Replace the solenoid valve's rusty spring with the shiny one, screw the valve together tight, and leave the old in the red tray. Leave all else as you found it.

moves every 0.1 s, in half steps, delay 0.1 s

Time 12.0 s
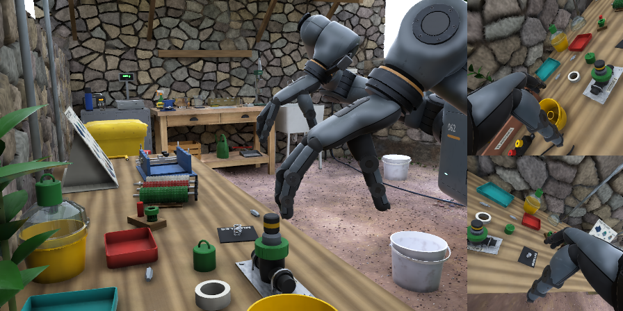C510 R530529472499600500400499506096t517487622i529606624m506607625r482607621e577504554 L530537375501600500600499494096t517513622i529394623m506393625r482393621e617545340

hold
R500494500 L500494500
R500480500e500482500 L500480500e500482500
R500464500e500464500 L500464500e500464500
R503454500e500454500 L501452502e500454500
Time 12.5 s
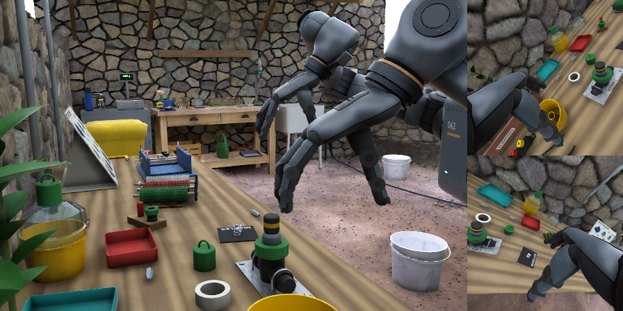C510 R530526472499600500400499506096t517487622i529606624m506607625r482607621e577503554 L529534375501600500600499494096t517513622i529394623m506393625r482393621e617543340

R503452500e500454500 L503452500e500454500
R500458500e500456500 L500458500e502456499
R500472500e498466501 L500472500e503468500
R500488500 L500488500
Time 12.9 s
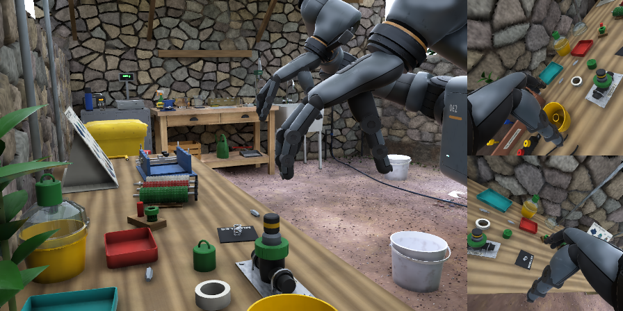C510 R530516472499600500400499506096t517487622i529606624m506607625r482607621e577493554 L530525375501600500600499494096t517513622i529394623m506393625r482393621e617533340

hold
hold
hold
hold
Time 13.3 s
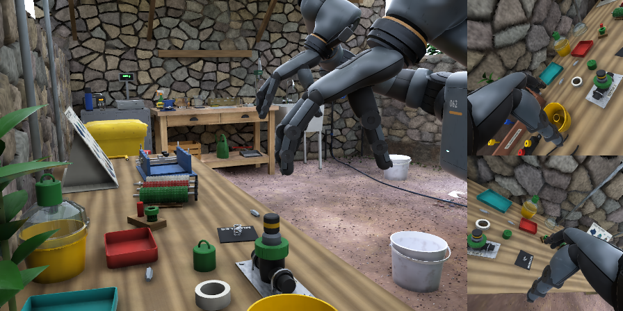C510 R530515472499600500400500506096t517487622i529606623m506607625r482607621e577491554 L530524375501600500600499494096t517513622i529394623m506393625r482393621e617531340

B501500502
B507500512
B518500530
R495502497 L496502498 B527501547
L492506493 B530502554
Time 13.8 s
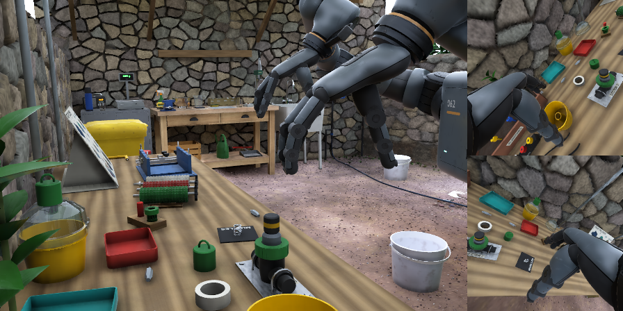C510 R528515468499600500400499502096t517487622i529606624m506607625r482607621e571491552 L531523371500600500600500497096t517513622i529394623m506393625r482393621e618531339

B527501547
B519501529
L508494507 B507500510
R509494511
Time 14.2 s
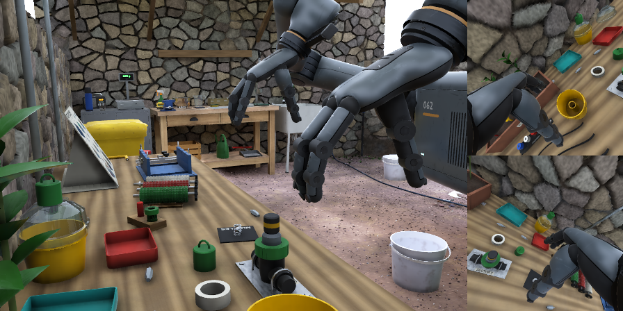C510 R515516449500600500401500489096t517487622i529606623m506607625r482607621e548491539 L531525353501600501599499511096t517513622i529394623m506393625r482393621e624531335

L505494509
hold
hold
hold
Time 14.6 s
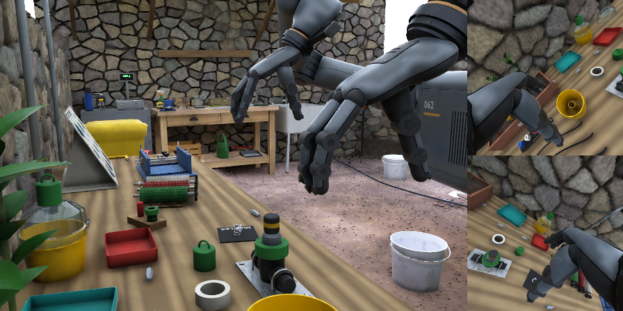C510 R516515450499600500401499489096t517487622i529606623m506607625r482607621e548491539 L533524355501600500599499511096t517513622i529394623m506393625r482393621e624531335

hold
hold
hold
Lr500504501
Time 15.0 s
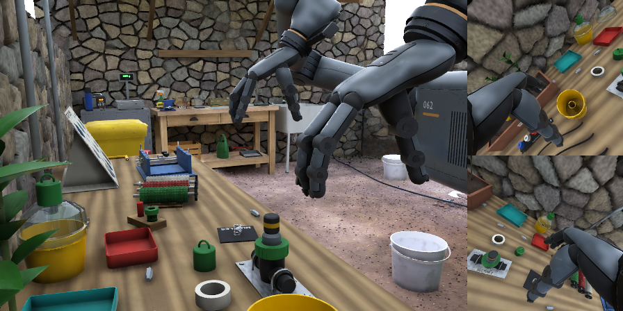C510 R516515450499600500401499489096t517487622i529606623m506607625r482607621e548491539 L532524354501600500599499511096t517513622i529394623m506393625r482393621e624531335

Lr502523499
Lr505557482
Lr504558457
Lr502537452
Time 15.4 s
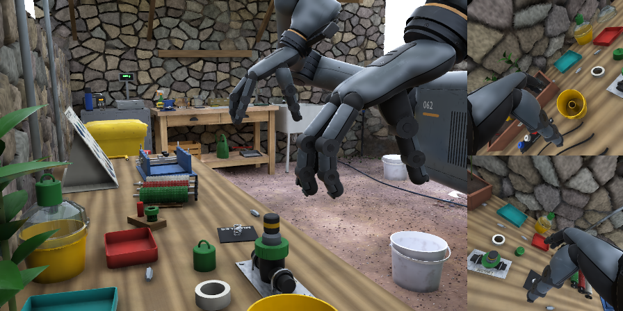C510 R516515450500600500401499489096t517487622i529606623m506607625r482607621e548491539 L532524354501600500599499511096t517513622i529394623m506393625r485424619e624531335

hold
hold
Lr500500495
Lr500499496
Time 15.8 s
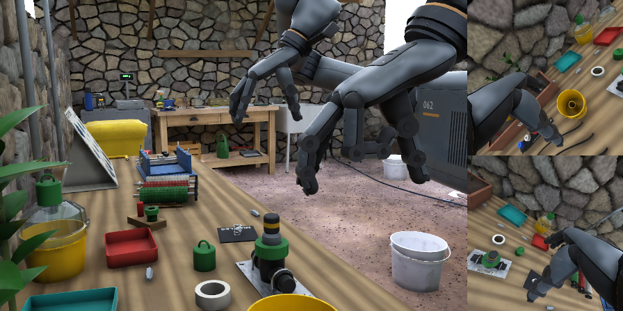C510 R516515450499600500401499489096t517487622i529606623m506607625r482607621e548491539 L532524354501600500599499511096t517513622i529394623m506393625r487461571e624531335

Rr500497501
Rr502477499 L498500501
Rr505443481 Lr500500499
Rr504441456
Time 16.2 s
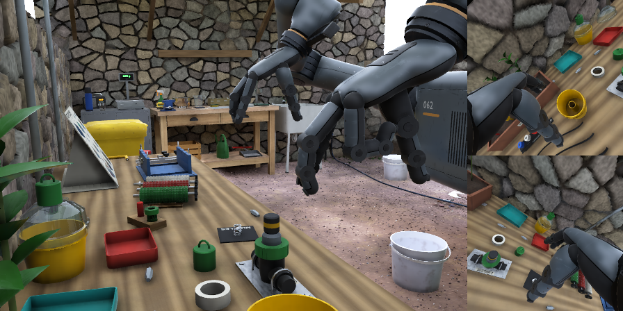C510 R516515450499600500401499489096t517487622i529606623m506607625r483599622e548491539 L532524354501600500599499511096t517513622i529394623m506393625r487460567e624531335

Rr502464452
hold
hold
Rr500500494
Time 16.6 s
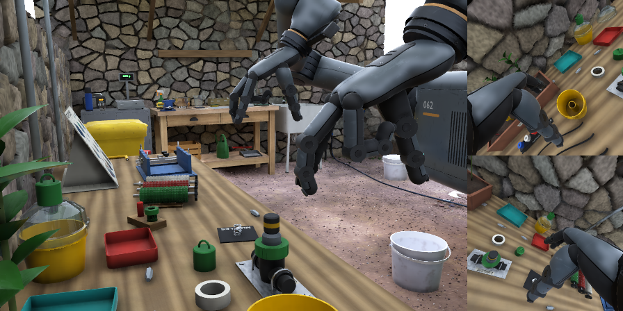C510 R516515450499600500401499489096t517487622i529606623m506607625r487540573e548491539 L532524354501600500599499511096t517513622i529394623m506393625r487460567e624531335

R498500507t500504501i500497501m500496500 L501500504500506500500t500496501i500503501m500504500
R495500522500494500500t500509502i499491501m500491500 L498504517500524500500t500491502i499509501m500509500
R491500543500490500500t500510501i499489501m500488500 L494510533500546500500t500490501i499511501m500512500
R484500567500486500500t500512501i499488500m500488500 L486514550500568500500i499511500m500511500
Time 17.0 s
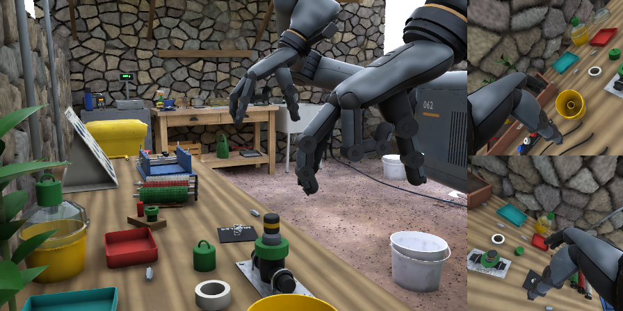C510 R515515452499600500401499487094t517491623i529601625m506603625r487540567e549491541 L532524356501600500600499503094t517509623i529399625m506398625r487460567e623532335

R480502583499482498500t500512500i499489500m500488500 L484516562500584500500t500495500i500504500m500505500
R477502596499478498500t500511500i499489500m500488500 L481518569498592501500t500497500i500499500m500501500
R475502603500476500500t500511500i499489500m500488500 L481520572498596501500t500488501i500505500m500505500r500500499
R475502605502476499500t500512500i499489500m500488500 L483520571500600500500t500498500i500500499m500501500r500499500
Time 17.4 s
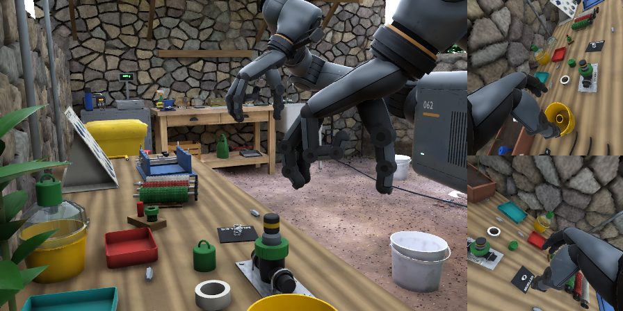C510 R511516468499600499403499474063t517506624i527586625m506587625r487540567e557495558 L529528368501600499585499447077t517500623i528407625m506407625r487460567e616534336

R475500600500478497500t500510500i499489500m500488500 L483520571500600500500t500491500i500505500m500505500r500500499
R477500586499480498500t500509500i499495500m500495500 L483520571501598502500t500503500i500499500m500499500r500500501e422478522
R481500569500484500500t500502500i500496500m500496500 L481520572501600502500m500499500e429446517
R488500551500488500500t500503500 L481520569500598500500e427430521
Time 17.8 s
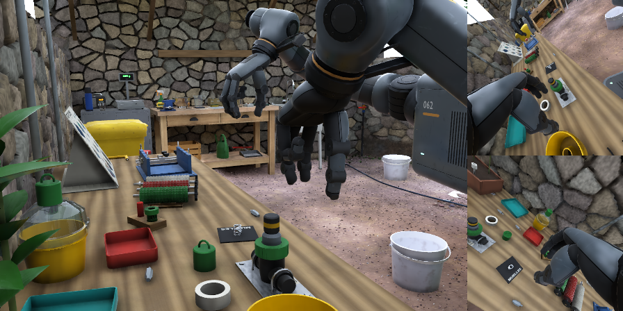C510 R507516488500600500408500460039t517518624i526574625m506573625r487540567e571498572 L525532382501600499535499406066t517493624i527410625m506411625r487460566e599532341

R492500535500492500500t500503499i500496499m500497499 L483520568500598500500e423432532
R495500517t500501500i500499500m500499500 L483520571501598502500e420440544
Rt500501500 L483520571501598502500e417440557
Re499498498 L484520572500600500500e419438568
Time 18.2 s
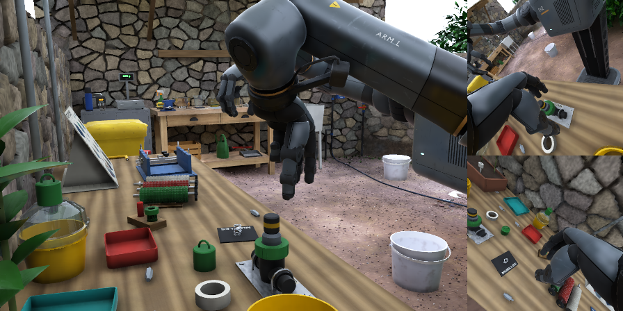C510 R504516498500600500412500453032t517522623i526570624m506570624r487540567e576499576 L521537399500600500454500411071t517497624i528409625m506409625r487460567e583518347

L484520572498600501500e426432578
L482524574500600503500e434418587
L484530567500598500500e449410593
R501500502 L489546553498590501500e461430586
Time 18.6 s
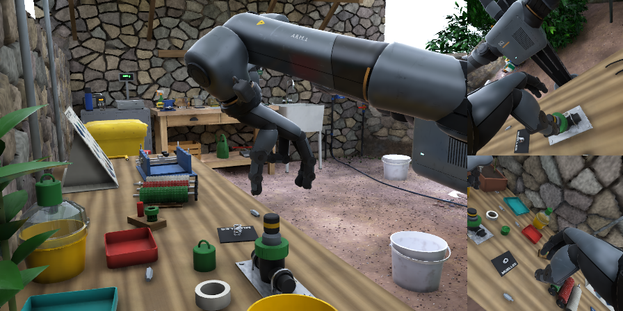C510 R504516498500600500412500453032t517522624i526571625m506571625r487540567e576499575 L518542414500600500406500466071t517497624i528409625m506409625r487460567e566503364

R502500499 L492562535498578501500e474462567
L497566515501550502500e486484537
L500556503501524502500e493498516
L499538498
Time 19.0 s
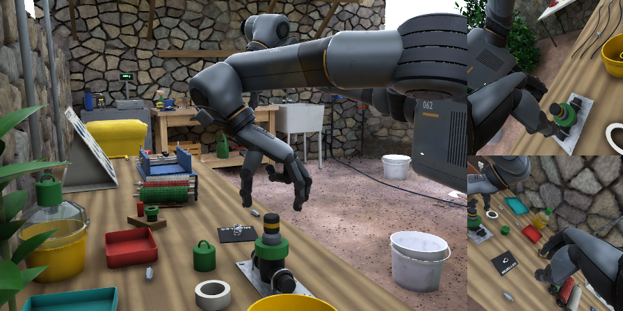C510 R504516498500600500412500453032t517522624i526571625m506571625r487540567e576499575 L516554422500600500402500520071t517497624i528409625m506409625r487460567e560493379

L500524500500502500500
L500512500
L500506500
R501500502 L501502502
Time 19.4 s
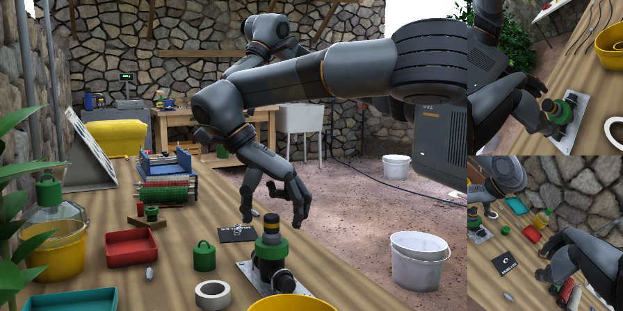C510 R504516498500600500412500453032t517522624i526571625m506571625r487540567e576499575 L516560422500600500403500524071t517497624i528409625m506409625r487460567e559495379

hold
hold
hold
L499526496t500499499i500502500m500502500
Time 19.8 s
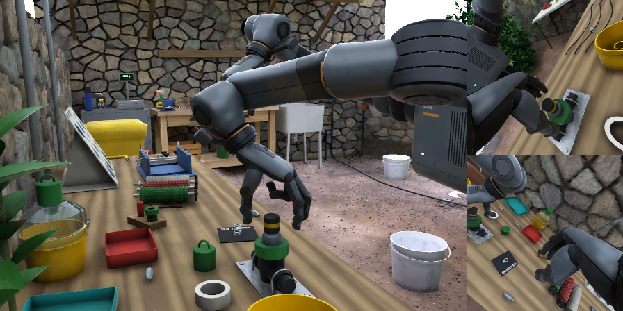C510 R504516498500600500412500453032t517522624i526571625m506571625r487540567e576499576 L516560422500600500403500524071t517497624i528409625m506409625r487460567e559495379

L498550491t500498500r500500499
L498556491t500486500i499508500m500508499r500500497
L499546496t500497500i500502500m500502500r500500499e497518500
L500528500t500502499i500499500m500499500r500500501e500504503
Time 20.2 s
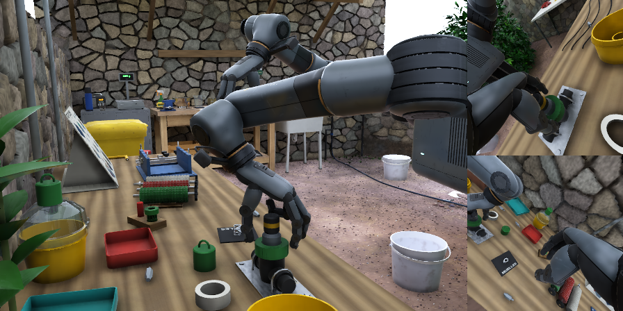C510 R504516498500600500412500453032t517522624i526571625m506571625r487540567e576499576 L515569421500600500403500524059t517490624i527414625m506414624r487460565e559499379

L502510499t500506499
R500498500 Lt500503500
hold
Lt500495500i500503500m500503500
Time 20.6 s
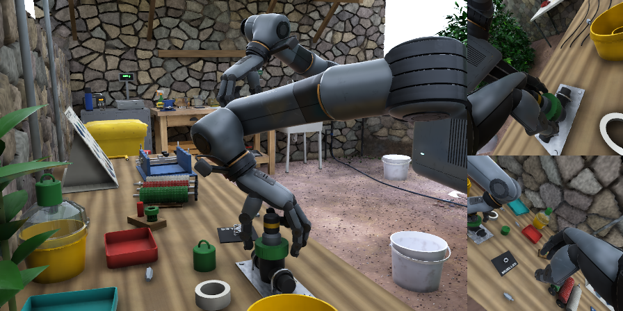C510 R504516498500600500412500453032t517522624i526571625m506571625r487540567e576499576 L516572420500600500403500524067t517495623i527412625m506412624r487460567e558500379

Lt500494500i500505500m500505500
Li500505500m500505500
Lt500495500i500505500m500505500
Lt500501500i500505500m500505500
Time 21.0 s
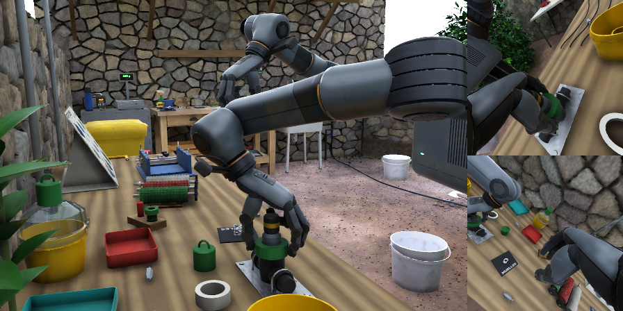C510 R504516498500600500412500453032t517522624i526571625m506571625r487540567e576499575 L516572420500600500403500524057t517490623i527417625m506417624r487460567e558500379

Lt500501500i500505500m500505500
Lt500493500i500503500m500502500
Lt501475497i499510499m500509498r500500498
Lt503460491i499517497m500516496r500500497
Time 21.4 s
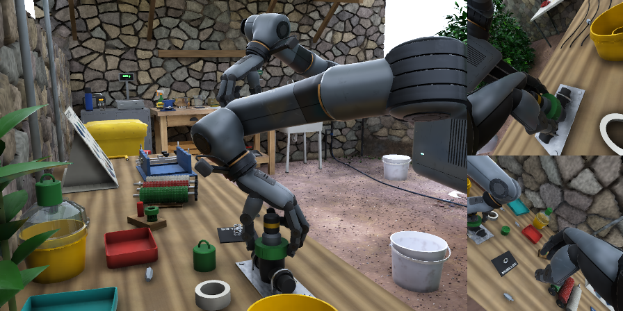C510 R504516498500600500412500453032t517522624i526571625m506571625r487540567e576499575 L516572420500600500403500524054t517490624i527419625m506420625r487460567e558500379

L500500503t504458488i498520496m500519494r500500497
R503500500 Lt504457488i498523496m500521494r500500497
L501498502501492502500r500500497
L501498502501480502500r500500497
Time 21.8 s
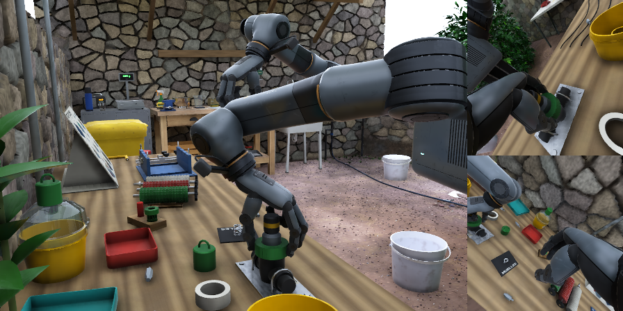C510 R504516498500600500412500453032t517522624i526571625m506571625r487540567e576499576 L515572420500600500403500523051t517487624i527420625m506420624r487460563e558500380

L501500502500470500500t504458487r500500497
L501500502500462500500
L501498502502454499500t505457487r500499497
L501498502502454499500e511494481
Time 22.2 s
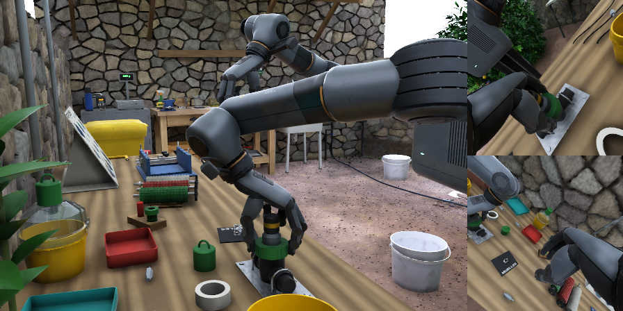C510 R504516498500600500412500453032t517522624i526571625m506571625r487540567e576499576 L515572420500600500400500499051t516487624i527420625m506420624r487460559e559500377

L501500502500470500500
Lr500499499
hold
hold
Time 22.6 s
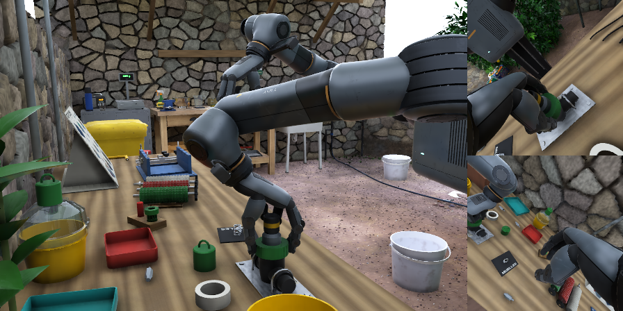C510 R504516498500600500412500453032t517522624i526571625m506571625r487540567e576498576 L515572420500600500402500481051t516487624i527420625m506420624r487458557e561500375

L501498502502478499500
L501498502501452502500
L501498502501426502500e528492455
L501498502502406499500
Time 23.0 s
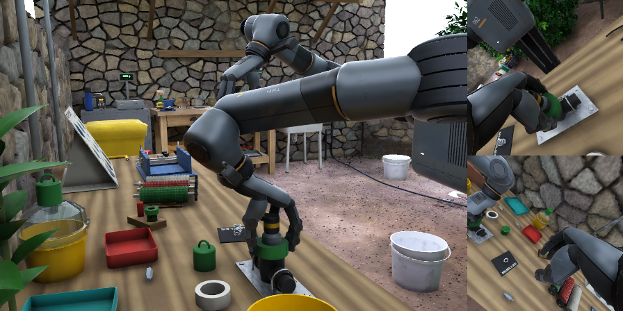C510 R504516498500600500412500453032t517522624i526571625m506571625r487540567e576498576 L515572420499600500409499458051t516487624i527420625m506420624r487458557e562500371

L498498501502398499500e552478437
L498498501501398502500
L498498501501398502500e564466443
L498498501503398500500
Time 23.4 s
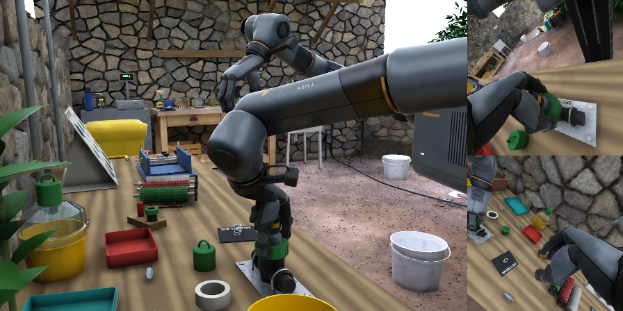C510 R504516498500600500412500453032t517522624i526571625m506571625r487540567e576499576 L516572420500600499463499407050t516487624i527420625m506420624r487458557e572496359

R498500501 L498498501503400500500e562454465
L499500498500404500500
R500500500 L497500500501426502500
L497500500501454502500
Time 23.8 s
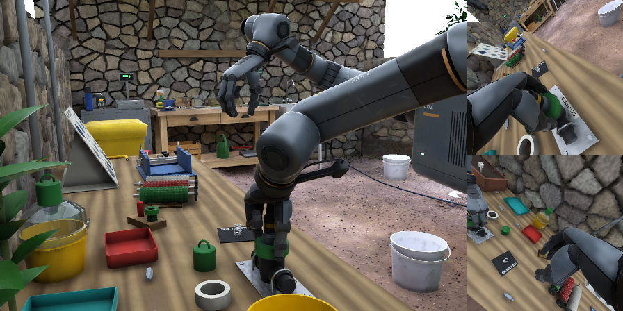C510 R504516498500600500412500453032t517522624i526571625m506571625r487540567e576499576 L516572420500600499533499406050t516487624i527420625m506420624r487458557e585486351

L497500500501466502500e510464512
L497500500500470500500
R498500501 L497500500500470500500
L496500498498468501500
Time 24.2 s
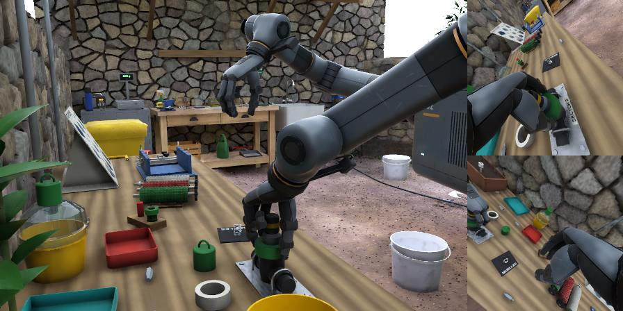C510 R504516498500600500412500453032t517522624i526571625m506571625r487540567e576499575 L516571420500600500556500417050t516487624i527420625m506420625r487458557e588478353

L496500498501468502500e497448538
L496500498501470502500
L497500500500472500500
L497500497501470502500
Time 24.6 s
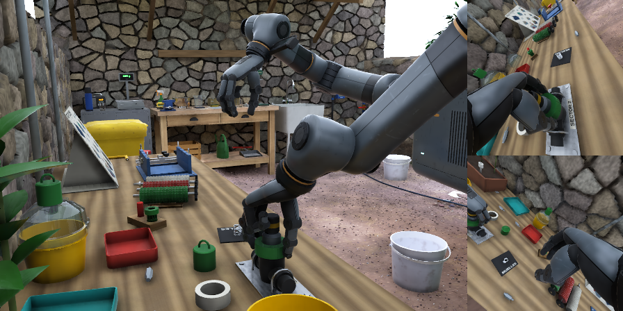C510 R504516498500600500412500453032t517522624i526571625m506571625r487540567e576498576 L516571421500600500573500431050t516487624i527420625m506420625r487458557e588470358

L497500497501470502500
L496498498501470502500t506458487i498523495r500499500
L496498498501470502500
L496498498501464502500e502532483
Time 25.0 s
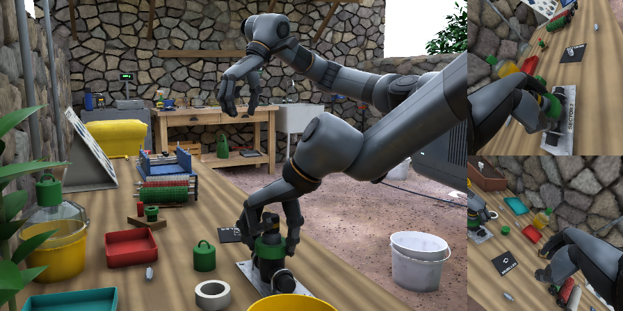C510 R504516498500600500412500453032t517522624i526571625m506571625r487540567e576498576 L516571421500600500586500449050t517487624i527420625m506420625r486457557e590478351

L497498497501438502500
L497498497501412502500
L497498500501400502500e450504533
L497498500501396502500
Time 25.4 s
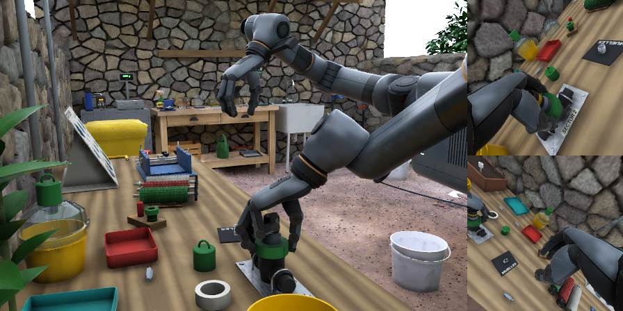C510 R504516498500600500412500453032t517522624i526571625m506571625r487540567e576499575 L516572420501600500600499497050t518487624i527420625m506421625r486457557e588484350

L498498501501396502500e430490567
L498498501501396502500
L498498501500396500500e437498574
L498498501500396500500
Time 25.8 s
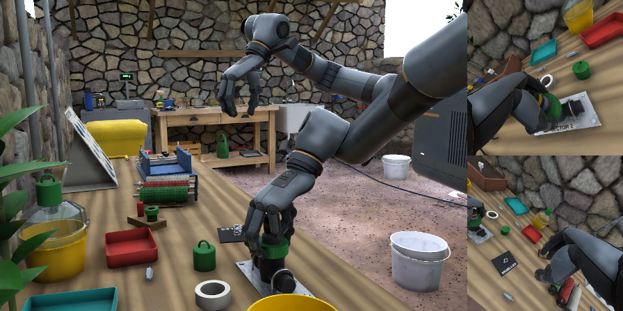C510 R504516498500600500412500453032t517522624i526571625m506571625r487540567e576499575 L516571420500600501574499568050t518488624i527420625m506421625r486457557e574483363

L500498503500396500500e452500575
R500500500 L500498503500404500500
L500498503499440498500e478500543
hold
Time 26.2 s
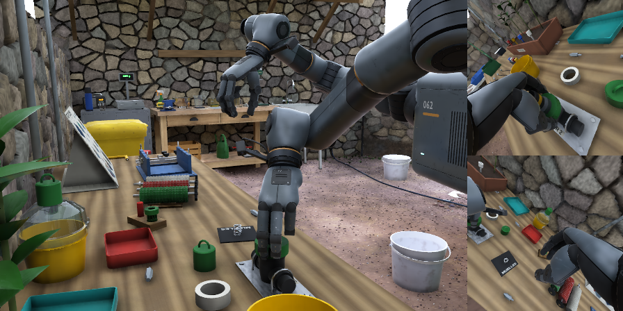C510 R504516498500600500412500453032t517522624i526571625m506571625r487540567e576499575 L515571420499600500512500599050t517487624i527420625m506420625r486457557e564484377

hold
hold
Lt502477497i499511499m500511498
L500500500500502500500t499500500i500501500m500501500
Lt500501500i500499500m500499500
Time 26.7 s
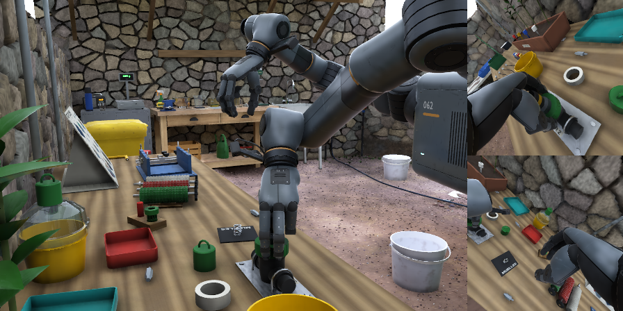C510 R504516498500600500412500453032t517522624i526571625m506571625r487540567e576499575 L515571420500600500508500600051t517487624i527420625m506420625r486457557e563484379

L502500499500504500500t500501500i500499500m500499500
L502500499500508500500t500501500i500498500m500498500
L500500500500512500500t500502500i500498500m500498500
L500500500500528500500t500508500i501492500m500492500r500501504
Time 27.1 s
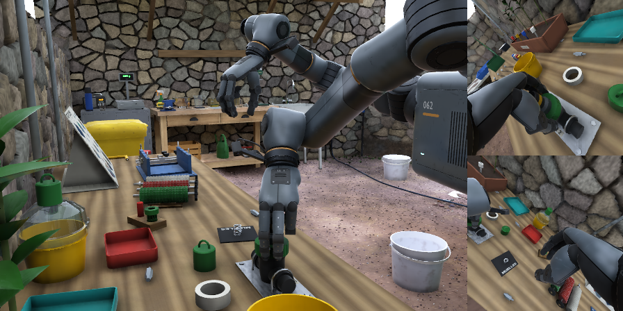C510 R504516498500600500412500453032t517522624i526571625m506571625r487540567e576499576 L515571420500600500511500599056t517491624i527418625m506418625r486457557e564483378

L500500497500550500500t500508500i501491500m500490500r500502506
L500498497498574501500t500505500i501495500m500493500r500502507
L500498497498592501500t500501500m500499500r500501505e543486442
L502500499500602500500t500499500i500501500r500501504
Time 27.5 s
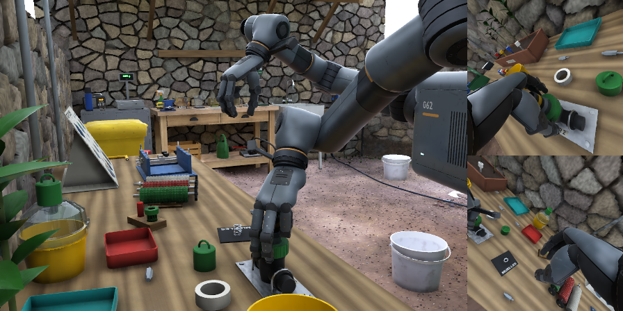C510 R504516498500600500412500453032t517522624i526571625m506571625r487540567e576499576 L515571420500600500545500589072t516498624i528409625m506408625r487459563e567482372

L500500500500604500500
L499500498498604501500e567506427
R499500498 L500500497498604501500
L502500499500606500500e567506446
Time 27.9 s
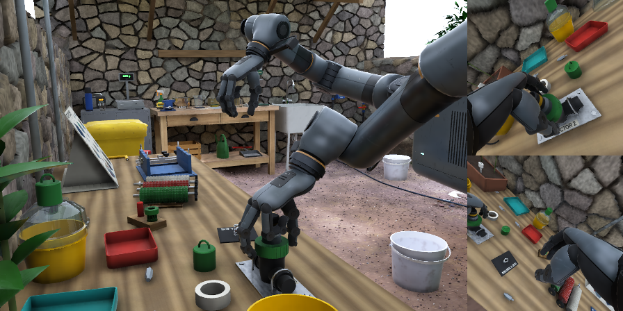C510 R504516498500600500412500453032t517522624i526571625m506571625r487540567e576499576 L515571420500600500594500533071t517497624i528410625m506410625r487460566e580482358

L500500497499602498500
R501500502 L499500498500590500500
L498500501500576500500e512472508
L498502501500568497500
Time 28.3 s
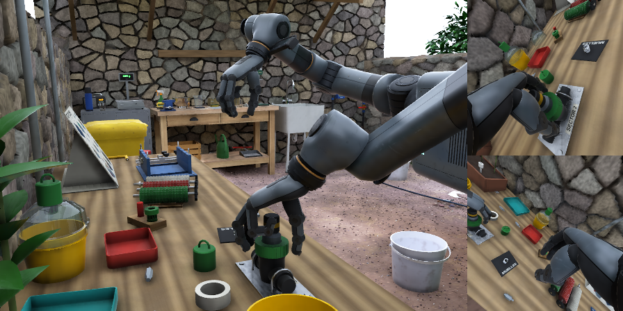C510 R504516498500600500412500453032t517522624i526571625m506571625r487540567e576499576 L516571420500600499592500460071t517497624i528410625m506410625r487460566e591482349

L498498501500554500500e488444543
L497496500501540502500e490466532
L499500498500532500500
L501500502499532498500
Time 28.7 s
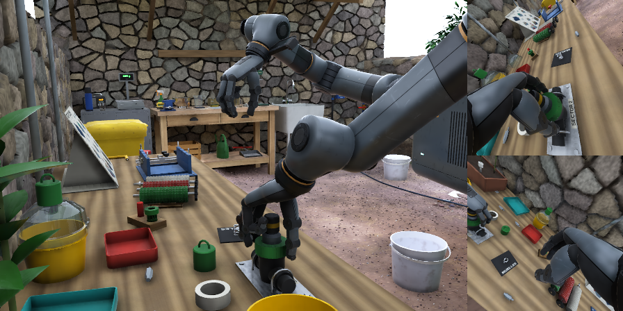C510 R504516498500600500412500453032t517522624i526571625m506571625r487540567e576499576 L515571420500600500569501427071t517497624i528410625m506410625r487460566e589472356

L503500497499532498500
L503500497500532500500
R500500500 L502500499500544500500
L500500500497564500500
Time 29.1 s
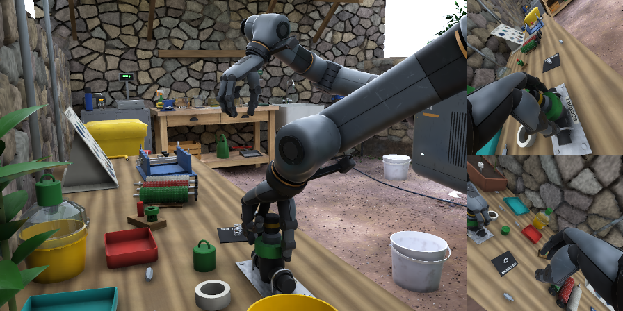C510 R504516498500600500412500453032t517522624i526571625m506571625r487540567e576499576 L515571420500600500550500413071t517497624i528410625m506410625r487460566e588480352

L500500500499582498500
L501500502500594500500e445550521
L501500502500600500500
L500500503500604500500e432534553
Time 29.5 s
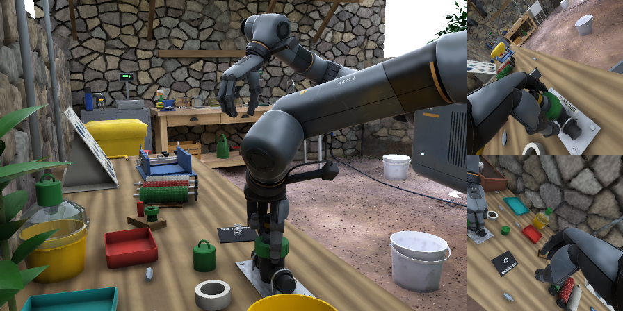C510 R504516498500600500412500453032t517522624i526571625m506571625r487540567e576499576 L516571420500600500496500400071t517497624i528410625m506410625r487460566e581492352

L500502503499604498500
L500502503497606500500e439524568
L500502500496606501500
L499500498496606501500e454506571
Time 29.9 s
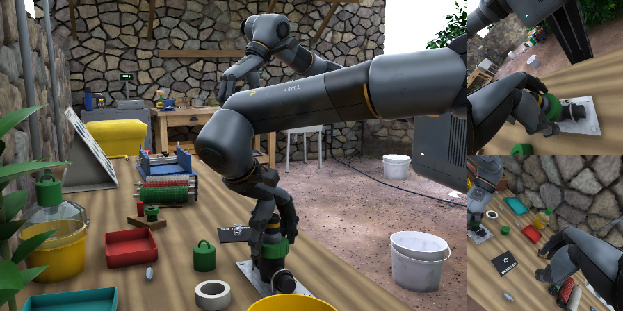C510 R504516498500600500412500453032t517522624i526571625m506571625r487540567e576499575 L516571421500600501427501432071t517497624i528410625m506410625r487460566e567499364

L502502499496604501500e462496567
L500500500497604503500
L500500500497598503500e482494541
L499500498496562501500
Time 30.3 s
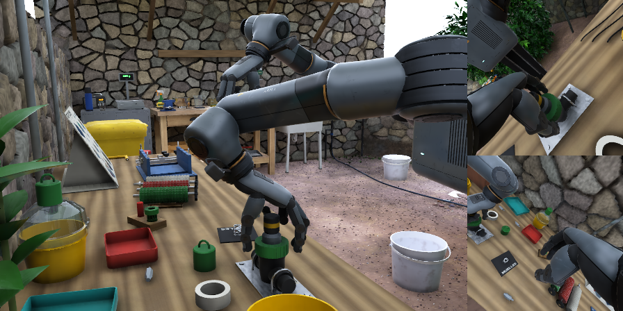C510 R504516498500600500412500453032t517522624i526571625m506571625r487540567e576499576 L516571421500600502400500503071t517497624i528410625m506410625r487460566e560500376

L499500498496522501500
L499500498
hold
hold
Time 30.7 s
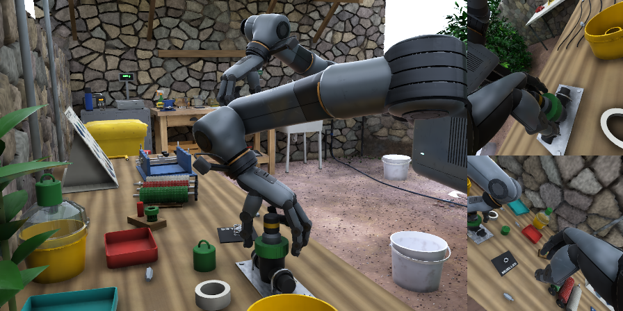C510 R504516498500600500412500453032t517522624i526571625m506571625r487540567e576499576 L516571420500600500405500530071t517497624i528410625m506410625r487460566e558499380

hold
Lt500496500i500503500m500505500
hold
L500500500t500496500i500504500m500505500
Lt500496500i500504500m500505500
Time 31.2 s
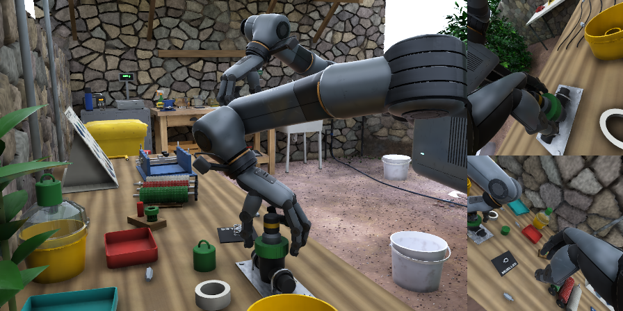C510 R504516498500600500412500453032t517522624i526571625m506571625r487540567e576499576 L516571420500600500405500530065t517494624i527412625m506413625r487460566e558499380

Li500504500m500505500
Lt500496500i500504500m500505500
Lt500496500i500504500m500506500
Lt500501500i500504500m500500499
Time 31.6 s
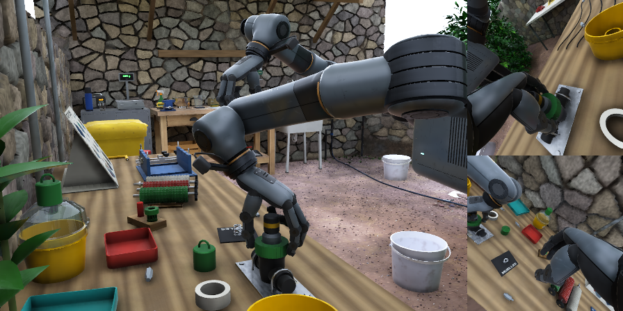C510 R504516498500600500412500453032t517522624i526571625m506571625r487540567e576499576 L516571420500600500405500530055t517491624i527418625m506419625r487460566e558499380

Lt500500499i500500499m500502499
Lt501484499i500507499m500509498r500500499
Lt502468494i499514498m500516496r500500497
Lt504458489i498520497m500521494
L500500500500488500500r500500497
L500498500500466500500t505458488i498522496m500524493r500500497
L502498499500438500500i498523496r500500497e508500481
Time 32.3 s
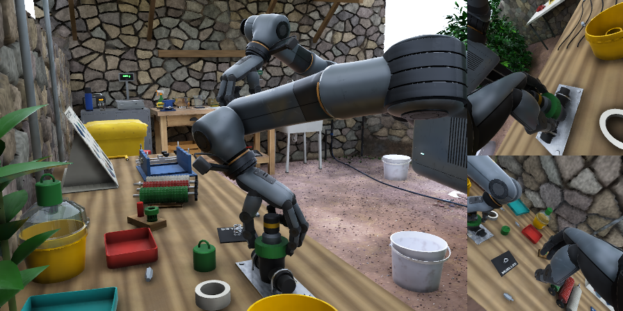C510 R504516498500600500412500453032t517522624i526571625m506571625r487540567e576499576 L515571420500600500404500527051t516487623i527419624m506420625r487460563e558499380

L502500499501414502500r500500497
L500498497501400502500e527490450
L500498497502394499500i498522496m500523493r500499497
L500498497502394499500e545484435
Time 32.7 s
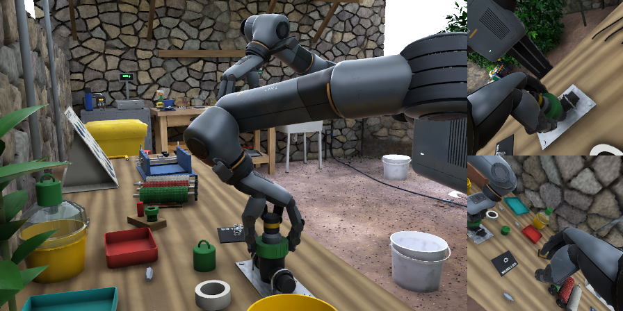C510 R504516498500600500412500453032t517522624i526571625m506571625r487540567e576499576 L516571420499600500405499469051t516488624i527420625m506421625r487460560e562499373

L500498497503392500500
L500498497501394502500r500499499e562472434
L500498497501394502500
L500498497501392502500e569456452
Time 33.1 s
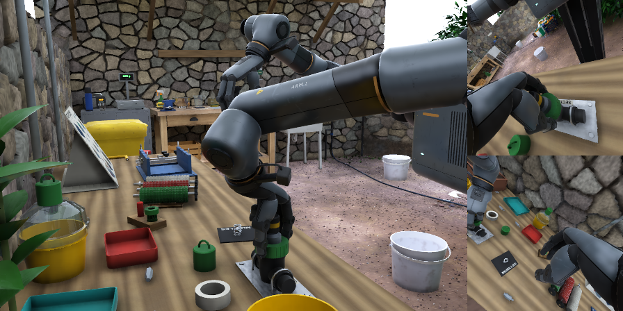C510 R504516498500600500412500453032t517522624i526571625m506571625r487540567e576499576 L516571420500600499455499411051t516488624i527420625m506420625r487459557e573495359

L499500496501392502500
L499500496501408502500e551444484
L500500497501430502500
L500500497501444502500
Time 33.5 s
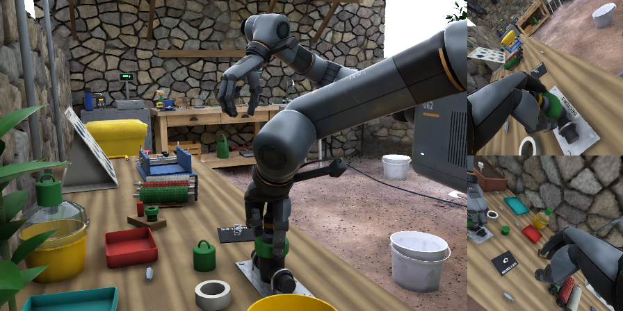C510 R504516498500600500412500453032t517522624i526571625m506571625r487540567e576499576 L516571420500600499529499404051t516487624i527419625m506420625r487458557e585484352

L499500498501450502500e511432535
L496502498500454503500e501416558
L496500495500464503500e498428561
L502502499502474499500
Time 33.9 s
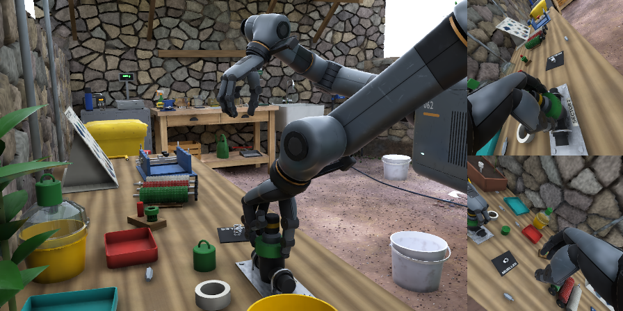C510 R504516498500600500412500453032t517522624i526571625m506571625r487540567e576499576 L515571420500600500563500422051t517488624i527420625m506421625r487458557e588470359

L500502500502478499500
L500500497501476502500
L499500496500476503500e514558447
L497500497500476503500
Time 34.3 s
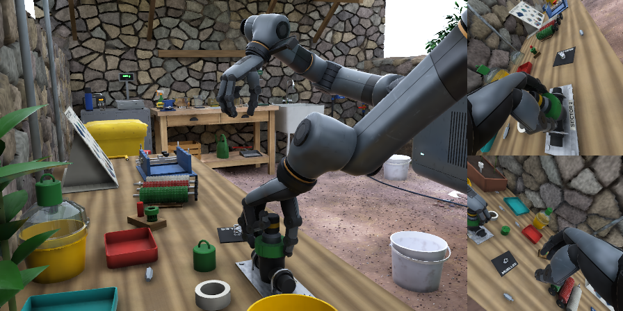C510 R504516498500600500412500453032t517522624i526571625m506571625r487540567e576499575 L516571420500600500576500435051t516488624i527420625m506420625r487458557e590472356

L497498497501476502500e509540472
R500500500 L497498497501476502500
L497500497500462500500
L497498497500432500500
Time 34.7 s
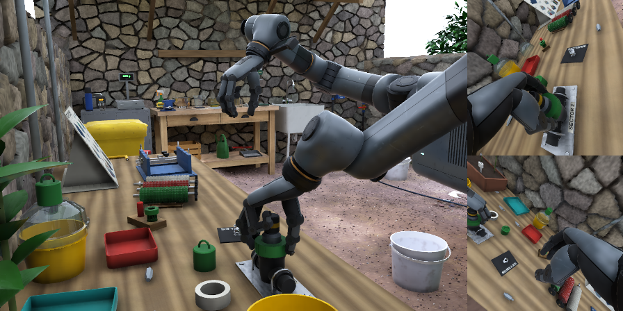C510 R504516498500600500412500453032t517522624i526571625m506571625r487540567e576499576 L516571421500600500586500450051t517488624i527420625m506421625r487458557e591480350

R499500498 L499498496501404502500
L499498496503394503500
L497498497503394503500
L499498498501394502500e430490567
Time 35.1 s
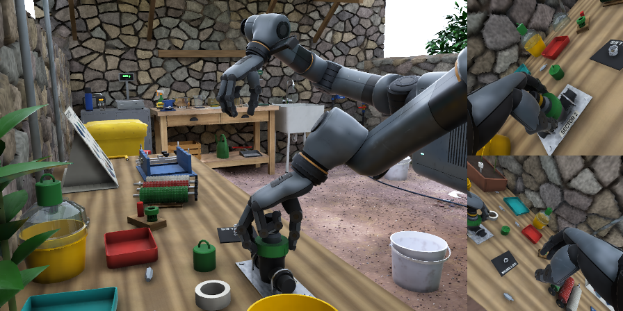C510 R504516498500600500412500453032t517522624i526571625m506571625r487540567e576499575 L516571420501600500600499510051t517488624i527420625m506421625r487458557e585484352

L499498498500394500500
L499498498500394500500e436496577
L499498498500394500500
L499498498500394500500e452500575
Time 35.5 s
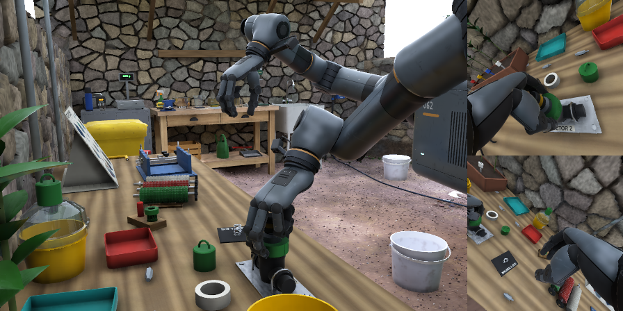C510 R504516498500600500412500453032t517522624i526571625m506571625r487540567e576499575 L516571420500600501563499577051t517489624i527421625m506421625r487458557e571483366

L500500500499410498500
L500500500499450498500
hold
R502500499
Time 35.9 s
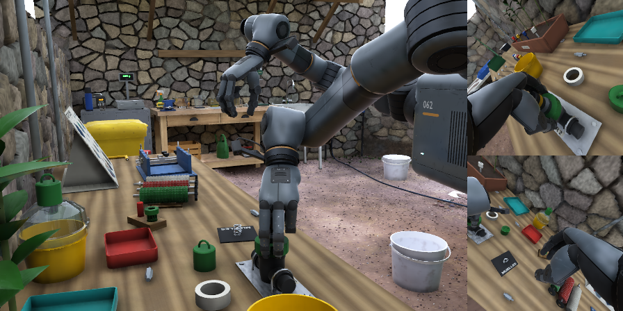C510 R504516498500600500412500453032t517522624i526571625m506571625r487540567e576499575 L516571420500600500508500600051t516488623i526421625m506421625r487458557e564484378

hold
R501500502 L500500500t503473495i499513498m500513496r500499500
Lt500495500i500502500m500503500r500499500
L500500500500502500500t500501500i500499500m500499500r500501500
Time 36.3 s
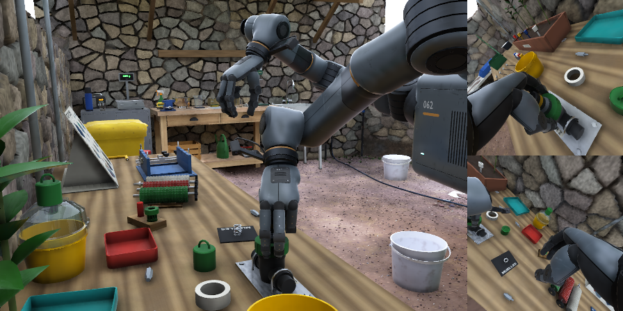C510 R504516498500600500412500453032t517522624i526571625m506571625r487540567e576499576 L516571420500600500507500600052t516489623i527420625m506421625r486458557e563485378

L500500500500504500500t500501500i500499500m500499500r500501500
L500500500500506500500t500501500i500498500m500498500
L500500500500508500500t500501500i500498500m500498500
L500500500500516500500t500506500i501493500m500493500r500501503
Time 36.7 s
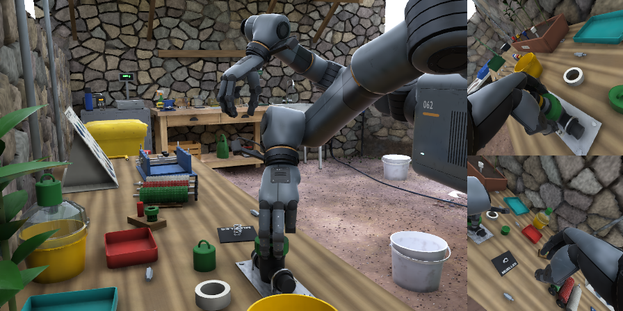C510 R504516498500600500412500453032t517522624i526571625m506571625r487540567e576499576 L515571420500600500510500599057t516492623i527418625m506419625r487458557e564484378

L500500500500534500500t501508500i501490500m500490500r500501505
L500498500500558500500t501505500i501493500m500493500r500501505e523484471
L500498497498586501500t501501500i500498500r500501506
R500498497 L500498497498604501500t500499500i500501500r500500505
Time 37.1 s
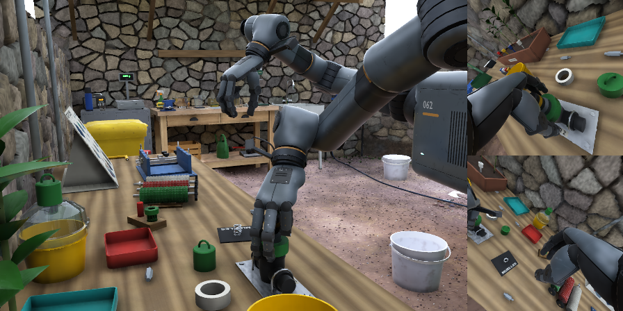C510 R504516498500600500412500453032t517522624i526571625m506571625r487540567e576499576 L515570420500600500542500591072t516498624i528409625m506410625r487460562e566483374

R500498497 L502500499500610500500t500499500e564496423
L502500499500610500500t500499500
L502500499498612501500e576508425
L500500497498610501500
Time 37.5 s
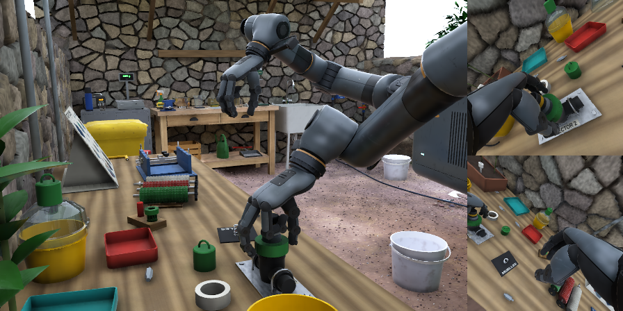C510 R504516498500600500412500453032t517522624i526571625m506571625r487540567e576499575 L516570420500600500595500531071t517497624i528410625m506410625r487459566e579482359

L499500498500610500500
L500502500499598498500e539490479
L497500500500570500500
L498498501502544499500e504472512
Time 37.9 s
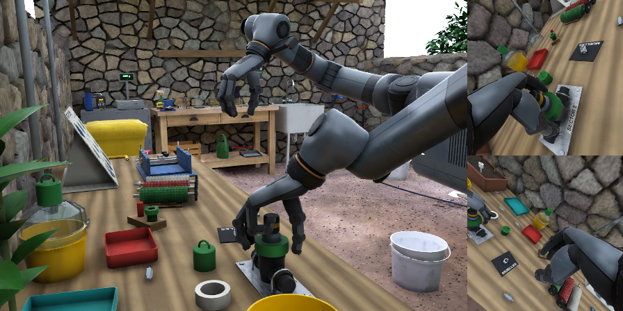C510 R504516497500600500412500453032t517522624i526571625m506571625r487540567e576499575 L516571420500600499590500457071t517497624i528410625m506410625r487459566e591482349

L500500500502534499500
R501500502 L500500500500532500500e493464526
L499500498500532500500e488460533
L499500498499532498500e488466530
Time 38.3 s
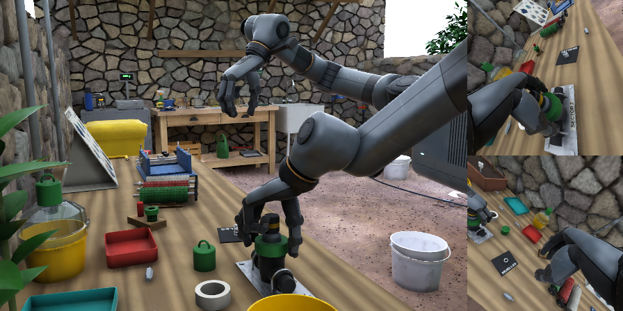C510 R504516498500600500412500453032t517522624i526571625m506571625r487540567e576499576 L516571420500600500576500435071t517497624i528410625m506410625r487459566e591476353

R500500500 L499500498497534500500
L501500502500540500500
L503500500500544500500
L503500497499546498500
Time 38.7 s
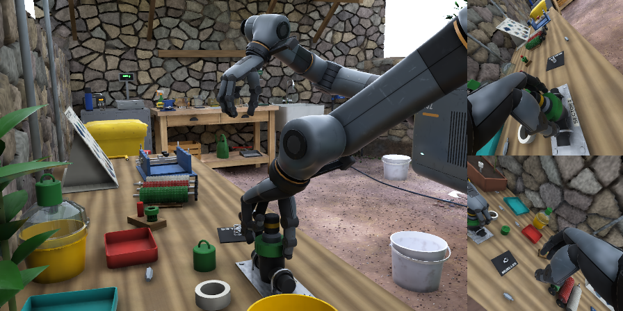C510 R504516498500600500412500453032t517522624i526571625m506571625r487540567e576499576 L515570420499600500556500417071t517497624i528410625m506410625r487459566e589475355

L502500499499548498500
L501500502500560500500
L501500502500584500500e456550510
L501500502500602500500
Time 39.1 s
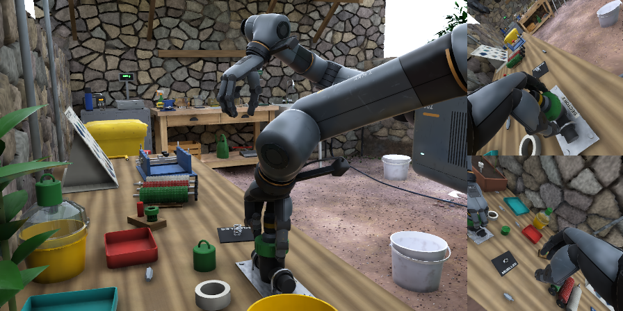C510 R504516498500600500412500453032t517522624i526571625m506571625r487540567e576499576 L516571420499600500517500402071t517497624i528410625m506410625r487459566e586487350

L500500503500610500500e428542548
L498500501499612498500
L500500503497614500500e427530572
L500502503497612500500
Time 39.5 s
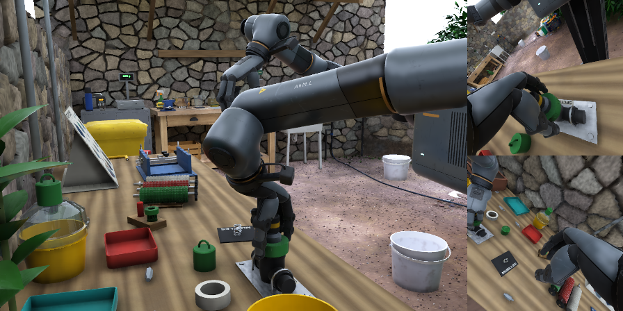C510 R504516498500600500412500453032t517522624i526571625m506571625r487540567e576499576 L515570420500600501440501420071t517497624i528410625m506410625r487459566e572496359

L500500500496612501500e448514573
L500500497497612503500e459498570
L499500498497612503500
L498500501496590501500e481496544
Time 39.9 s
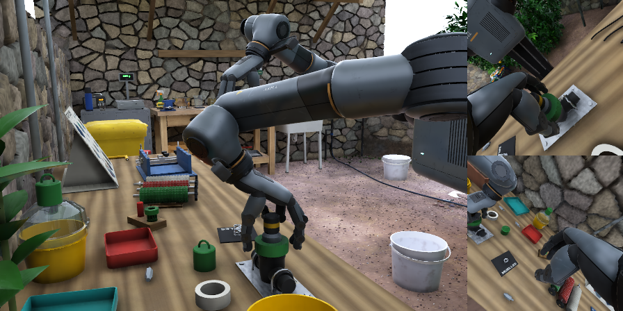C510 R504516498500600500412500453032t517522624i526571625m506571625r487540567e576498576 L516570420500600502400500490071t517497624i528410625m506410625r487459566e561499374

L498500501496548501500
L499500498
R500498497
hold
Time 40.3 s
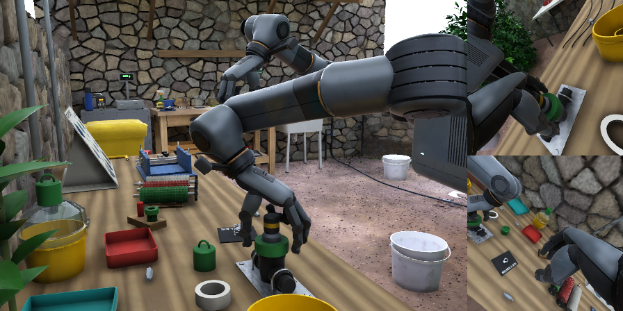C510 R504516498500600500412500453032t517522624i526571625m506571625r487540567e576499576 L516570420501600501402500522071t517497624i528410625m506410625r487459566e559499379

Lt500495500i500504500m500505500
hold
Lt500495500i500504500m500505500
Lt500495500i500504500m500505500
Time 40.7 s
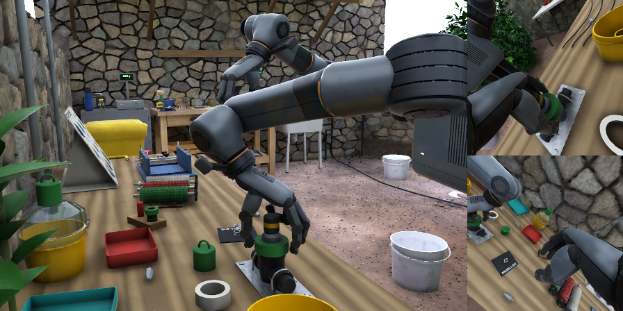C510 R504516498500600500412500453032t517522624i526571625m506571625r487540567e576499575 L515570420500600500402500521063t517493624i527413625m506414625r487459566e559499379

R500500500 Lt500495500i500504500m500505500
Lt500496500i500504500m500505500
Lt500501500i500505500m500506499
Lt501500500i500499500m500501499
Lt501485499i500506499m500507498r500500499
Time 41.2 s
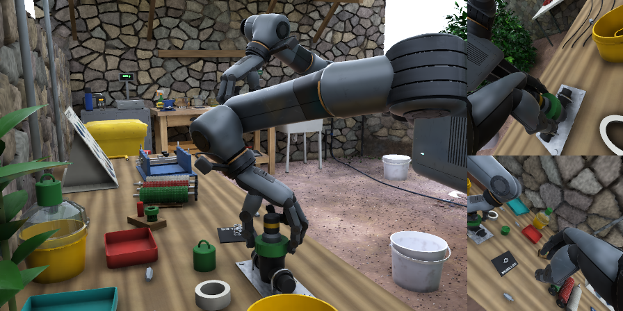C510 R504516498500600500412500453032t517522624i526571625m506571625r487540567e576499576 L516571420500600500402500521055t517491624i527418625m506419625r487459566e559499379

Lt502469494i499513498m500514496r500500497
Lt503457488i498520496m500520494
Lm500520494r500500497
L501498502500490500500t504458488i498522496m500523494r500500497
L503498500500468500500
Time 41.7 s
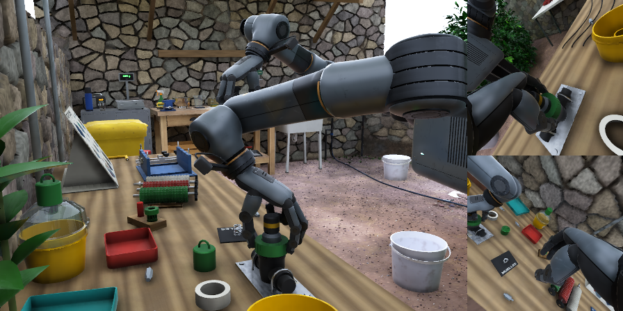C510 R504516498500600500412500453032t517522624i526571625m506571625r487540567e576499576 L515571420500600500402500521051t516487623i527419624m506420624r487459563e559499379

L502498499500442500500r500500497e511496478
L502498499500418500500
L500498500500402500500r500499497e529490450
L500498500503396500500
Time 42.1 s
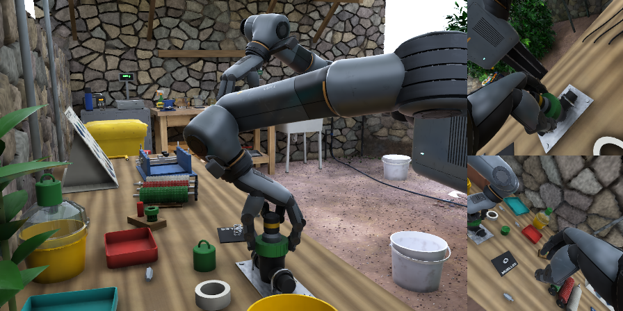C510 R504516498500600500412500453032t517522624i526571625m506571625r487540567e576498576 L515571420500600499402500482051t515487624i527420624m506420625r487459560e561499375

L500498500503398500500e546482437
L500498500502398499500t506458487r500499499
L500498500500396500500e559472439
L499498498501396502500
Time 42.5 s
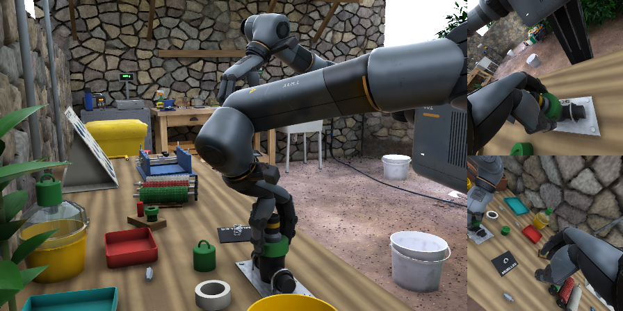C510 R504516498500600500412500453032t517522624i526571625m506571625r487540567e576499575 L516571420500600500442500418051t516487624i527420624m506420625r487458557e570495362

L499498498501398502500e566456457
L499498498501400502500
L499500498500410500500e550444488
L499500498501432502500
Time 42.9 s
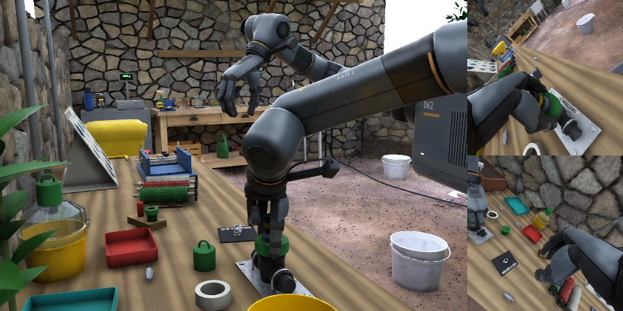C510 R504516498500600500412500453032t517522624i526571625m506571625r487540567e576499576 L516570420500600499515499401050t517487624i527419625m506420625r486458557e584486352

L499500498501452502500
L499500498500460500500e509444526
L498502501500460500500
L497502500500462500500
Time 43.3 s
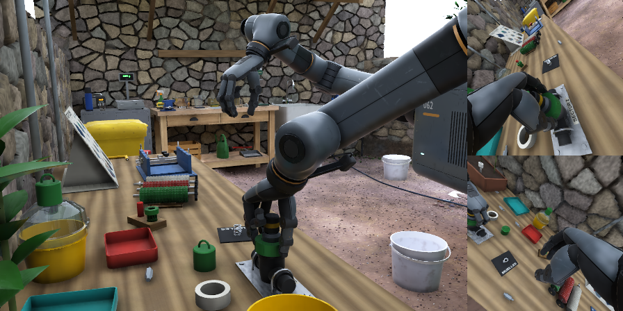C510 R504516498500600500412500453032t517522624i526571625m506571625r487540567e576499576 L516570420500600500554500416050t517487624i527419625m506420625r486458557e588475355

L496500495500472500500e499450547
L497500497500480500500e509500495
L499500498503484500500e509530464
L499500498503484500500
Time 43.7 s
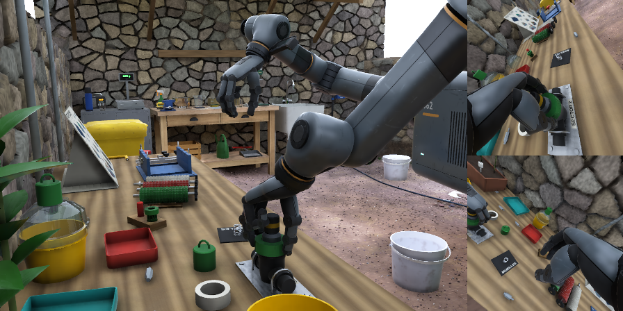C510 R504516498500600500412500453032t517522624i526571625m506571625r487540567e576499575 L516570420500600499571499430051t517487624i527420625m506421625r486458557e588465363

L499500498501484502500
L499500498498484501500t503458487
L497498497500484500500
R500500500 L497500497501484502500
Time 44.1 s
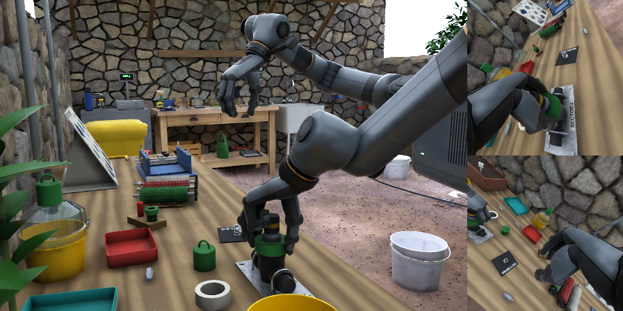C510 R504516498500600500412500453032t517522624i526571625m506571625r487540567e576499576 L516570420500600500578499438050t517487623i527419625m506420625r486458557e590472355

L497500497501484502500
R500500497 L497498497501484502500
L496498495501486502500
L496498495501486502500e502518490
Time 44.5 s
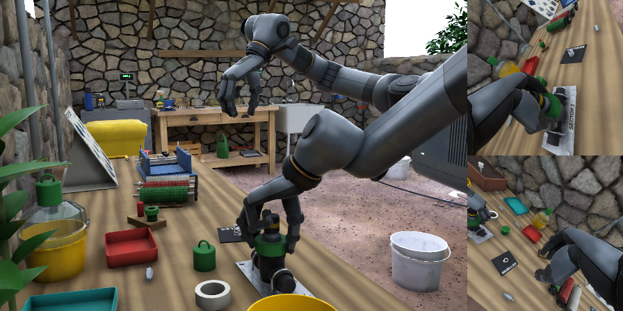C510 R504516498500600500412500453032t517522624i526571625m506571625r487540567e576499576 L516570421500600500585500447050t517487623i527419625m506420625r486458557e591476352

L497498497500484500500
L496498495500472500500e499528486
L496498495501440502500
L496498495501410502500
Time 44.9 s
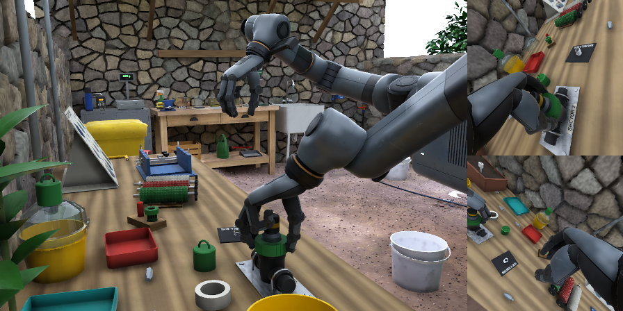C510 R504516498500600500412500453032t517522624i526571625m506571625r487540567e576499576 L516570421501600500592499460050t517487623i527419625m506420625r486458557e591480350

L497498497501398502500e449500536
L497498497501396502500
L497498497501394502500e432490565
L497498497500394500500
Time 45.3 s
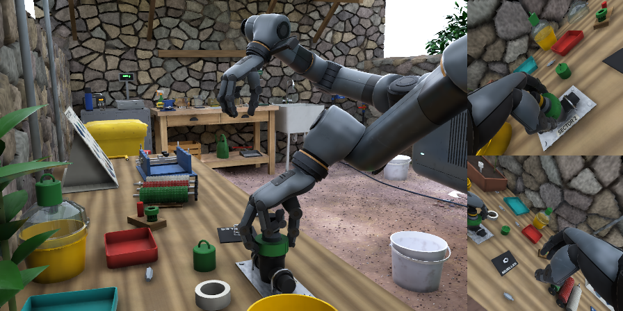C510 R504516498500600500412500453032t517522624i526571625m506571625r487540567e576499576 L516570420501600501596499528051t517487623i527420625m506421625r486458557e581482356

L499498498500394500500e438496576
L500498497500396500500
L500498497499396498500e454500573
L502498499499408498500
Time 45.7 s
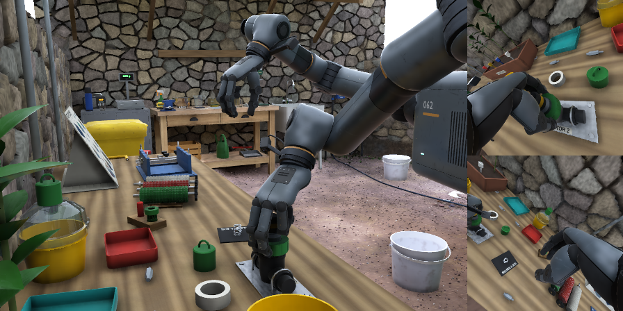C510 R504516498500600500412500453032t517522624i526571625m506571625r487540567e576499576 L515570420499600501548499588051t516488623i527420625m506421625r486458557e569482371

L502498499499446498500
hold
hold
hold
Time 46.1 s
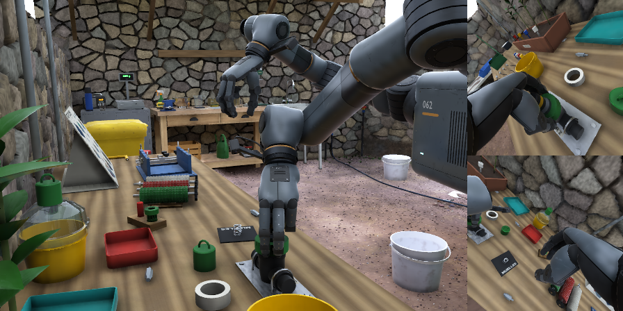C510 R504516498500600500412500453032t517522624i526571625m506571625r487540567e576498576 L515570420500600500507500600051t515488623i527420625m506421625r486458557e564483379

Lt503471494i499513498m500514496
L502498499500502500500t501493500i500503500m500504500
L502498499500504500500t500501500i500499500m500499500
L502500499500506500500t500501500i500499500m500499500
L501500502500506500500t500501500i500498500m500498500
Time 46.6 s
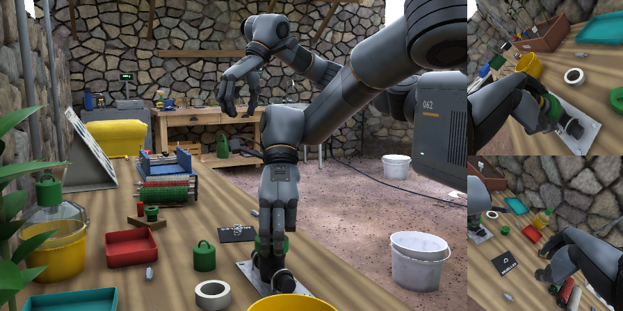C510 R504516498500600500412500453032t517522624i526571625m506571625r487540567e576498576 L515570420500600500508500600054t515490623i527419625m506420625r486458557e564482379

L501500502500512500500t500501500i500498500m500498500
L500500500500530500500t500506500i501493500m500493500r500501502e511488491
L500500500500550500500t501508500i501489500m500489500r500501505
L500498500498574501500t501505500i501493500m500492500r500502506
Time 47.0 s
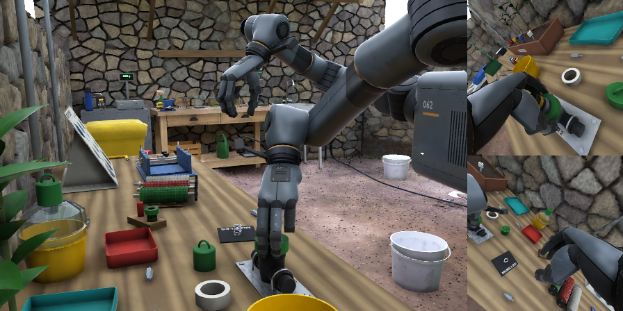C510 R504516498500600500412500453032t517522624i526571625m506571625r487540567e576499576 L515570420500600500520500598060t515493623i527416625m506416625r487458557e565481377

R500498500 L500498497498594501500t501501500i500499500m500498499r500501506
L500500497500606500500r500501504e558494425
L502500499500608500500r500500503
R502500499 L502498499498608501500t500499500e570508425
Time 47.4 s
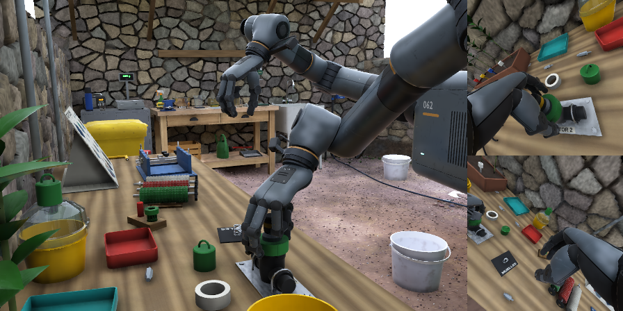C510 R504516498500600500412500453032t517522624i526571625m506571625r487540567e576499576 L515570420500600500576500565071t516497623i528410625m506410624r487460565e574480365

L500500497498608501500
L500500500500608500500e565508447
L500502500499602498500
L497500500500582500500
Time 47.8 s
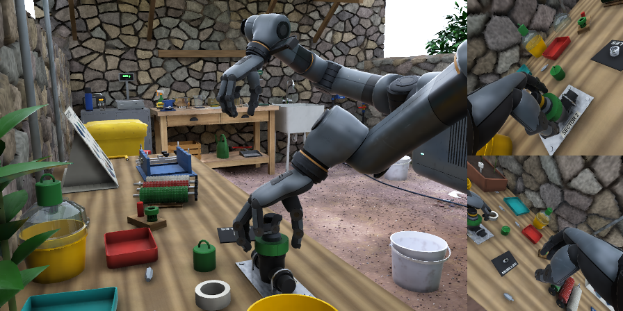C510 R504516498500600500412500453032t517522624i526571625m506571625r487540567e576499576 L516570420500600500600500490070t517497623i527410625m506410624r487460566e588481351

L497500500500558500500
L500500500502548499500e501468517
L501500502502546499500
L499498498500542500500e489456534
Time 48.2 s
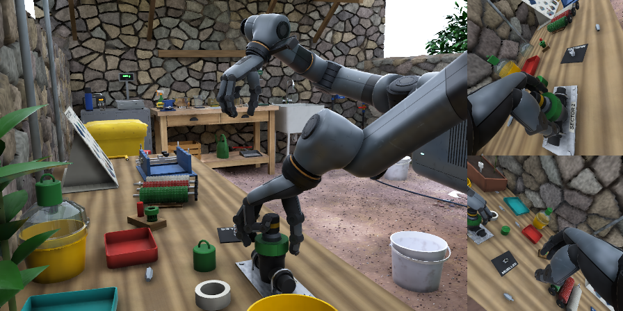C510 R504516498500600500412500453032t517522624i526571625m506571625r487540567e576499576 L516570420500600500582500443070t517497623i527410625m506410624r487460566e591477351

L499498498498538501500e489480522
L499500498497536500500
L503500500499536498500
L504500499500536497500
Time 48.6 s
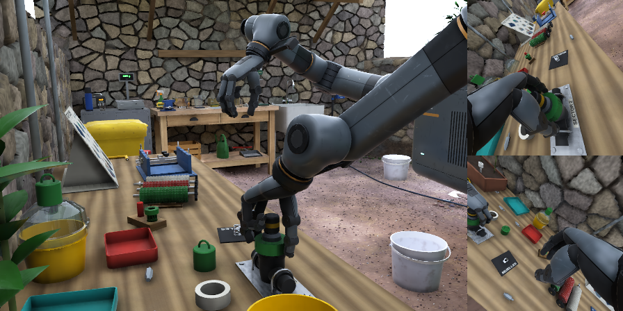C510 R504516498500600500412500453032t517522624i526571625m506571625r487540567e576499576 L515570420499600500563500422070t517497623i527410625m506410624r487460566e589473355

L502500499500536500500
L500500500500540500500
L500500500499560498500
L501500502500584500500
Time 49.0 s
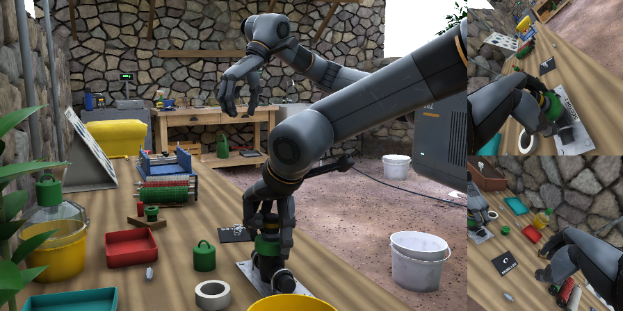C510 R504516498500600500412500453032t517522624i526571625m506571625r487540567e576499576 L515570420500600500539500408070t517497623i527410625m506410624r487460566e588483351

L500500503500598500500e442548527
L498500501500604500500
L500500503499608498500e430534557
L501502502497608500500
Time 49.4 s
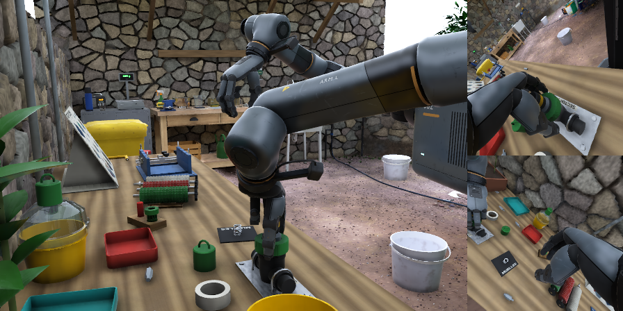C510 R504516498500600500412500453032t517522624i526571625m506571625r487540567e576499575 L515570420499600500472500404070t517497623i527410625m506410624r487460566e577494355

L501500502497608500500e440522569
L500502500497608500500
L499500498497608503500e457498571
L500502497497606503500
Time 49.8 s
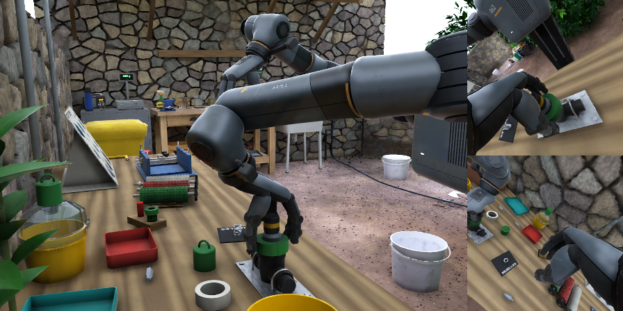C510 R504516498500600500412500453032t517522624i526571625m506571625r487540567e576499576 L516570421500600501411501454070t517497623i527410625m506410624r487460566e564500369

L500498500496572501500
L500500500496530501500
hold
hold
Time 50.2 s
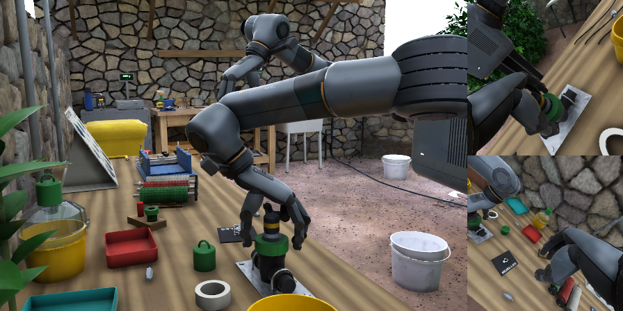C510 R504516498500600500412500453032t517522624i526571625m506571625r487540567e576499575 L516570421500600501400500504070t517497623i527410625m506410624r487460566e560499377

Lt500498500i500501500m500502500
Lt500495500i500504500m500505500
Lt500495500m500505500
Lt500495500i500504500m500505500
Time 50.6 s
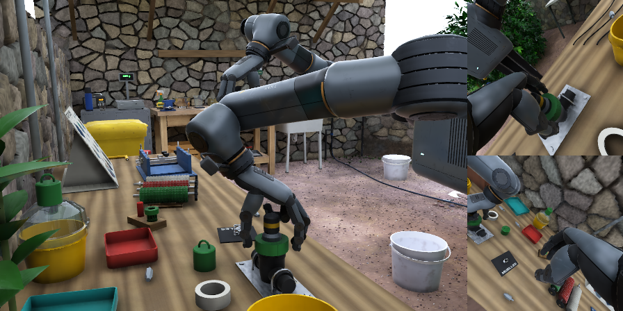C510 R504516498500600500412500453032t517522624i526571625m506571625r487540567e576499575 L516570420500600500400500504066t517495623i527412625m506412624r487460566e560499377

L500500500t500495500i500504500m500505500
Lt500495500i500504500m500505500
Lt500501500i500504500m500505500
Li500505500m500500501
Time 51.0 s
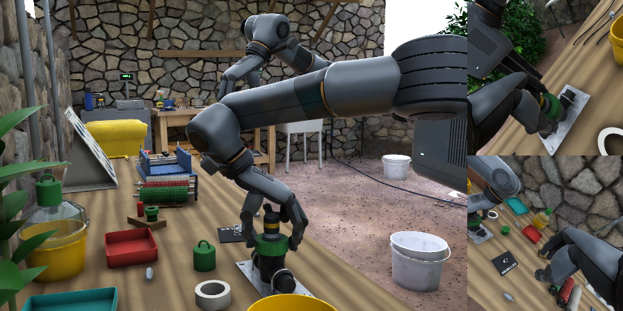C510 R504516498500600500412500453032t517522624i526571625m506571625r487540567e576499575 L515570420500600500400500504055t517490623i527417625m506419624r487460566e559499377

Lt500495500i500501500m500502500
Lt501478498i499509499m500509498r500500498
Lt503463492i499516497m500517495r500500497
Lt504458489i498521496m500520494r500500497
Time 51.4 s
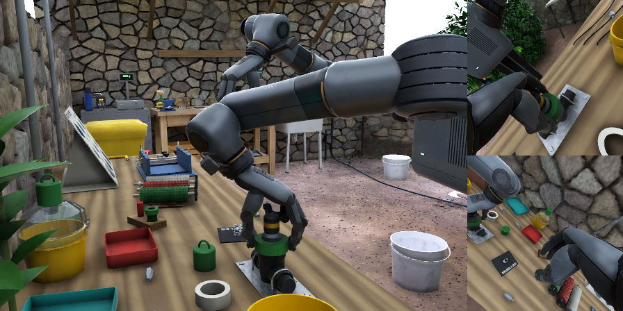C510 R504516498500600500412500453032t517522624i526571625m506571625r487540567e576499575 L515570420500600500400500504052t516488624i527419625m506420625r487460565e560499377

Lr500500497
L502500499500482500500t504458488i498523496m500522494r500500497e502494496
L502500499500458500500r500500497
L502500499500430500500r500500497
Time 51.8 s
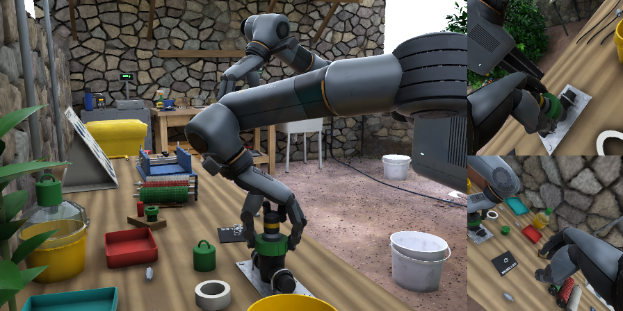C510 R504516498500600500412500453032t517522624i526571625m506571625r487540567e576499576 L515570420500600500400499495051t515487624i527419625m506420624r487460561e560499377

L502498499502410499500e529492450
L500498500502400499500t506458488r500499498
L499498498502396499500e549480437
L500498497503396500500
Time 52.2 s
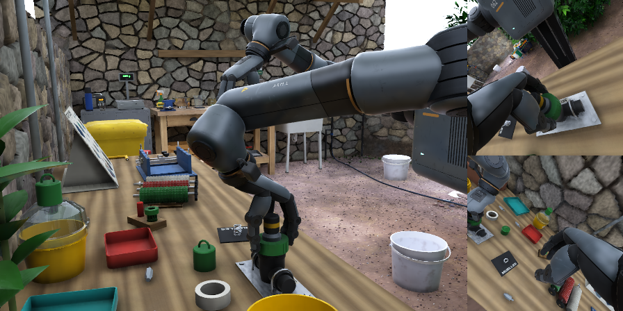C510 R504516498500600500412500453032t517522624i526571625m506571625r487540567e576499576 L516570420500600499425500434051t515487624i527420625m506420625r487459558e565497367

L500498497501396502500t507458487r500499499e563470438
L500498497501396502500
L500498497501398502500e565454460
L500500497503406500500
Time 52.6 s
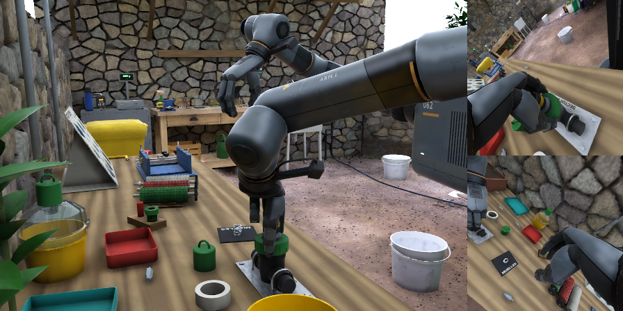C510 R504516498500600500412500453032t517522624i526571625m506571625r487540567e576499576 L515570420500600499493499400051t516487624i527419625m506420625r487458557e578491354

L500500497501416502500e545442495
L499500498500428500500
L500500500500448500500
L500500500501468502500
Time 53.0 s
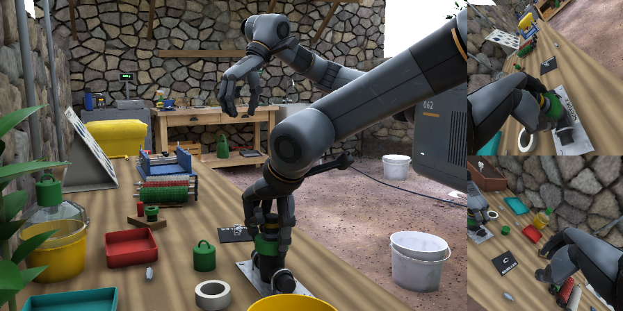C510 R504516498500600500412500453032t517522624i526571625m506571625r487540567e576499576 L516570420501600500550500413051t517487624i527419625m506420625r487458557e588479353

L500500500501476502500
L500500500498478501500
L496500498498478501500e495448545
L497502500500478500500e500466528
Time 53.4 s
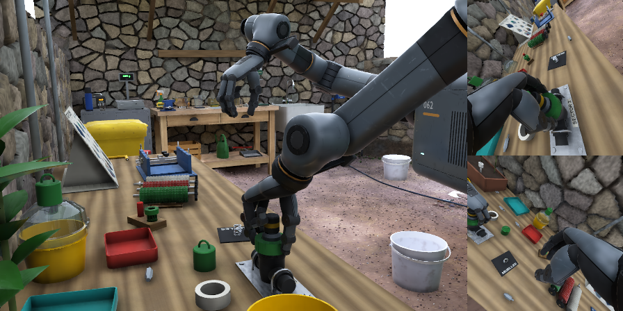C510 R504516498500600500412500453032t517522624i526571625m506571625r487540567e576499576 L516569420500600500565500424051t517487623i527419625m506420625r487458557e589470358

L501502502502478499500
L500500500503478500500e515546452
L499500498501472502500
L499500498501448502500e515584436
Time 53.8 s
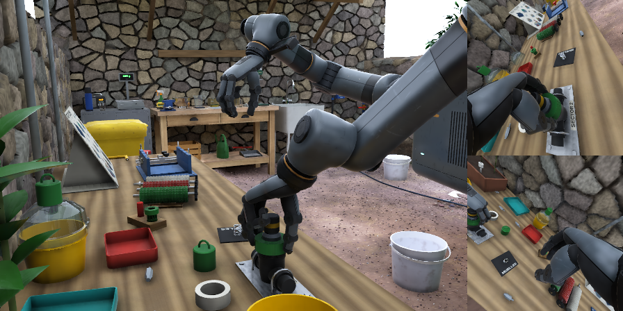C510 R504516498500600500412500453032t517522624i526571625m506571625r487540567e576499576 L516570420501600500576500435051t516487623i527419625m506421625r487458557e590469358

L497500497501424502500e505582449
R500500503 L497498497503410503500
L497498497501402502500
L499498498501396502500e443500538
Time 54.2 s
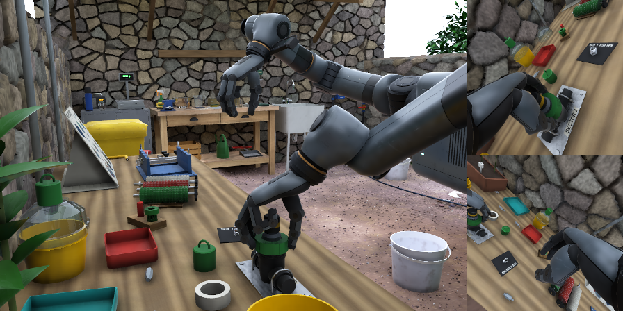C510 R504516498500600500412500453032t517522624i526571625m506571625r487540567e576499576 L516570420501600500599499486051t517487623i527419625m506421625r487458557e590483349

R499500498 L499498498501396502500
L499498498501396502500e432490565
L499498498501394502500
L499498498500394500500e440498575
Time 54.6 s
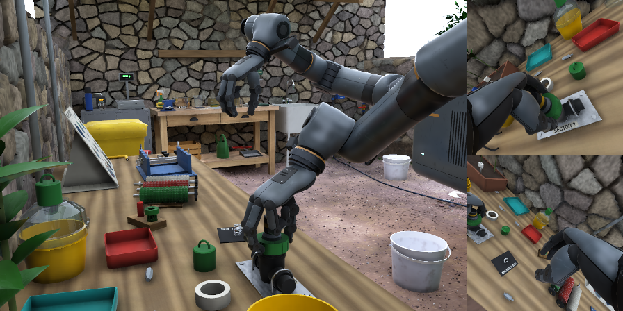C510 R504516498500600500412500453032t517522624i526571625m506571625r487540567e576499575 L516570420500600501581499559051t517488623i527420625m506421625r487458557e577483360

L499498498500396500500e448500573
L500496500500408500500e460496566
L500494500500424500500
L500494500502450499500
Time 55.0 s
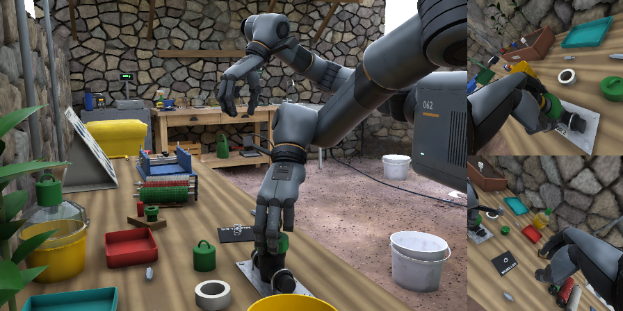C510 R504516498500600500412500453032t517522624i526571625m506571625r487540567e576499575 L516569420499600500523500597051t517488623i527420625m506421625r487458557e566482374

L500496500500478497500
hold
L500500500
Lt504459489i498521496m500520494r500499499
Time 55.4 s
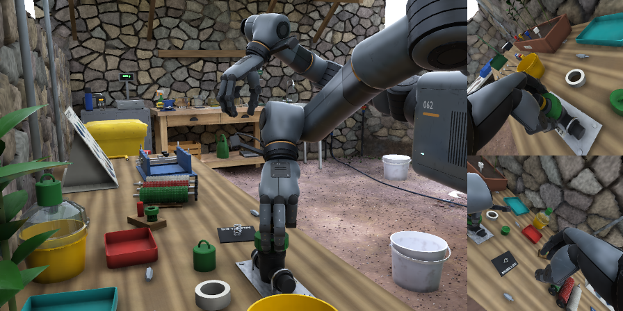C510 R504516498500600500412500453032t517522624i526571625m506571625r487540567e576499575 L516568420500600500507500600051t517488623i527420625m506421625r487458557e564483378

R500500500 L500500500t501480497i499510499m500510498
Lt500501500i500500501m500501500r500501500
L500498500i500499500m500499500r500501501
Lt500501500i500498500m500498500
Lt500501500m500498500
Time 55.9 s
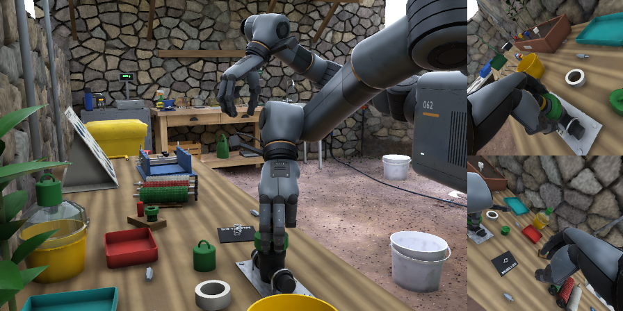C510 R504516498500600500412500453032t517522624i526571625m506571625r487540567e576499575 L515568420500600500507500600055t517491623i527418625m506419625r487458557e564483378

Lt500502500i500497500m500497500
L500488500t500503500i500496500m500497500r500501504
L500470500t501500500i500498500m500498500r500501505
L501466502t500498500i500501500m500500499r500501505
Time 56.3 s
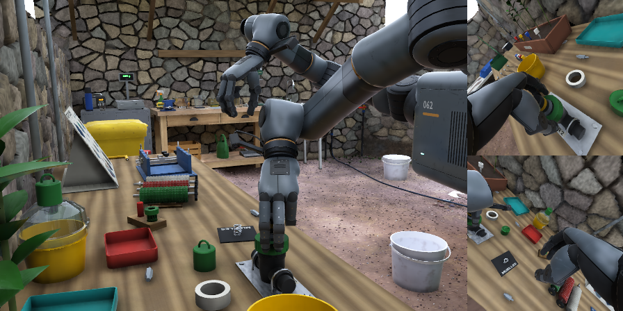C510 R504516498500600500412500453032t517522624i526571625m506571625r487540567e576499576 L515566420500600500507500600061t516493623i527414625m506416625r487459560e564483378

L501476502t500497500i500503499r500501505
L500486500m500501500r500501504
L499492498i500501500r500500503
Lt500499500
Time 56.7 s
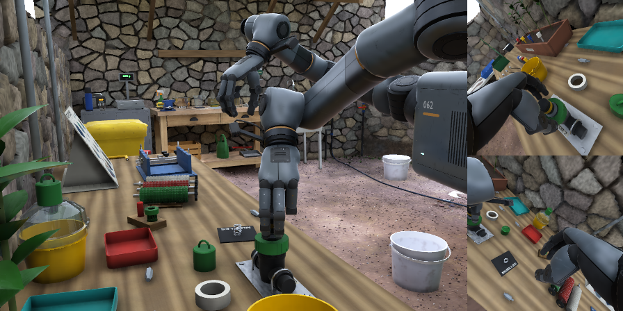C510 R504516498500600500412500453032t517522624i526571625m506571625r487540567e576499576 L515561420500600500507500600057t517490623i527417624m506417624r487460566e566480377

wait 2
Lt500497500i500503500m500504500
Lt500495500i500505500m500505500
Lt500495500m500505500
Lt500495500i500505500m500505500
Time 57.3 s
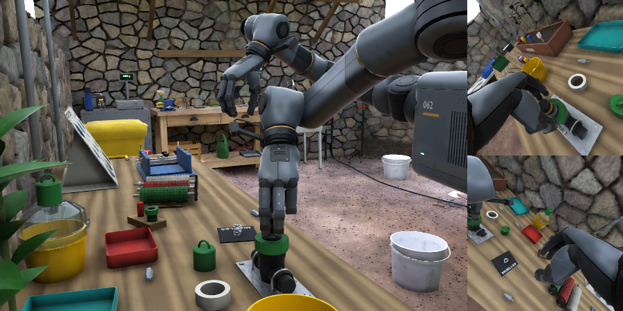C510 R504516498500600500412500453032t517522624i526571625m506571625r487540567e576499576 L515561420500600500507500600051t517488623i527420625m506420625r487460566e566480377

Lt500496500i499505500m500505500
Lt500496500i499505500m500505500
Lt500496500i499506500m500505500
Lt500496500i499506500m500505500
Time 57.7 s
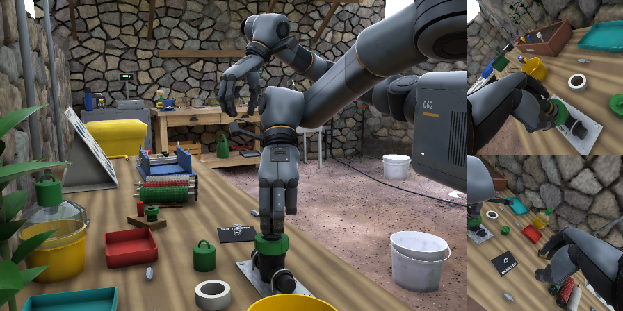C510 R504516498500600500412500453032t517522624i526571625m506571625r487540567e576499576 L515561420500600500507500600039t517482624i526426625m506426625r487460566e566480377

Lt500496500i499506500m500505500
Lt500496500i499506500m500505500
Lt500496500i499506500m500505500
Lt500496500i499506500m500506500
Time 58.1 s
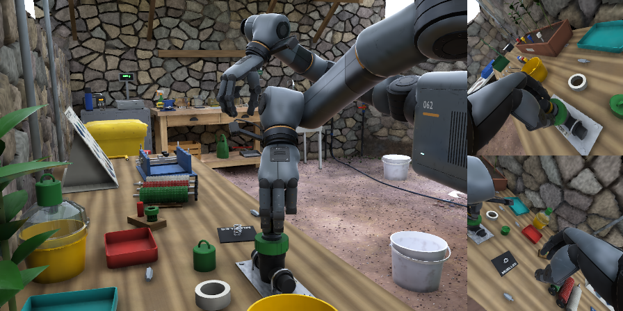C510 R504516498500600500412500453032t517522624i526571625m506571625r487540567e576499576 L515561420500600500507500600028t517478624i525433625m506433625r487460566e566480377

Lt500496500i500502500m500506500
Lt500501500m500506500
L501500502t500493498i500506498m500503498
Lt501483496i499511497m500506496r500500497
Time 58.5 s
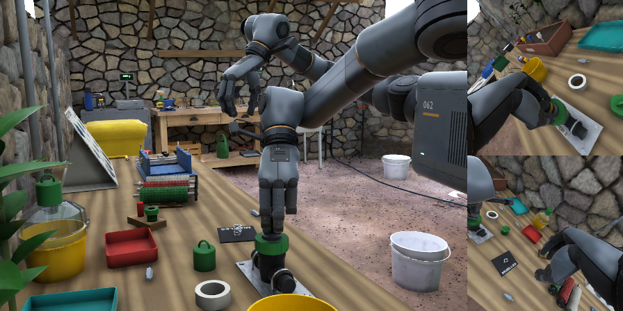C510 R504516498500600500412500453032t517522624i526571625m506571625r487540567e576499576 L515561420500600500507500600023t517476624i525436625m506438626r487460566e566480377

L500500503t502475492i499514495m500510494
Lt502479494i499512496m500509496r500500497
R501500502 Lt503479494r500500497
Li499513496r500500497
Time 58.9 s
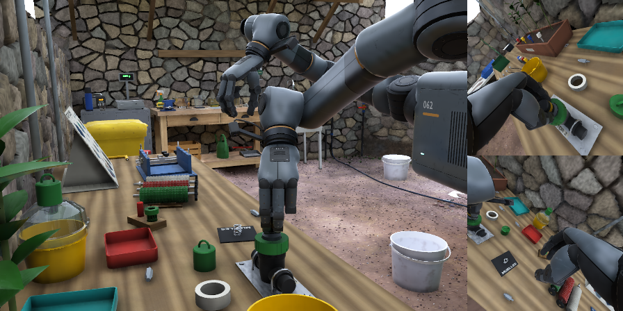C510 R504516498500600500412500453032t517522624i526571625m506571625r487540567e576499575 L515561420500600500507500600019t516474623i525437625m506438624r487460564e566480377

Lt503478494r500500497
Lt503478493m500510496r500500497
Lt503477493i499514495
L501498502r500499498
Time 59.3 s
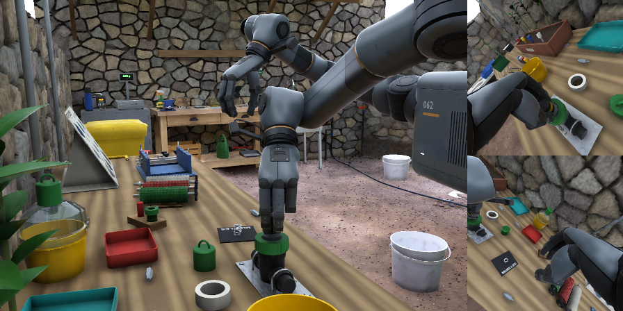C510 R504516498500600500412500453032t517522624i526571625m506571625r487540567e576499576 L515561420500600500507500600019t517474623i525437625m506438624r487459560e566480377

L501492502t503476492i499515495m500511495r500499498
L500484500
L500482500t503475492r500499499e507486502
L503480500
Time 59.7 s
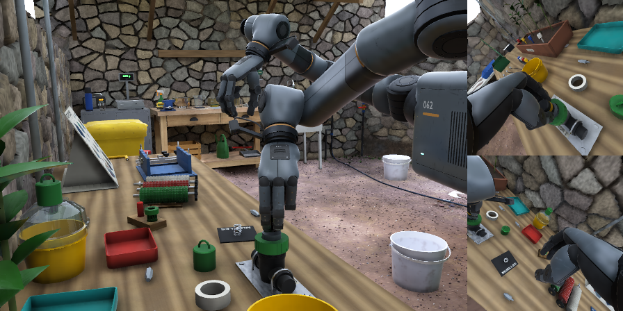C510 R504516498500600500412500453032t517522624i526571625m506571625r487540567e576499576 L515560420500600500507500600019t517474623i525437625m506438624r487459557e566480377

L502474499r500499499
R502498499 L502460499
L503448500e517466505
L506458501e517462512
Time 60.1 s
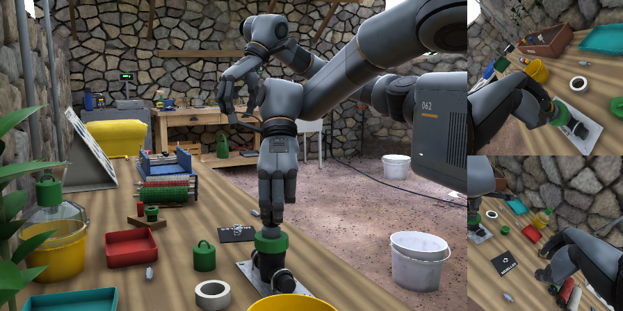C510 R503516498500600500412500453032t517522624i526571625m506571625r487540567e576499575 L515555420500600500507500600019t517474623i525437625m506438624r486457556e568477377

L501476502e510476510
L497490500
L499496498
L502494499
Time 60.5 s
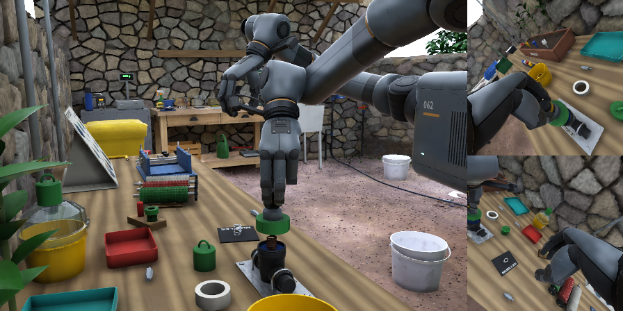C510 R504516498500600500412500453032t517522624i526571625m506571625r487540567e576499575 L515549420500600500507500600019t517474623i525437625m506438624r486457556e570472379

hold
hold
hold
hold
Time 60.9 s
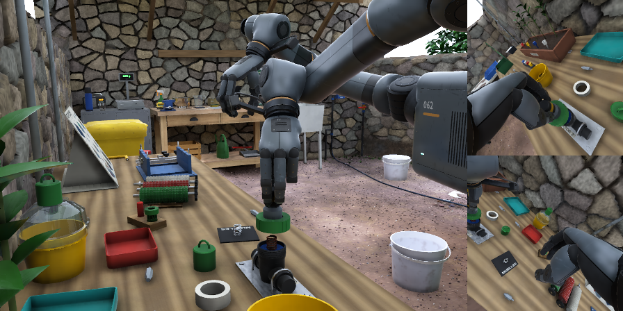C510 R504516498500600500412500453032t517522624i526571625m506571625r487540567e576499575 L516549420500600500507500600019t517474623i525437625m506438624r486457556e570471378

hold
hold
R504508479t500501500i500499500 L505498481
R508520455500498500500 L508496460
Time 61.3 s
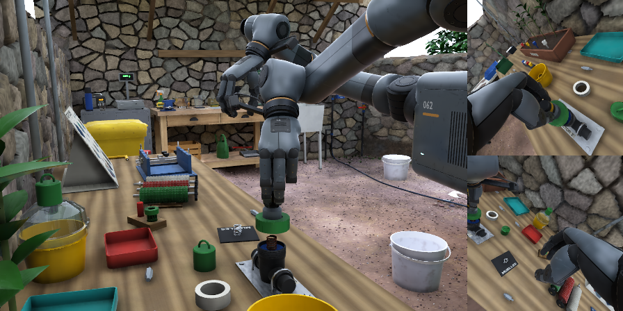C510 R504516498500600500412500453032t517522624i526571625m506571625r487540567e576499575 L515549420500600500507500600019t517474623i525437625m506438624r486457556e570471378

R510530427500496500500 L514494435
R514538409500496500500 L517494416
R515542398500496500500 L522492403
R517544394500496500500 L524490396498500501500e567502430
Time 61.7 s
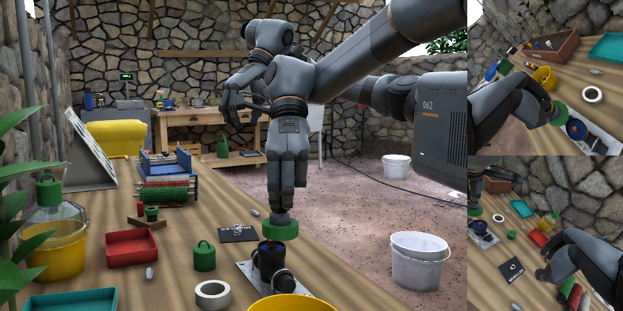C510 R506522484500600500413500451031t517523624i526570625m506571625r487540567e568501570 L518548408500600500507500600019t517474623i525437625m506438624r486457556e577471368

R519546390501494502500 L526490389e574506432
R519548390501494502500 L526490389e576514435
R516548392500496500500 L526490392e576522441
R516548392500496500500 L522490394e575524450
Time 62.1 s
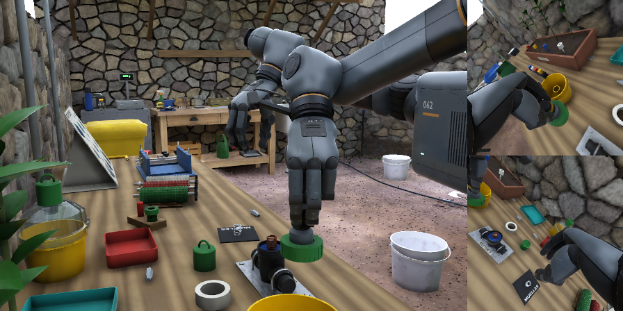C510 R509532460500600501415500447031t517523624i526570625m506571625r487540567e554505556 L524546385500600500507500600019t517474623i525437625m506438624r486457556e593473353

R516546392498496501500 L520492407
R517546394498494501500 L518494424
R516550399 L516496443
R514556409498496501500 L510496461
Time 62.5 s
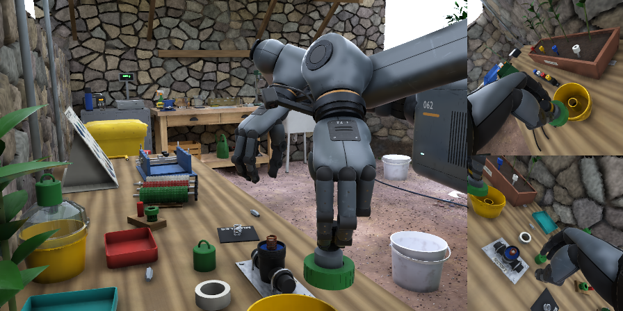C510 R513542437500600501417501445031t517523624i526570625m506571625r487540567e545508538 L528544364500600501508499600019t517474623i525437625m506438624r486457556e607479344

R510556436 L505496481
R505554465
R501540489
R500524500
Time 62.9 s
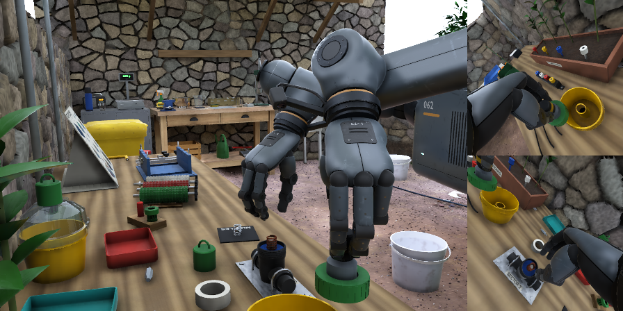C510 R515554422500600501418500443031t517523624i526570625m506571625r487540567e541512525 L529544359500600500508500600019t517474623i525437625m506438624r486457556e611481342

R500512500500498500500
R502506499
R502502499 L502500499500498500500
hold
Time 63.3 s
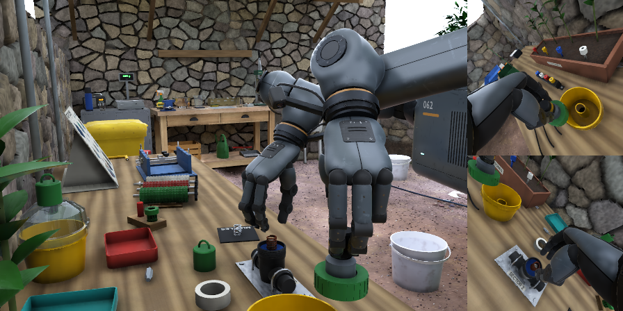C510 R515558421500600500418500443031t517523624i526570625m506571625r487540567e541514525 L529544359500600500508500600019t517474623i525437625m506438624r486457556e611481342

hold
hold
R500500500
R500508500t500502500i500498500m500499500
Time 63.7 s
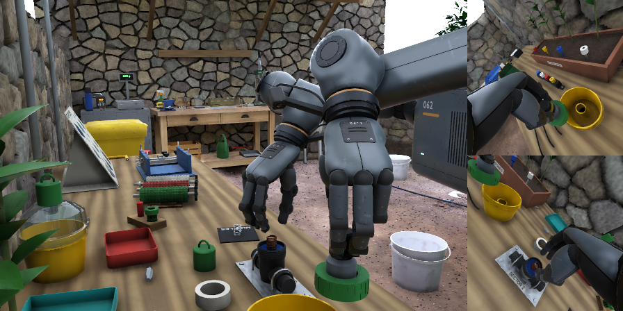C510 R515558421500600500418500443031t517523624i526570625m506571625r487540567e541514525 L529544359500600500507500600019t517474623i525437625m506438624r486457556e611481342

R500522500t500507499i500496499m500496499r500500498
R503530500t500502500i500498500m500499500r500500499
R503528500i500501500m500499500r500500501 Lt504475491i499516494m500510496
R500524500498500501500r500500501
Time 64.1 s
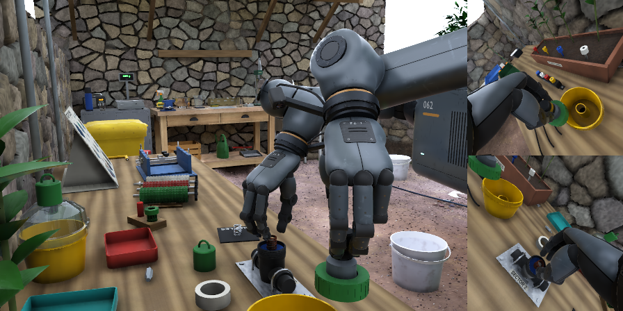C510 R515563421500600500418501443025t517527623i525567625m506568624r487540566e541515525 L529544359500600500507500600019t517474623i525437625m506438624r486457556e611481342

R500518500i500501500
R501512502
hold
L498498501
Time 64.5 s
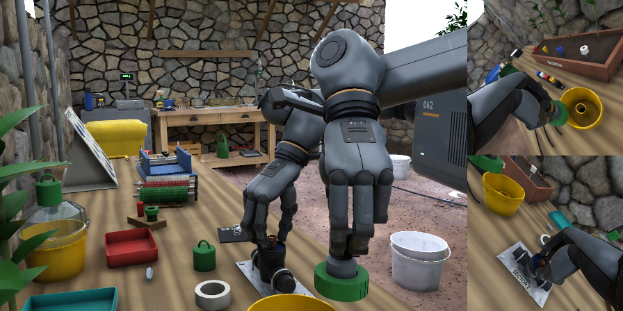C510 R515566421500600500418500443026t517526624i526569625m506568624r487540567e541517525 L529544359500600500507500600019t517473623i525437625m506438624r486457556e611481342

hold
L500500500
Rt500505500i500495500m500495500
hold
Rt500505500i499495500m500495500
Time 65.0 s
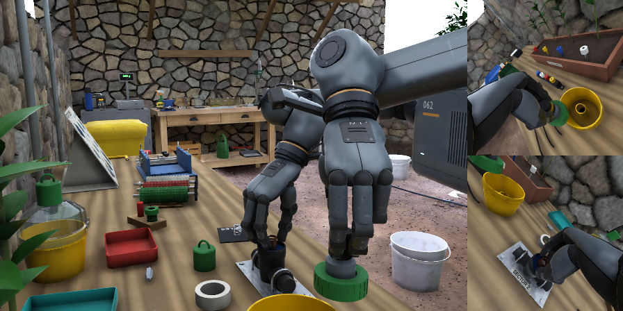C510 R515566421500600500418500443022t517528624i525567625m506566624r487540567e542517525 L529544359500600500507500600019t517473623i525437625m506438624r486457556e611481342

R498502501t500505500i499495500m500495500
Rt500505500i500495500m500495500
Rt500505500i499494500m500495500
R500502500t500502499i500499499m500500499
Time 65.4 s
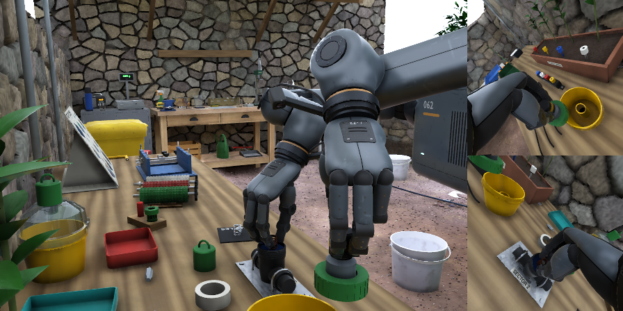C510 R515566421500600500418500443013t517531624i525561625m506560625r487540567e542517525 L529544359500600500507500600019t517473623i525437625m506438624r486457556e611481342

Rt500508497i500497498m500498498r500500499
Rt501514495i500494497m500495497r500500497
Rt502517495i499492498m500493498
Rr500500497
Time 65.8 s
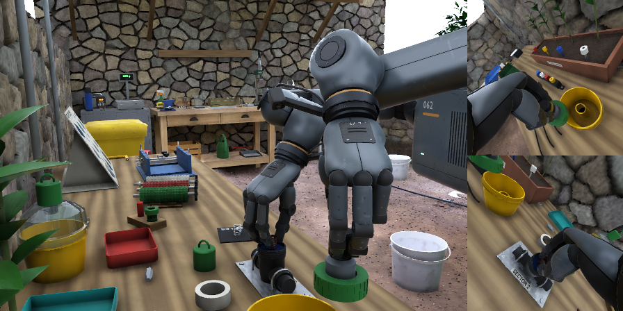C510 R515566421500600500418500443010t517533623i525561624m506560624r487540565e542517525 L529544359500600500507500600019t517473623i525437625m506438624r486457556e611481342

Rt502514495m500493497r500500497
Rr500500497
Rr500500497
hold
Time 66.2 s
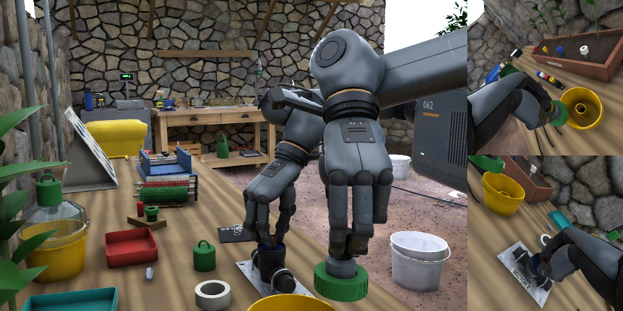C510 R515566421500600500418500443010t517533623i525561625m506559624r487540561e542517525 L529544359500600500507500600019t517473623i525437625m506438624r486457556e611481342

R500494500i499492497r500501497
R500480500
R500466500
R500454500r500501499
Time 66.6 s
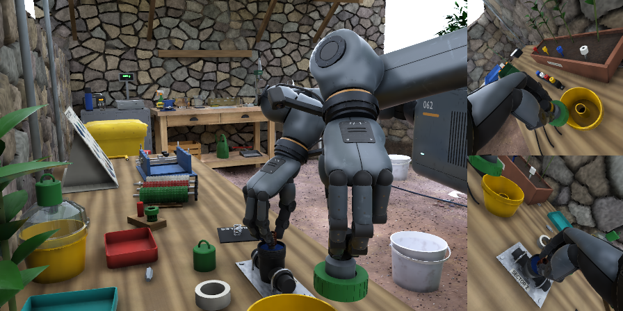C510 R515564421500600500418500443010t517533623i525560625m506559624r487541558e541516525 L529544359500600500507500600019t517473623i525437625m506438624r486457556e611481342

R487442506500502500500
R466428515500506500500
R437434528498510501500r500501499
R410462542498514504500
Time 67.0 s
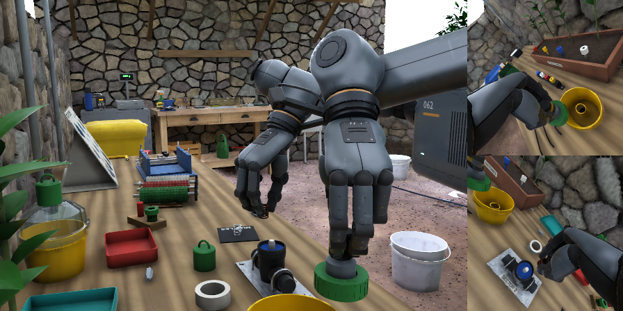C510 R510550423500600499416499445010t517533623i525560624m506559624r487542557e541511526 L529544359500600500507500600019t517473623i525437625m506438624r486457556e611481342

R392484551498518504500e503504516
R384496553498520504500
R385500552497520505500
R385500552498520507500
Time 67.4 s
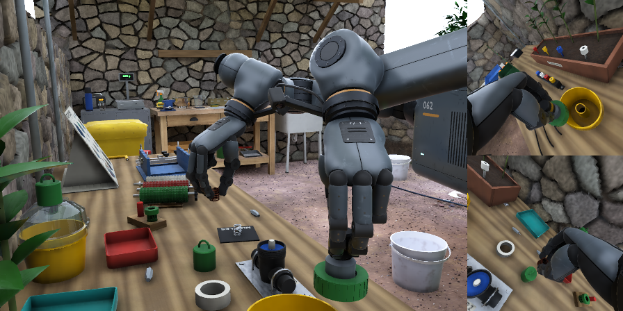C510 R486547434497600498410497457010t517533623i525560624m506559624r486543556e542510529 L529544359500600500507500600019t517473623i525437625m506438624r486457556e611481342

R387500551498520507500
R384500550498518507500
R384506550498518507500
R388516549499518506500
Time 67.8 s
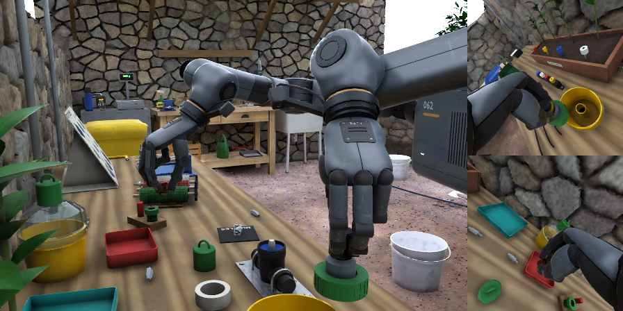C510 R461547445493600498405493470010t517533623i525560624m506559624r486543556e541510526 L529544359500600500507500600019t517473623i525437625m506438624r486457556e611481342

R409540540499516506500
R439574526499512506500
R469590512
R488578504
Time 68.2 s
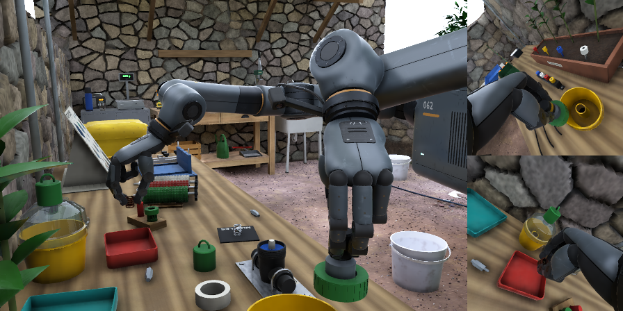C510 R445559453491600498402491480010t517533623i525560624m506559624r486543556e541513518 L529544359500600500507500600019t517473623i525437625m506438624r486457556e611481342

R498556501
R503532497
R502516499
R502508499
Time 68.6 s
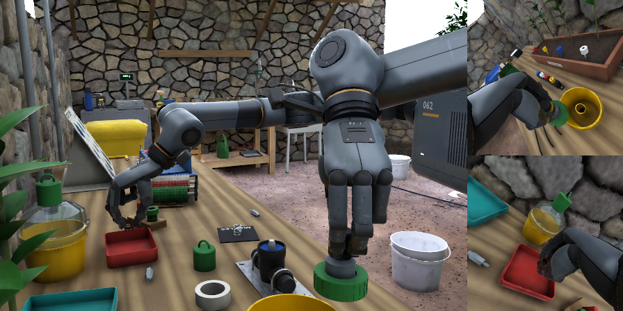C510 R444569453490599498403490480010t517533623i525560624m506559624r486543556e541519516 L529544359500600500507500600019t517473623i525437625m506438624r486457556e611481342

R501504502
hold
hold
hold
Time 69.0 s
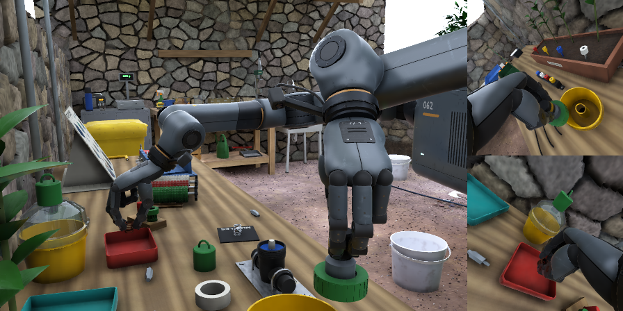C510 R444570453490599498403490480010t517533623i525560624m506559624r486543556e541519516 L529544359500600500507500600019t517473623i525437625m506438624r486457556e611481342

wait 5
R501516504
R501532507
R501540507
R500534503
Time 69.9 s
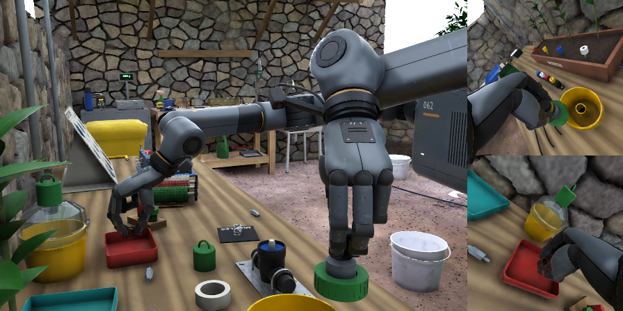C510 R444575454490599498403490480010t517533623i525560624m506559624r486543556e541521517 L529544359500600500507500600019t517473623i525437625m506438624r486457556e611481342

R500528500
R502520499
R501510502
hold
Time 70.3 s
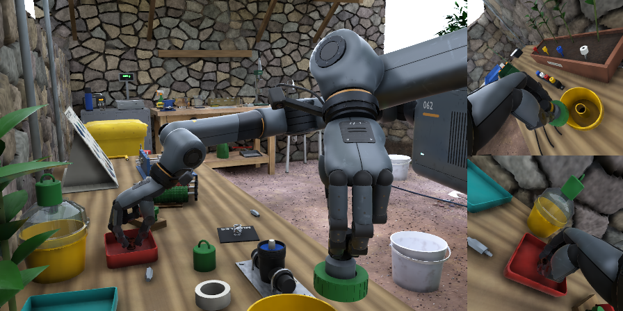C510 R444580454490599498403490480010t517533623i525560624m506559624r486543556e541523516 L529544359500600500507500600019t517473623i525437625m506438624r486457556e611481342

hold
hold
Rt501510497i500494498m500495498
R502498499t500504499i500498499m500498499
Rt500499500i500501500m500501500 Lt503475492m500509497
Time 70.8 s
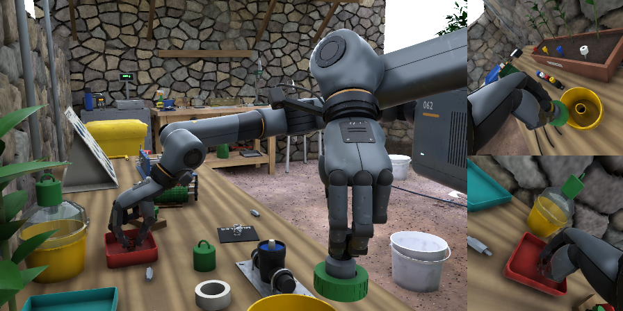C510 R444580455490599498403490480010t517533623i525560624m506559624r486543556e541524516 L529544359500600500507500600019t517473623i525437625m506438624r486457556e611481342

R500498500t500499500i500501500m500501500
Rt500499500i500502500m500502500
R500496500t500498500i500502500m500502500
R500486500t500494500i501506500m500507500r500499502
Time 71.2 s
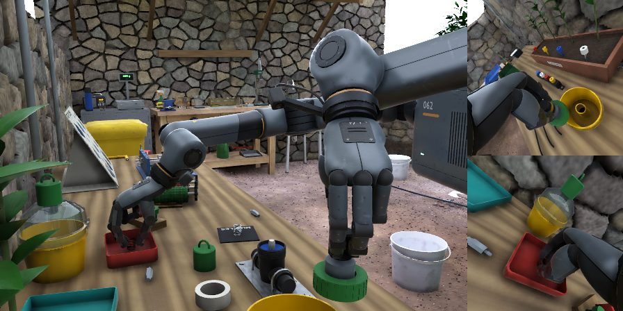C510 R444580455490599498403490480015t517531623i525563624m506562624r486543556e541524516 L529544359500600500507500600019t517473623i525437625m506438625r486457556e611481342

R500470500r500499505
R502450499m500505500r500498506
R503430500i500502500r500498506
R503404503r500499505
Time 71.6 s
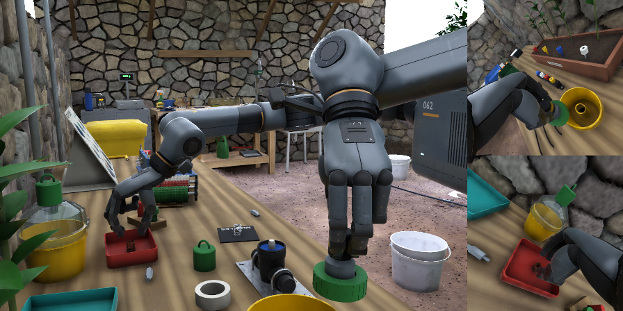C510 R444572454490599498403490480026t517525623i525568625m506568624r487541562e541521517 L529544359500600500507500600019t517473623i525437625m506438625r486457556e611481342

R511388504e499456521
R541398516500502497500r500500502e502464550
R575420529
R601458542501502494500
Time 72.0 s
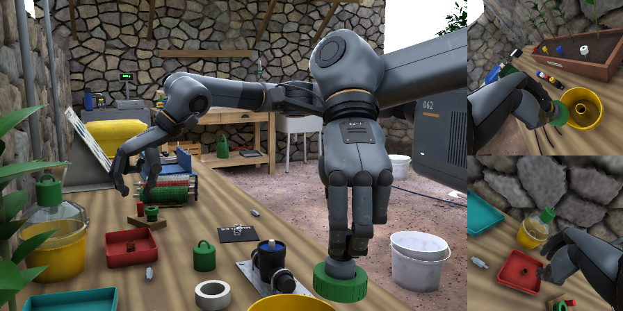C510 R450550456490600498402490481027t517525623i526569625m506569624r487540566e541512523 L529544359500600500507500600019t517473623i525437625m506438625r486457556e611481342

R617486549501500492500
R623502550502500490500
R623504547502502490500
R622508543502502490500
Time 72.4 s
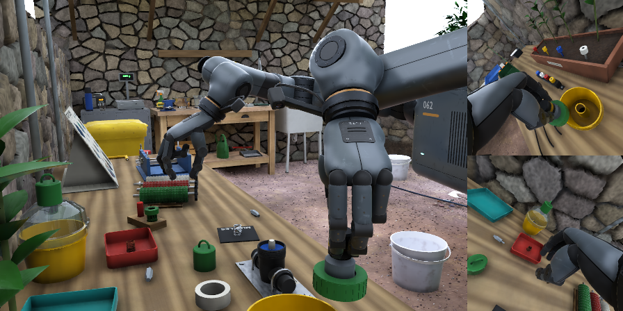C510 R474546466493600499402493481027t517525623i526569625m506569624r487540566e547509545 L529544359500600500507500600019t517473623i525437625m506438625r486457556e611481342

R619518542502500490500
R599550536501500492500
R571582527499500493500
R538594515501500494500
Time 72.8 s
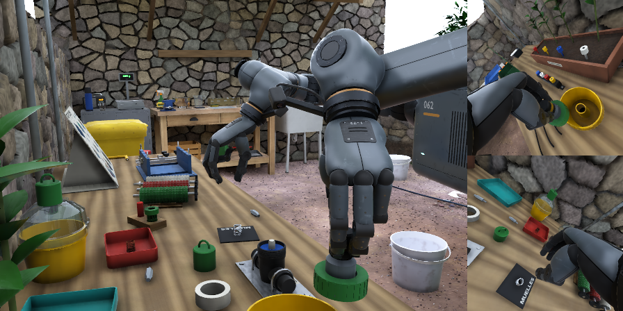C510 R497553474498600500402498482027t517525623i526569625m506569624r487540566e557507561 L530544359500600500507500600019t517473623i525437625m506438625r486457556e611481342

R514582504
R503560497
R502536499
R501518502
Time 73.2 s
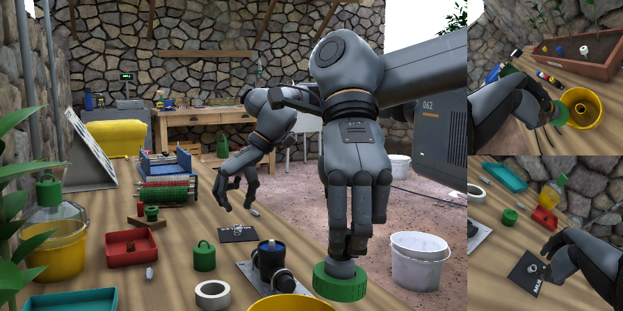C510 R500569475500600500402500482027t517525623i526569625m506569624r487540566e559513563 L529544359500600500507500600019t517473623i525437625m506438625r486457556e611481342

R501508502
hold
hold
hold
hold
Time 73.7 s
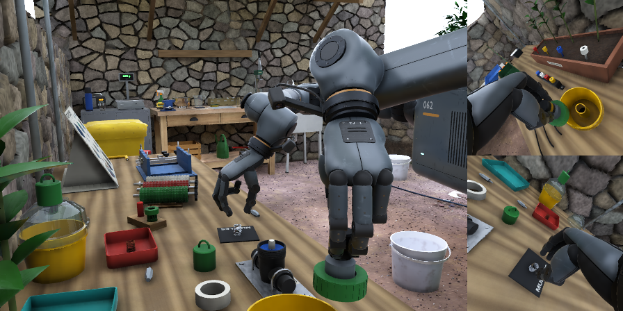C510 R500571476500600500402500482027t517525623i526569625m506569624r487540566e559514563 L529544359500600500507500600019t517473623i525437625m506438625r486457556e611481342

R498518501t500498500i500501500m500501500
R498534501
R500542500
R500538500
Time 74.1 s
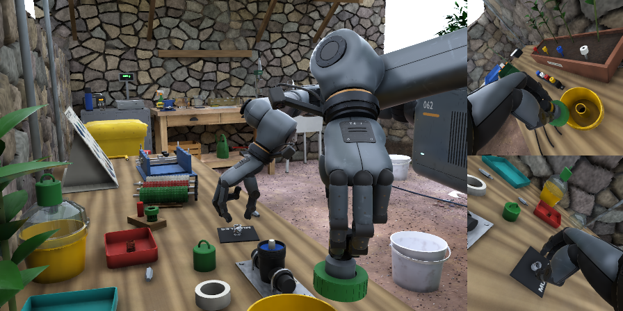C510 R500575476500600500402500482029t517524623i526570625m506570624r487540566e559516563 L529544359500600500507500600019t517473623i525437625m506438625r486457556e611481342

R500530500
R500520500
R502510499
hold
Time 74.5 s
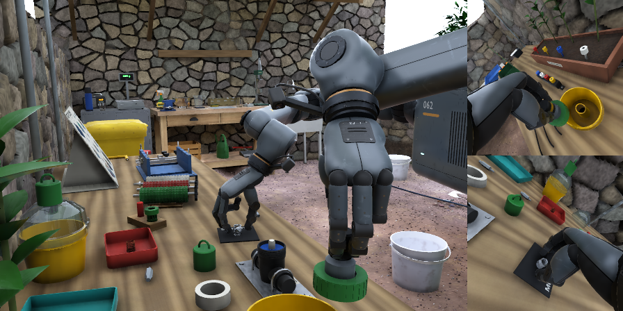C510 R500581476500600500402500482030t517523623i526570625m506570624r487540566e559518562 L529544359500600500507500600019t517473623i525437625m506438625r486457556e611481342

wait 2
Rt500505500i500495500m500496500
hold
Ri500495500m500496500
Rt500503500i500495500m500496500
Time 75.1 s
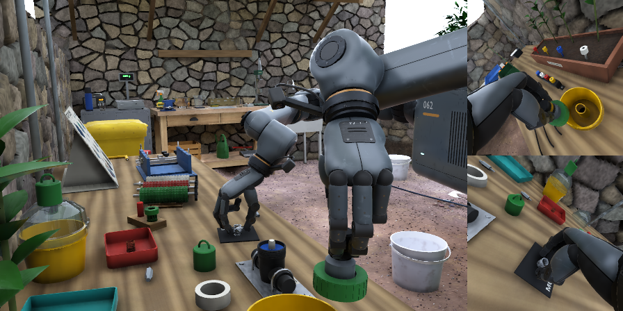C510 R500581475500600500402500482023t517527623i525566625m506567624r487540566e559519562 L529544359500600500507500600019t517473623i525437625m506438625r486457556e611481342

Rt500503500i500495500m500496500
Rt500503500i500495500m500495500
Rt500504500i500495500m500495500
Rt500499500i500499500m500495500
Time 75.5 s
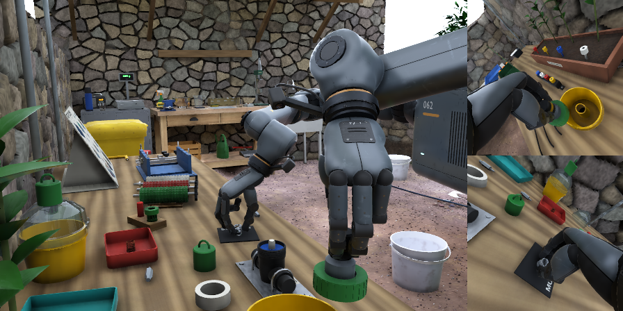C510 R500581475500600500402500482015t517530623i525561625m506562624r487540566e559519562 L529544359500600500507500600019t517473623i525437625m506438625r486457556e611481342

Rt500501500i500499500m500500499
Rt501507498i500496498m500498498r500500499
Rt501513497i500494498m500497498r500500497
hold
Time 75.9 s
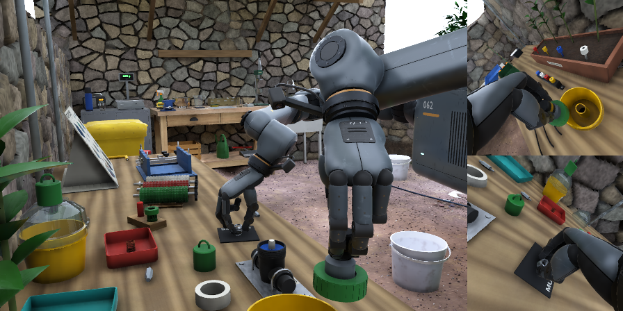C510 R500581475500600500402500482013t517530624i525559625m506560624r487540566e559519562 L529544359500600500507500600019t517473623i525437625m506438625r486457556e611481342

Rm500496499r500500497
Ri499494498m500495498r500500497
Rr500500497
Ri499493498r500500497
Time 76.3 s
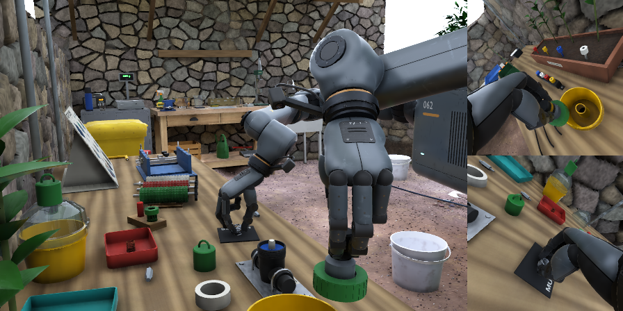C510 R500581475500600500402500482011t517532623i525559625m506560624r487540562e559519562 L529544359500600500507500600019t517473623i525437625m506438625r486457556e611481342

Rt501511497r500500497
R500488500m500494498
R500466500r500501498
R500438500t502512497
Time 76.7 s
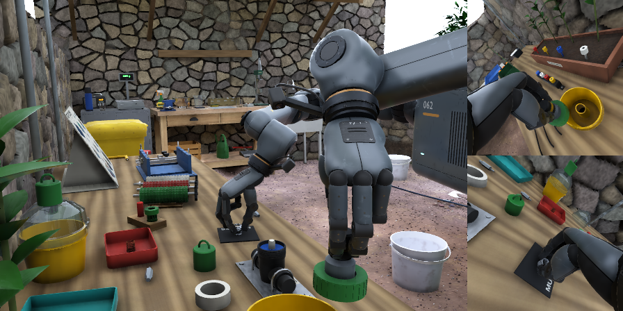C510 R500581475500600500402500482011t516532623i525559625m506560624r487540559e559518562 L529544359500600500507500600019t517473623i525437625m506438625r486457556e611481342

R500414500t502512496r500501499
R501396494t502513496i499493497r500501499
R503388487502498499500
R509400464502492499500m500494497r500502499
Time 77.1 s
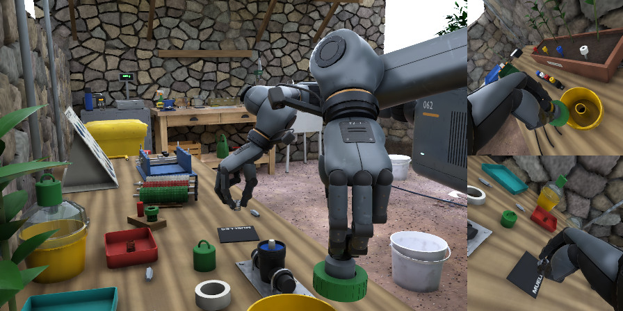C510 R500563475499600500402499482010t517532623i525558625m506560624r487541557e559511563 L529544359500600500507500600019t517473623i525437625m506438625r486457556e611481342

R519428428499482498500t502513496
R525460400499476498500t502514496m500493497
R529484386500474500500
R531498382500474500500
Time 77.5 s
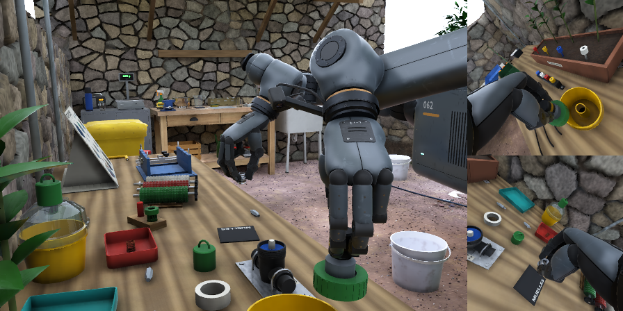C510 R504547461500600500404500471010t517532623i525558624m506559624r486543556e553507555 L529544359500600500507500600019t517473623i525437625m506438625r486457556e611481342

R532500384500474500500
R531502390498476501500
R530508394498476501500
R525518410498478501500
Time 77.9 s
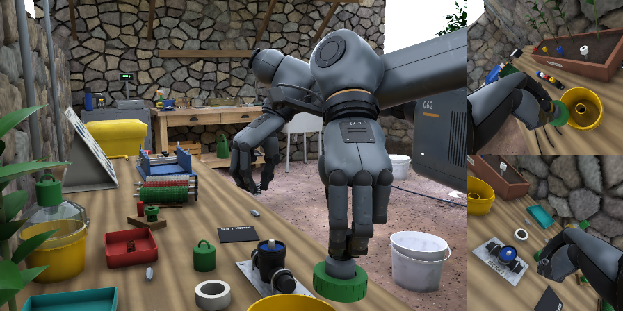C510 R510547436501600500412501453010t517532623i525558624m506559624r486543556e544508536 L529544359500600500507500600019t517473623i525437625m506438625r486457556e611481342

R518534436500486500500
R511536466500492500500
R506528488
R500518500
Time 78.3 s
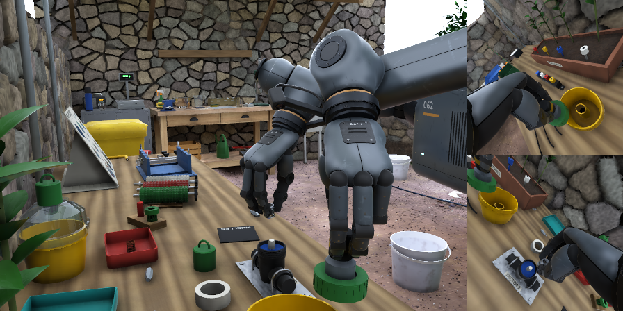C510 R514553421501600501418501443010t517532623i525558624m506559624r486543556e541510525 L529544359500600500507500600019t517473623i525437625m506438625r486457556e611481342

R501510502497500500500 Lt504475492m500510495
R500504500
R500502500
hold
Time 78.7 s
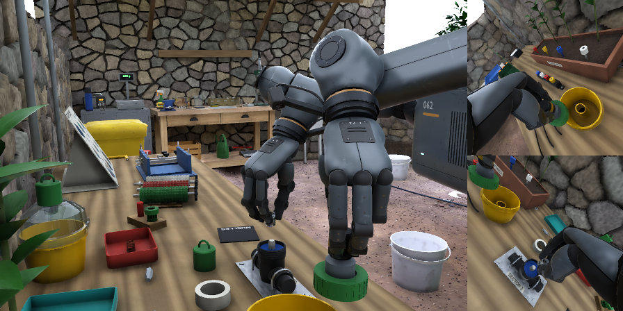C510 R514556421501600500418501443010t517532623i525558624m506559624r486543556e541512525 L529544359500600500507500600019t517474623i525437625m506439624r486457556e611481342

hold
hold
R508510501501500502500
R516520500e500516503
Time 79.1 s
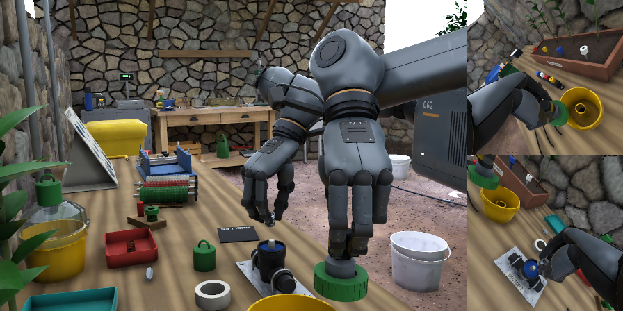C510 R514556421501600500418500443010t517532623i525558624m506559624r486543556e541512525 L529544359500600500507500600019t517474623i525437625m506439624r486457556e611481342

R513522500e500514500
R504520499e500510500
R497516500
R493516501
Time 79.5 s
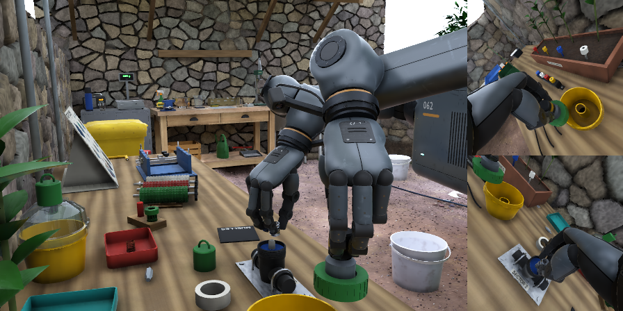C510 R516561421500600500418500443010t517532623i525558624m506559624r486543556e541514525 L529544359500600500507500600019t517474623i525437625m506439624r486457556e611481342

R491512502
R493510501
R496508501498500501500
R500508500
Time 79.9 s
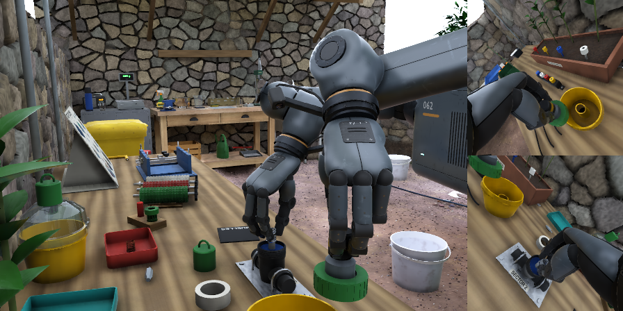C510 R515563421500600500418500443010t517532623i525558624m506559624r486543556e541516525 L529544359500600500507500600019t517474623i525437625m506439624r486457556e611481342

R501510502
R503510500
R501510502
R501510502
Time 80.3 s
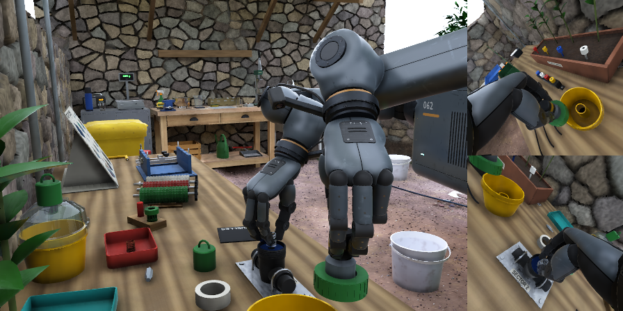C510 R515565421500600500418500443010t517532623i525558624m506559624r486543556e541517525 L529544359500600500507500600019t517474623i525437625m506439624r486457556e611481342

hold
Li499516494m500509497
hold
hold
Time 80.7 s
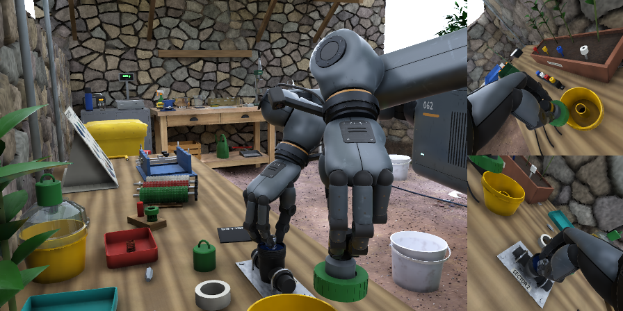C510 R515566421500600500418500443010t517532623i525558624m506559624r486543556e541517525 L529544359500600500507500600019t517474623i525437625m506439625r486457556e611481342

hold
Rt501509498i500496499m500496499
Rt500501500i500499500m500499500
Rt500499500i500501500m500501500
Rt500499500i500501500m500501500
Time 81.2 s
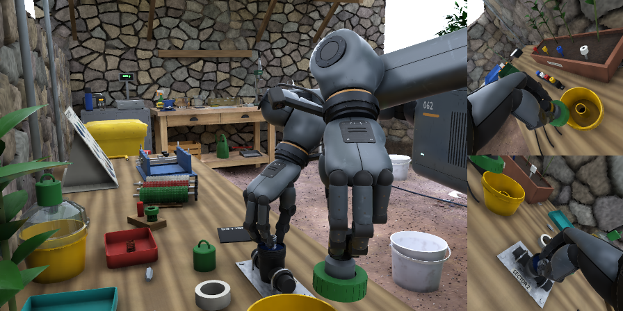C510 R515566421500600500418500443011t516532624i525559625m506560625r486543556e541517525 L529544359500600500507500600019t517474623i525437625m506439625r486457556e611481342

Rt500498500i500502500m500502500
Rt500497500i500502500m500502500
Rt500493500i501508500m500507500r500499503
Rt500491500i501508500m500507500r500499505
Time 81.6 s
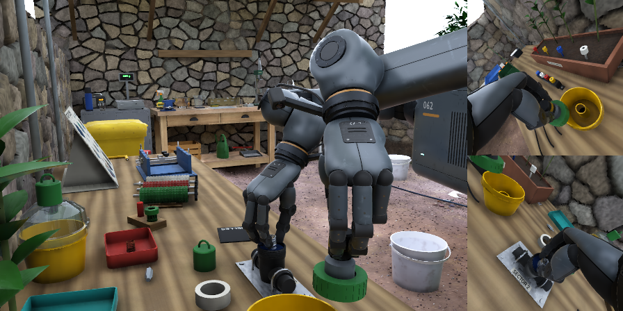C510 R515566421500600500418500443015t517531623i525562625m506562625r486543556e541517525 L529544359500600500507500600019t517474623i525437625m506439625r486457556e611481342

Rt500490501i500505500m500505500r500499505
R503502500t500490501i500503500r500499505
Rt500498500i500503500m500502500r500499505
Rt500503500r500499504
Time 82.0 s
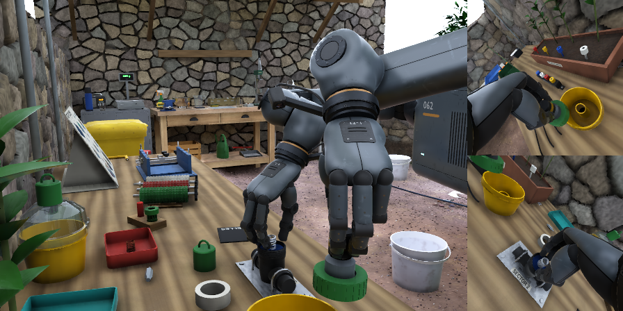C510 R515566421499600500418499443030t517522624i525567624m506568624r487542562e541517525 L529544359500600500507500600019t517474623i525437625m506439625r486457556e611481342

Rr500499503
Ri500503501
hold
R499496498m500501501
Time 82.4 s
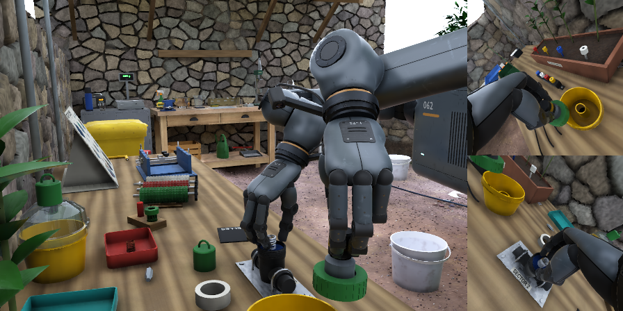C510 R515566421499600500418499443027t517524624i525568624m506569624r487540567e542517525 L529544359500600500507500600019t517474623i525437625m506439625r486457556e611481342

R499484498i500503501m500501501
R499468498m500500501
R500450503i500499500m500499500
R500434513
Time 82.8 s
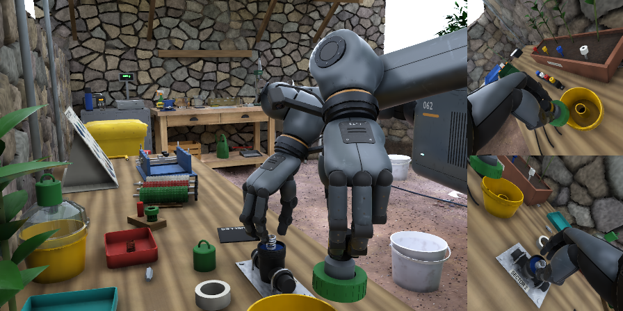C510 R515562421500600500418500443029t517524624i526571625m506570625r487540567e541515525 L529544359500600500507500600019t517474623i525437625m506439625r486457556e611481342

R497424531502502499500
R490422557502504499500 L498498510
R486432584 L494500531500502500500
R485442602499504498500 L487500557
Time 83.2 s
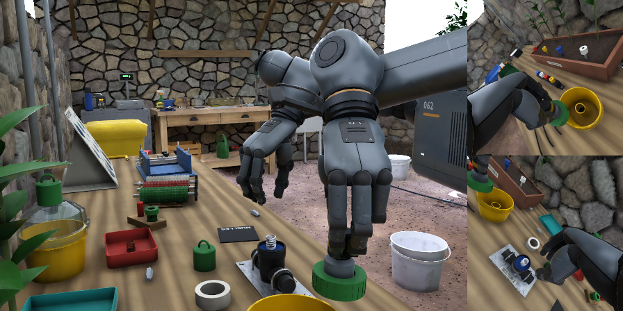C510 R514546430500600500417500444028t517524624i526569625m506569625r487540567e542508531 L529544360500600500507500600019t517474623i525437625m506439625r486457556e610480342

R484450611499506498500 L483500584500504500500e446470531
R483454612e542490587 L478502603500504500500
R483454609502504499500e546490579 L474502614500504500500
R483454609502506499500e552490577 L473504622500504500500
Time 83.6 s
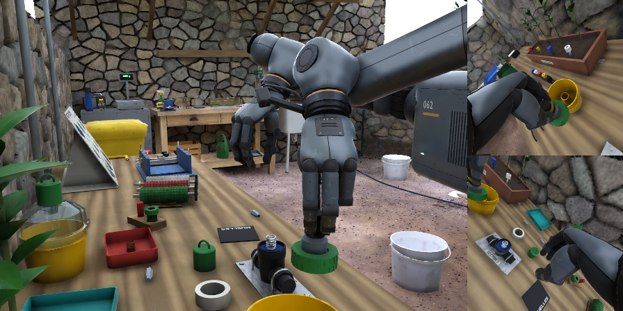C510 R510535454500600500416500447028t517524624i526569625m506569625r487540567e550505550 L525545379500600500509500600019t517474623i525437625m506439625r486457556e599475348

R483452606 L473504622500504500500
R485452605500504500500 L475502621502506499500
R483454606500506500500 L475502618t502475492m500509496
R485456599502506499500 L479508604503504500500e442496575
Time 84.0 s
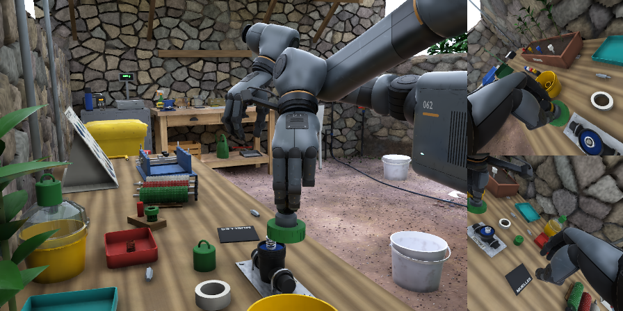C510 R507525477500600500414499450028t517524624i526569625m506569625r487540567e562502565 L519545405500600499513501599019t517474623i525437625m506439625r486457556e582471364

R486460588502504499500 L483524578
R488468571 L489532547
R492478550500502500500 L495530519500502500500
R495486529 L497520503
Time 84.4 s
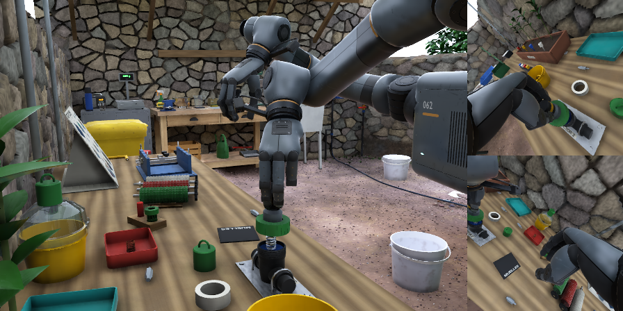C510 R504517495500600500412500452028t517524624i526569625m506569625r487540567e573499574 L516550420500600500514500599019t516474623i525438625m506439625r486457556e571471377

R497492513 L500512497
L502506499
R500500500
hold
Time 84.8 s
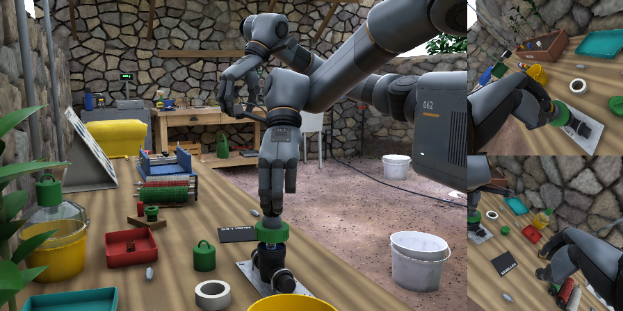C510 R503516498500600500412500452028t517524624i526569625m506569625r487540567e575499575 L515553420500600500515500599019t516474623i525438625m506439625r486457556e570473378

R501500502
hold
L500500500
L498502501
L496502501501498502500
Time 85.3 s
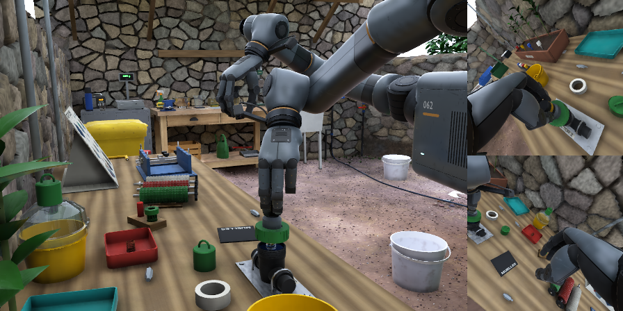C510 R504516498500600500412500452028t517524624i526569625m506569625r487540567e576499575 L515553420500600500515500599019t516474623i525438625m506439625r486457556e570473378

L497502500
L500504500
L503508500
L501510502
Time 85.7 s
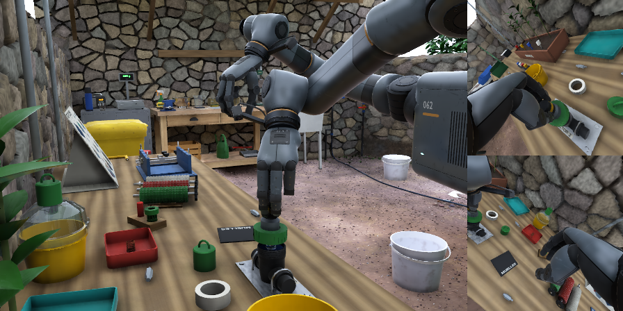C510 R503516498500600500412500452028t517524624i526569625m506569625r487540567e576499575 L515554420499600500514500599019t516474623i525438625m506439625r486457556e569473378

L500512500
L499510498t504475492m500510495
L500506497
R502500499 L502502499
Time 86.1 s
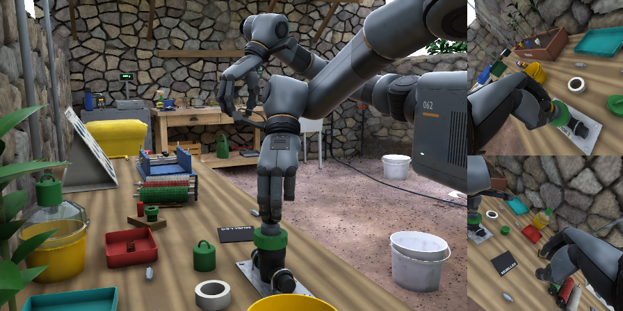C510 R503516498500600500412500452028t517524624i526569625m506569625r487540567e576499575 L515556420499600500514500599019t516474623i525438625m506439625r486457556e569474378

hold
L502500499
hold
hold
L502504499
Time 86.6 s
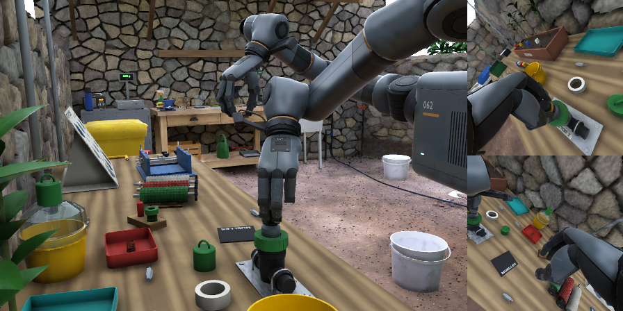C510 R504516498500600500412500452028t517524624i526569625m506569625r487540567e576499575 L515557420499600500514500599019t517474623i525438625m506439624r486457556e569475378

L502508499500500497500
L500510500
L496506501
L499502498
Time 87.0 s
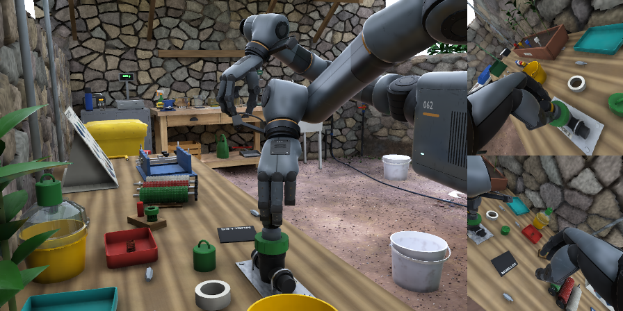C510 R504516498500600500412500452028t517524624i526569625m506569625r487540567e576499575 L515558420501600500514500599019t517474623i525438625m506439624r486457556e568475378

L505502496
L506500498
L505500503
L502500506
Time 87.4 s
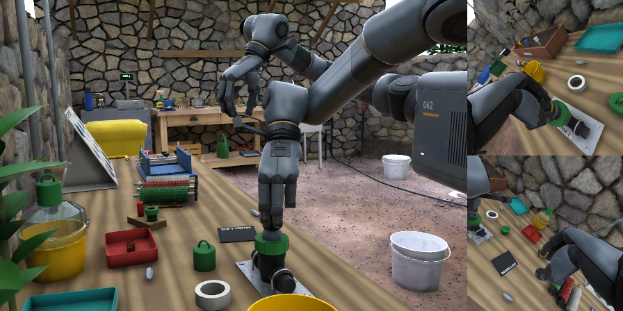C510 R504516498500600500412500452028t517524624i526569625m506569625r487540567e576499575 L516559419501600500514500599019t517474623i525438625m506439624r486457556e568476377

L499500506
L496500501
L496502498
L499504498500502500500
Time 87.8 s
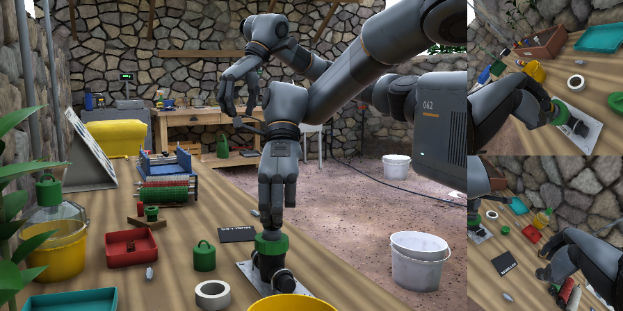C510 R504516498500600500412500452028t517524624i526569625m506569625r487540567e575499575 L515559420501600500514500599019t517474623i525438625m506439624r486457556e568476378

L503506500
L503506500m500509496
hold
hold
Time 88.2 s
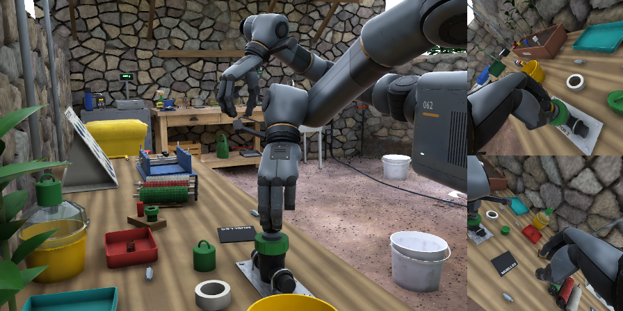C510 R504516498500600500412500452028t517524624i526569625m506569625r487540567e575499575 L515560420501600500515500599019t517474623i525438625m506439624r486457556e567476378

hold
Lt502487497i499508498m500504499
Lt500501500i500501500m500501500
Li500499500m500499500
Lt500501500i500499500m500498500
Lt500501500i500498500m500498500
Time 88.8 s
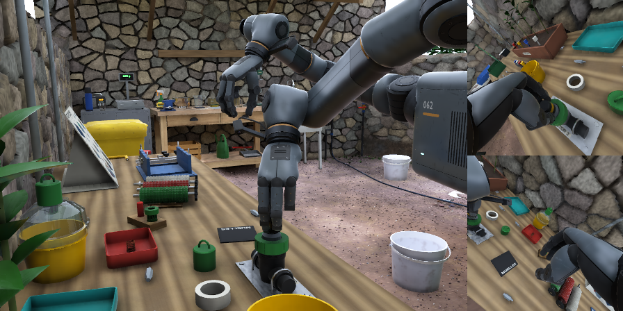C510 R504516498500600500412500452028t517524624i526569625m506569625r487540567e576499575 L515560420501600500515500599022t517476624i525436625m506438625r486457556e567476378

Lt500502500i500497500m500497500
Lt500507499i501490499m500490499r500501504
Lt500511500i501486499m500485500r500501505
Lt500514500i502484499m500483500r500501505
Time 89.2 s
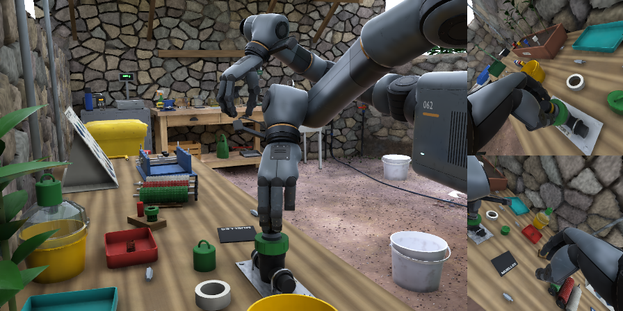C510 R504516498500600500412500452028t517524624i526569625m506569625r487540567e576499575 L515560420501600500515500599030t517479623i525432625m506433624r487458557e567476378

Lt500514500i501485500m500484500r500501506
Lt500508500r500501505
Lr500501504
hold
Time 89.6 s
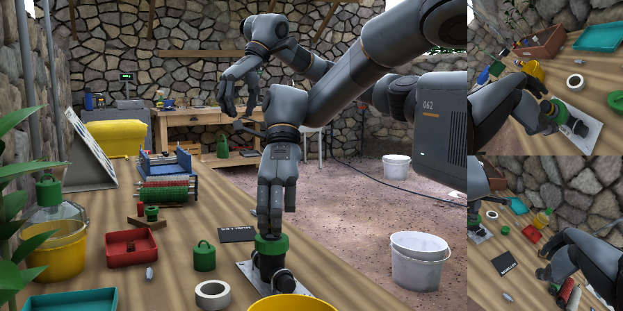C510 R504516498500600500412500452028t517524624i526569625m506569625r487540567e576499575 L515560420501600500515500599065t517495623i527413625m506413624r487459565e567476378

hold
L502510499500496500500
L500530500500492500500e490508510
L501542502500490500500
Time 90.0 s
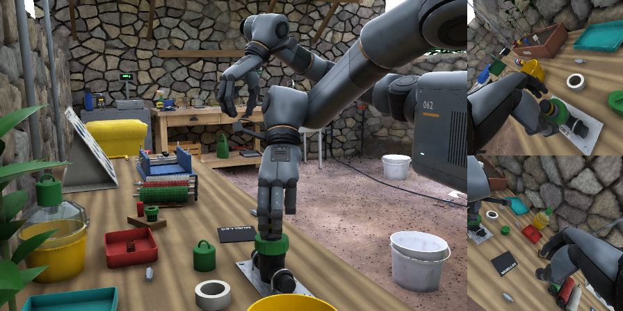C510 R504516498500600500412500452028t517524624i526569625m506569625r487540567e575499575 L516562420501600500513500599067t517495623i527411625m506411624r487460566e567477378

L501540502500490500500
L500528500
L500514500
hold
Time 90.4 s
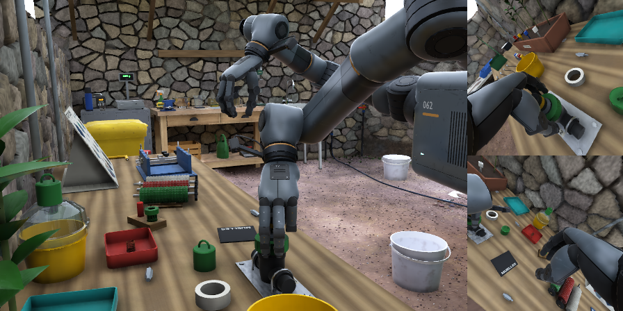C510 R504516498500600500412500452028t517524624i526569625m506569625r487540567e576499575 L516569420501600500507500600067t517495623i527411625m506411624r487460566e564480380

hold
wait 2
Lt500496500i500503500m500503500
Lt500494500i500505500m500505500
Lt500494500m500505500
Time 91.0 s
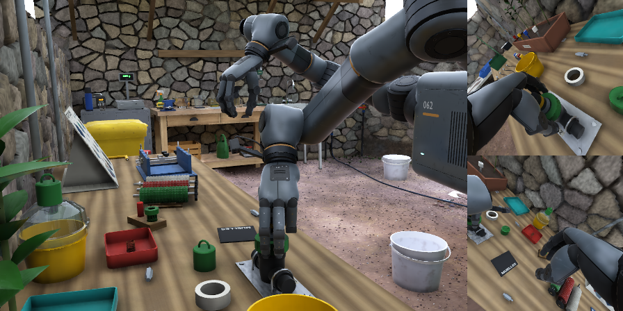C510 R504516498500600500412500452028t517524624i526569625m506569625r487540567e575499575 L516570420501600500508500600064t517494623i527413625m506413624r487460566e564480381

Lt500495500i500505500m500505500
Lt500501500i500505500m500505500
Lt500501500i500505500m500505500
Lt500493500i500503500m500502500
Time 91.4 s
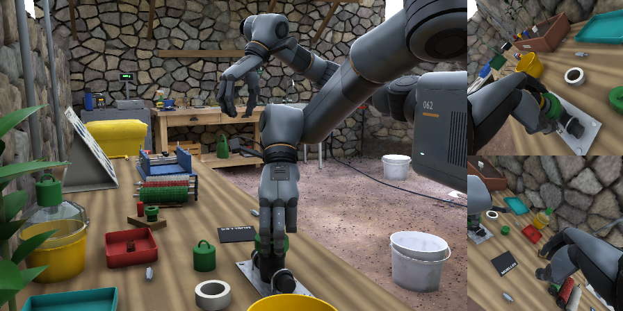C510 R504516498500600500412500452028t517524624i526569625m506569625r487540567e575499575 L516570420501600500508500600056t517491624i527418625m506419624r487460566e564480381

Lt502475497i499510499m500509498r500500498
Lt503461491i499517497m500516496r500500497
Lt504458489i498520497m500519495r500500497
L500500500500502500500t504458488i498523496m500521494r500500497
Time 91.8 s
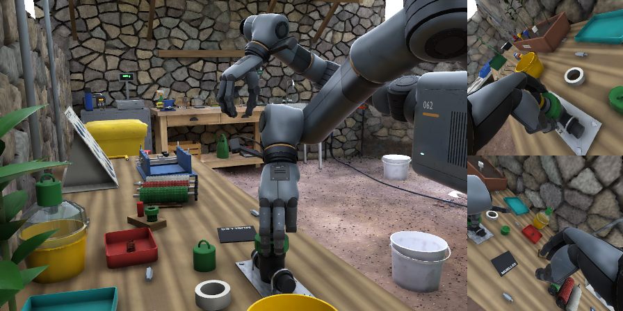C510 R504516498500600500412500452028t517524624i526569625m506569625r487540567e575499575 L516570420501600500508500600051t516487623i527419625m506420624r487460564e564480381

L500500500500522500500r500500497
L500500497500548500500r500500497
L500500497501574502500r500500497e530484458
L499500498500594503500
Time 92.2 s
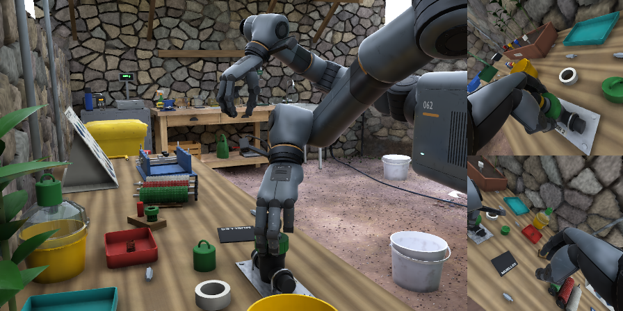C510 R504516498500600500412500452028t517524624i526569625m506569625r487540567e576499575 L516570420501600500532500595051t515487624i527419625m506420624r487460560e566480378

L499500498498604501500t506457487r500499498
L497498497498606501500e559502424
L497498497498606501500
L497500497498606501500r500499499e569512429
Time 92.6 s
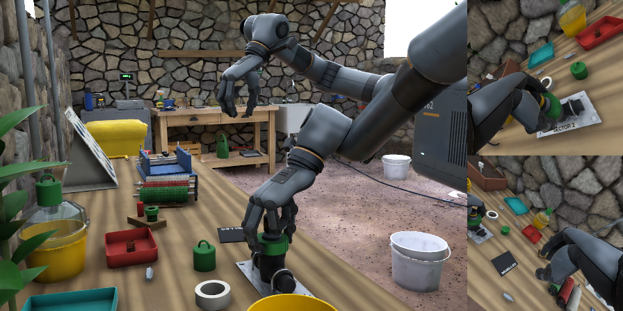C510 R504516498500600500412500452028t517524624i526569625m506569625r487540567e576499575 L516570420501600500589499546051t516487624i527420625m506420624r487459558e576478364

L497500497500606500500
L496500498500602500500e554504459
L496500498500592500500
L499502498500584500500
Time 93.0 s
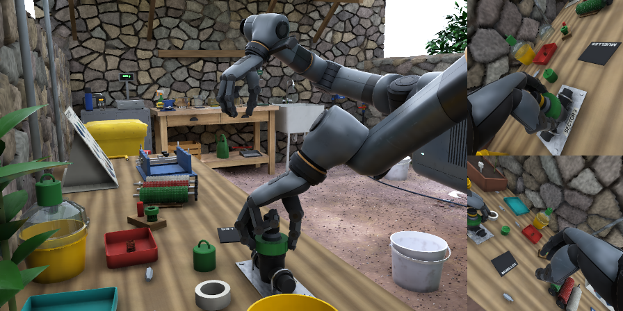C510 R504516497500600500412500452028t517524624i526569625m506569625r487540567e576499575 L516570420501600500596499471051t516487624i527419625m506420624r487458557e589480352

L500502500500572500500e498450532
L500502500500552500500
L499500498500534500500e485450548
L497500500500526500500
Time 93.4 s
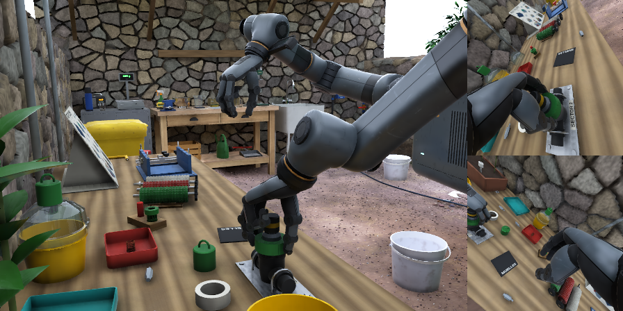C510 R504516498500600500412500452028t517524624i526569625m506569625r487540567e575498575 L516570420501600500573500431051t516487624i527419625m506420624r487458557e590470357

L498500501500526500500
L500500500500528500500
L500500500500528500500
L500500500500528500500
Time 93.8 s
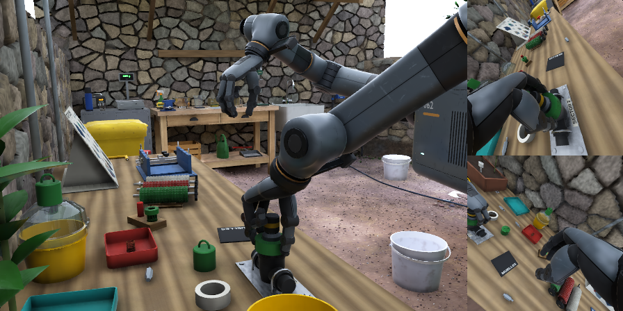C510 R504516497500600500412500452028t517524624i526569625m506569625r487540567e576499575 L516570420501600500558500419051t516487624i527419625m506420624r487458557e589474355

L500500500498540501500
L500500500498562501500
L500500500500578500500e463554502
L502500499502590499500
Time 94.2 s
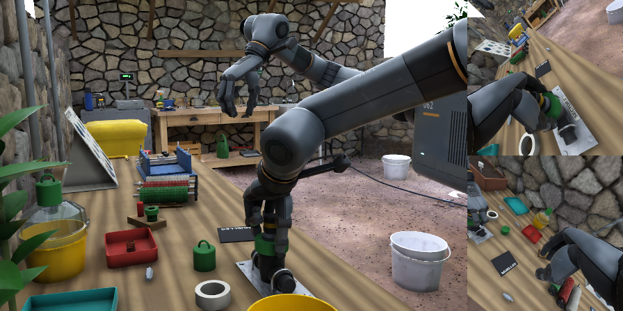C510 R504516498500600500412500452028t517524624i526569625m506569625r487540567e576499575 L516570420500600499525499403051t516487624i527419625m506420624r487458557e586484351

L500500500500600500500e438542535
L501500502500606500500
L503500500500608500500
L503500500500606500500e438524566
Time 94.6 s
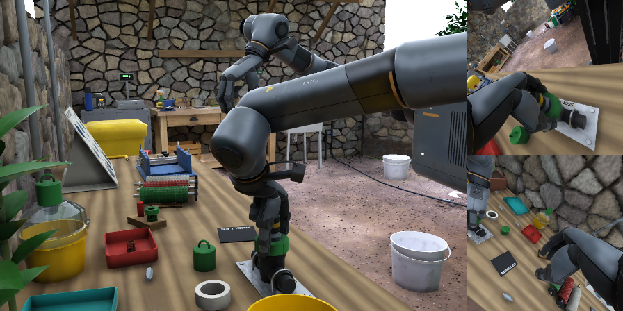C510 R504516498500600500412500452028t517524624i526569625m506569625r487540567e576499575 L515570420500600500453501412051t516487624i527419625m506420624r487458557e574494357

L503500500498606501500
L503500500498606501500e453510569
L503500500498606501500e462498567
R502498499 L503500500497606500500
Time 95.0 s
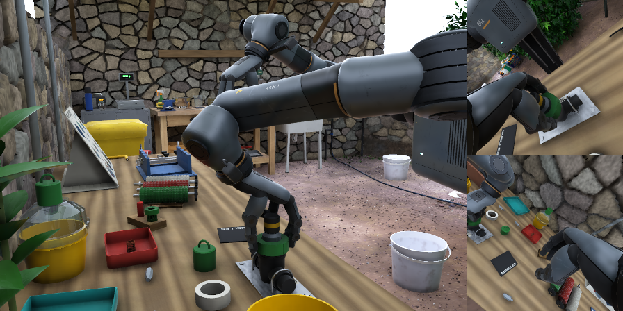C510 R503516498500600500412500452028t517524624i526569625m506569625r487540567e575499575 L515570420500600501404501471051t516487624i527419625m506420624r487458557e563499371

L503500500497608503500e480500542
L503500500497608503500e488492530
L503500500497602503500
L503500500498566501500
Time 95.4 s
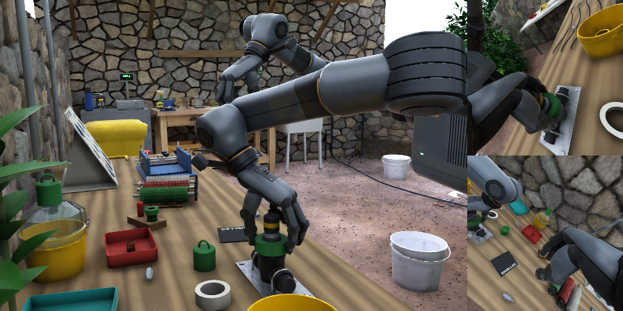C510 R503516498500600500412500452028t517524624i526569625m506569625r487540567e575499575 L515570421501600501412500548051t517487624i527419625m506420624r487458557e558498380

L501500502498526501500
hold
R501500502
hold
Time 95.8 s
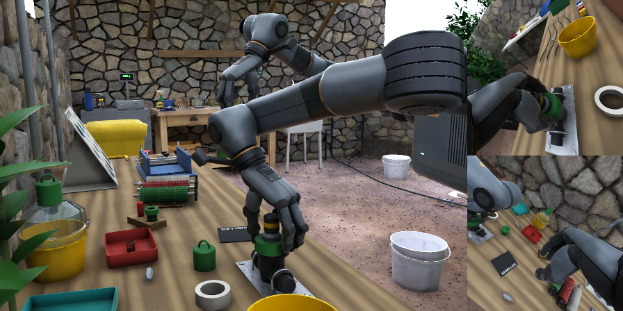C510 R503516497500600500412500452028t517524624i526569625m506569625r487540567e575499575 L516570421501600501423500564051t518487624i527419625m506420624r487458557e558498381

hold
Le499518493
Lt503462490i498521496m500518495r500499499e500532487
Lt501482497i499509499m500508498
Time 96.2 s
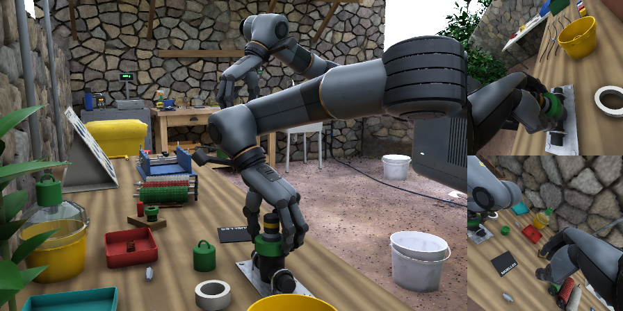C510 R503516498500600500412500452028t517524624i526569625m506569625r487540567e575498575 L516570421501600501423501564051t518487624i527419625m506420624r487458557e558499380

Lt500501500i500499500m500500501r500501500
L500500500498498501500m500499500r500501501
L500500500498496501500t500501500i500499500m500498500
L500500500500494503500t500501500i500498500
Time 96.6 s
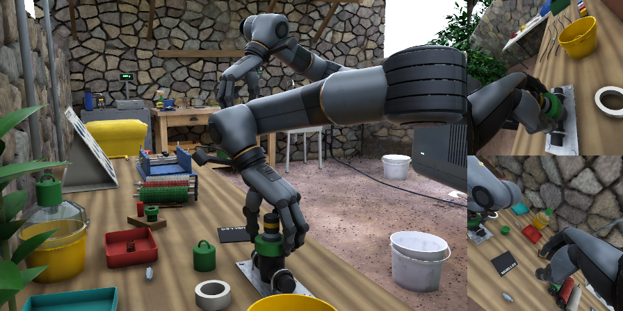C510 R504516498500600500412500452028t517524624i526569625m506569625r487540567e576498575 L516570421501600500423501564055t518490624i527417625m506419625r487458557e558502380

L500500500501490502500t500503500i500496500m500497500
L500500497500476500500t499509500i501491500m500492500r500501504
L500500497500458500500t499508500i501492500m500491500r500501505
L499500498500432500500t499504500i500496500m500495500r500501506
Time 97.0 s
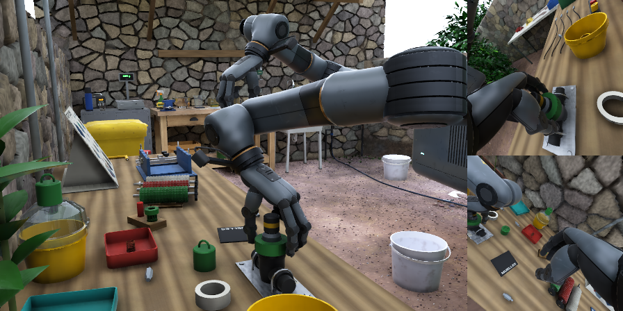C510 R504516498500600500412500452028t517524624i526569625m506569625r487540567e576498575 L516570421500600500415500553068t517496624i527410625m506412625r487459560e558502379

L499500498500408500500i500501500m500499500r500501505
L500500497502394499500t500499500r500500504e515504465
L500500497502392499500
R502498499 L500498497502392499500t500499500e532492444
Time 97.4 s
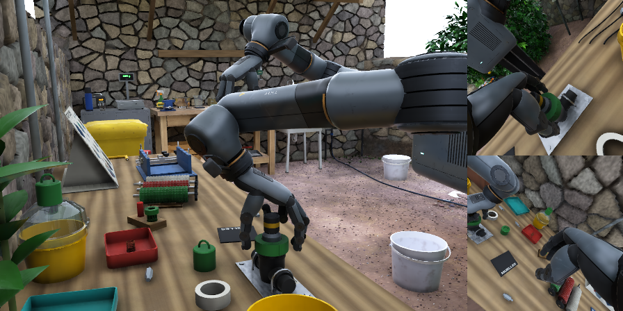C510 R503516498500600500412500452028t517524624i526569625m506569625r487540567e576498575 L515570421500600500401500487071t517498624i528410625m506410625r487460566e560504375

L502498499500392500500
L500498500500392500500e554480430
L500500500501394502500
L502498499501394502500e568472435
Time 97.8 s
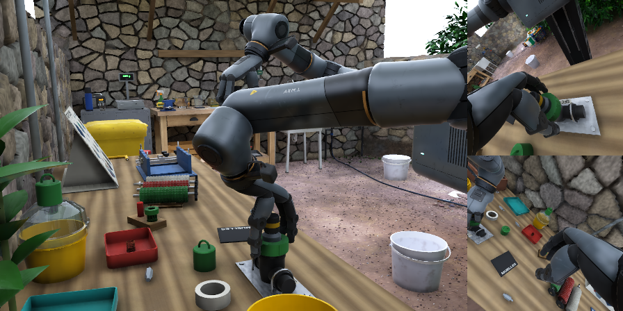C510 R503516498500600500412500452028t517524624i526569625m506569625r487540567e575498575 L515570420501600499441500419071t517497624i528410625m506410625r487459566e569502362

R501500502 L502500499501392502500
L500500500501398502500e566460457
L502500499501406502500
L500500500501416502500
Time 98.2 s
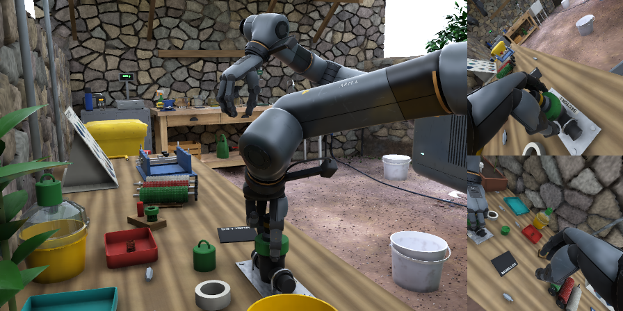C510 R504516498500600500412500452028t517524624i526569625m506569625r487540567e576499575 L515570420501600499515499401071t517497624i528410625m506410625r487459566e583495350

L501500502500430503500e535460492
L501500502500440503500
L501500502501444502500e518470501
L503500500501442502500
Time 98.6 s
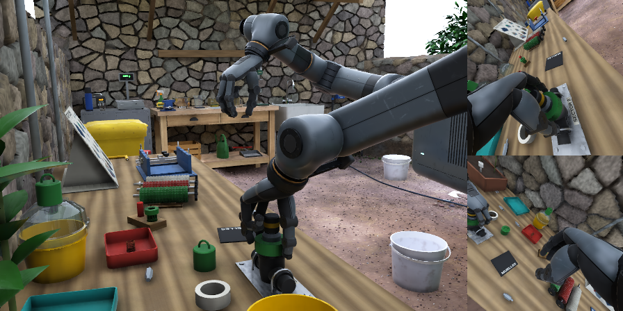C510 R504516498500600500412500452028t517524624i526569625m506569625r487540567e576499575 L515570420501600499562499421071t517497624i528410625m506410625r487459566e590487347

R500500497 L503498500501438502500
L503500500501436502500e504518492
L500498500501434502500
L498500501501418502500
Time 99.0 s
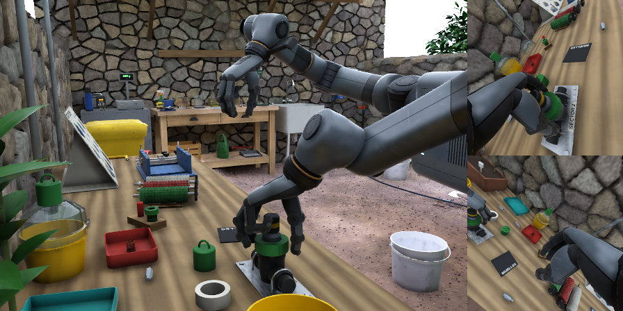C510 R504516497500600500412500452028t517524624i526569625m506569625r487540567e575499575 L516570420501600500590499456071t517497624i528410625m506410625r487459566e592487346

R500500503 L497498503501400502500e454512522
L500498503501394502500
L500500503501392502500e426496558
L500500503500392500500
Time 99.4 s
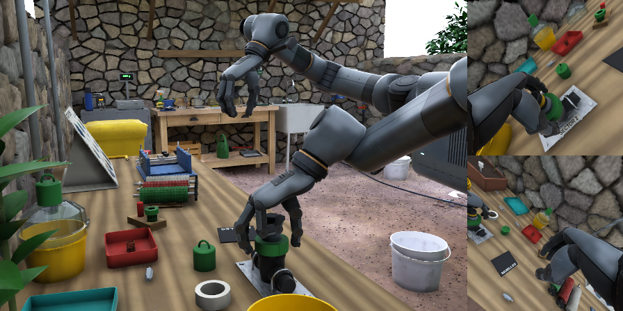C510 R504516498500600500412500452028t517524624i526569625m506569625r487540567e575499575 L516570420500600501596499527071t517497624i528410625m506410625r487459566e584489350

L500498503500392500500e426496578
L503500500500390497500
L503500500500398497500e447506568
L504502502500436497500
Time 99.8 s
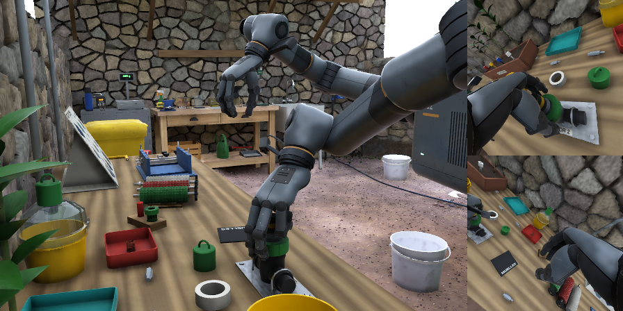C510 R504516498500600500412500452028t517524624i526569625m506569625r487540567e575499575 L515570420500600501547499588071t517497624i528410625m506410625r487459566e569489365

hold
hold
hold
Lt500498500i500502500m500503500
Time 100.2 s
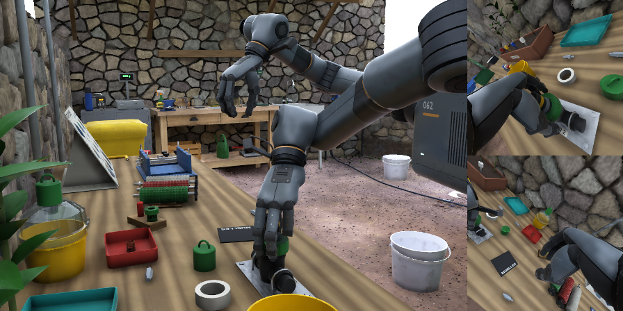C510 R504516498500600500412500452028t517524624i526569625m506569625r487540567e575499575 L516570420500600501530499595071t517497624i528410625m506410625r487459566e565490371

Lt500496500i500504500m500505500
Lt500496500m500505500
Lt500496500i500504500m500505500
Lt500496500i500504500m500505500
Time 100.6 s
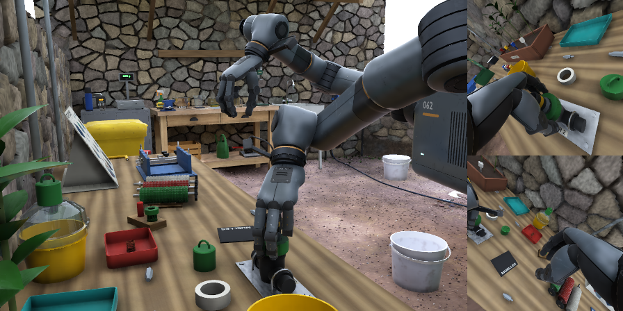C510 R504516498500600500412500452028t517524624i526569625m506569625r487540567e575499575 L516570420500600500530499595063t517494624i527413625m506415625r487459566e565490371

Lt500496500i500504500m500505500
L498500501t500496500i500504500m500505500
Lt500501500i500504500m500505500
Li500505500m500501500
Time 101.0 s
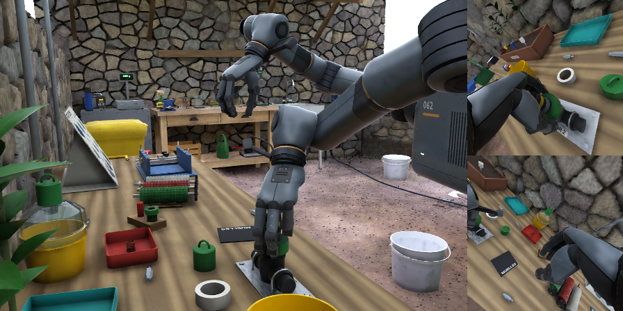C510 R504516498500600500412500452028t517524624i526569625m506569625r487540567e575499575 L516570420500600500530499595055t517491624i527418625m506419625r487459566e565490371

Lt501492500i500503500m500504499
Lt502474497i499510499m500511497r500500498
Lt503460491i499517497m500518495r500500497
L501498502500504500500t504458489i498520496m500520494
L500498500498522501500t504457488i498522496m500523493r500500497
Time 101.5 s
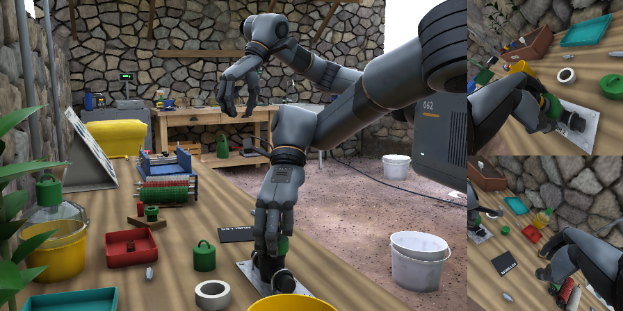C510 R504516498500600500412500452028t517524624i526569625m506569625r487540567e575499575 L516570420500600500530499595052t516488624i527420625m506420625r487459565e565490371

L499498498498548501500t504458488r500500497
L499498498500576500500
L499498498500598500500r500500497e555490435
L497498497498606501500
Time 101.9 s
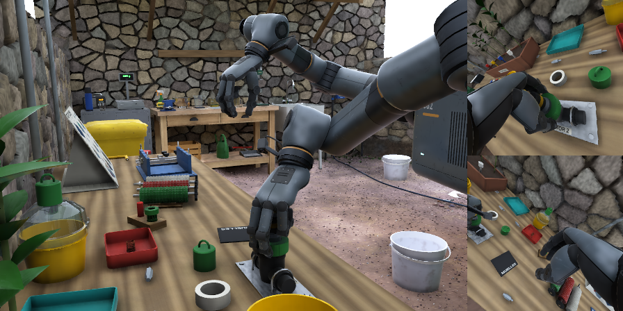C510 R504516498500600500412500452028t517524624i526569625m506569625r487540567e575499575 L516570420501600500560499580051t515488624i527420625m506421625r487459561e570490365

L497500497498608501500
L500500497498610501500t506457487r500499498e578502437
L499500496498608501500
L499500496500600500500
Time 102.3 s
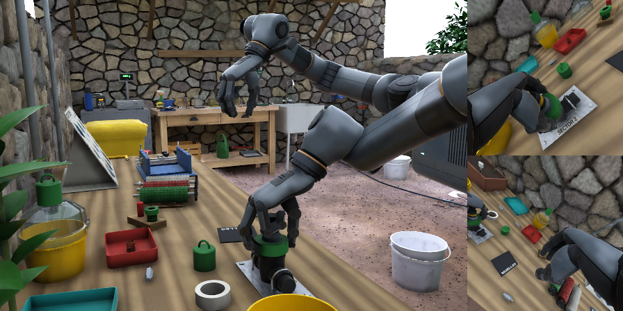C510 R504516498500600500412500452028t517524624i526569625m506569625r487540567e576499575 L516571421501600500598499522051t516488624i527420625m506421625r487459559e584489350

L500500497500592500500i498522495r500499499e535476489
L500500497500580500500
L499500498500566500500
L499500498502556499500
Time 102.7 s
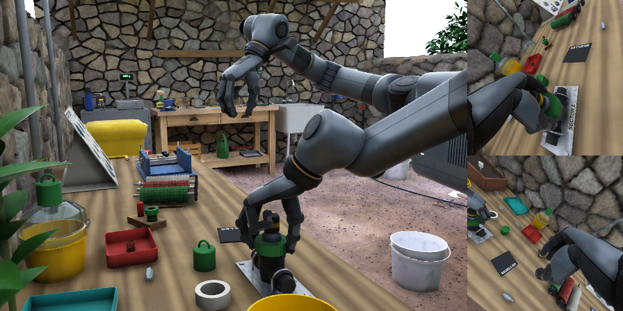C510 R504516498500600500412500452028t517524624i526569625m506569625r487540567e575499575 L516571421501600499584499446051t517487624i527419625m506421625r486458557e592485347

L500500497500554500500e487490513
L500500497499556498500e486526496
L500500497500562497500e481556487
L500500497502568499500e476568489
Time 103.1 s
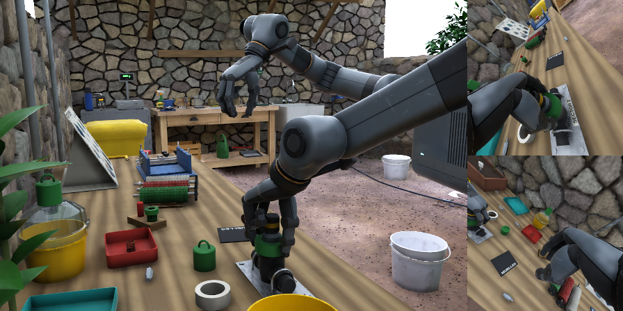C510 R504516498500600500412500452028t517524624i526569625m506569625r487540567e575499575 L515571420500600499555499416051t518487624i527419625m506421625r486458557e590484349

L502500499502576499500t503458488
L502500499500592497500
L502500499500606497500
L502500499500610497500
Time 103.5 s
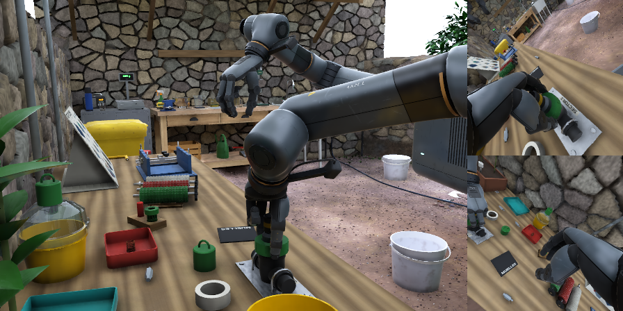C510 R504516498500600500412500452028t517524624i526569625m506569625r487540567e575499575 L515571420499600500500500400051t517487624i527419625m506421625r486458557e582497350

L502500499499610498500e431530564
L502500499499610498500
L502500499499610498500e442510575
L502500499499610498500e452496575
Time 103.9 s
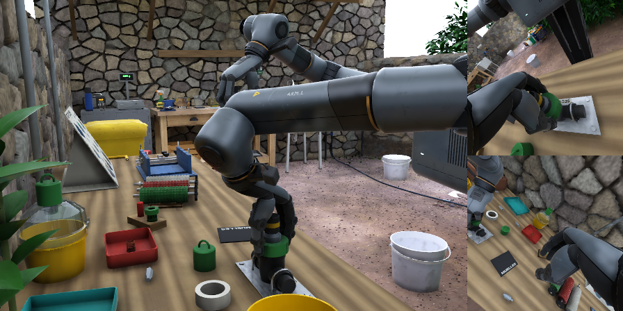C510 R504516498500600500412500452028t517524624i526569625m506569625r487540567e575499575 L515571421500600500427500432051t516487624i527419625m506420625r486458557e568504362

L503500500498608501500
L501500502498608501500e473488555
L501500502500608500500e481472549
L501500502498610501500e489458540
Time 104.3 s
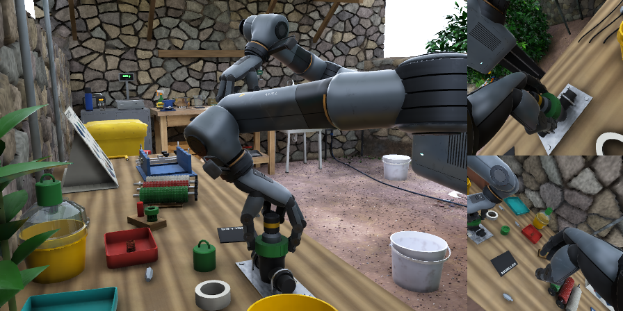C510 R503516498500600500412500452028t517524624i526569625m506569625r487540567e575499575 L515571420500600501400500507051t516487624i527420625m506421625r486458557e559503376

R501500502 L500500503498594501500
L500500503500550500500
L501500502500514500500
hold
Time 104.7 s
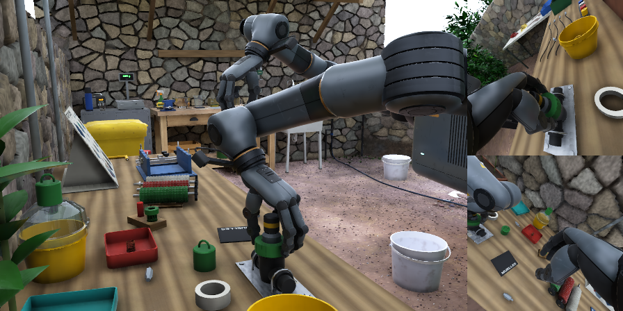C510 R504516498500600500412500452028t517524624i526569625m506569625r487540567e575499575 L516571420501600500423501564051t517487624i527420625m506421625r486458557e558498381

hold
hold
Lt503464491i499519497m500520494
L500500503500498500500t501484498i499508499m500509498
L500500503500496500500t500501500i500499500m500500501
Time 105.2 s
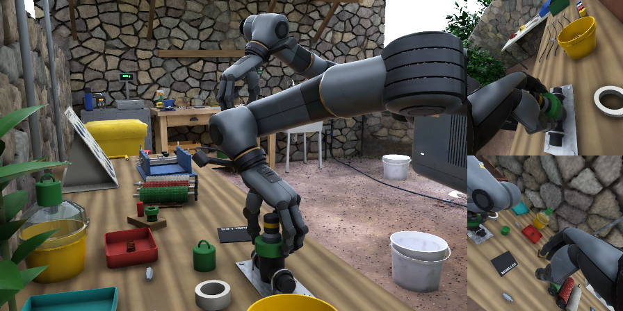C510 R504516498500600500412500452028t517524624i526569625m506569625r487540567e576499575 L516571420501600500423501564051t516488624i527420625m506421625r486458557e558498381

L501500502500496500500t500501500i500499500m500499500
L501500502500494500500t500501500i500499500m500499500
L501500502500488500500t500501500i500498500m500498500e501494502
L500500500500470500500t500504500i500496500m500496500
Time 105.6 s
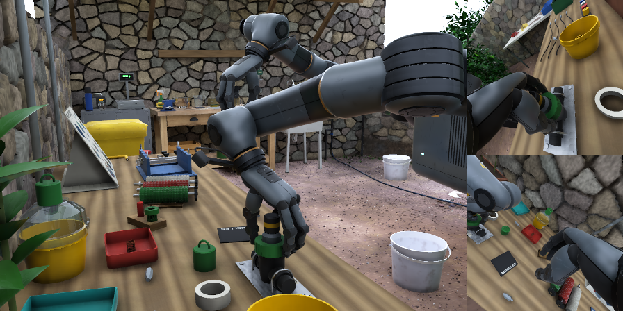C510 R504516498500600500412500452028t517524624i526569625m506569625r487540567e576499575 L516571421501600500421501561056t516490624i527417625m506418625r486458557e558498381

L500500500501450502500t500510499i501491500m500491499r500501505
R500500497 L500500497503424500500t500508500i501492500r500502506e503508485
L500500497502404499500t500503500i500496500m500496499r500502507
L500500497502394499500i500501500r500501505e517496463
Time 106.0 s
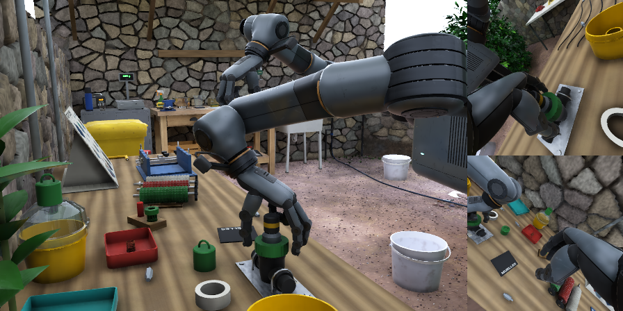C510 R504516498500600500412500453028t517524624i526569625m506569625r487540567e576499575 L516571421500600500402500521073t516499623i528408625m506410625r487459562e558499380

L500500497502392499500
L500496497500392500500t500499500r500500502
L502498499500392500500e544486434
L499498498503392500500t500499500
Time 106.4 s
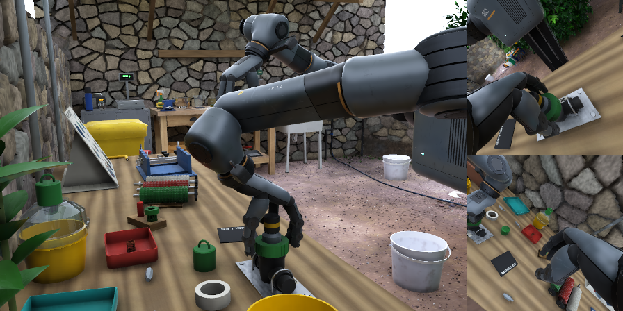C510 R504516498500600500412500452028t517524624i526569625m506569625r487540567e575499575 L516571421500600499417500444071t516498623i528410625m506410624r487460566e563498370

L499498498503392500500e562470434
L502500499500392500500
L502500499500394500500e569456452
R500500503 L501500502501398502500
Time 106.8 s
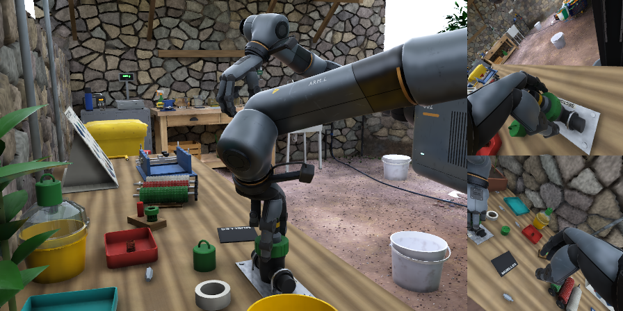C510 R504516497500600500412500452028t517524624i526569625m506569625r487540567e575499575 L515571420501600499483499401071t516497623i528410625m506410624r487460566e576492357

L500498500500404503500e554440484
L501498502501430502500
L503498503501462502500
R500500500 L503502500501480502500
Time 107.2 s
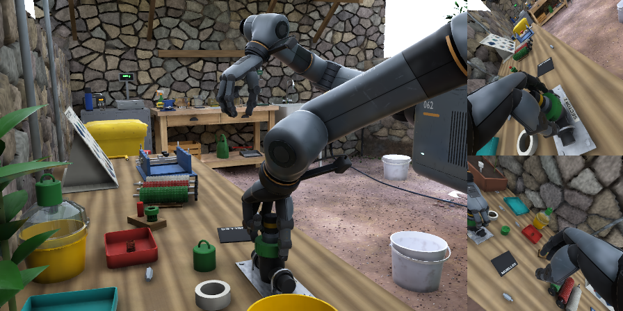C510 R504516498500600500412500452028t517524624i526569625m506569625r487540567e575499575 L515571421501600500542500409071t516497623i528410625m506410624r487460566e586481352

L500502500500486503500e504476512
L500500500500486500500
L502498499500486500500
R500500500 L502500499500486500500
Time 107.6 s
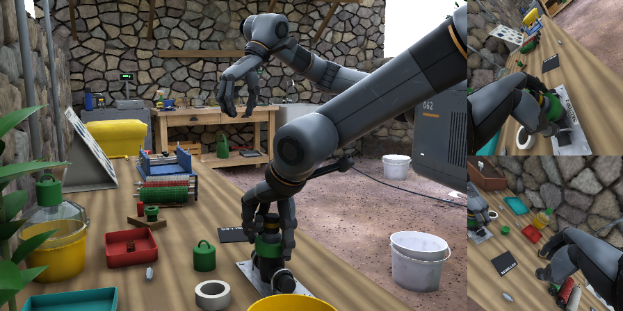C510 R504516498500600500412500452028t517524624i526569625m506569625r487540567e576499575 L515571421501600501553500415071t516497623i528410625m506410624r487460566e588477354

L500500500498486501500
L500502500498486501500
L500500500500486500500
L500500503500486500500
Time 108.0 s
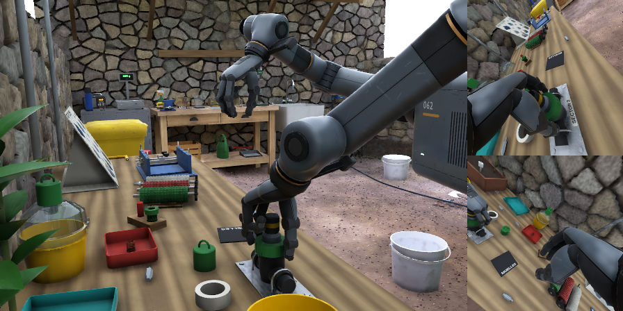C510 R503516498500600500412500452028t517524624i526569625m506569625r487540567e575499575 L516571420500600500561500421071t516497623i528410625m506410624r487460566e588471358

L501500502500486500500
L502500499499486498500e495470532
L502500499499486498500e506510485
L502502499500482500500
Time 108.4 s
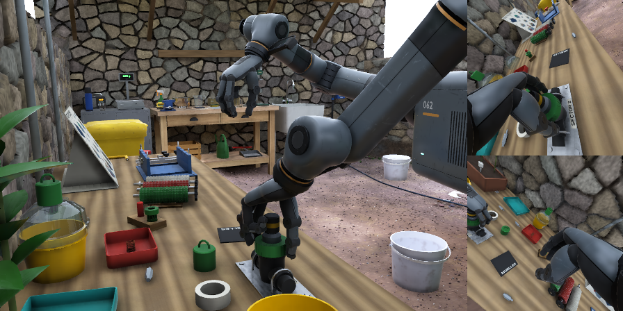C510 R504516498500600500412500452028t517524624i526569625m506569625r487540567e575499575 L516571421501600500569499428071t516497623i528410625m506410624r487460566e587463366

L499500496501464502500
L497498497503446503500e521592421
L496496495501436504500e513580443
L497494500500424503500
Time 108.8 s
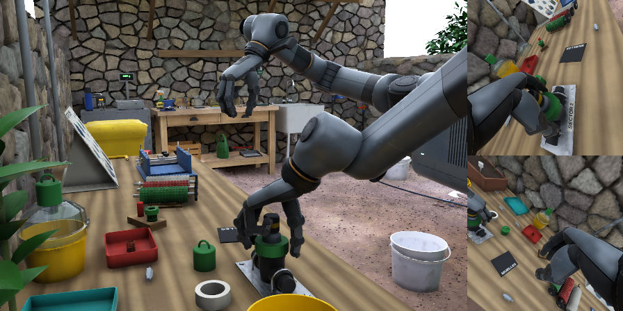C510 R504516497500600500412500452028t517524624i526569625m506569625r487540567e575499575 L516571420501600500587499452071t516497623i528410625m506410624r487460566e590477352

L498496501501406502500
R500500503 L498498504503396500500
L500500503503392500500
L501502502500392500500e426494568
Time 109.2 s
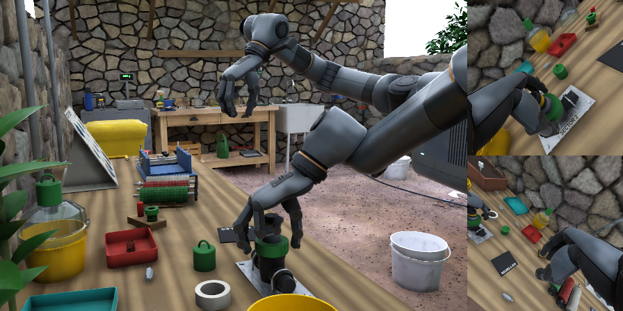C510 R504516498500600500412500452028t517524624i526569625m506569625r487540567e575499575 L515571420501600501598499520071t516497623i528410625m506410624r487460566e585484352

L501502502499392498500
L503500503499392498500e433498580
L503502503499392498500e442498581
L503500503499420498500e462492564
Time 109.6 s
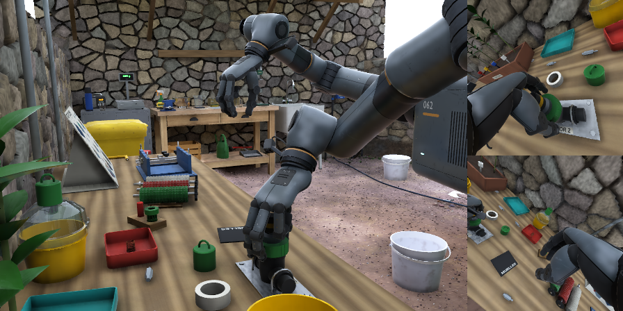C510 R504516498500600500412500452028t517524624i526569625m506569625r487540567e575499575 L515571420500600501554499584071t516497623i528410625m506410624r487460566e570484367

L504500502499464498500
L503500500499492498500
L502500499
Lt500499500m500501500
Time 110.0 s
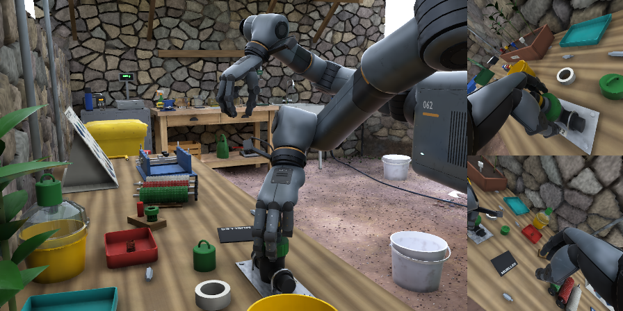C510 R504516498500600500412500452028t517524624i526569625m506569625r487540567e575499575 L516571420500600500530500595071t516497623i528410625m506410624r487460566e566483375

R500500500 Lt500494500i500505500m500505500
hold
Lt500495500i500505500m500505500
Lt500495500i500505500m500505500
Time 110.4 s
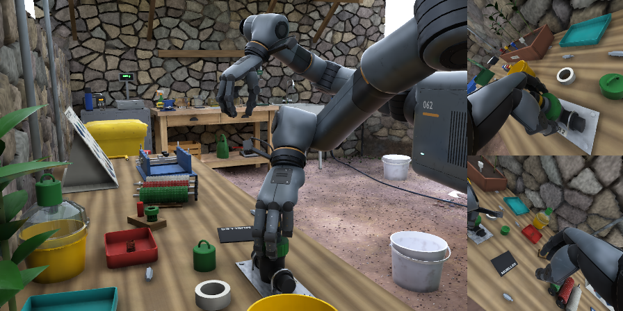C510 R504516498500600500412500452028t517524624i526569625m506569625r487540567e575499575 L516571420500600500530500595061t517492623i527414625m506414624r487460566e566483375

Lt500495500i500505500m500505500
Lt500501500i500505500m500505500
Lt500501500i500500499m500505500
Lt501490500i500504500m500503500
Lt502473496i499511499m500510498r500500498
Lt503459490i499519497m500517495r500500497
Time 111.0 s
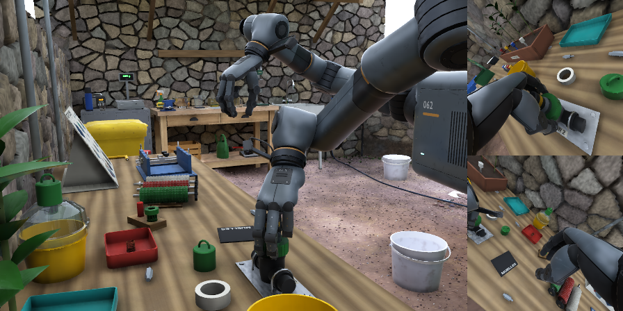C510 R504516498500600500412500452028t517524624i526569625m506569625r487540567e575499575 L516571420500600500530500595055t517490624i527418624m506420625r487460566e566483375

L500500500500514500500t504458488i498521496m500519494r500500497
R500500500 L499500498500536500500t504458488i498523496m500522494r500500497
L499500498500564500500r500500497
L497500497500590500500t505458487r500500497e546490439
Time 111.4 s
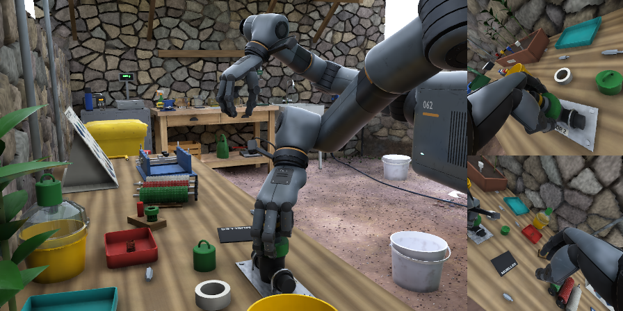C510 R504516498500600500412500452028t517524624i526569625m506569625r487540567e575499575 L516571420501600500542500591051t515487624i527419624m506420624r487460563e567483373

L497500497500604500500t506457487m500521494r500500497
L497500497498608501500e569504423
L497500497498610501500r500499498
R499500498 L497500497500610500500e572508439
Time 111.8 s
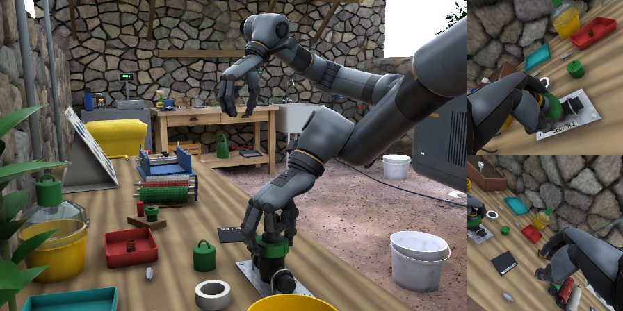C510 R504516498500600500412500452028t517524624i526569625m506569625r487540567e576499575 L516571420501600500592499539051t515488624i527420625m506421624r487460559e578482358

L497500497500608500500
L499502498500602500500r500499499e539486481
L499502498500588500500e516460510
L499502498500562500500
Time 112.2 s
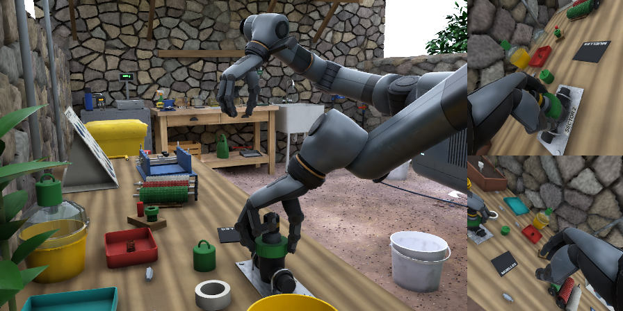C510 R504516498500600500412500452028t517524624i526569625m506569625r487540567e575499575 L516571421501600500592499462051t516487624i527420625m506421624r487459558e590482349

L499502498500542500500t505457487r500499499
L497502497500536500500e490466529
L497502497500534500500e488484517
L499502498499534498500
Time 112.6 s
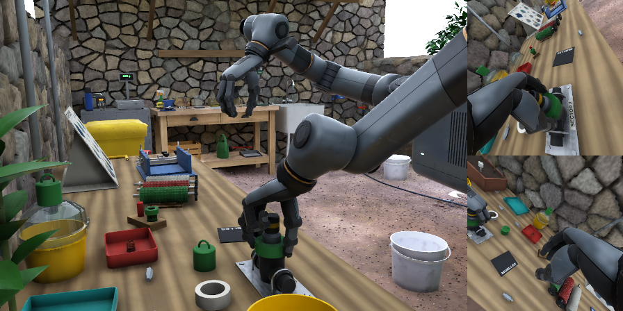C510 R504516498500600500412500452028t517524624i526569625m506569625r487540567e575499575 L516571420500600500572500430051t516487624i527420625m506421624r486457557e590473355

L500502500499538498500e496550473
L499502498500550500500
L500500497500560500500
L500500500500568500500
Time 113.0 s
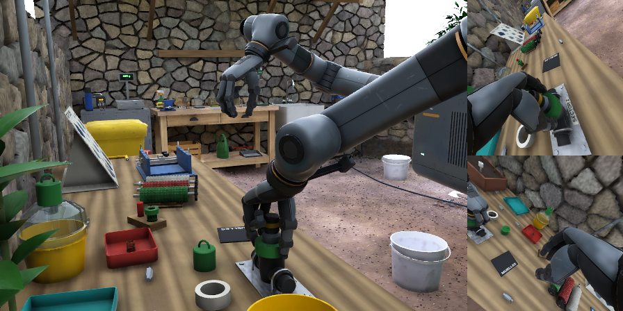C510 R504516498500600500412500452028t517524624i526569625m506569625r487540567e575499575 L516571420500600500548500412051t517487624i527419625m506421624r486457557e588481351

L500500500500582500500
L500500500500598500500e440548528
L500500500499608498500
L500500500500610500500e429538558
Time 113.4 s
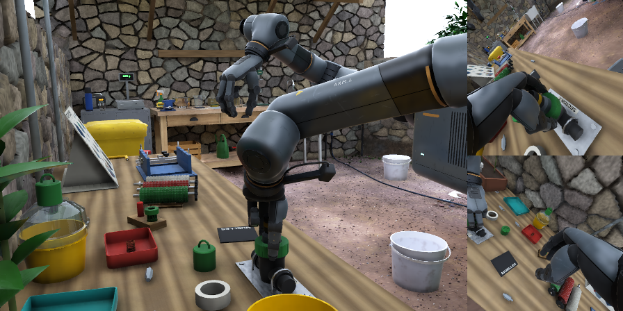C510 R504516498500600500412500452028t517524624i526569625m506569625r487540567e575499575 L515571420500600500490500400051t516487624i527419625m506420625r486457557e579493353

L503500500500610500500
L503502500498610501500e439524570
L501502502498610501500e448512573
L501502502498610501500e458498572
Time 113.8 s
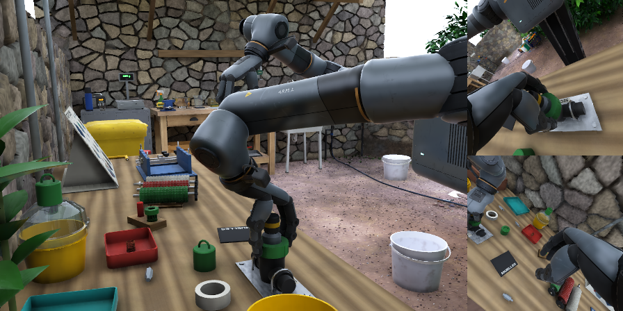C510 R503516498500600500412500452028t517524624i526569625m506569625r487540567e575499575 L515571420500600501421501439051t516487624i527420625m506420625r486457557e566500366

L503502500498612501500
L501502502497610503500e477500547
L501502502497610503500
L501502502497608503500e494490521
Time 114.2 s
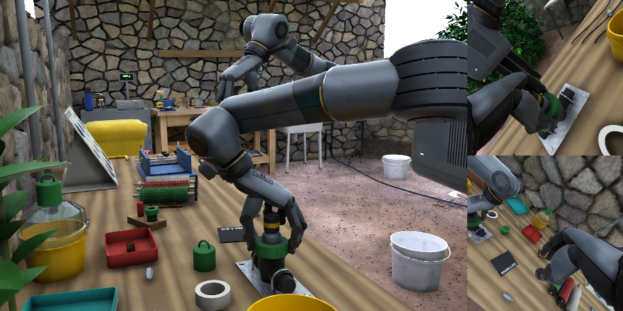C510 R503516498500600500412500452028t517524624i526569625m506569625r487540567e575499575 L515571421501600501401501516051t517487624i527419625m506421625r486457557e559500378

L501500502498574501500
L500500503498530501500
hold
hold
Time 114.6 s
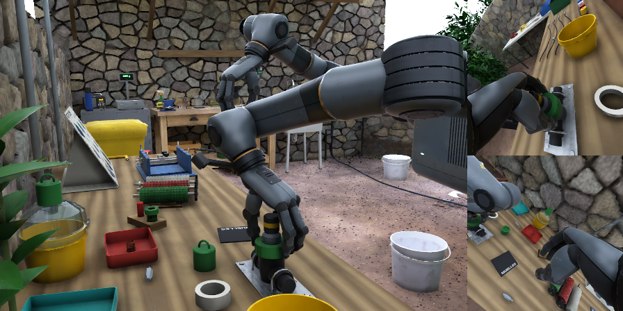C510 R503516498500600500412500452028t517524624i526569625m506569625r487540567e575499575 L516571421501600501423501564051t517487624i527419625m506421625r486457557e558499381

Lt503463490i498520497m500518495
Lt501484498i499508499m500508498
R501500502 L501500502500498503500t500501500i500499500m500500501
L501500502500494503500t500501500m500499500
L498502501498492501500t500501500i500499500m500499500
L498502501498488501500t500501500i500498500m500498500
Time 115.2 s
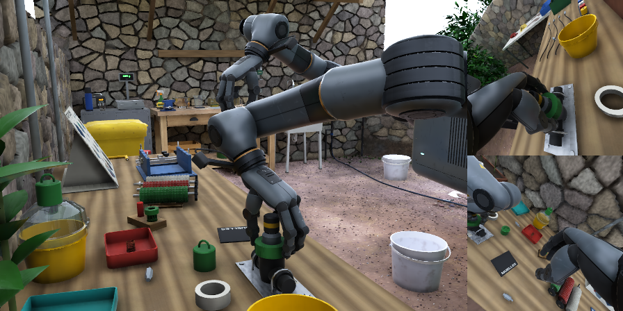C510 R504516498500600500412500452028t517524624i526569625m506569625r487540567e575499575 L516571421501600500422500563055t518490624i527417625m506419625r486457557e558499381

L500500500500472500500t500504500i500496500m500496500
L499500498501450502500t499509500i501490500m500490500r500501505e500498497
R499500498 L499500496501424502500t499507500r500503506
L500500497500404500500t499503500i500497500m500496500r500502507
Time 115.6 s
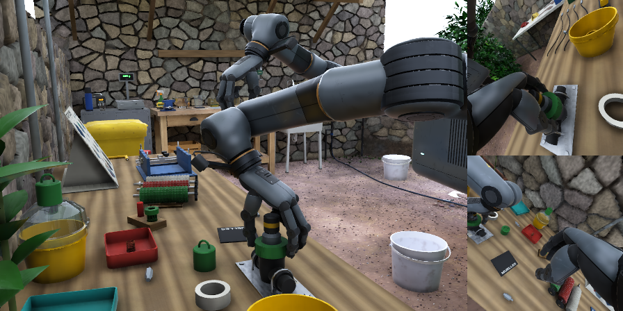C510 R504516498500600500412500452028t517524624i526569625m506569625r487540567e576499575 L516572421501600500410500545065t517494624i527412625m506413625r487458558e558500381

L500500497502394499500i500502500r500501505e517504461
L500498497502392499500t500499500r500500504
L500498497500390500500e535490438
L502500499500392500500
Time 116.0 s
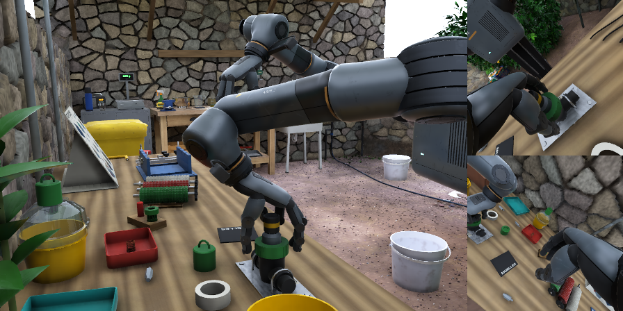C510 R503516498500600500412500452028t517524624i526569625m506569625r487540567e575499575 L515572421500600500404500471071t517497624i528409625m506409625r487460566e561500373

L499498498501392502500e553478432
L500498497501392502500
L502498499501392502500e567462440
L502500499503394500500
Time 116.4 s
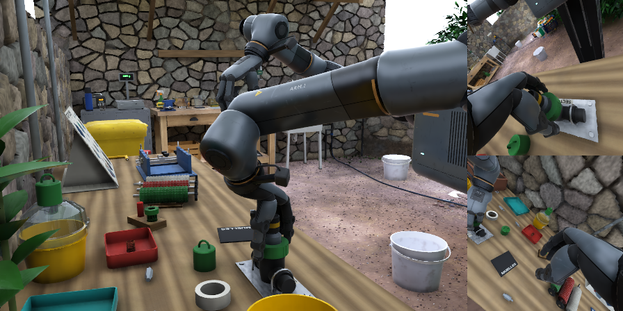C510 R503516498500600500412500452028t517524624i526569625m506569625r487540567e575499575 L515571420500600499455499411071t517497624i528410625m506409625r487460567e572496359

L500500500501400502500e560452467
R501500502 L500500500500406500500
L501498502501426502500
L503500503501454502500e521458506
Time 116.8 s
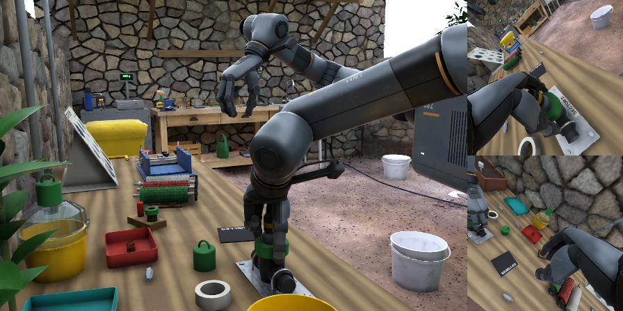C510 R504516498500600500412500452028t517524624i526569625m506569625r487540567e575498575 L515572420501600499529499404071t517497624i528410625m506409625r487460567e585486351

L501500502500472503500
L500500500498476501500
L501500502500476500500
R502498499 L502500499501476502500
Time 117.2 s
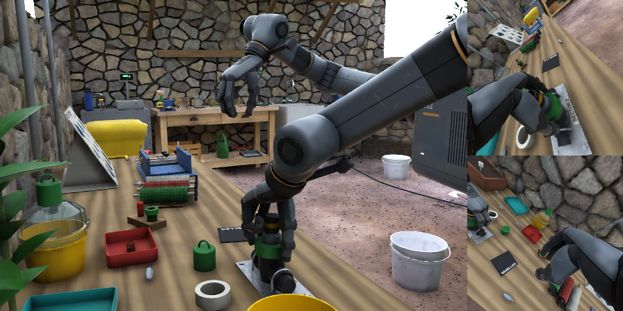C510 R504516498500600500412500452028t517524624i526569625m506569625r487540567e576499575 L515571420501600500554499416071t517497624i528410625m506409625r487460567e588478353

L499500498500476503500
L499500498500474500500e498456535
L501500502499472498500
L504502502502460499500
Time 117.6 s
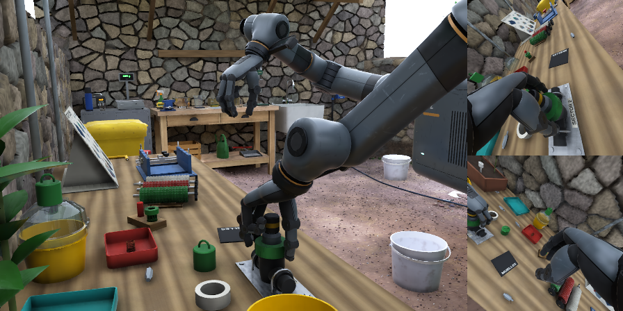C510 R504516498500600500412500452028t517524624i526569625m506569625r487540567e575498575 L515571420500600500568500427071t517497624i528410625m506409625r487460567e588469360

L500500497501442502500
R499500496 L497496493503432503500
L497496497503420503500
L498498504501404502500
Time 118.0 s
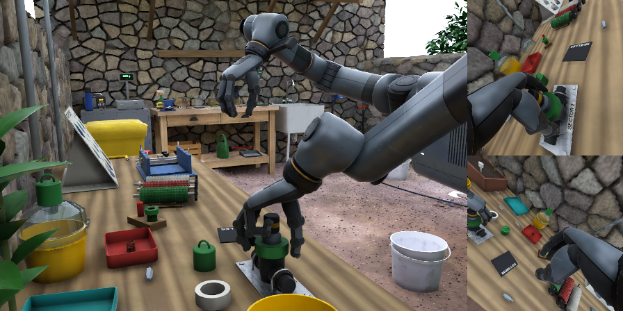C510 R504516497500600500412500452028t517524624i526569625m506569625r487540567e575499575 L516572420501600500591499458071t517497624i528410625m506409625r487460567e590480350

L499498506501394502500
R500500503 L499500506500392500500e430494559
L500500503502392499500
L501500502500392500500e431492579
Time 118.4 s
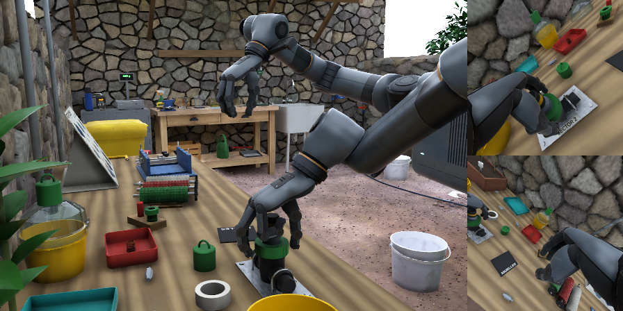C510 R503516498500600500412500452028t517524624i526569625m506569625r487540567e575499575 L515572420500600501595499531071t517497624i528410625m506409625r487460567e580483357

L503502500499394498500
R502500499 L503500500500394497500e447506574
L504502502500424497500
L503500503499466498500
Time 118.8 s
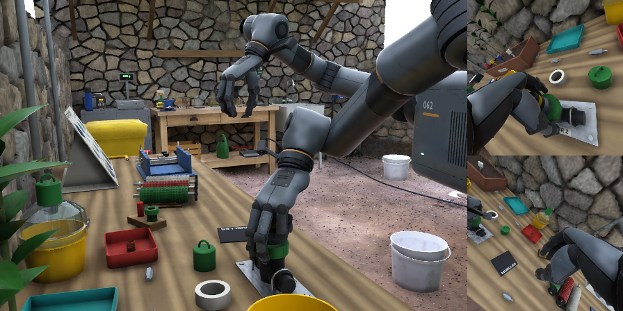C510 R504516498500600500412500452028t517524624i526569625m506569625r487540567e575499575 L515571420500600501544499590071t517497624i528410625m506409625r487460567e567483372

hold
hold
hold
Lt500496500i500504500m500504500
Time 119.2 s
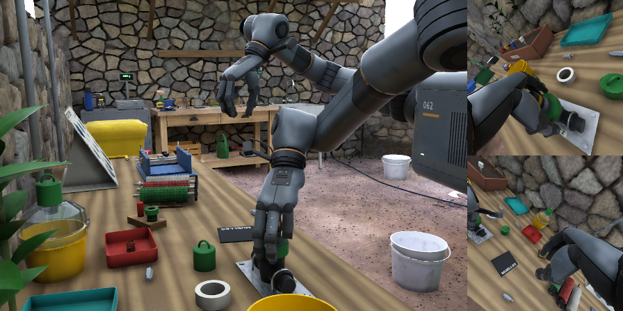C510 R504516497500600500412500452028t517524624i526569625m506569625r487540567e575499575 L516571420500600500530500595071t517497624i528410625m506409625r487460567e565484375

hold
Lt500496500i500504500m500505500
Lt500496500i500505500m500505500
Lt500496500m500505500
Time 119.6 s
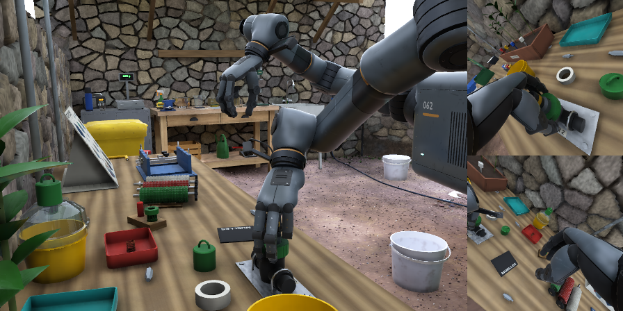C510 R504516498500600500412500452028t517524624i526569625m506569625r487540567e575499575 L516572420500600500530500595063t517493624i527414625m506413625r487460567e565483375

R500500503 Lt500496500i500505500m500506500
Lt500496500i500505500m500506500
R500500500 Lt500501500i500500499m500502500
Lt501489499i500505499m500505498r500500499
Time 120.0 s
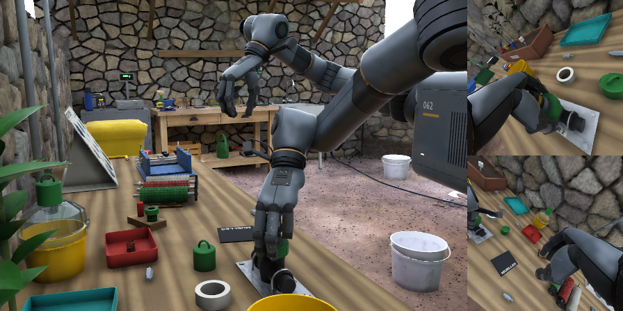C510 R504516498500600500412500452028t517524624i526569625m506569625r487540567e576499575 L516572420500600500530500595055t517490624i527418625m506419625r487460567e565483375

Lt502473496i499512499m500513496r500500497
L500500503t503459490i498520498m500519494
Lt504459489i498520497m500520494r500500497
L500498500500516500500t504458488i498523496m500523494r500500497
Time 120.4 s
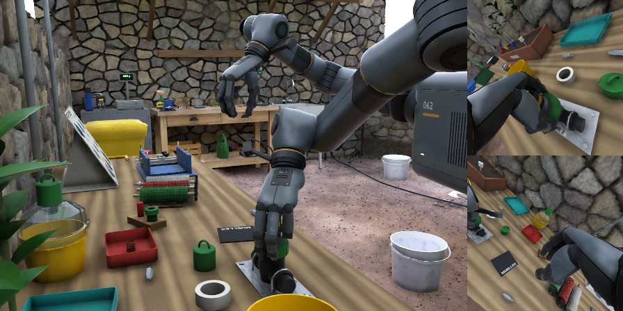C510 R504516498500600500412500452028t517524624i526569625m506569625r487540567e575499575 L516572420500600500530500595051t516488624i527419625m506420624r487460564e565484375

L500498500500540500500r500500497
L499498498500568500500m500523493r500500497
L499500498500590500500t505458488r500500497e545490441
L499500498500600500500
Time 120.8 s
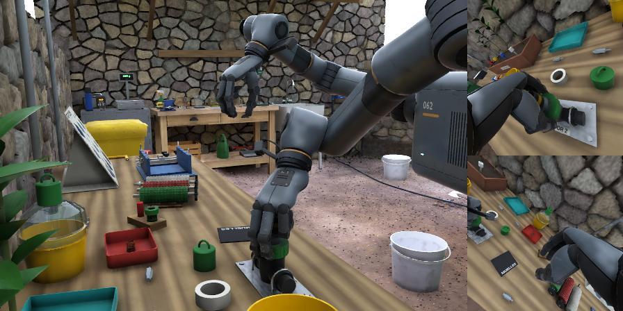C510 R504516498500600500412500452028t517524624i526569625m506569625r487540567e575499575 L516572420501600500556500583051t515488624i527420625m506421625r487460560e569483370

L499500498500602500500m500522493r500499498e564502430
L499500498498602501500
L497500497498602501500e567508440
L497500497500602500500t506457487r500499499
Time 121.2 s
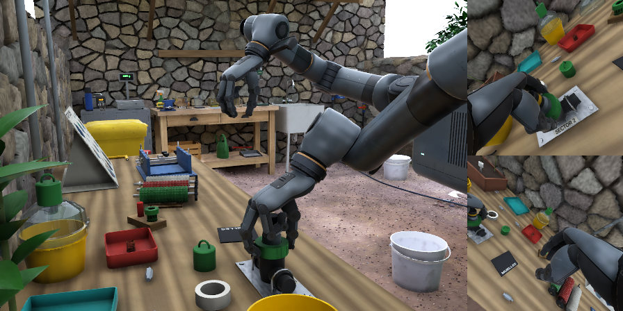C510 R504516498500600500412500452028t517524624i526569625m506569625r487540567e575499575 L516572421501600500598499522051t516488624i527420625m506421625r487459558e581483355

L499500496500602500500e545492473
R499500498 L497500497500584500500
L499500498500558500500
L499500498500542500500e496466521
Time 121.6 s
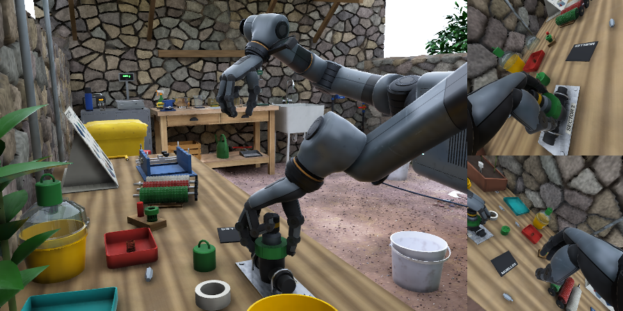C510 R504516498500600500412500452028t517524624i526569625m506569625r487540567e575499575 L516572421501600500588499453051t518488624i527420625m506421625r487458557e591481350

L499502498502536499500
L499502498499534498500e486458537
L499502498497536500500e487486519
R500500500 L499502498498542501500
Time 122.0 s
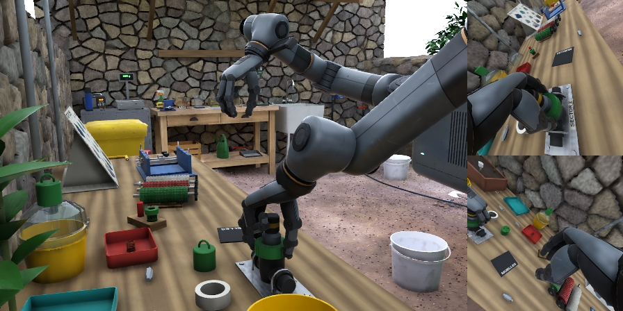C510 R504516498500600500412500452028t517524624i526569625m506569625r487540567e575499575 L516572420501600500571500430051t518488624i527420625m506421625r487458557e589473355

L499502498500550500500
L500500497500552497500
L500500497499556498500t503458487r500499500
L502500499499572498500
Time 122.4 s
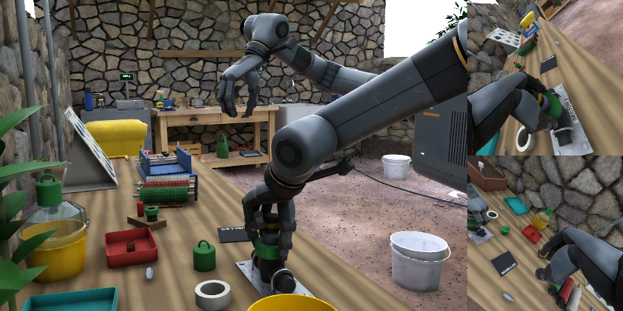C510 R504516497500600500412500452028t517524624i526569625m506569625r487540567e575499575 L515572420500600500543500410051t518487624i527419625m506421625r487458557e587483351

L502500499500592500500
L502500499502604499500e440548533
L500500500500604500500
L500500500498604501500
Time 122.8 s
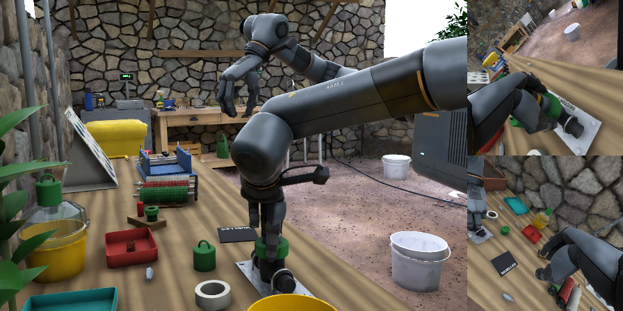C510 R503516497500600500412500452028t517524624i526569625m506569625r487540567e575499575 L516572420500600501482501402051t517487624i527420625m506421625r486457557e578494354

L500500500498604501500e439524565
L500500500498606501500
R501500502 L501500502498604501500e452514567
L501500502498588501500e465498559
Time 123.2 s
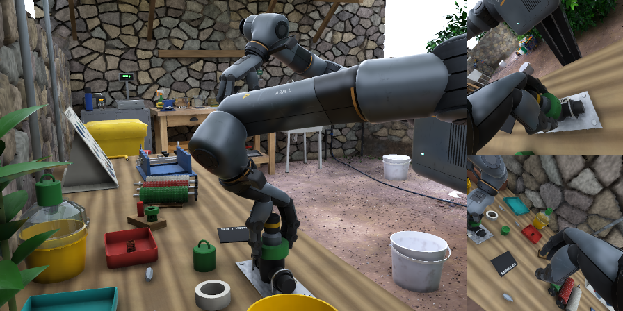C510 R503516497500600500412500452028t517524624i526569625m506569625r487540567e575499575 L515572421500600501418501443051t517488624i527420625m506421625r486457557e565500367

L500500500498570501500
L500500497498542501500t497458487m500520493
Lt494458487
L502500493t492458488m500519494
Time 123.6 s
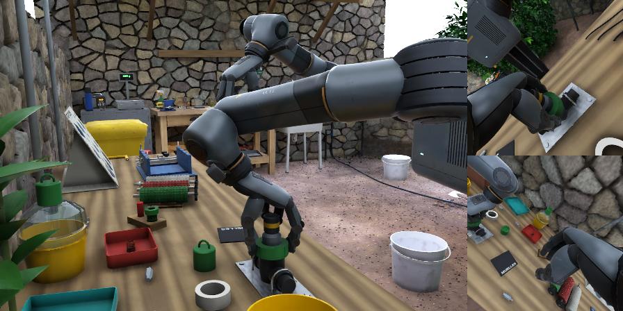C510 R504516498500600500412500452028t517524624i526569625m506569625r487540567e576499575 L515572421501600501401501489050t526487624i527419625m506423625r486457557e560501376

hold
L501500494t491458487
Lt494465492i499519497m500515496
Lt496487499i500507500m500506499
Lt501500500i500499500m500499500
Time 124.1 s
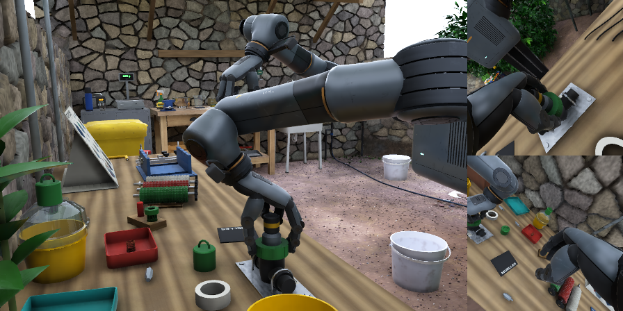C510 R504516498500600500412500452028t517524624i526569625m506569625r487540567e576499575 L515572421501600501401501489050t524488624i527419625m506423625r486457557e560501376

L501498494498506501500t500501500i500499500
Lt500501500i500498500m500499500
Lt500501500i500498500m500499500
L500498497t499505500i500495500m500496500r500500501
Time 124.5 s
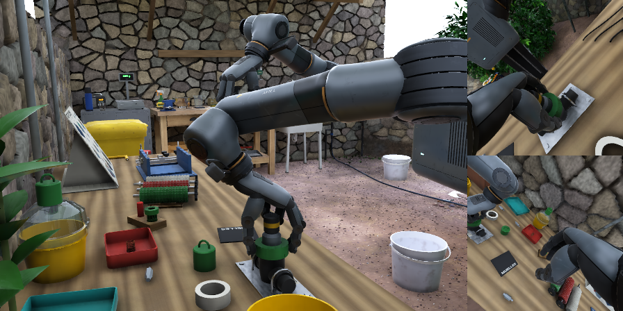C510 R504516498500600500412500452028t517524624i526569625m506569625r487540567e575499575 L516572421500600501400500491055t525490624i527418625m506420625r486457557e560500376

L499480498t496508500i501491500m500490499r500501505
L500458500t494507500m500489499r500501505
L501430502t494503500i500497500m500494500r500501505e507464499
L502408499500498500500t496500500i500501500m500499500r500501505e510454500
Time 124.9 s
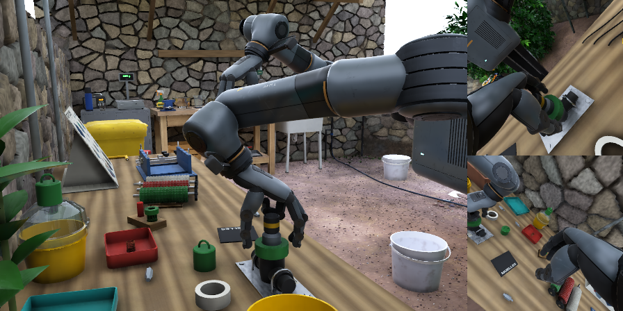C510 R503516498500600500412500452028t517524624i526569625m506569625r487540567e575499575 L515567420500600500400500491071t521497624i528409625m506411625r487458561e560499376

L506398485500482500500t498499500r500501504e520454484
L509400467500464500500r500501503e534456465
L514418447500446500500t499499500e547462447
L516440438502434499500e556470436
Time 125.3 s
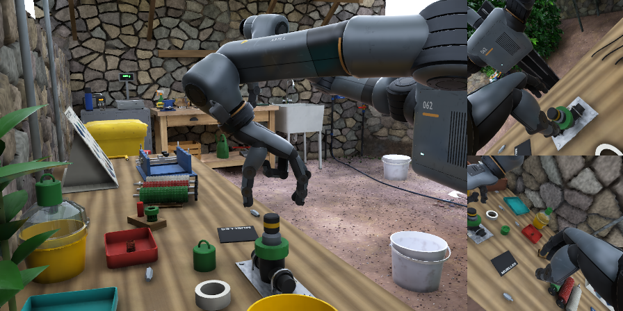C510 R504516498500600500412500452028t517524624i526569625m506569625r487540567e575499575 L516547418500600500402500478071t518497624i528410625m506409625r487459566e565489372

L518454436500430497500
L517456442500434497500
R500500500 L513466453500446500500
R501500502 L509474467500460500500
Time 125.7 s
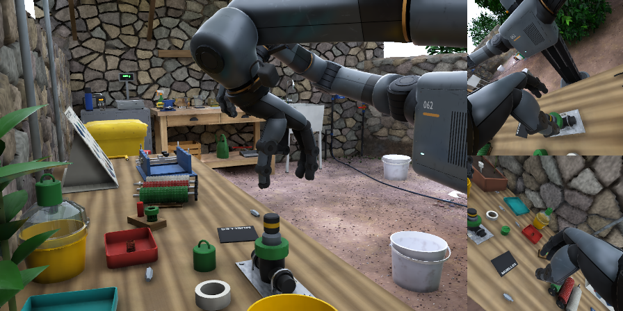C510 R504516497500600500412500452028t517524624i526569625m506569625r487540567e575499575 L520535404501600500425500434071t517497624i528410625m506409625r487460567e578484358

L506484479500476500500
R498500501 L504492489500488500500
R498500501 L501496494500492500500
L499496496500494500500
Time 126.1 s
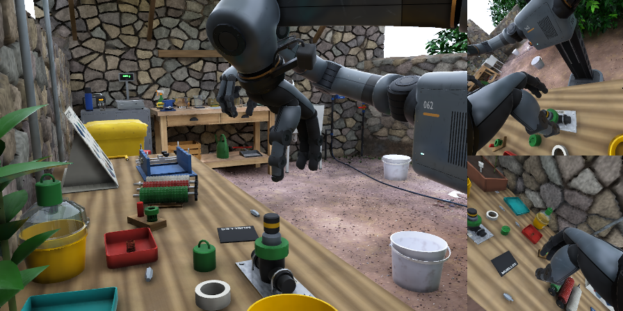C510 R504516498500600500412500452028t517524624i526569625m506569625r487540567e575499575 L521531399500600500440500420071t517497624i528410625m506409625r487460567e585483353

hold
hold
L502500499
R499500498
hold
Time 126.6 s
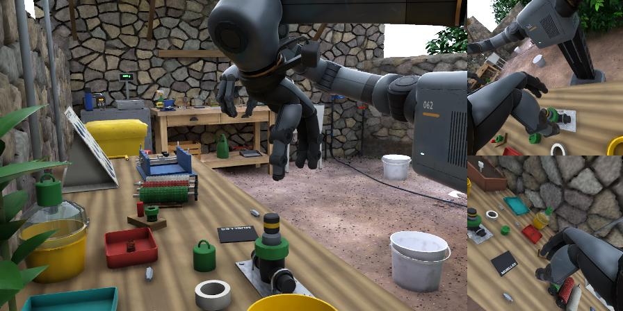C510 R504516498500600500412500452028t517524624i526569625m506569625r487540567e576499575 L521531399500600500442500418071t517497624i528410625m506409625r487460567e586482352

hold
hold
hold
hold
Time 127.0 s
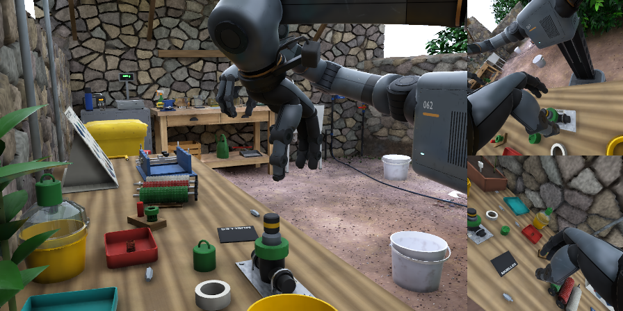C510 R503516498500600500412500452028t517524624i526569625m506569625r487540567e575499575 L521531398500600500442500418071t517497624i528410625m506409625r487460567e586483352

hold
hold
hold
hold
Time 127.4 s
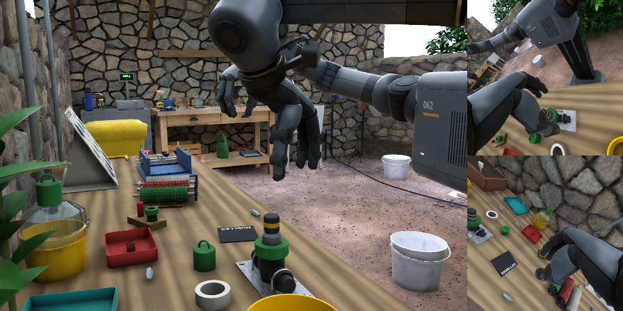C510 R503516498500600500412500452028t517524624i526569625m506569625r487540567e575499575 L521531399500600500442500418071t517497624i528410625m506409625r487460567e586483352

hold
hold
hold
hold
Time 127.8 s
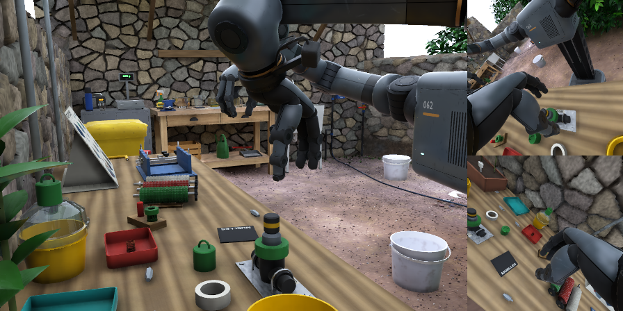C510 R503516498500600500412500452028t517524624i526569625m506569625r487540567e575499575 L521531399500600500442500418071t517497624i528410625m506409625r487460567e586483352

done
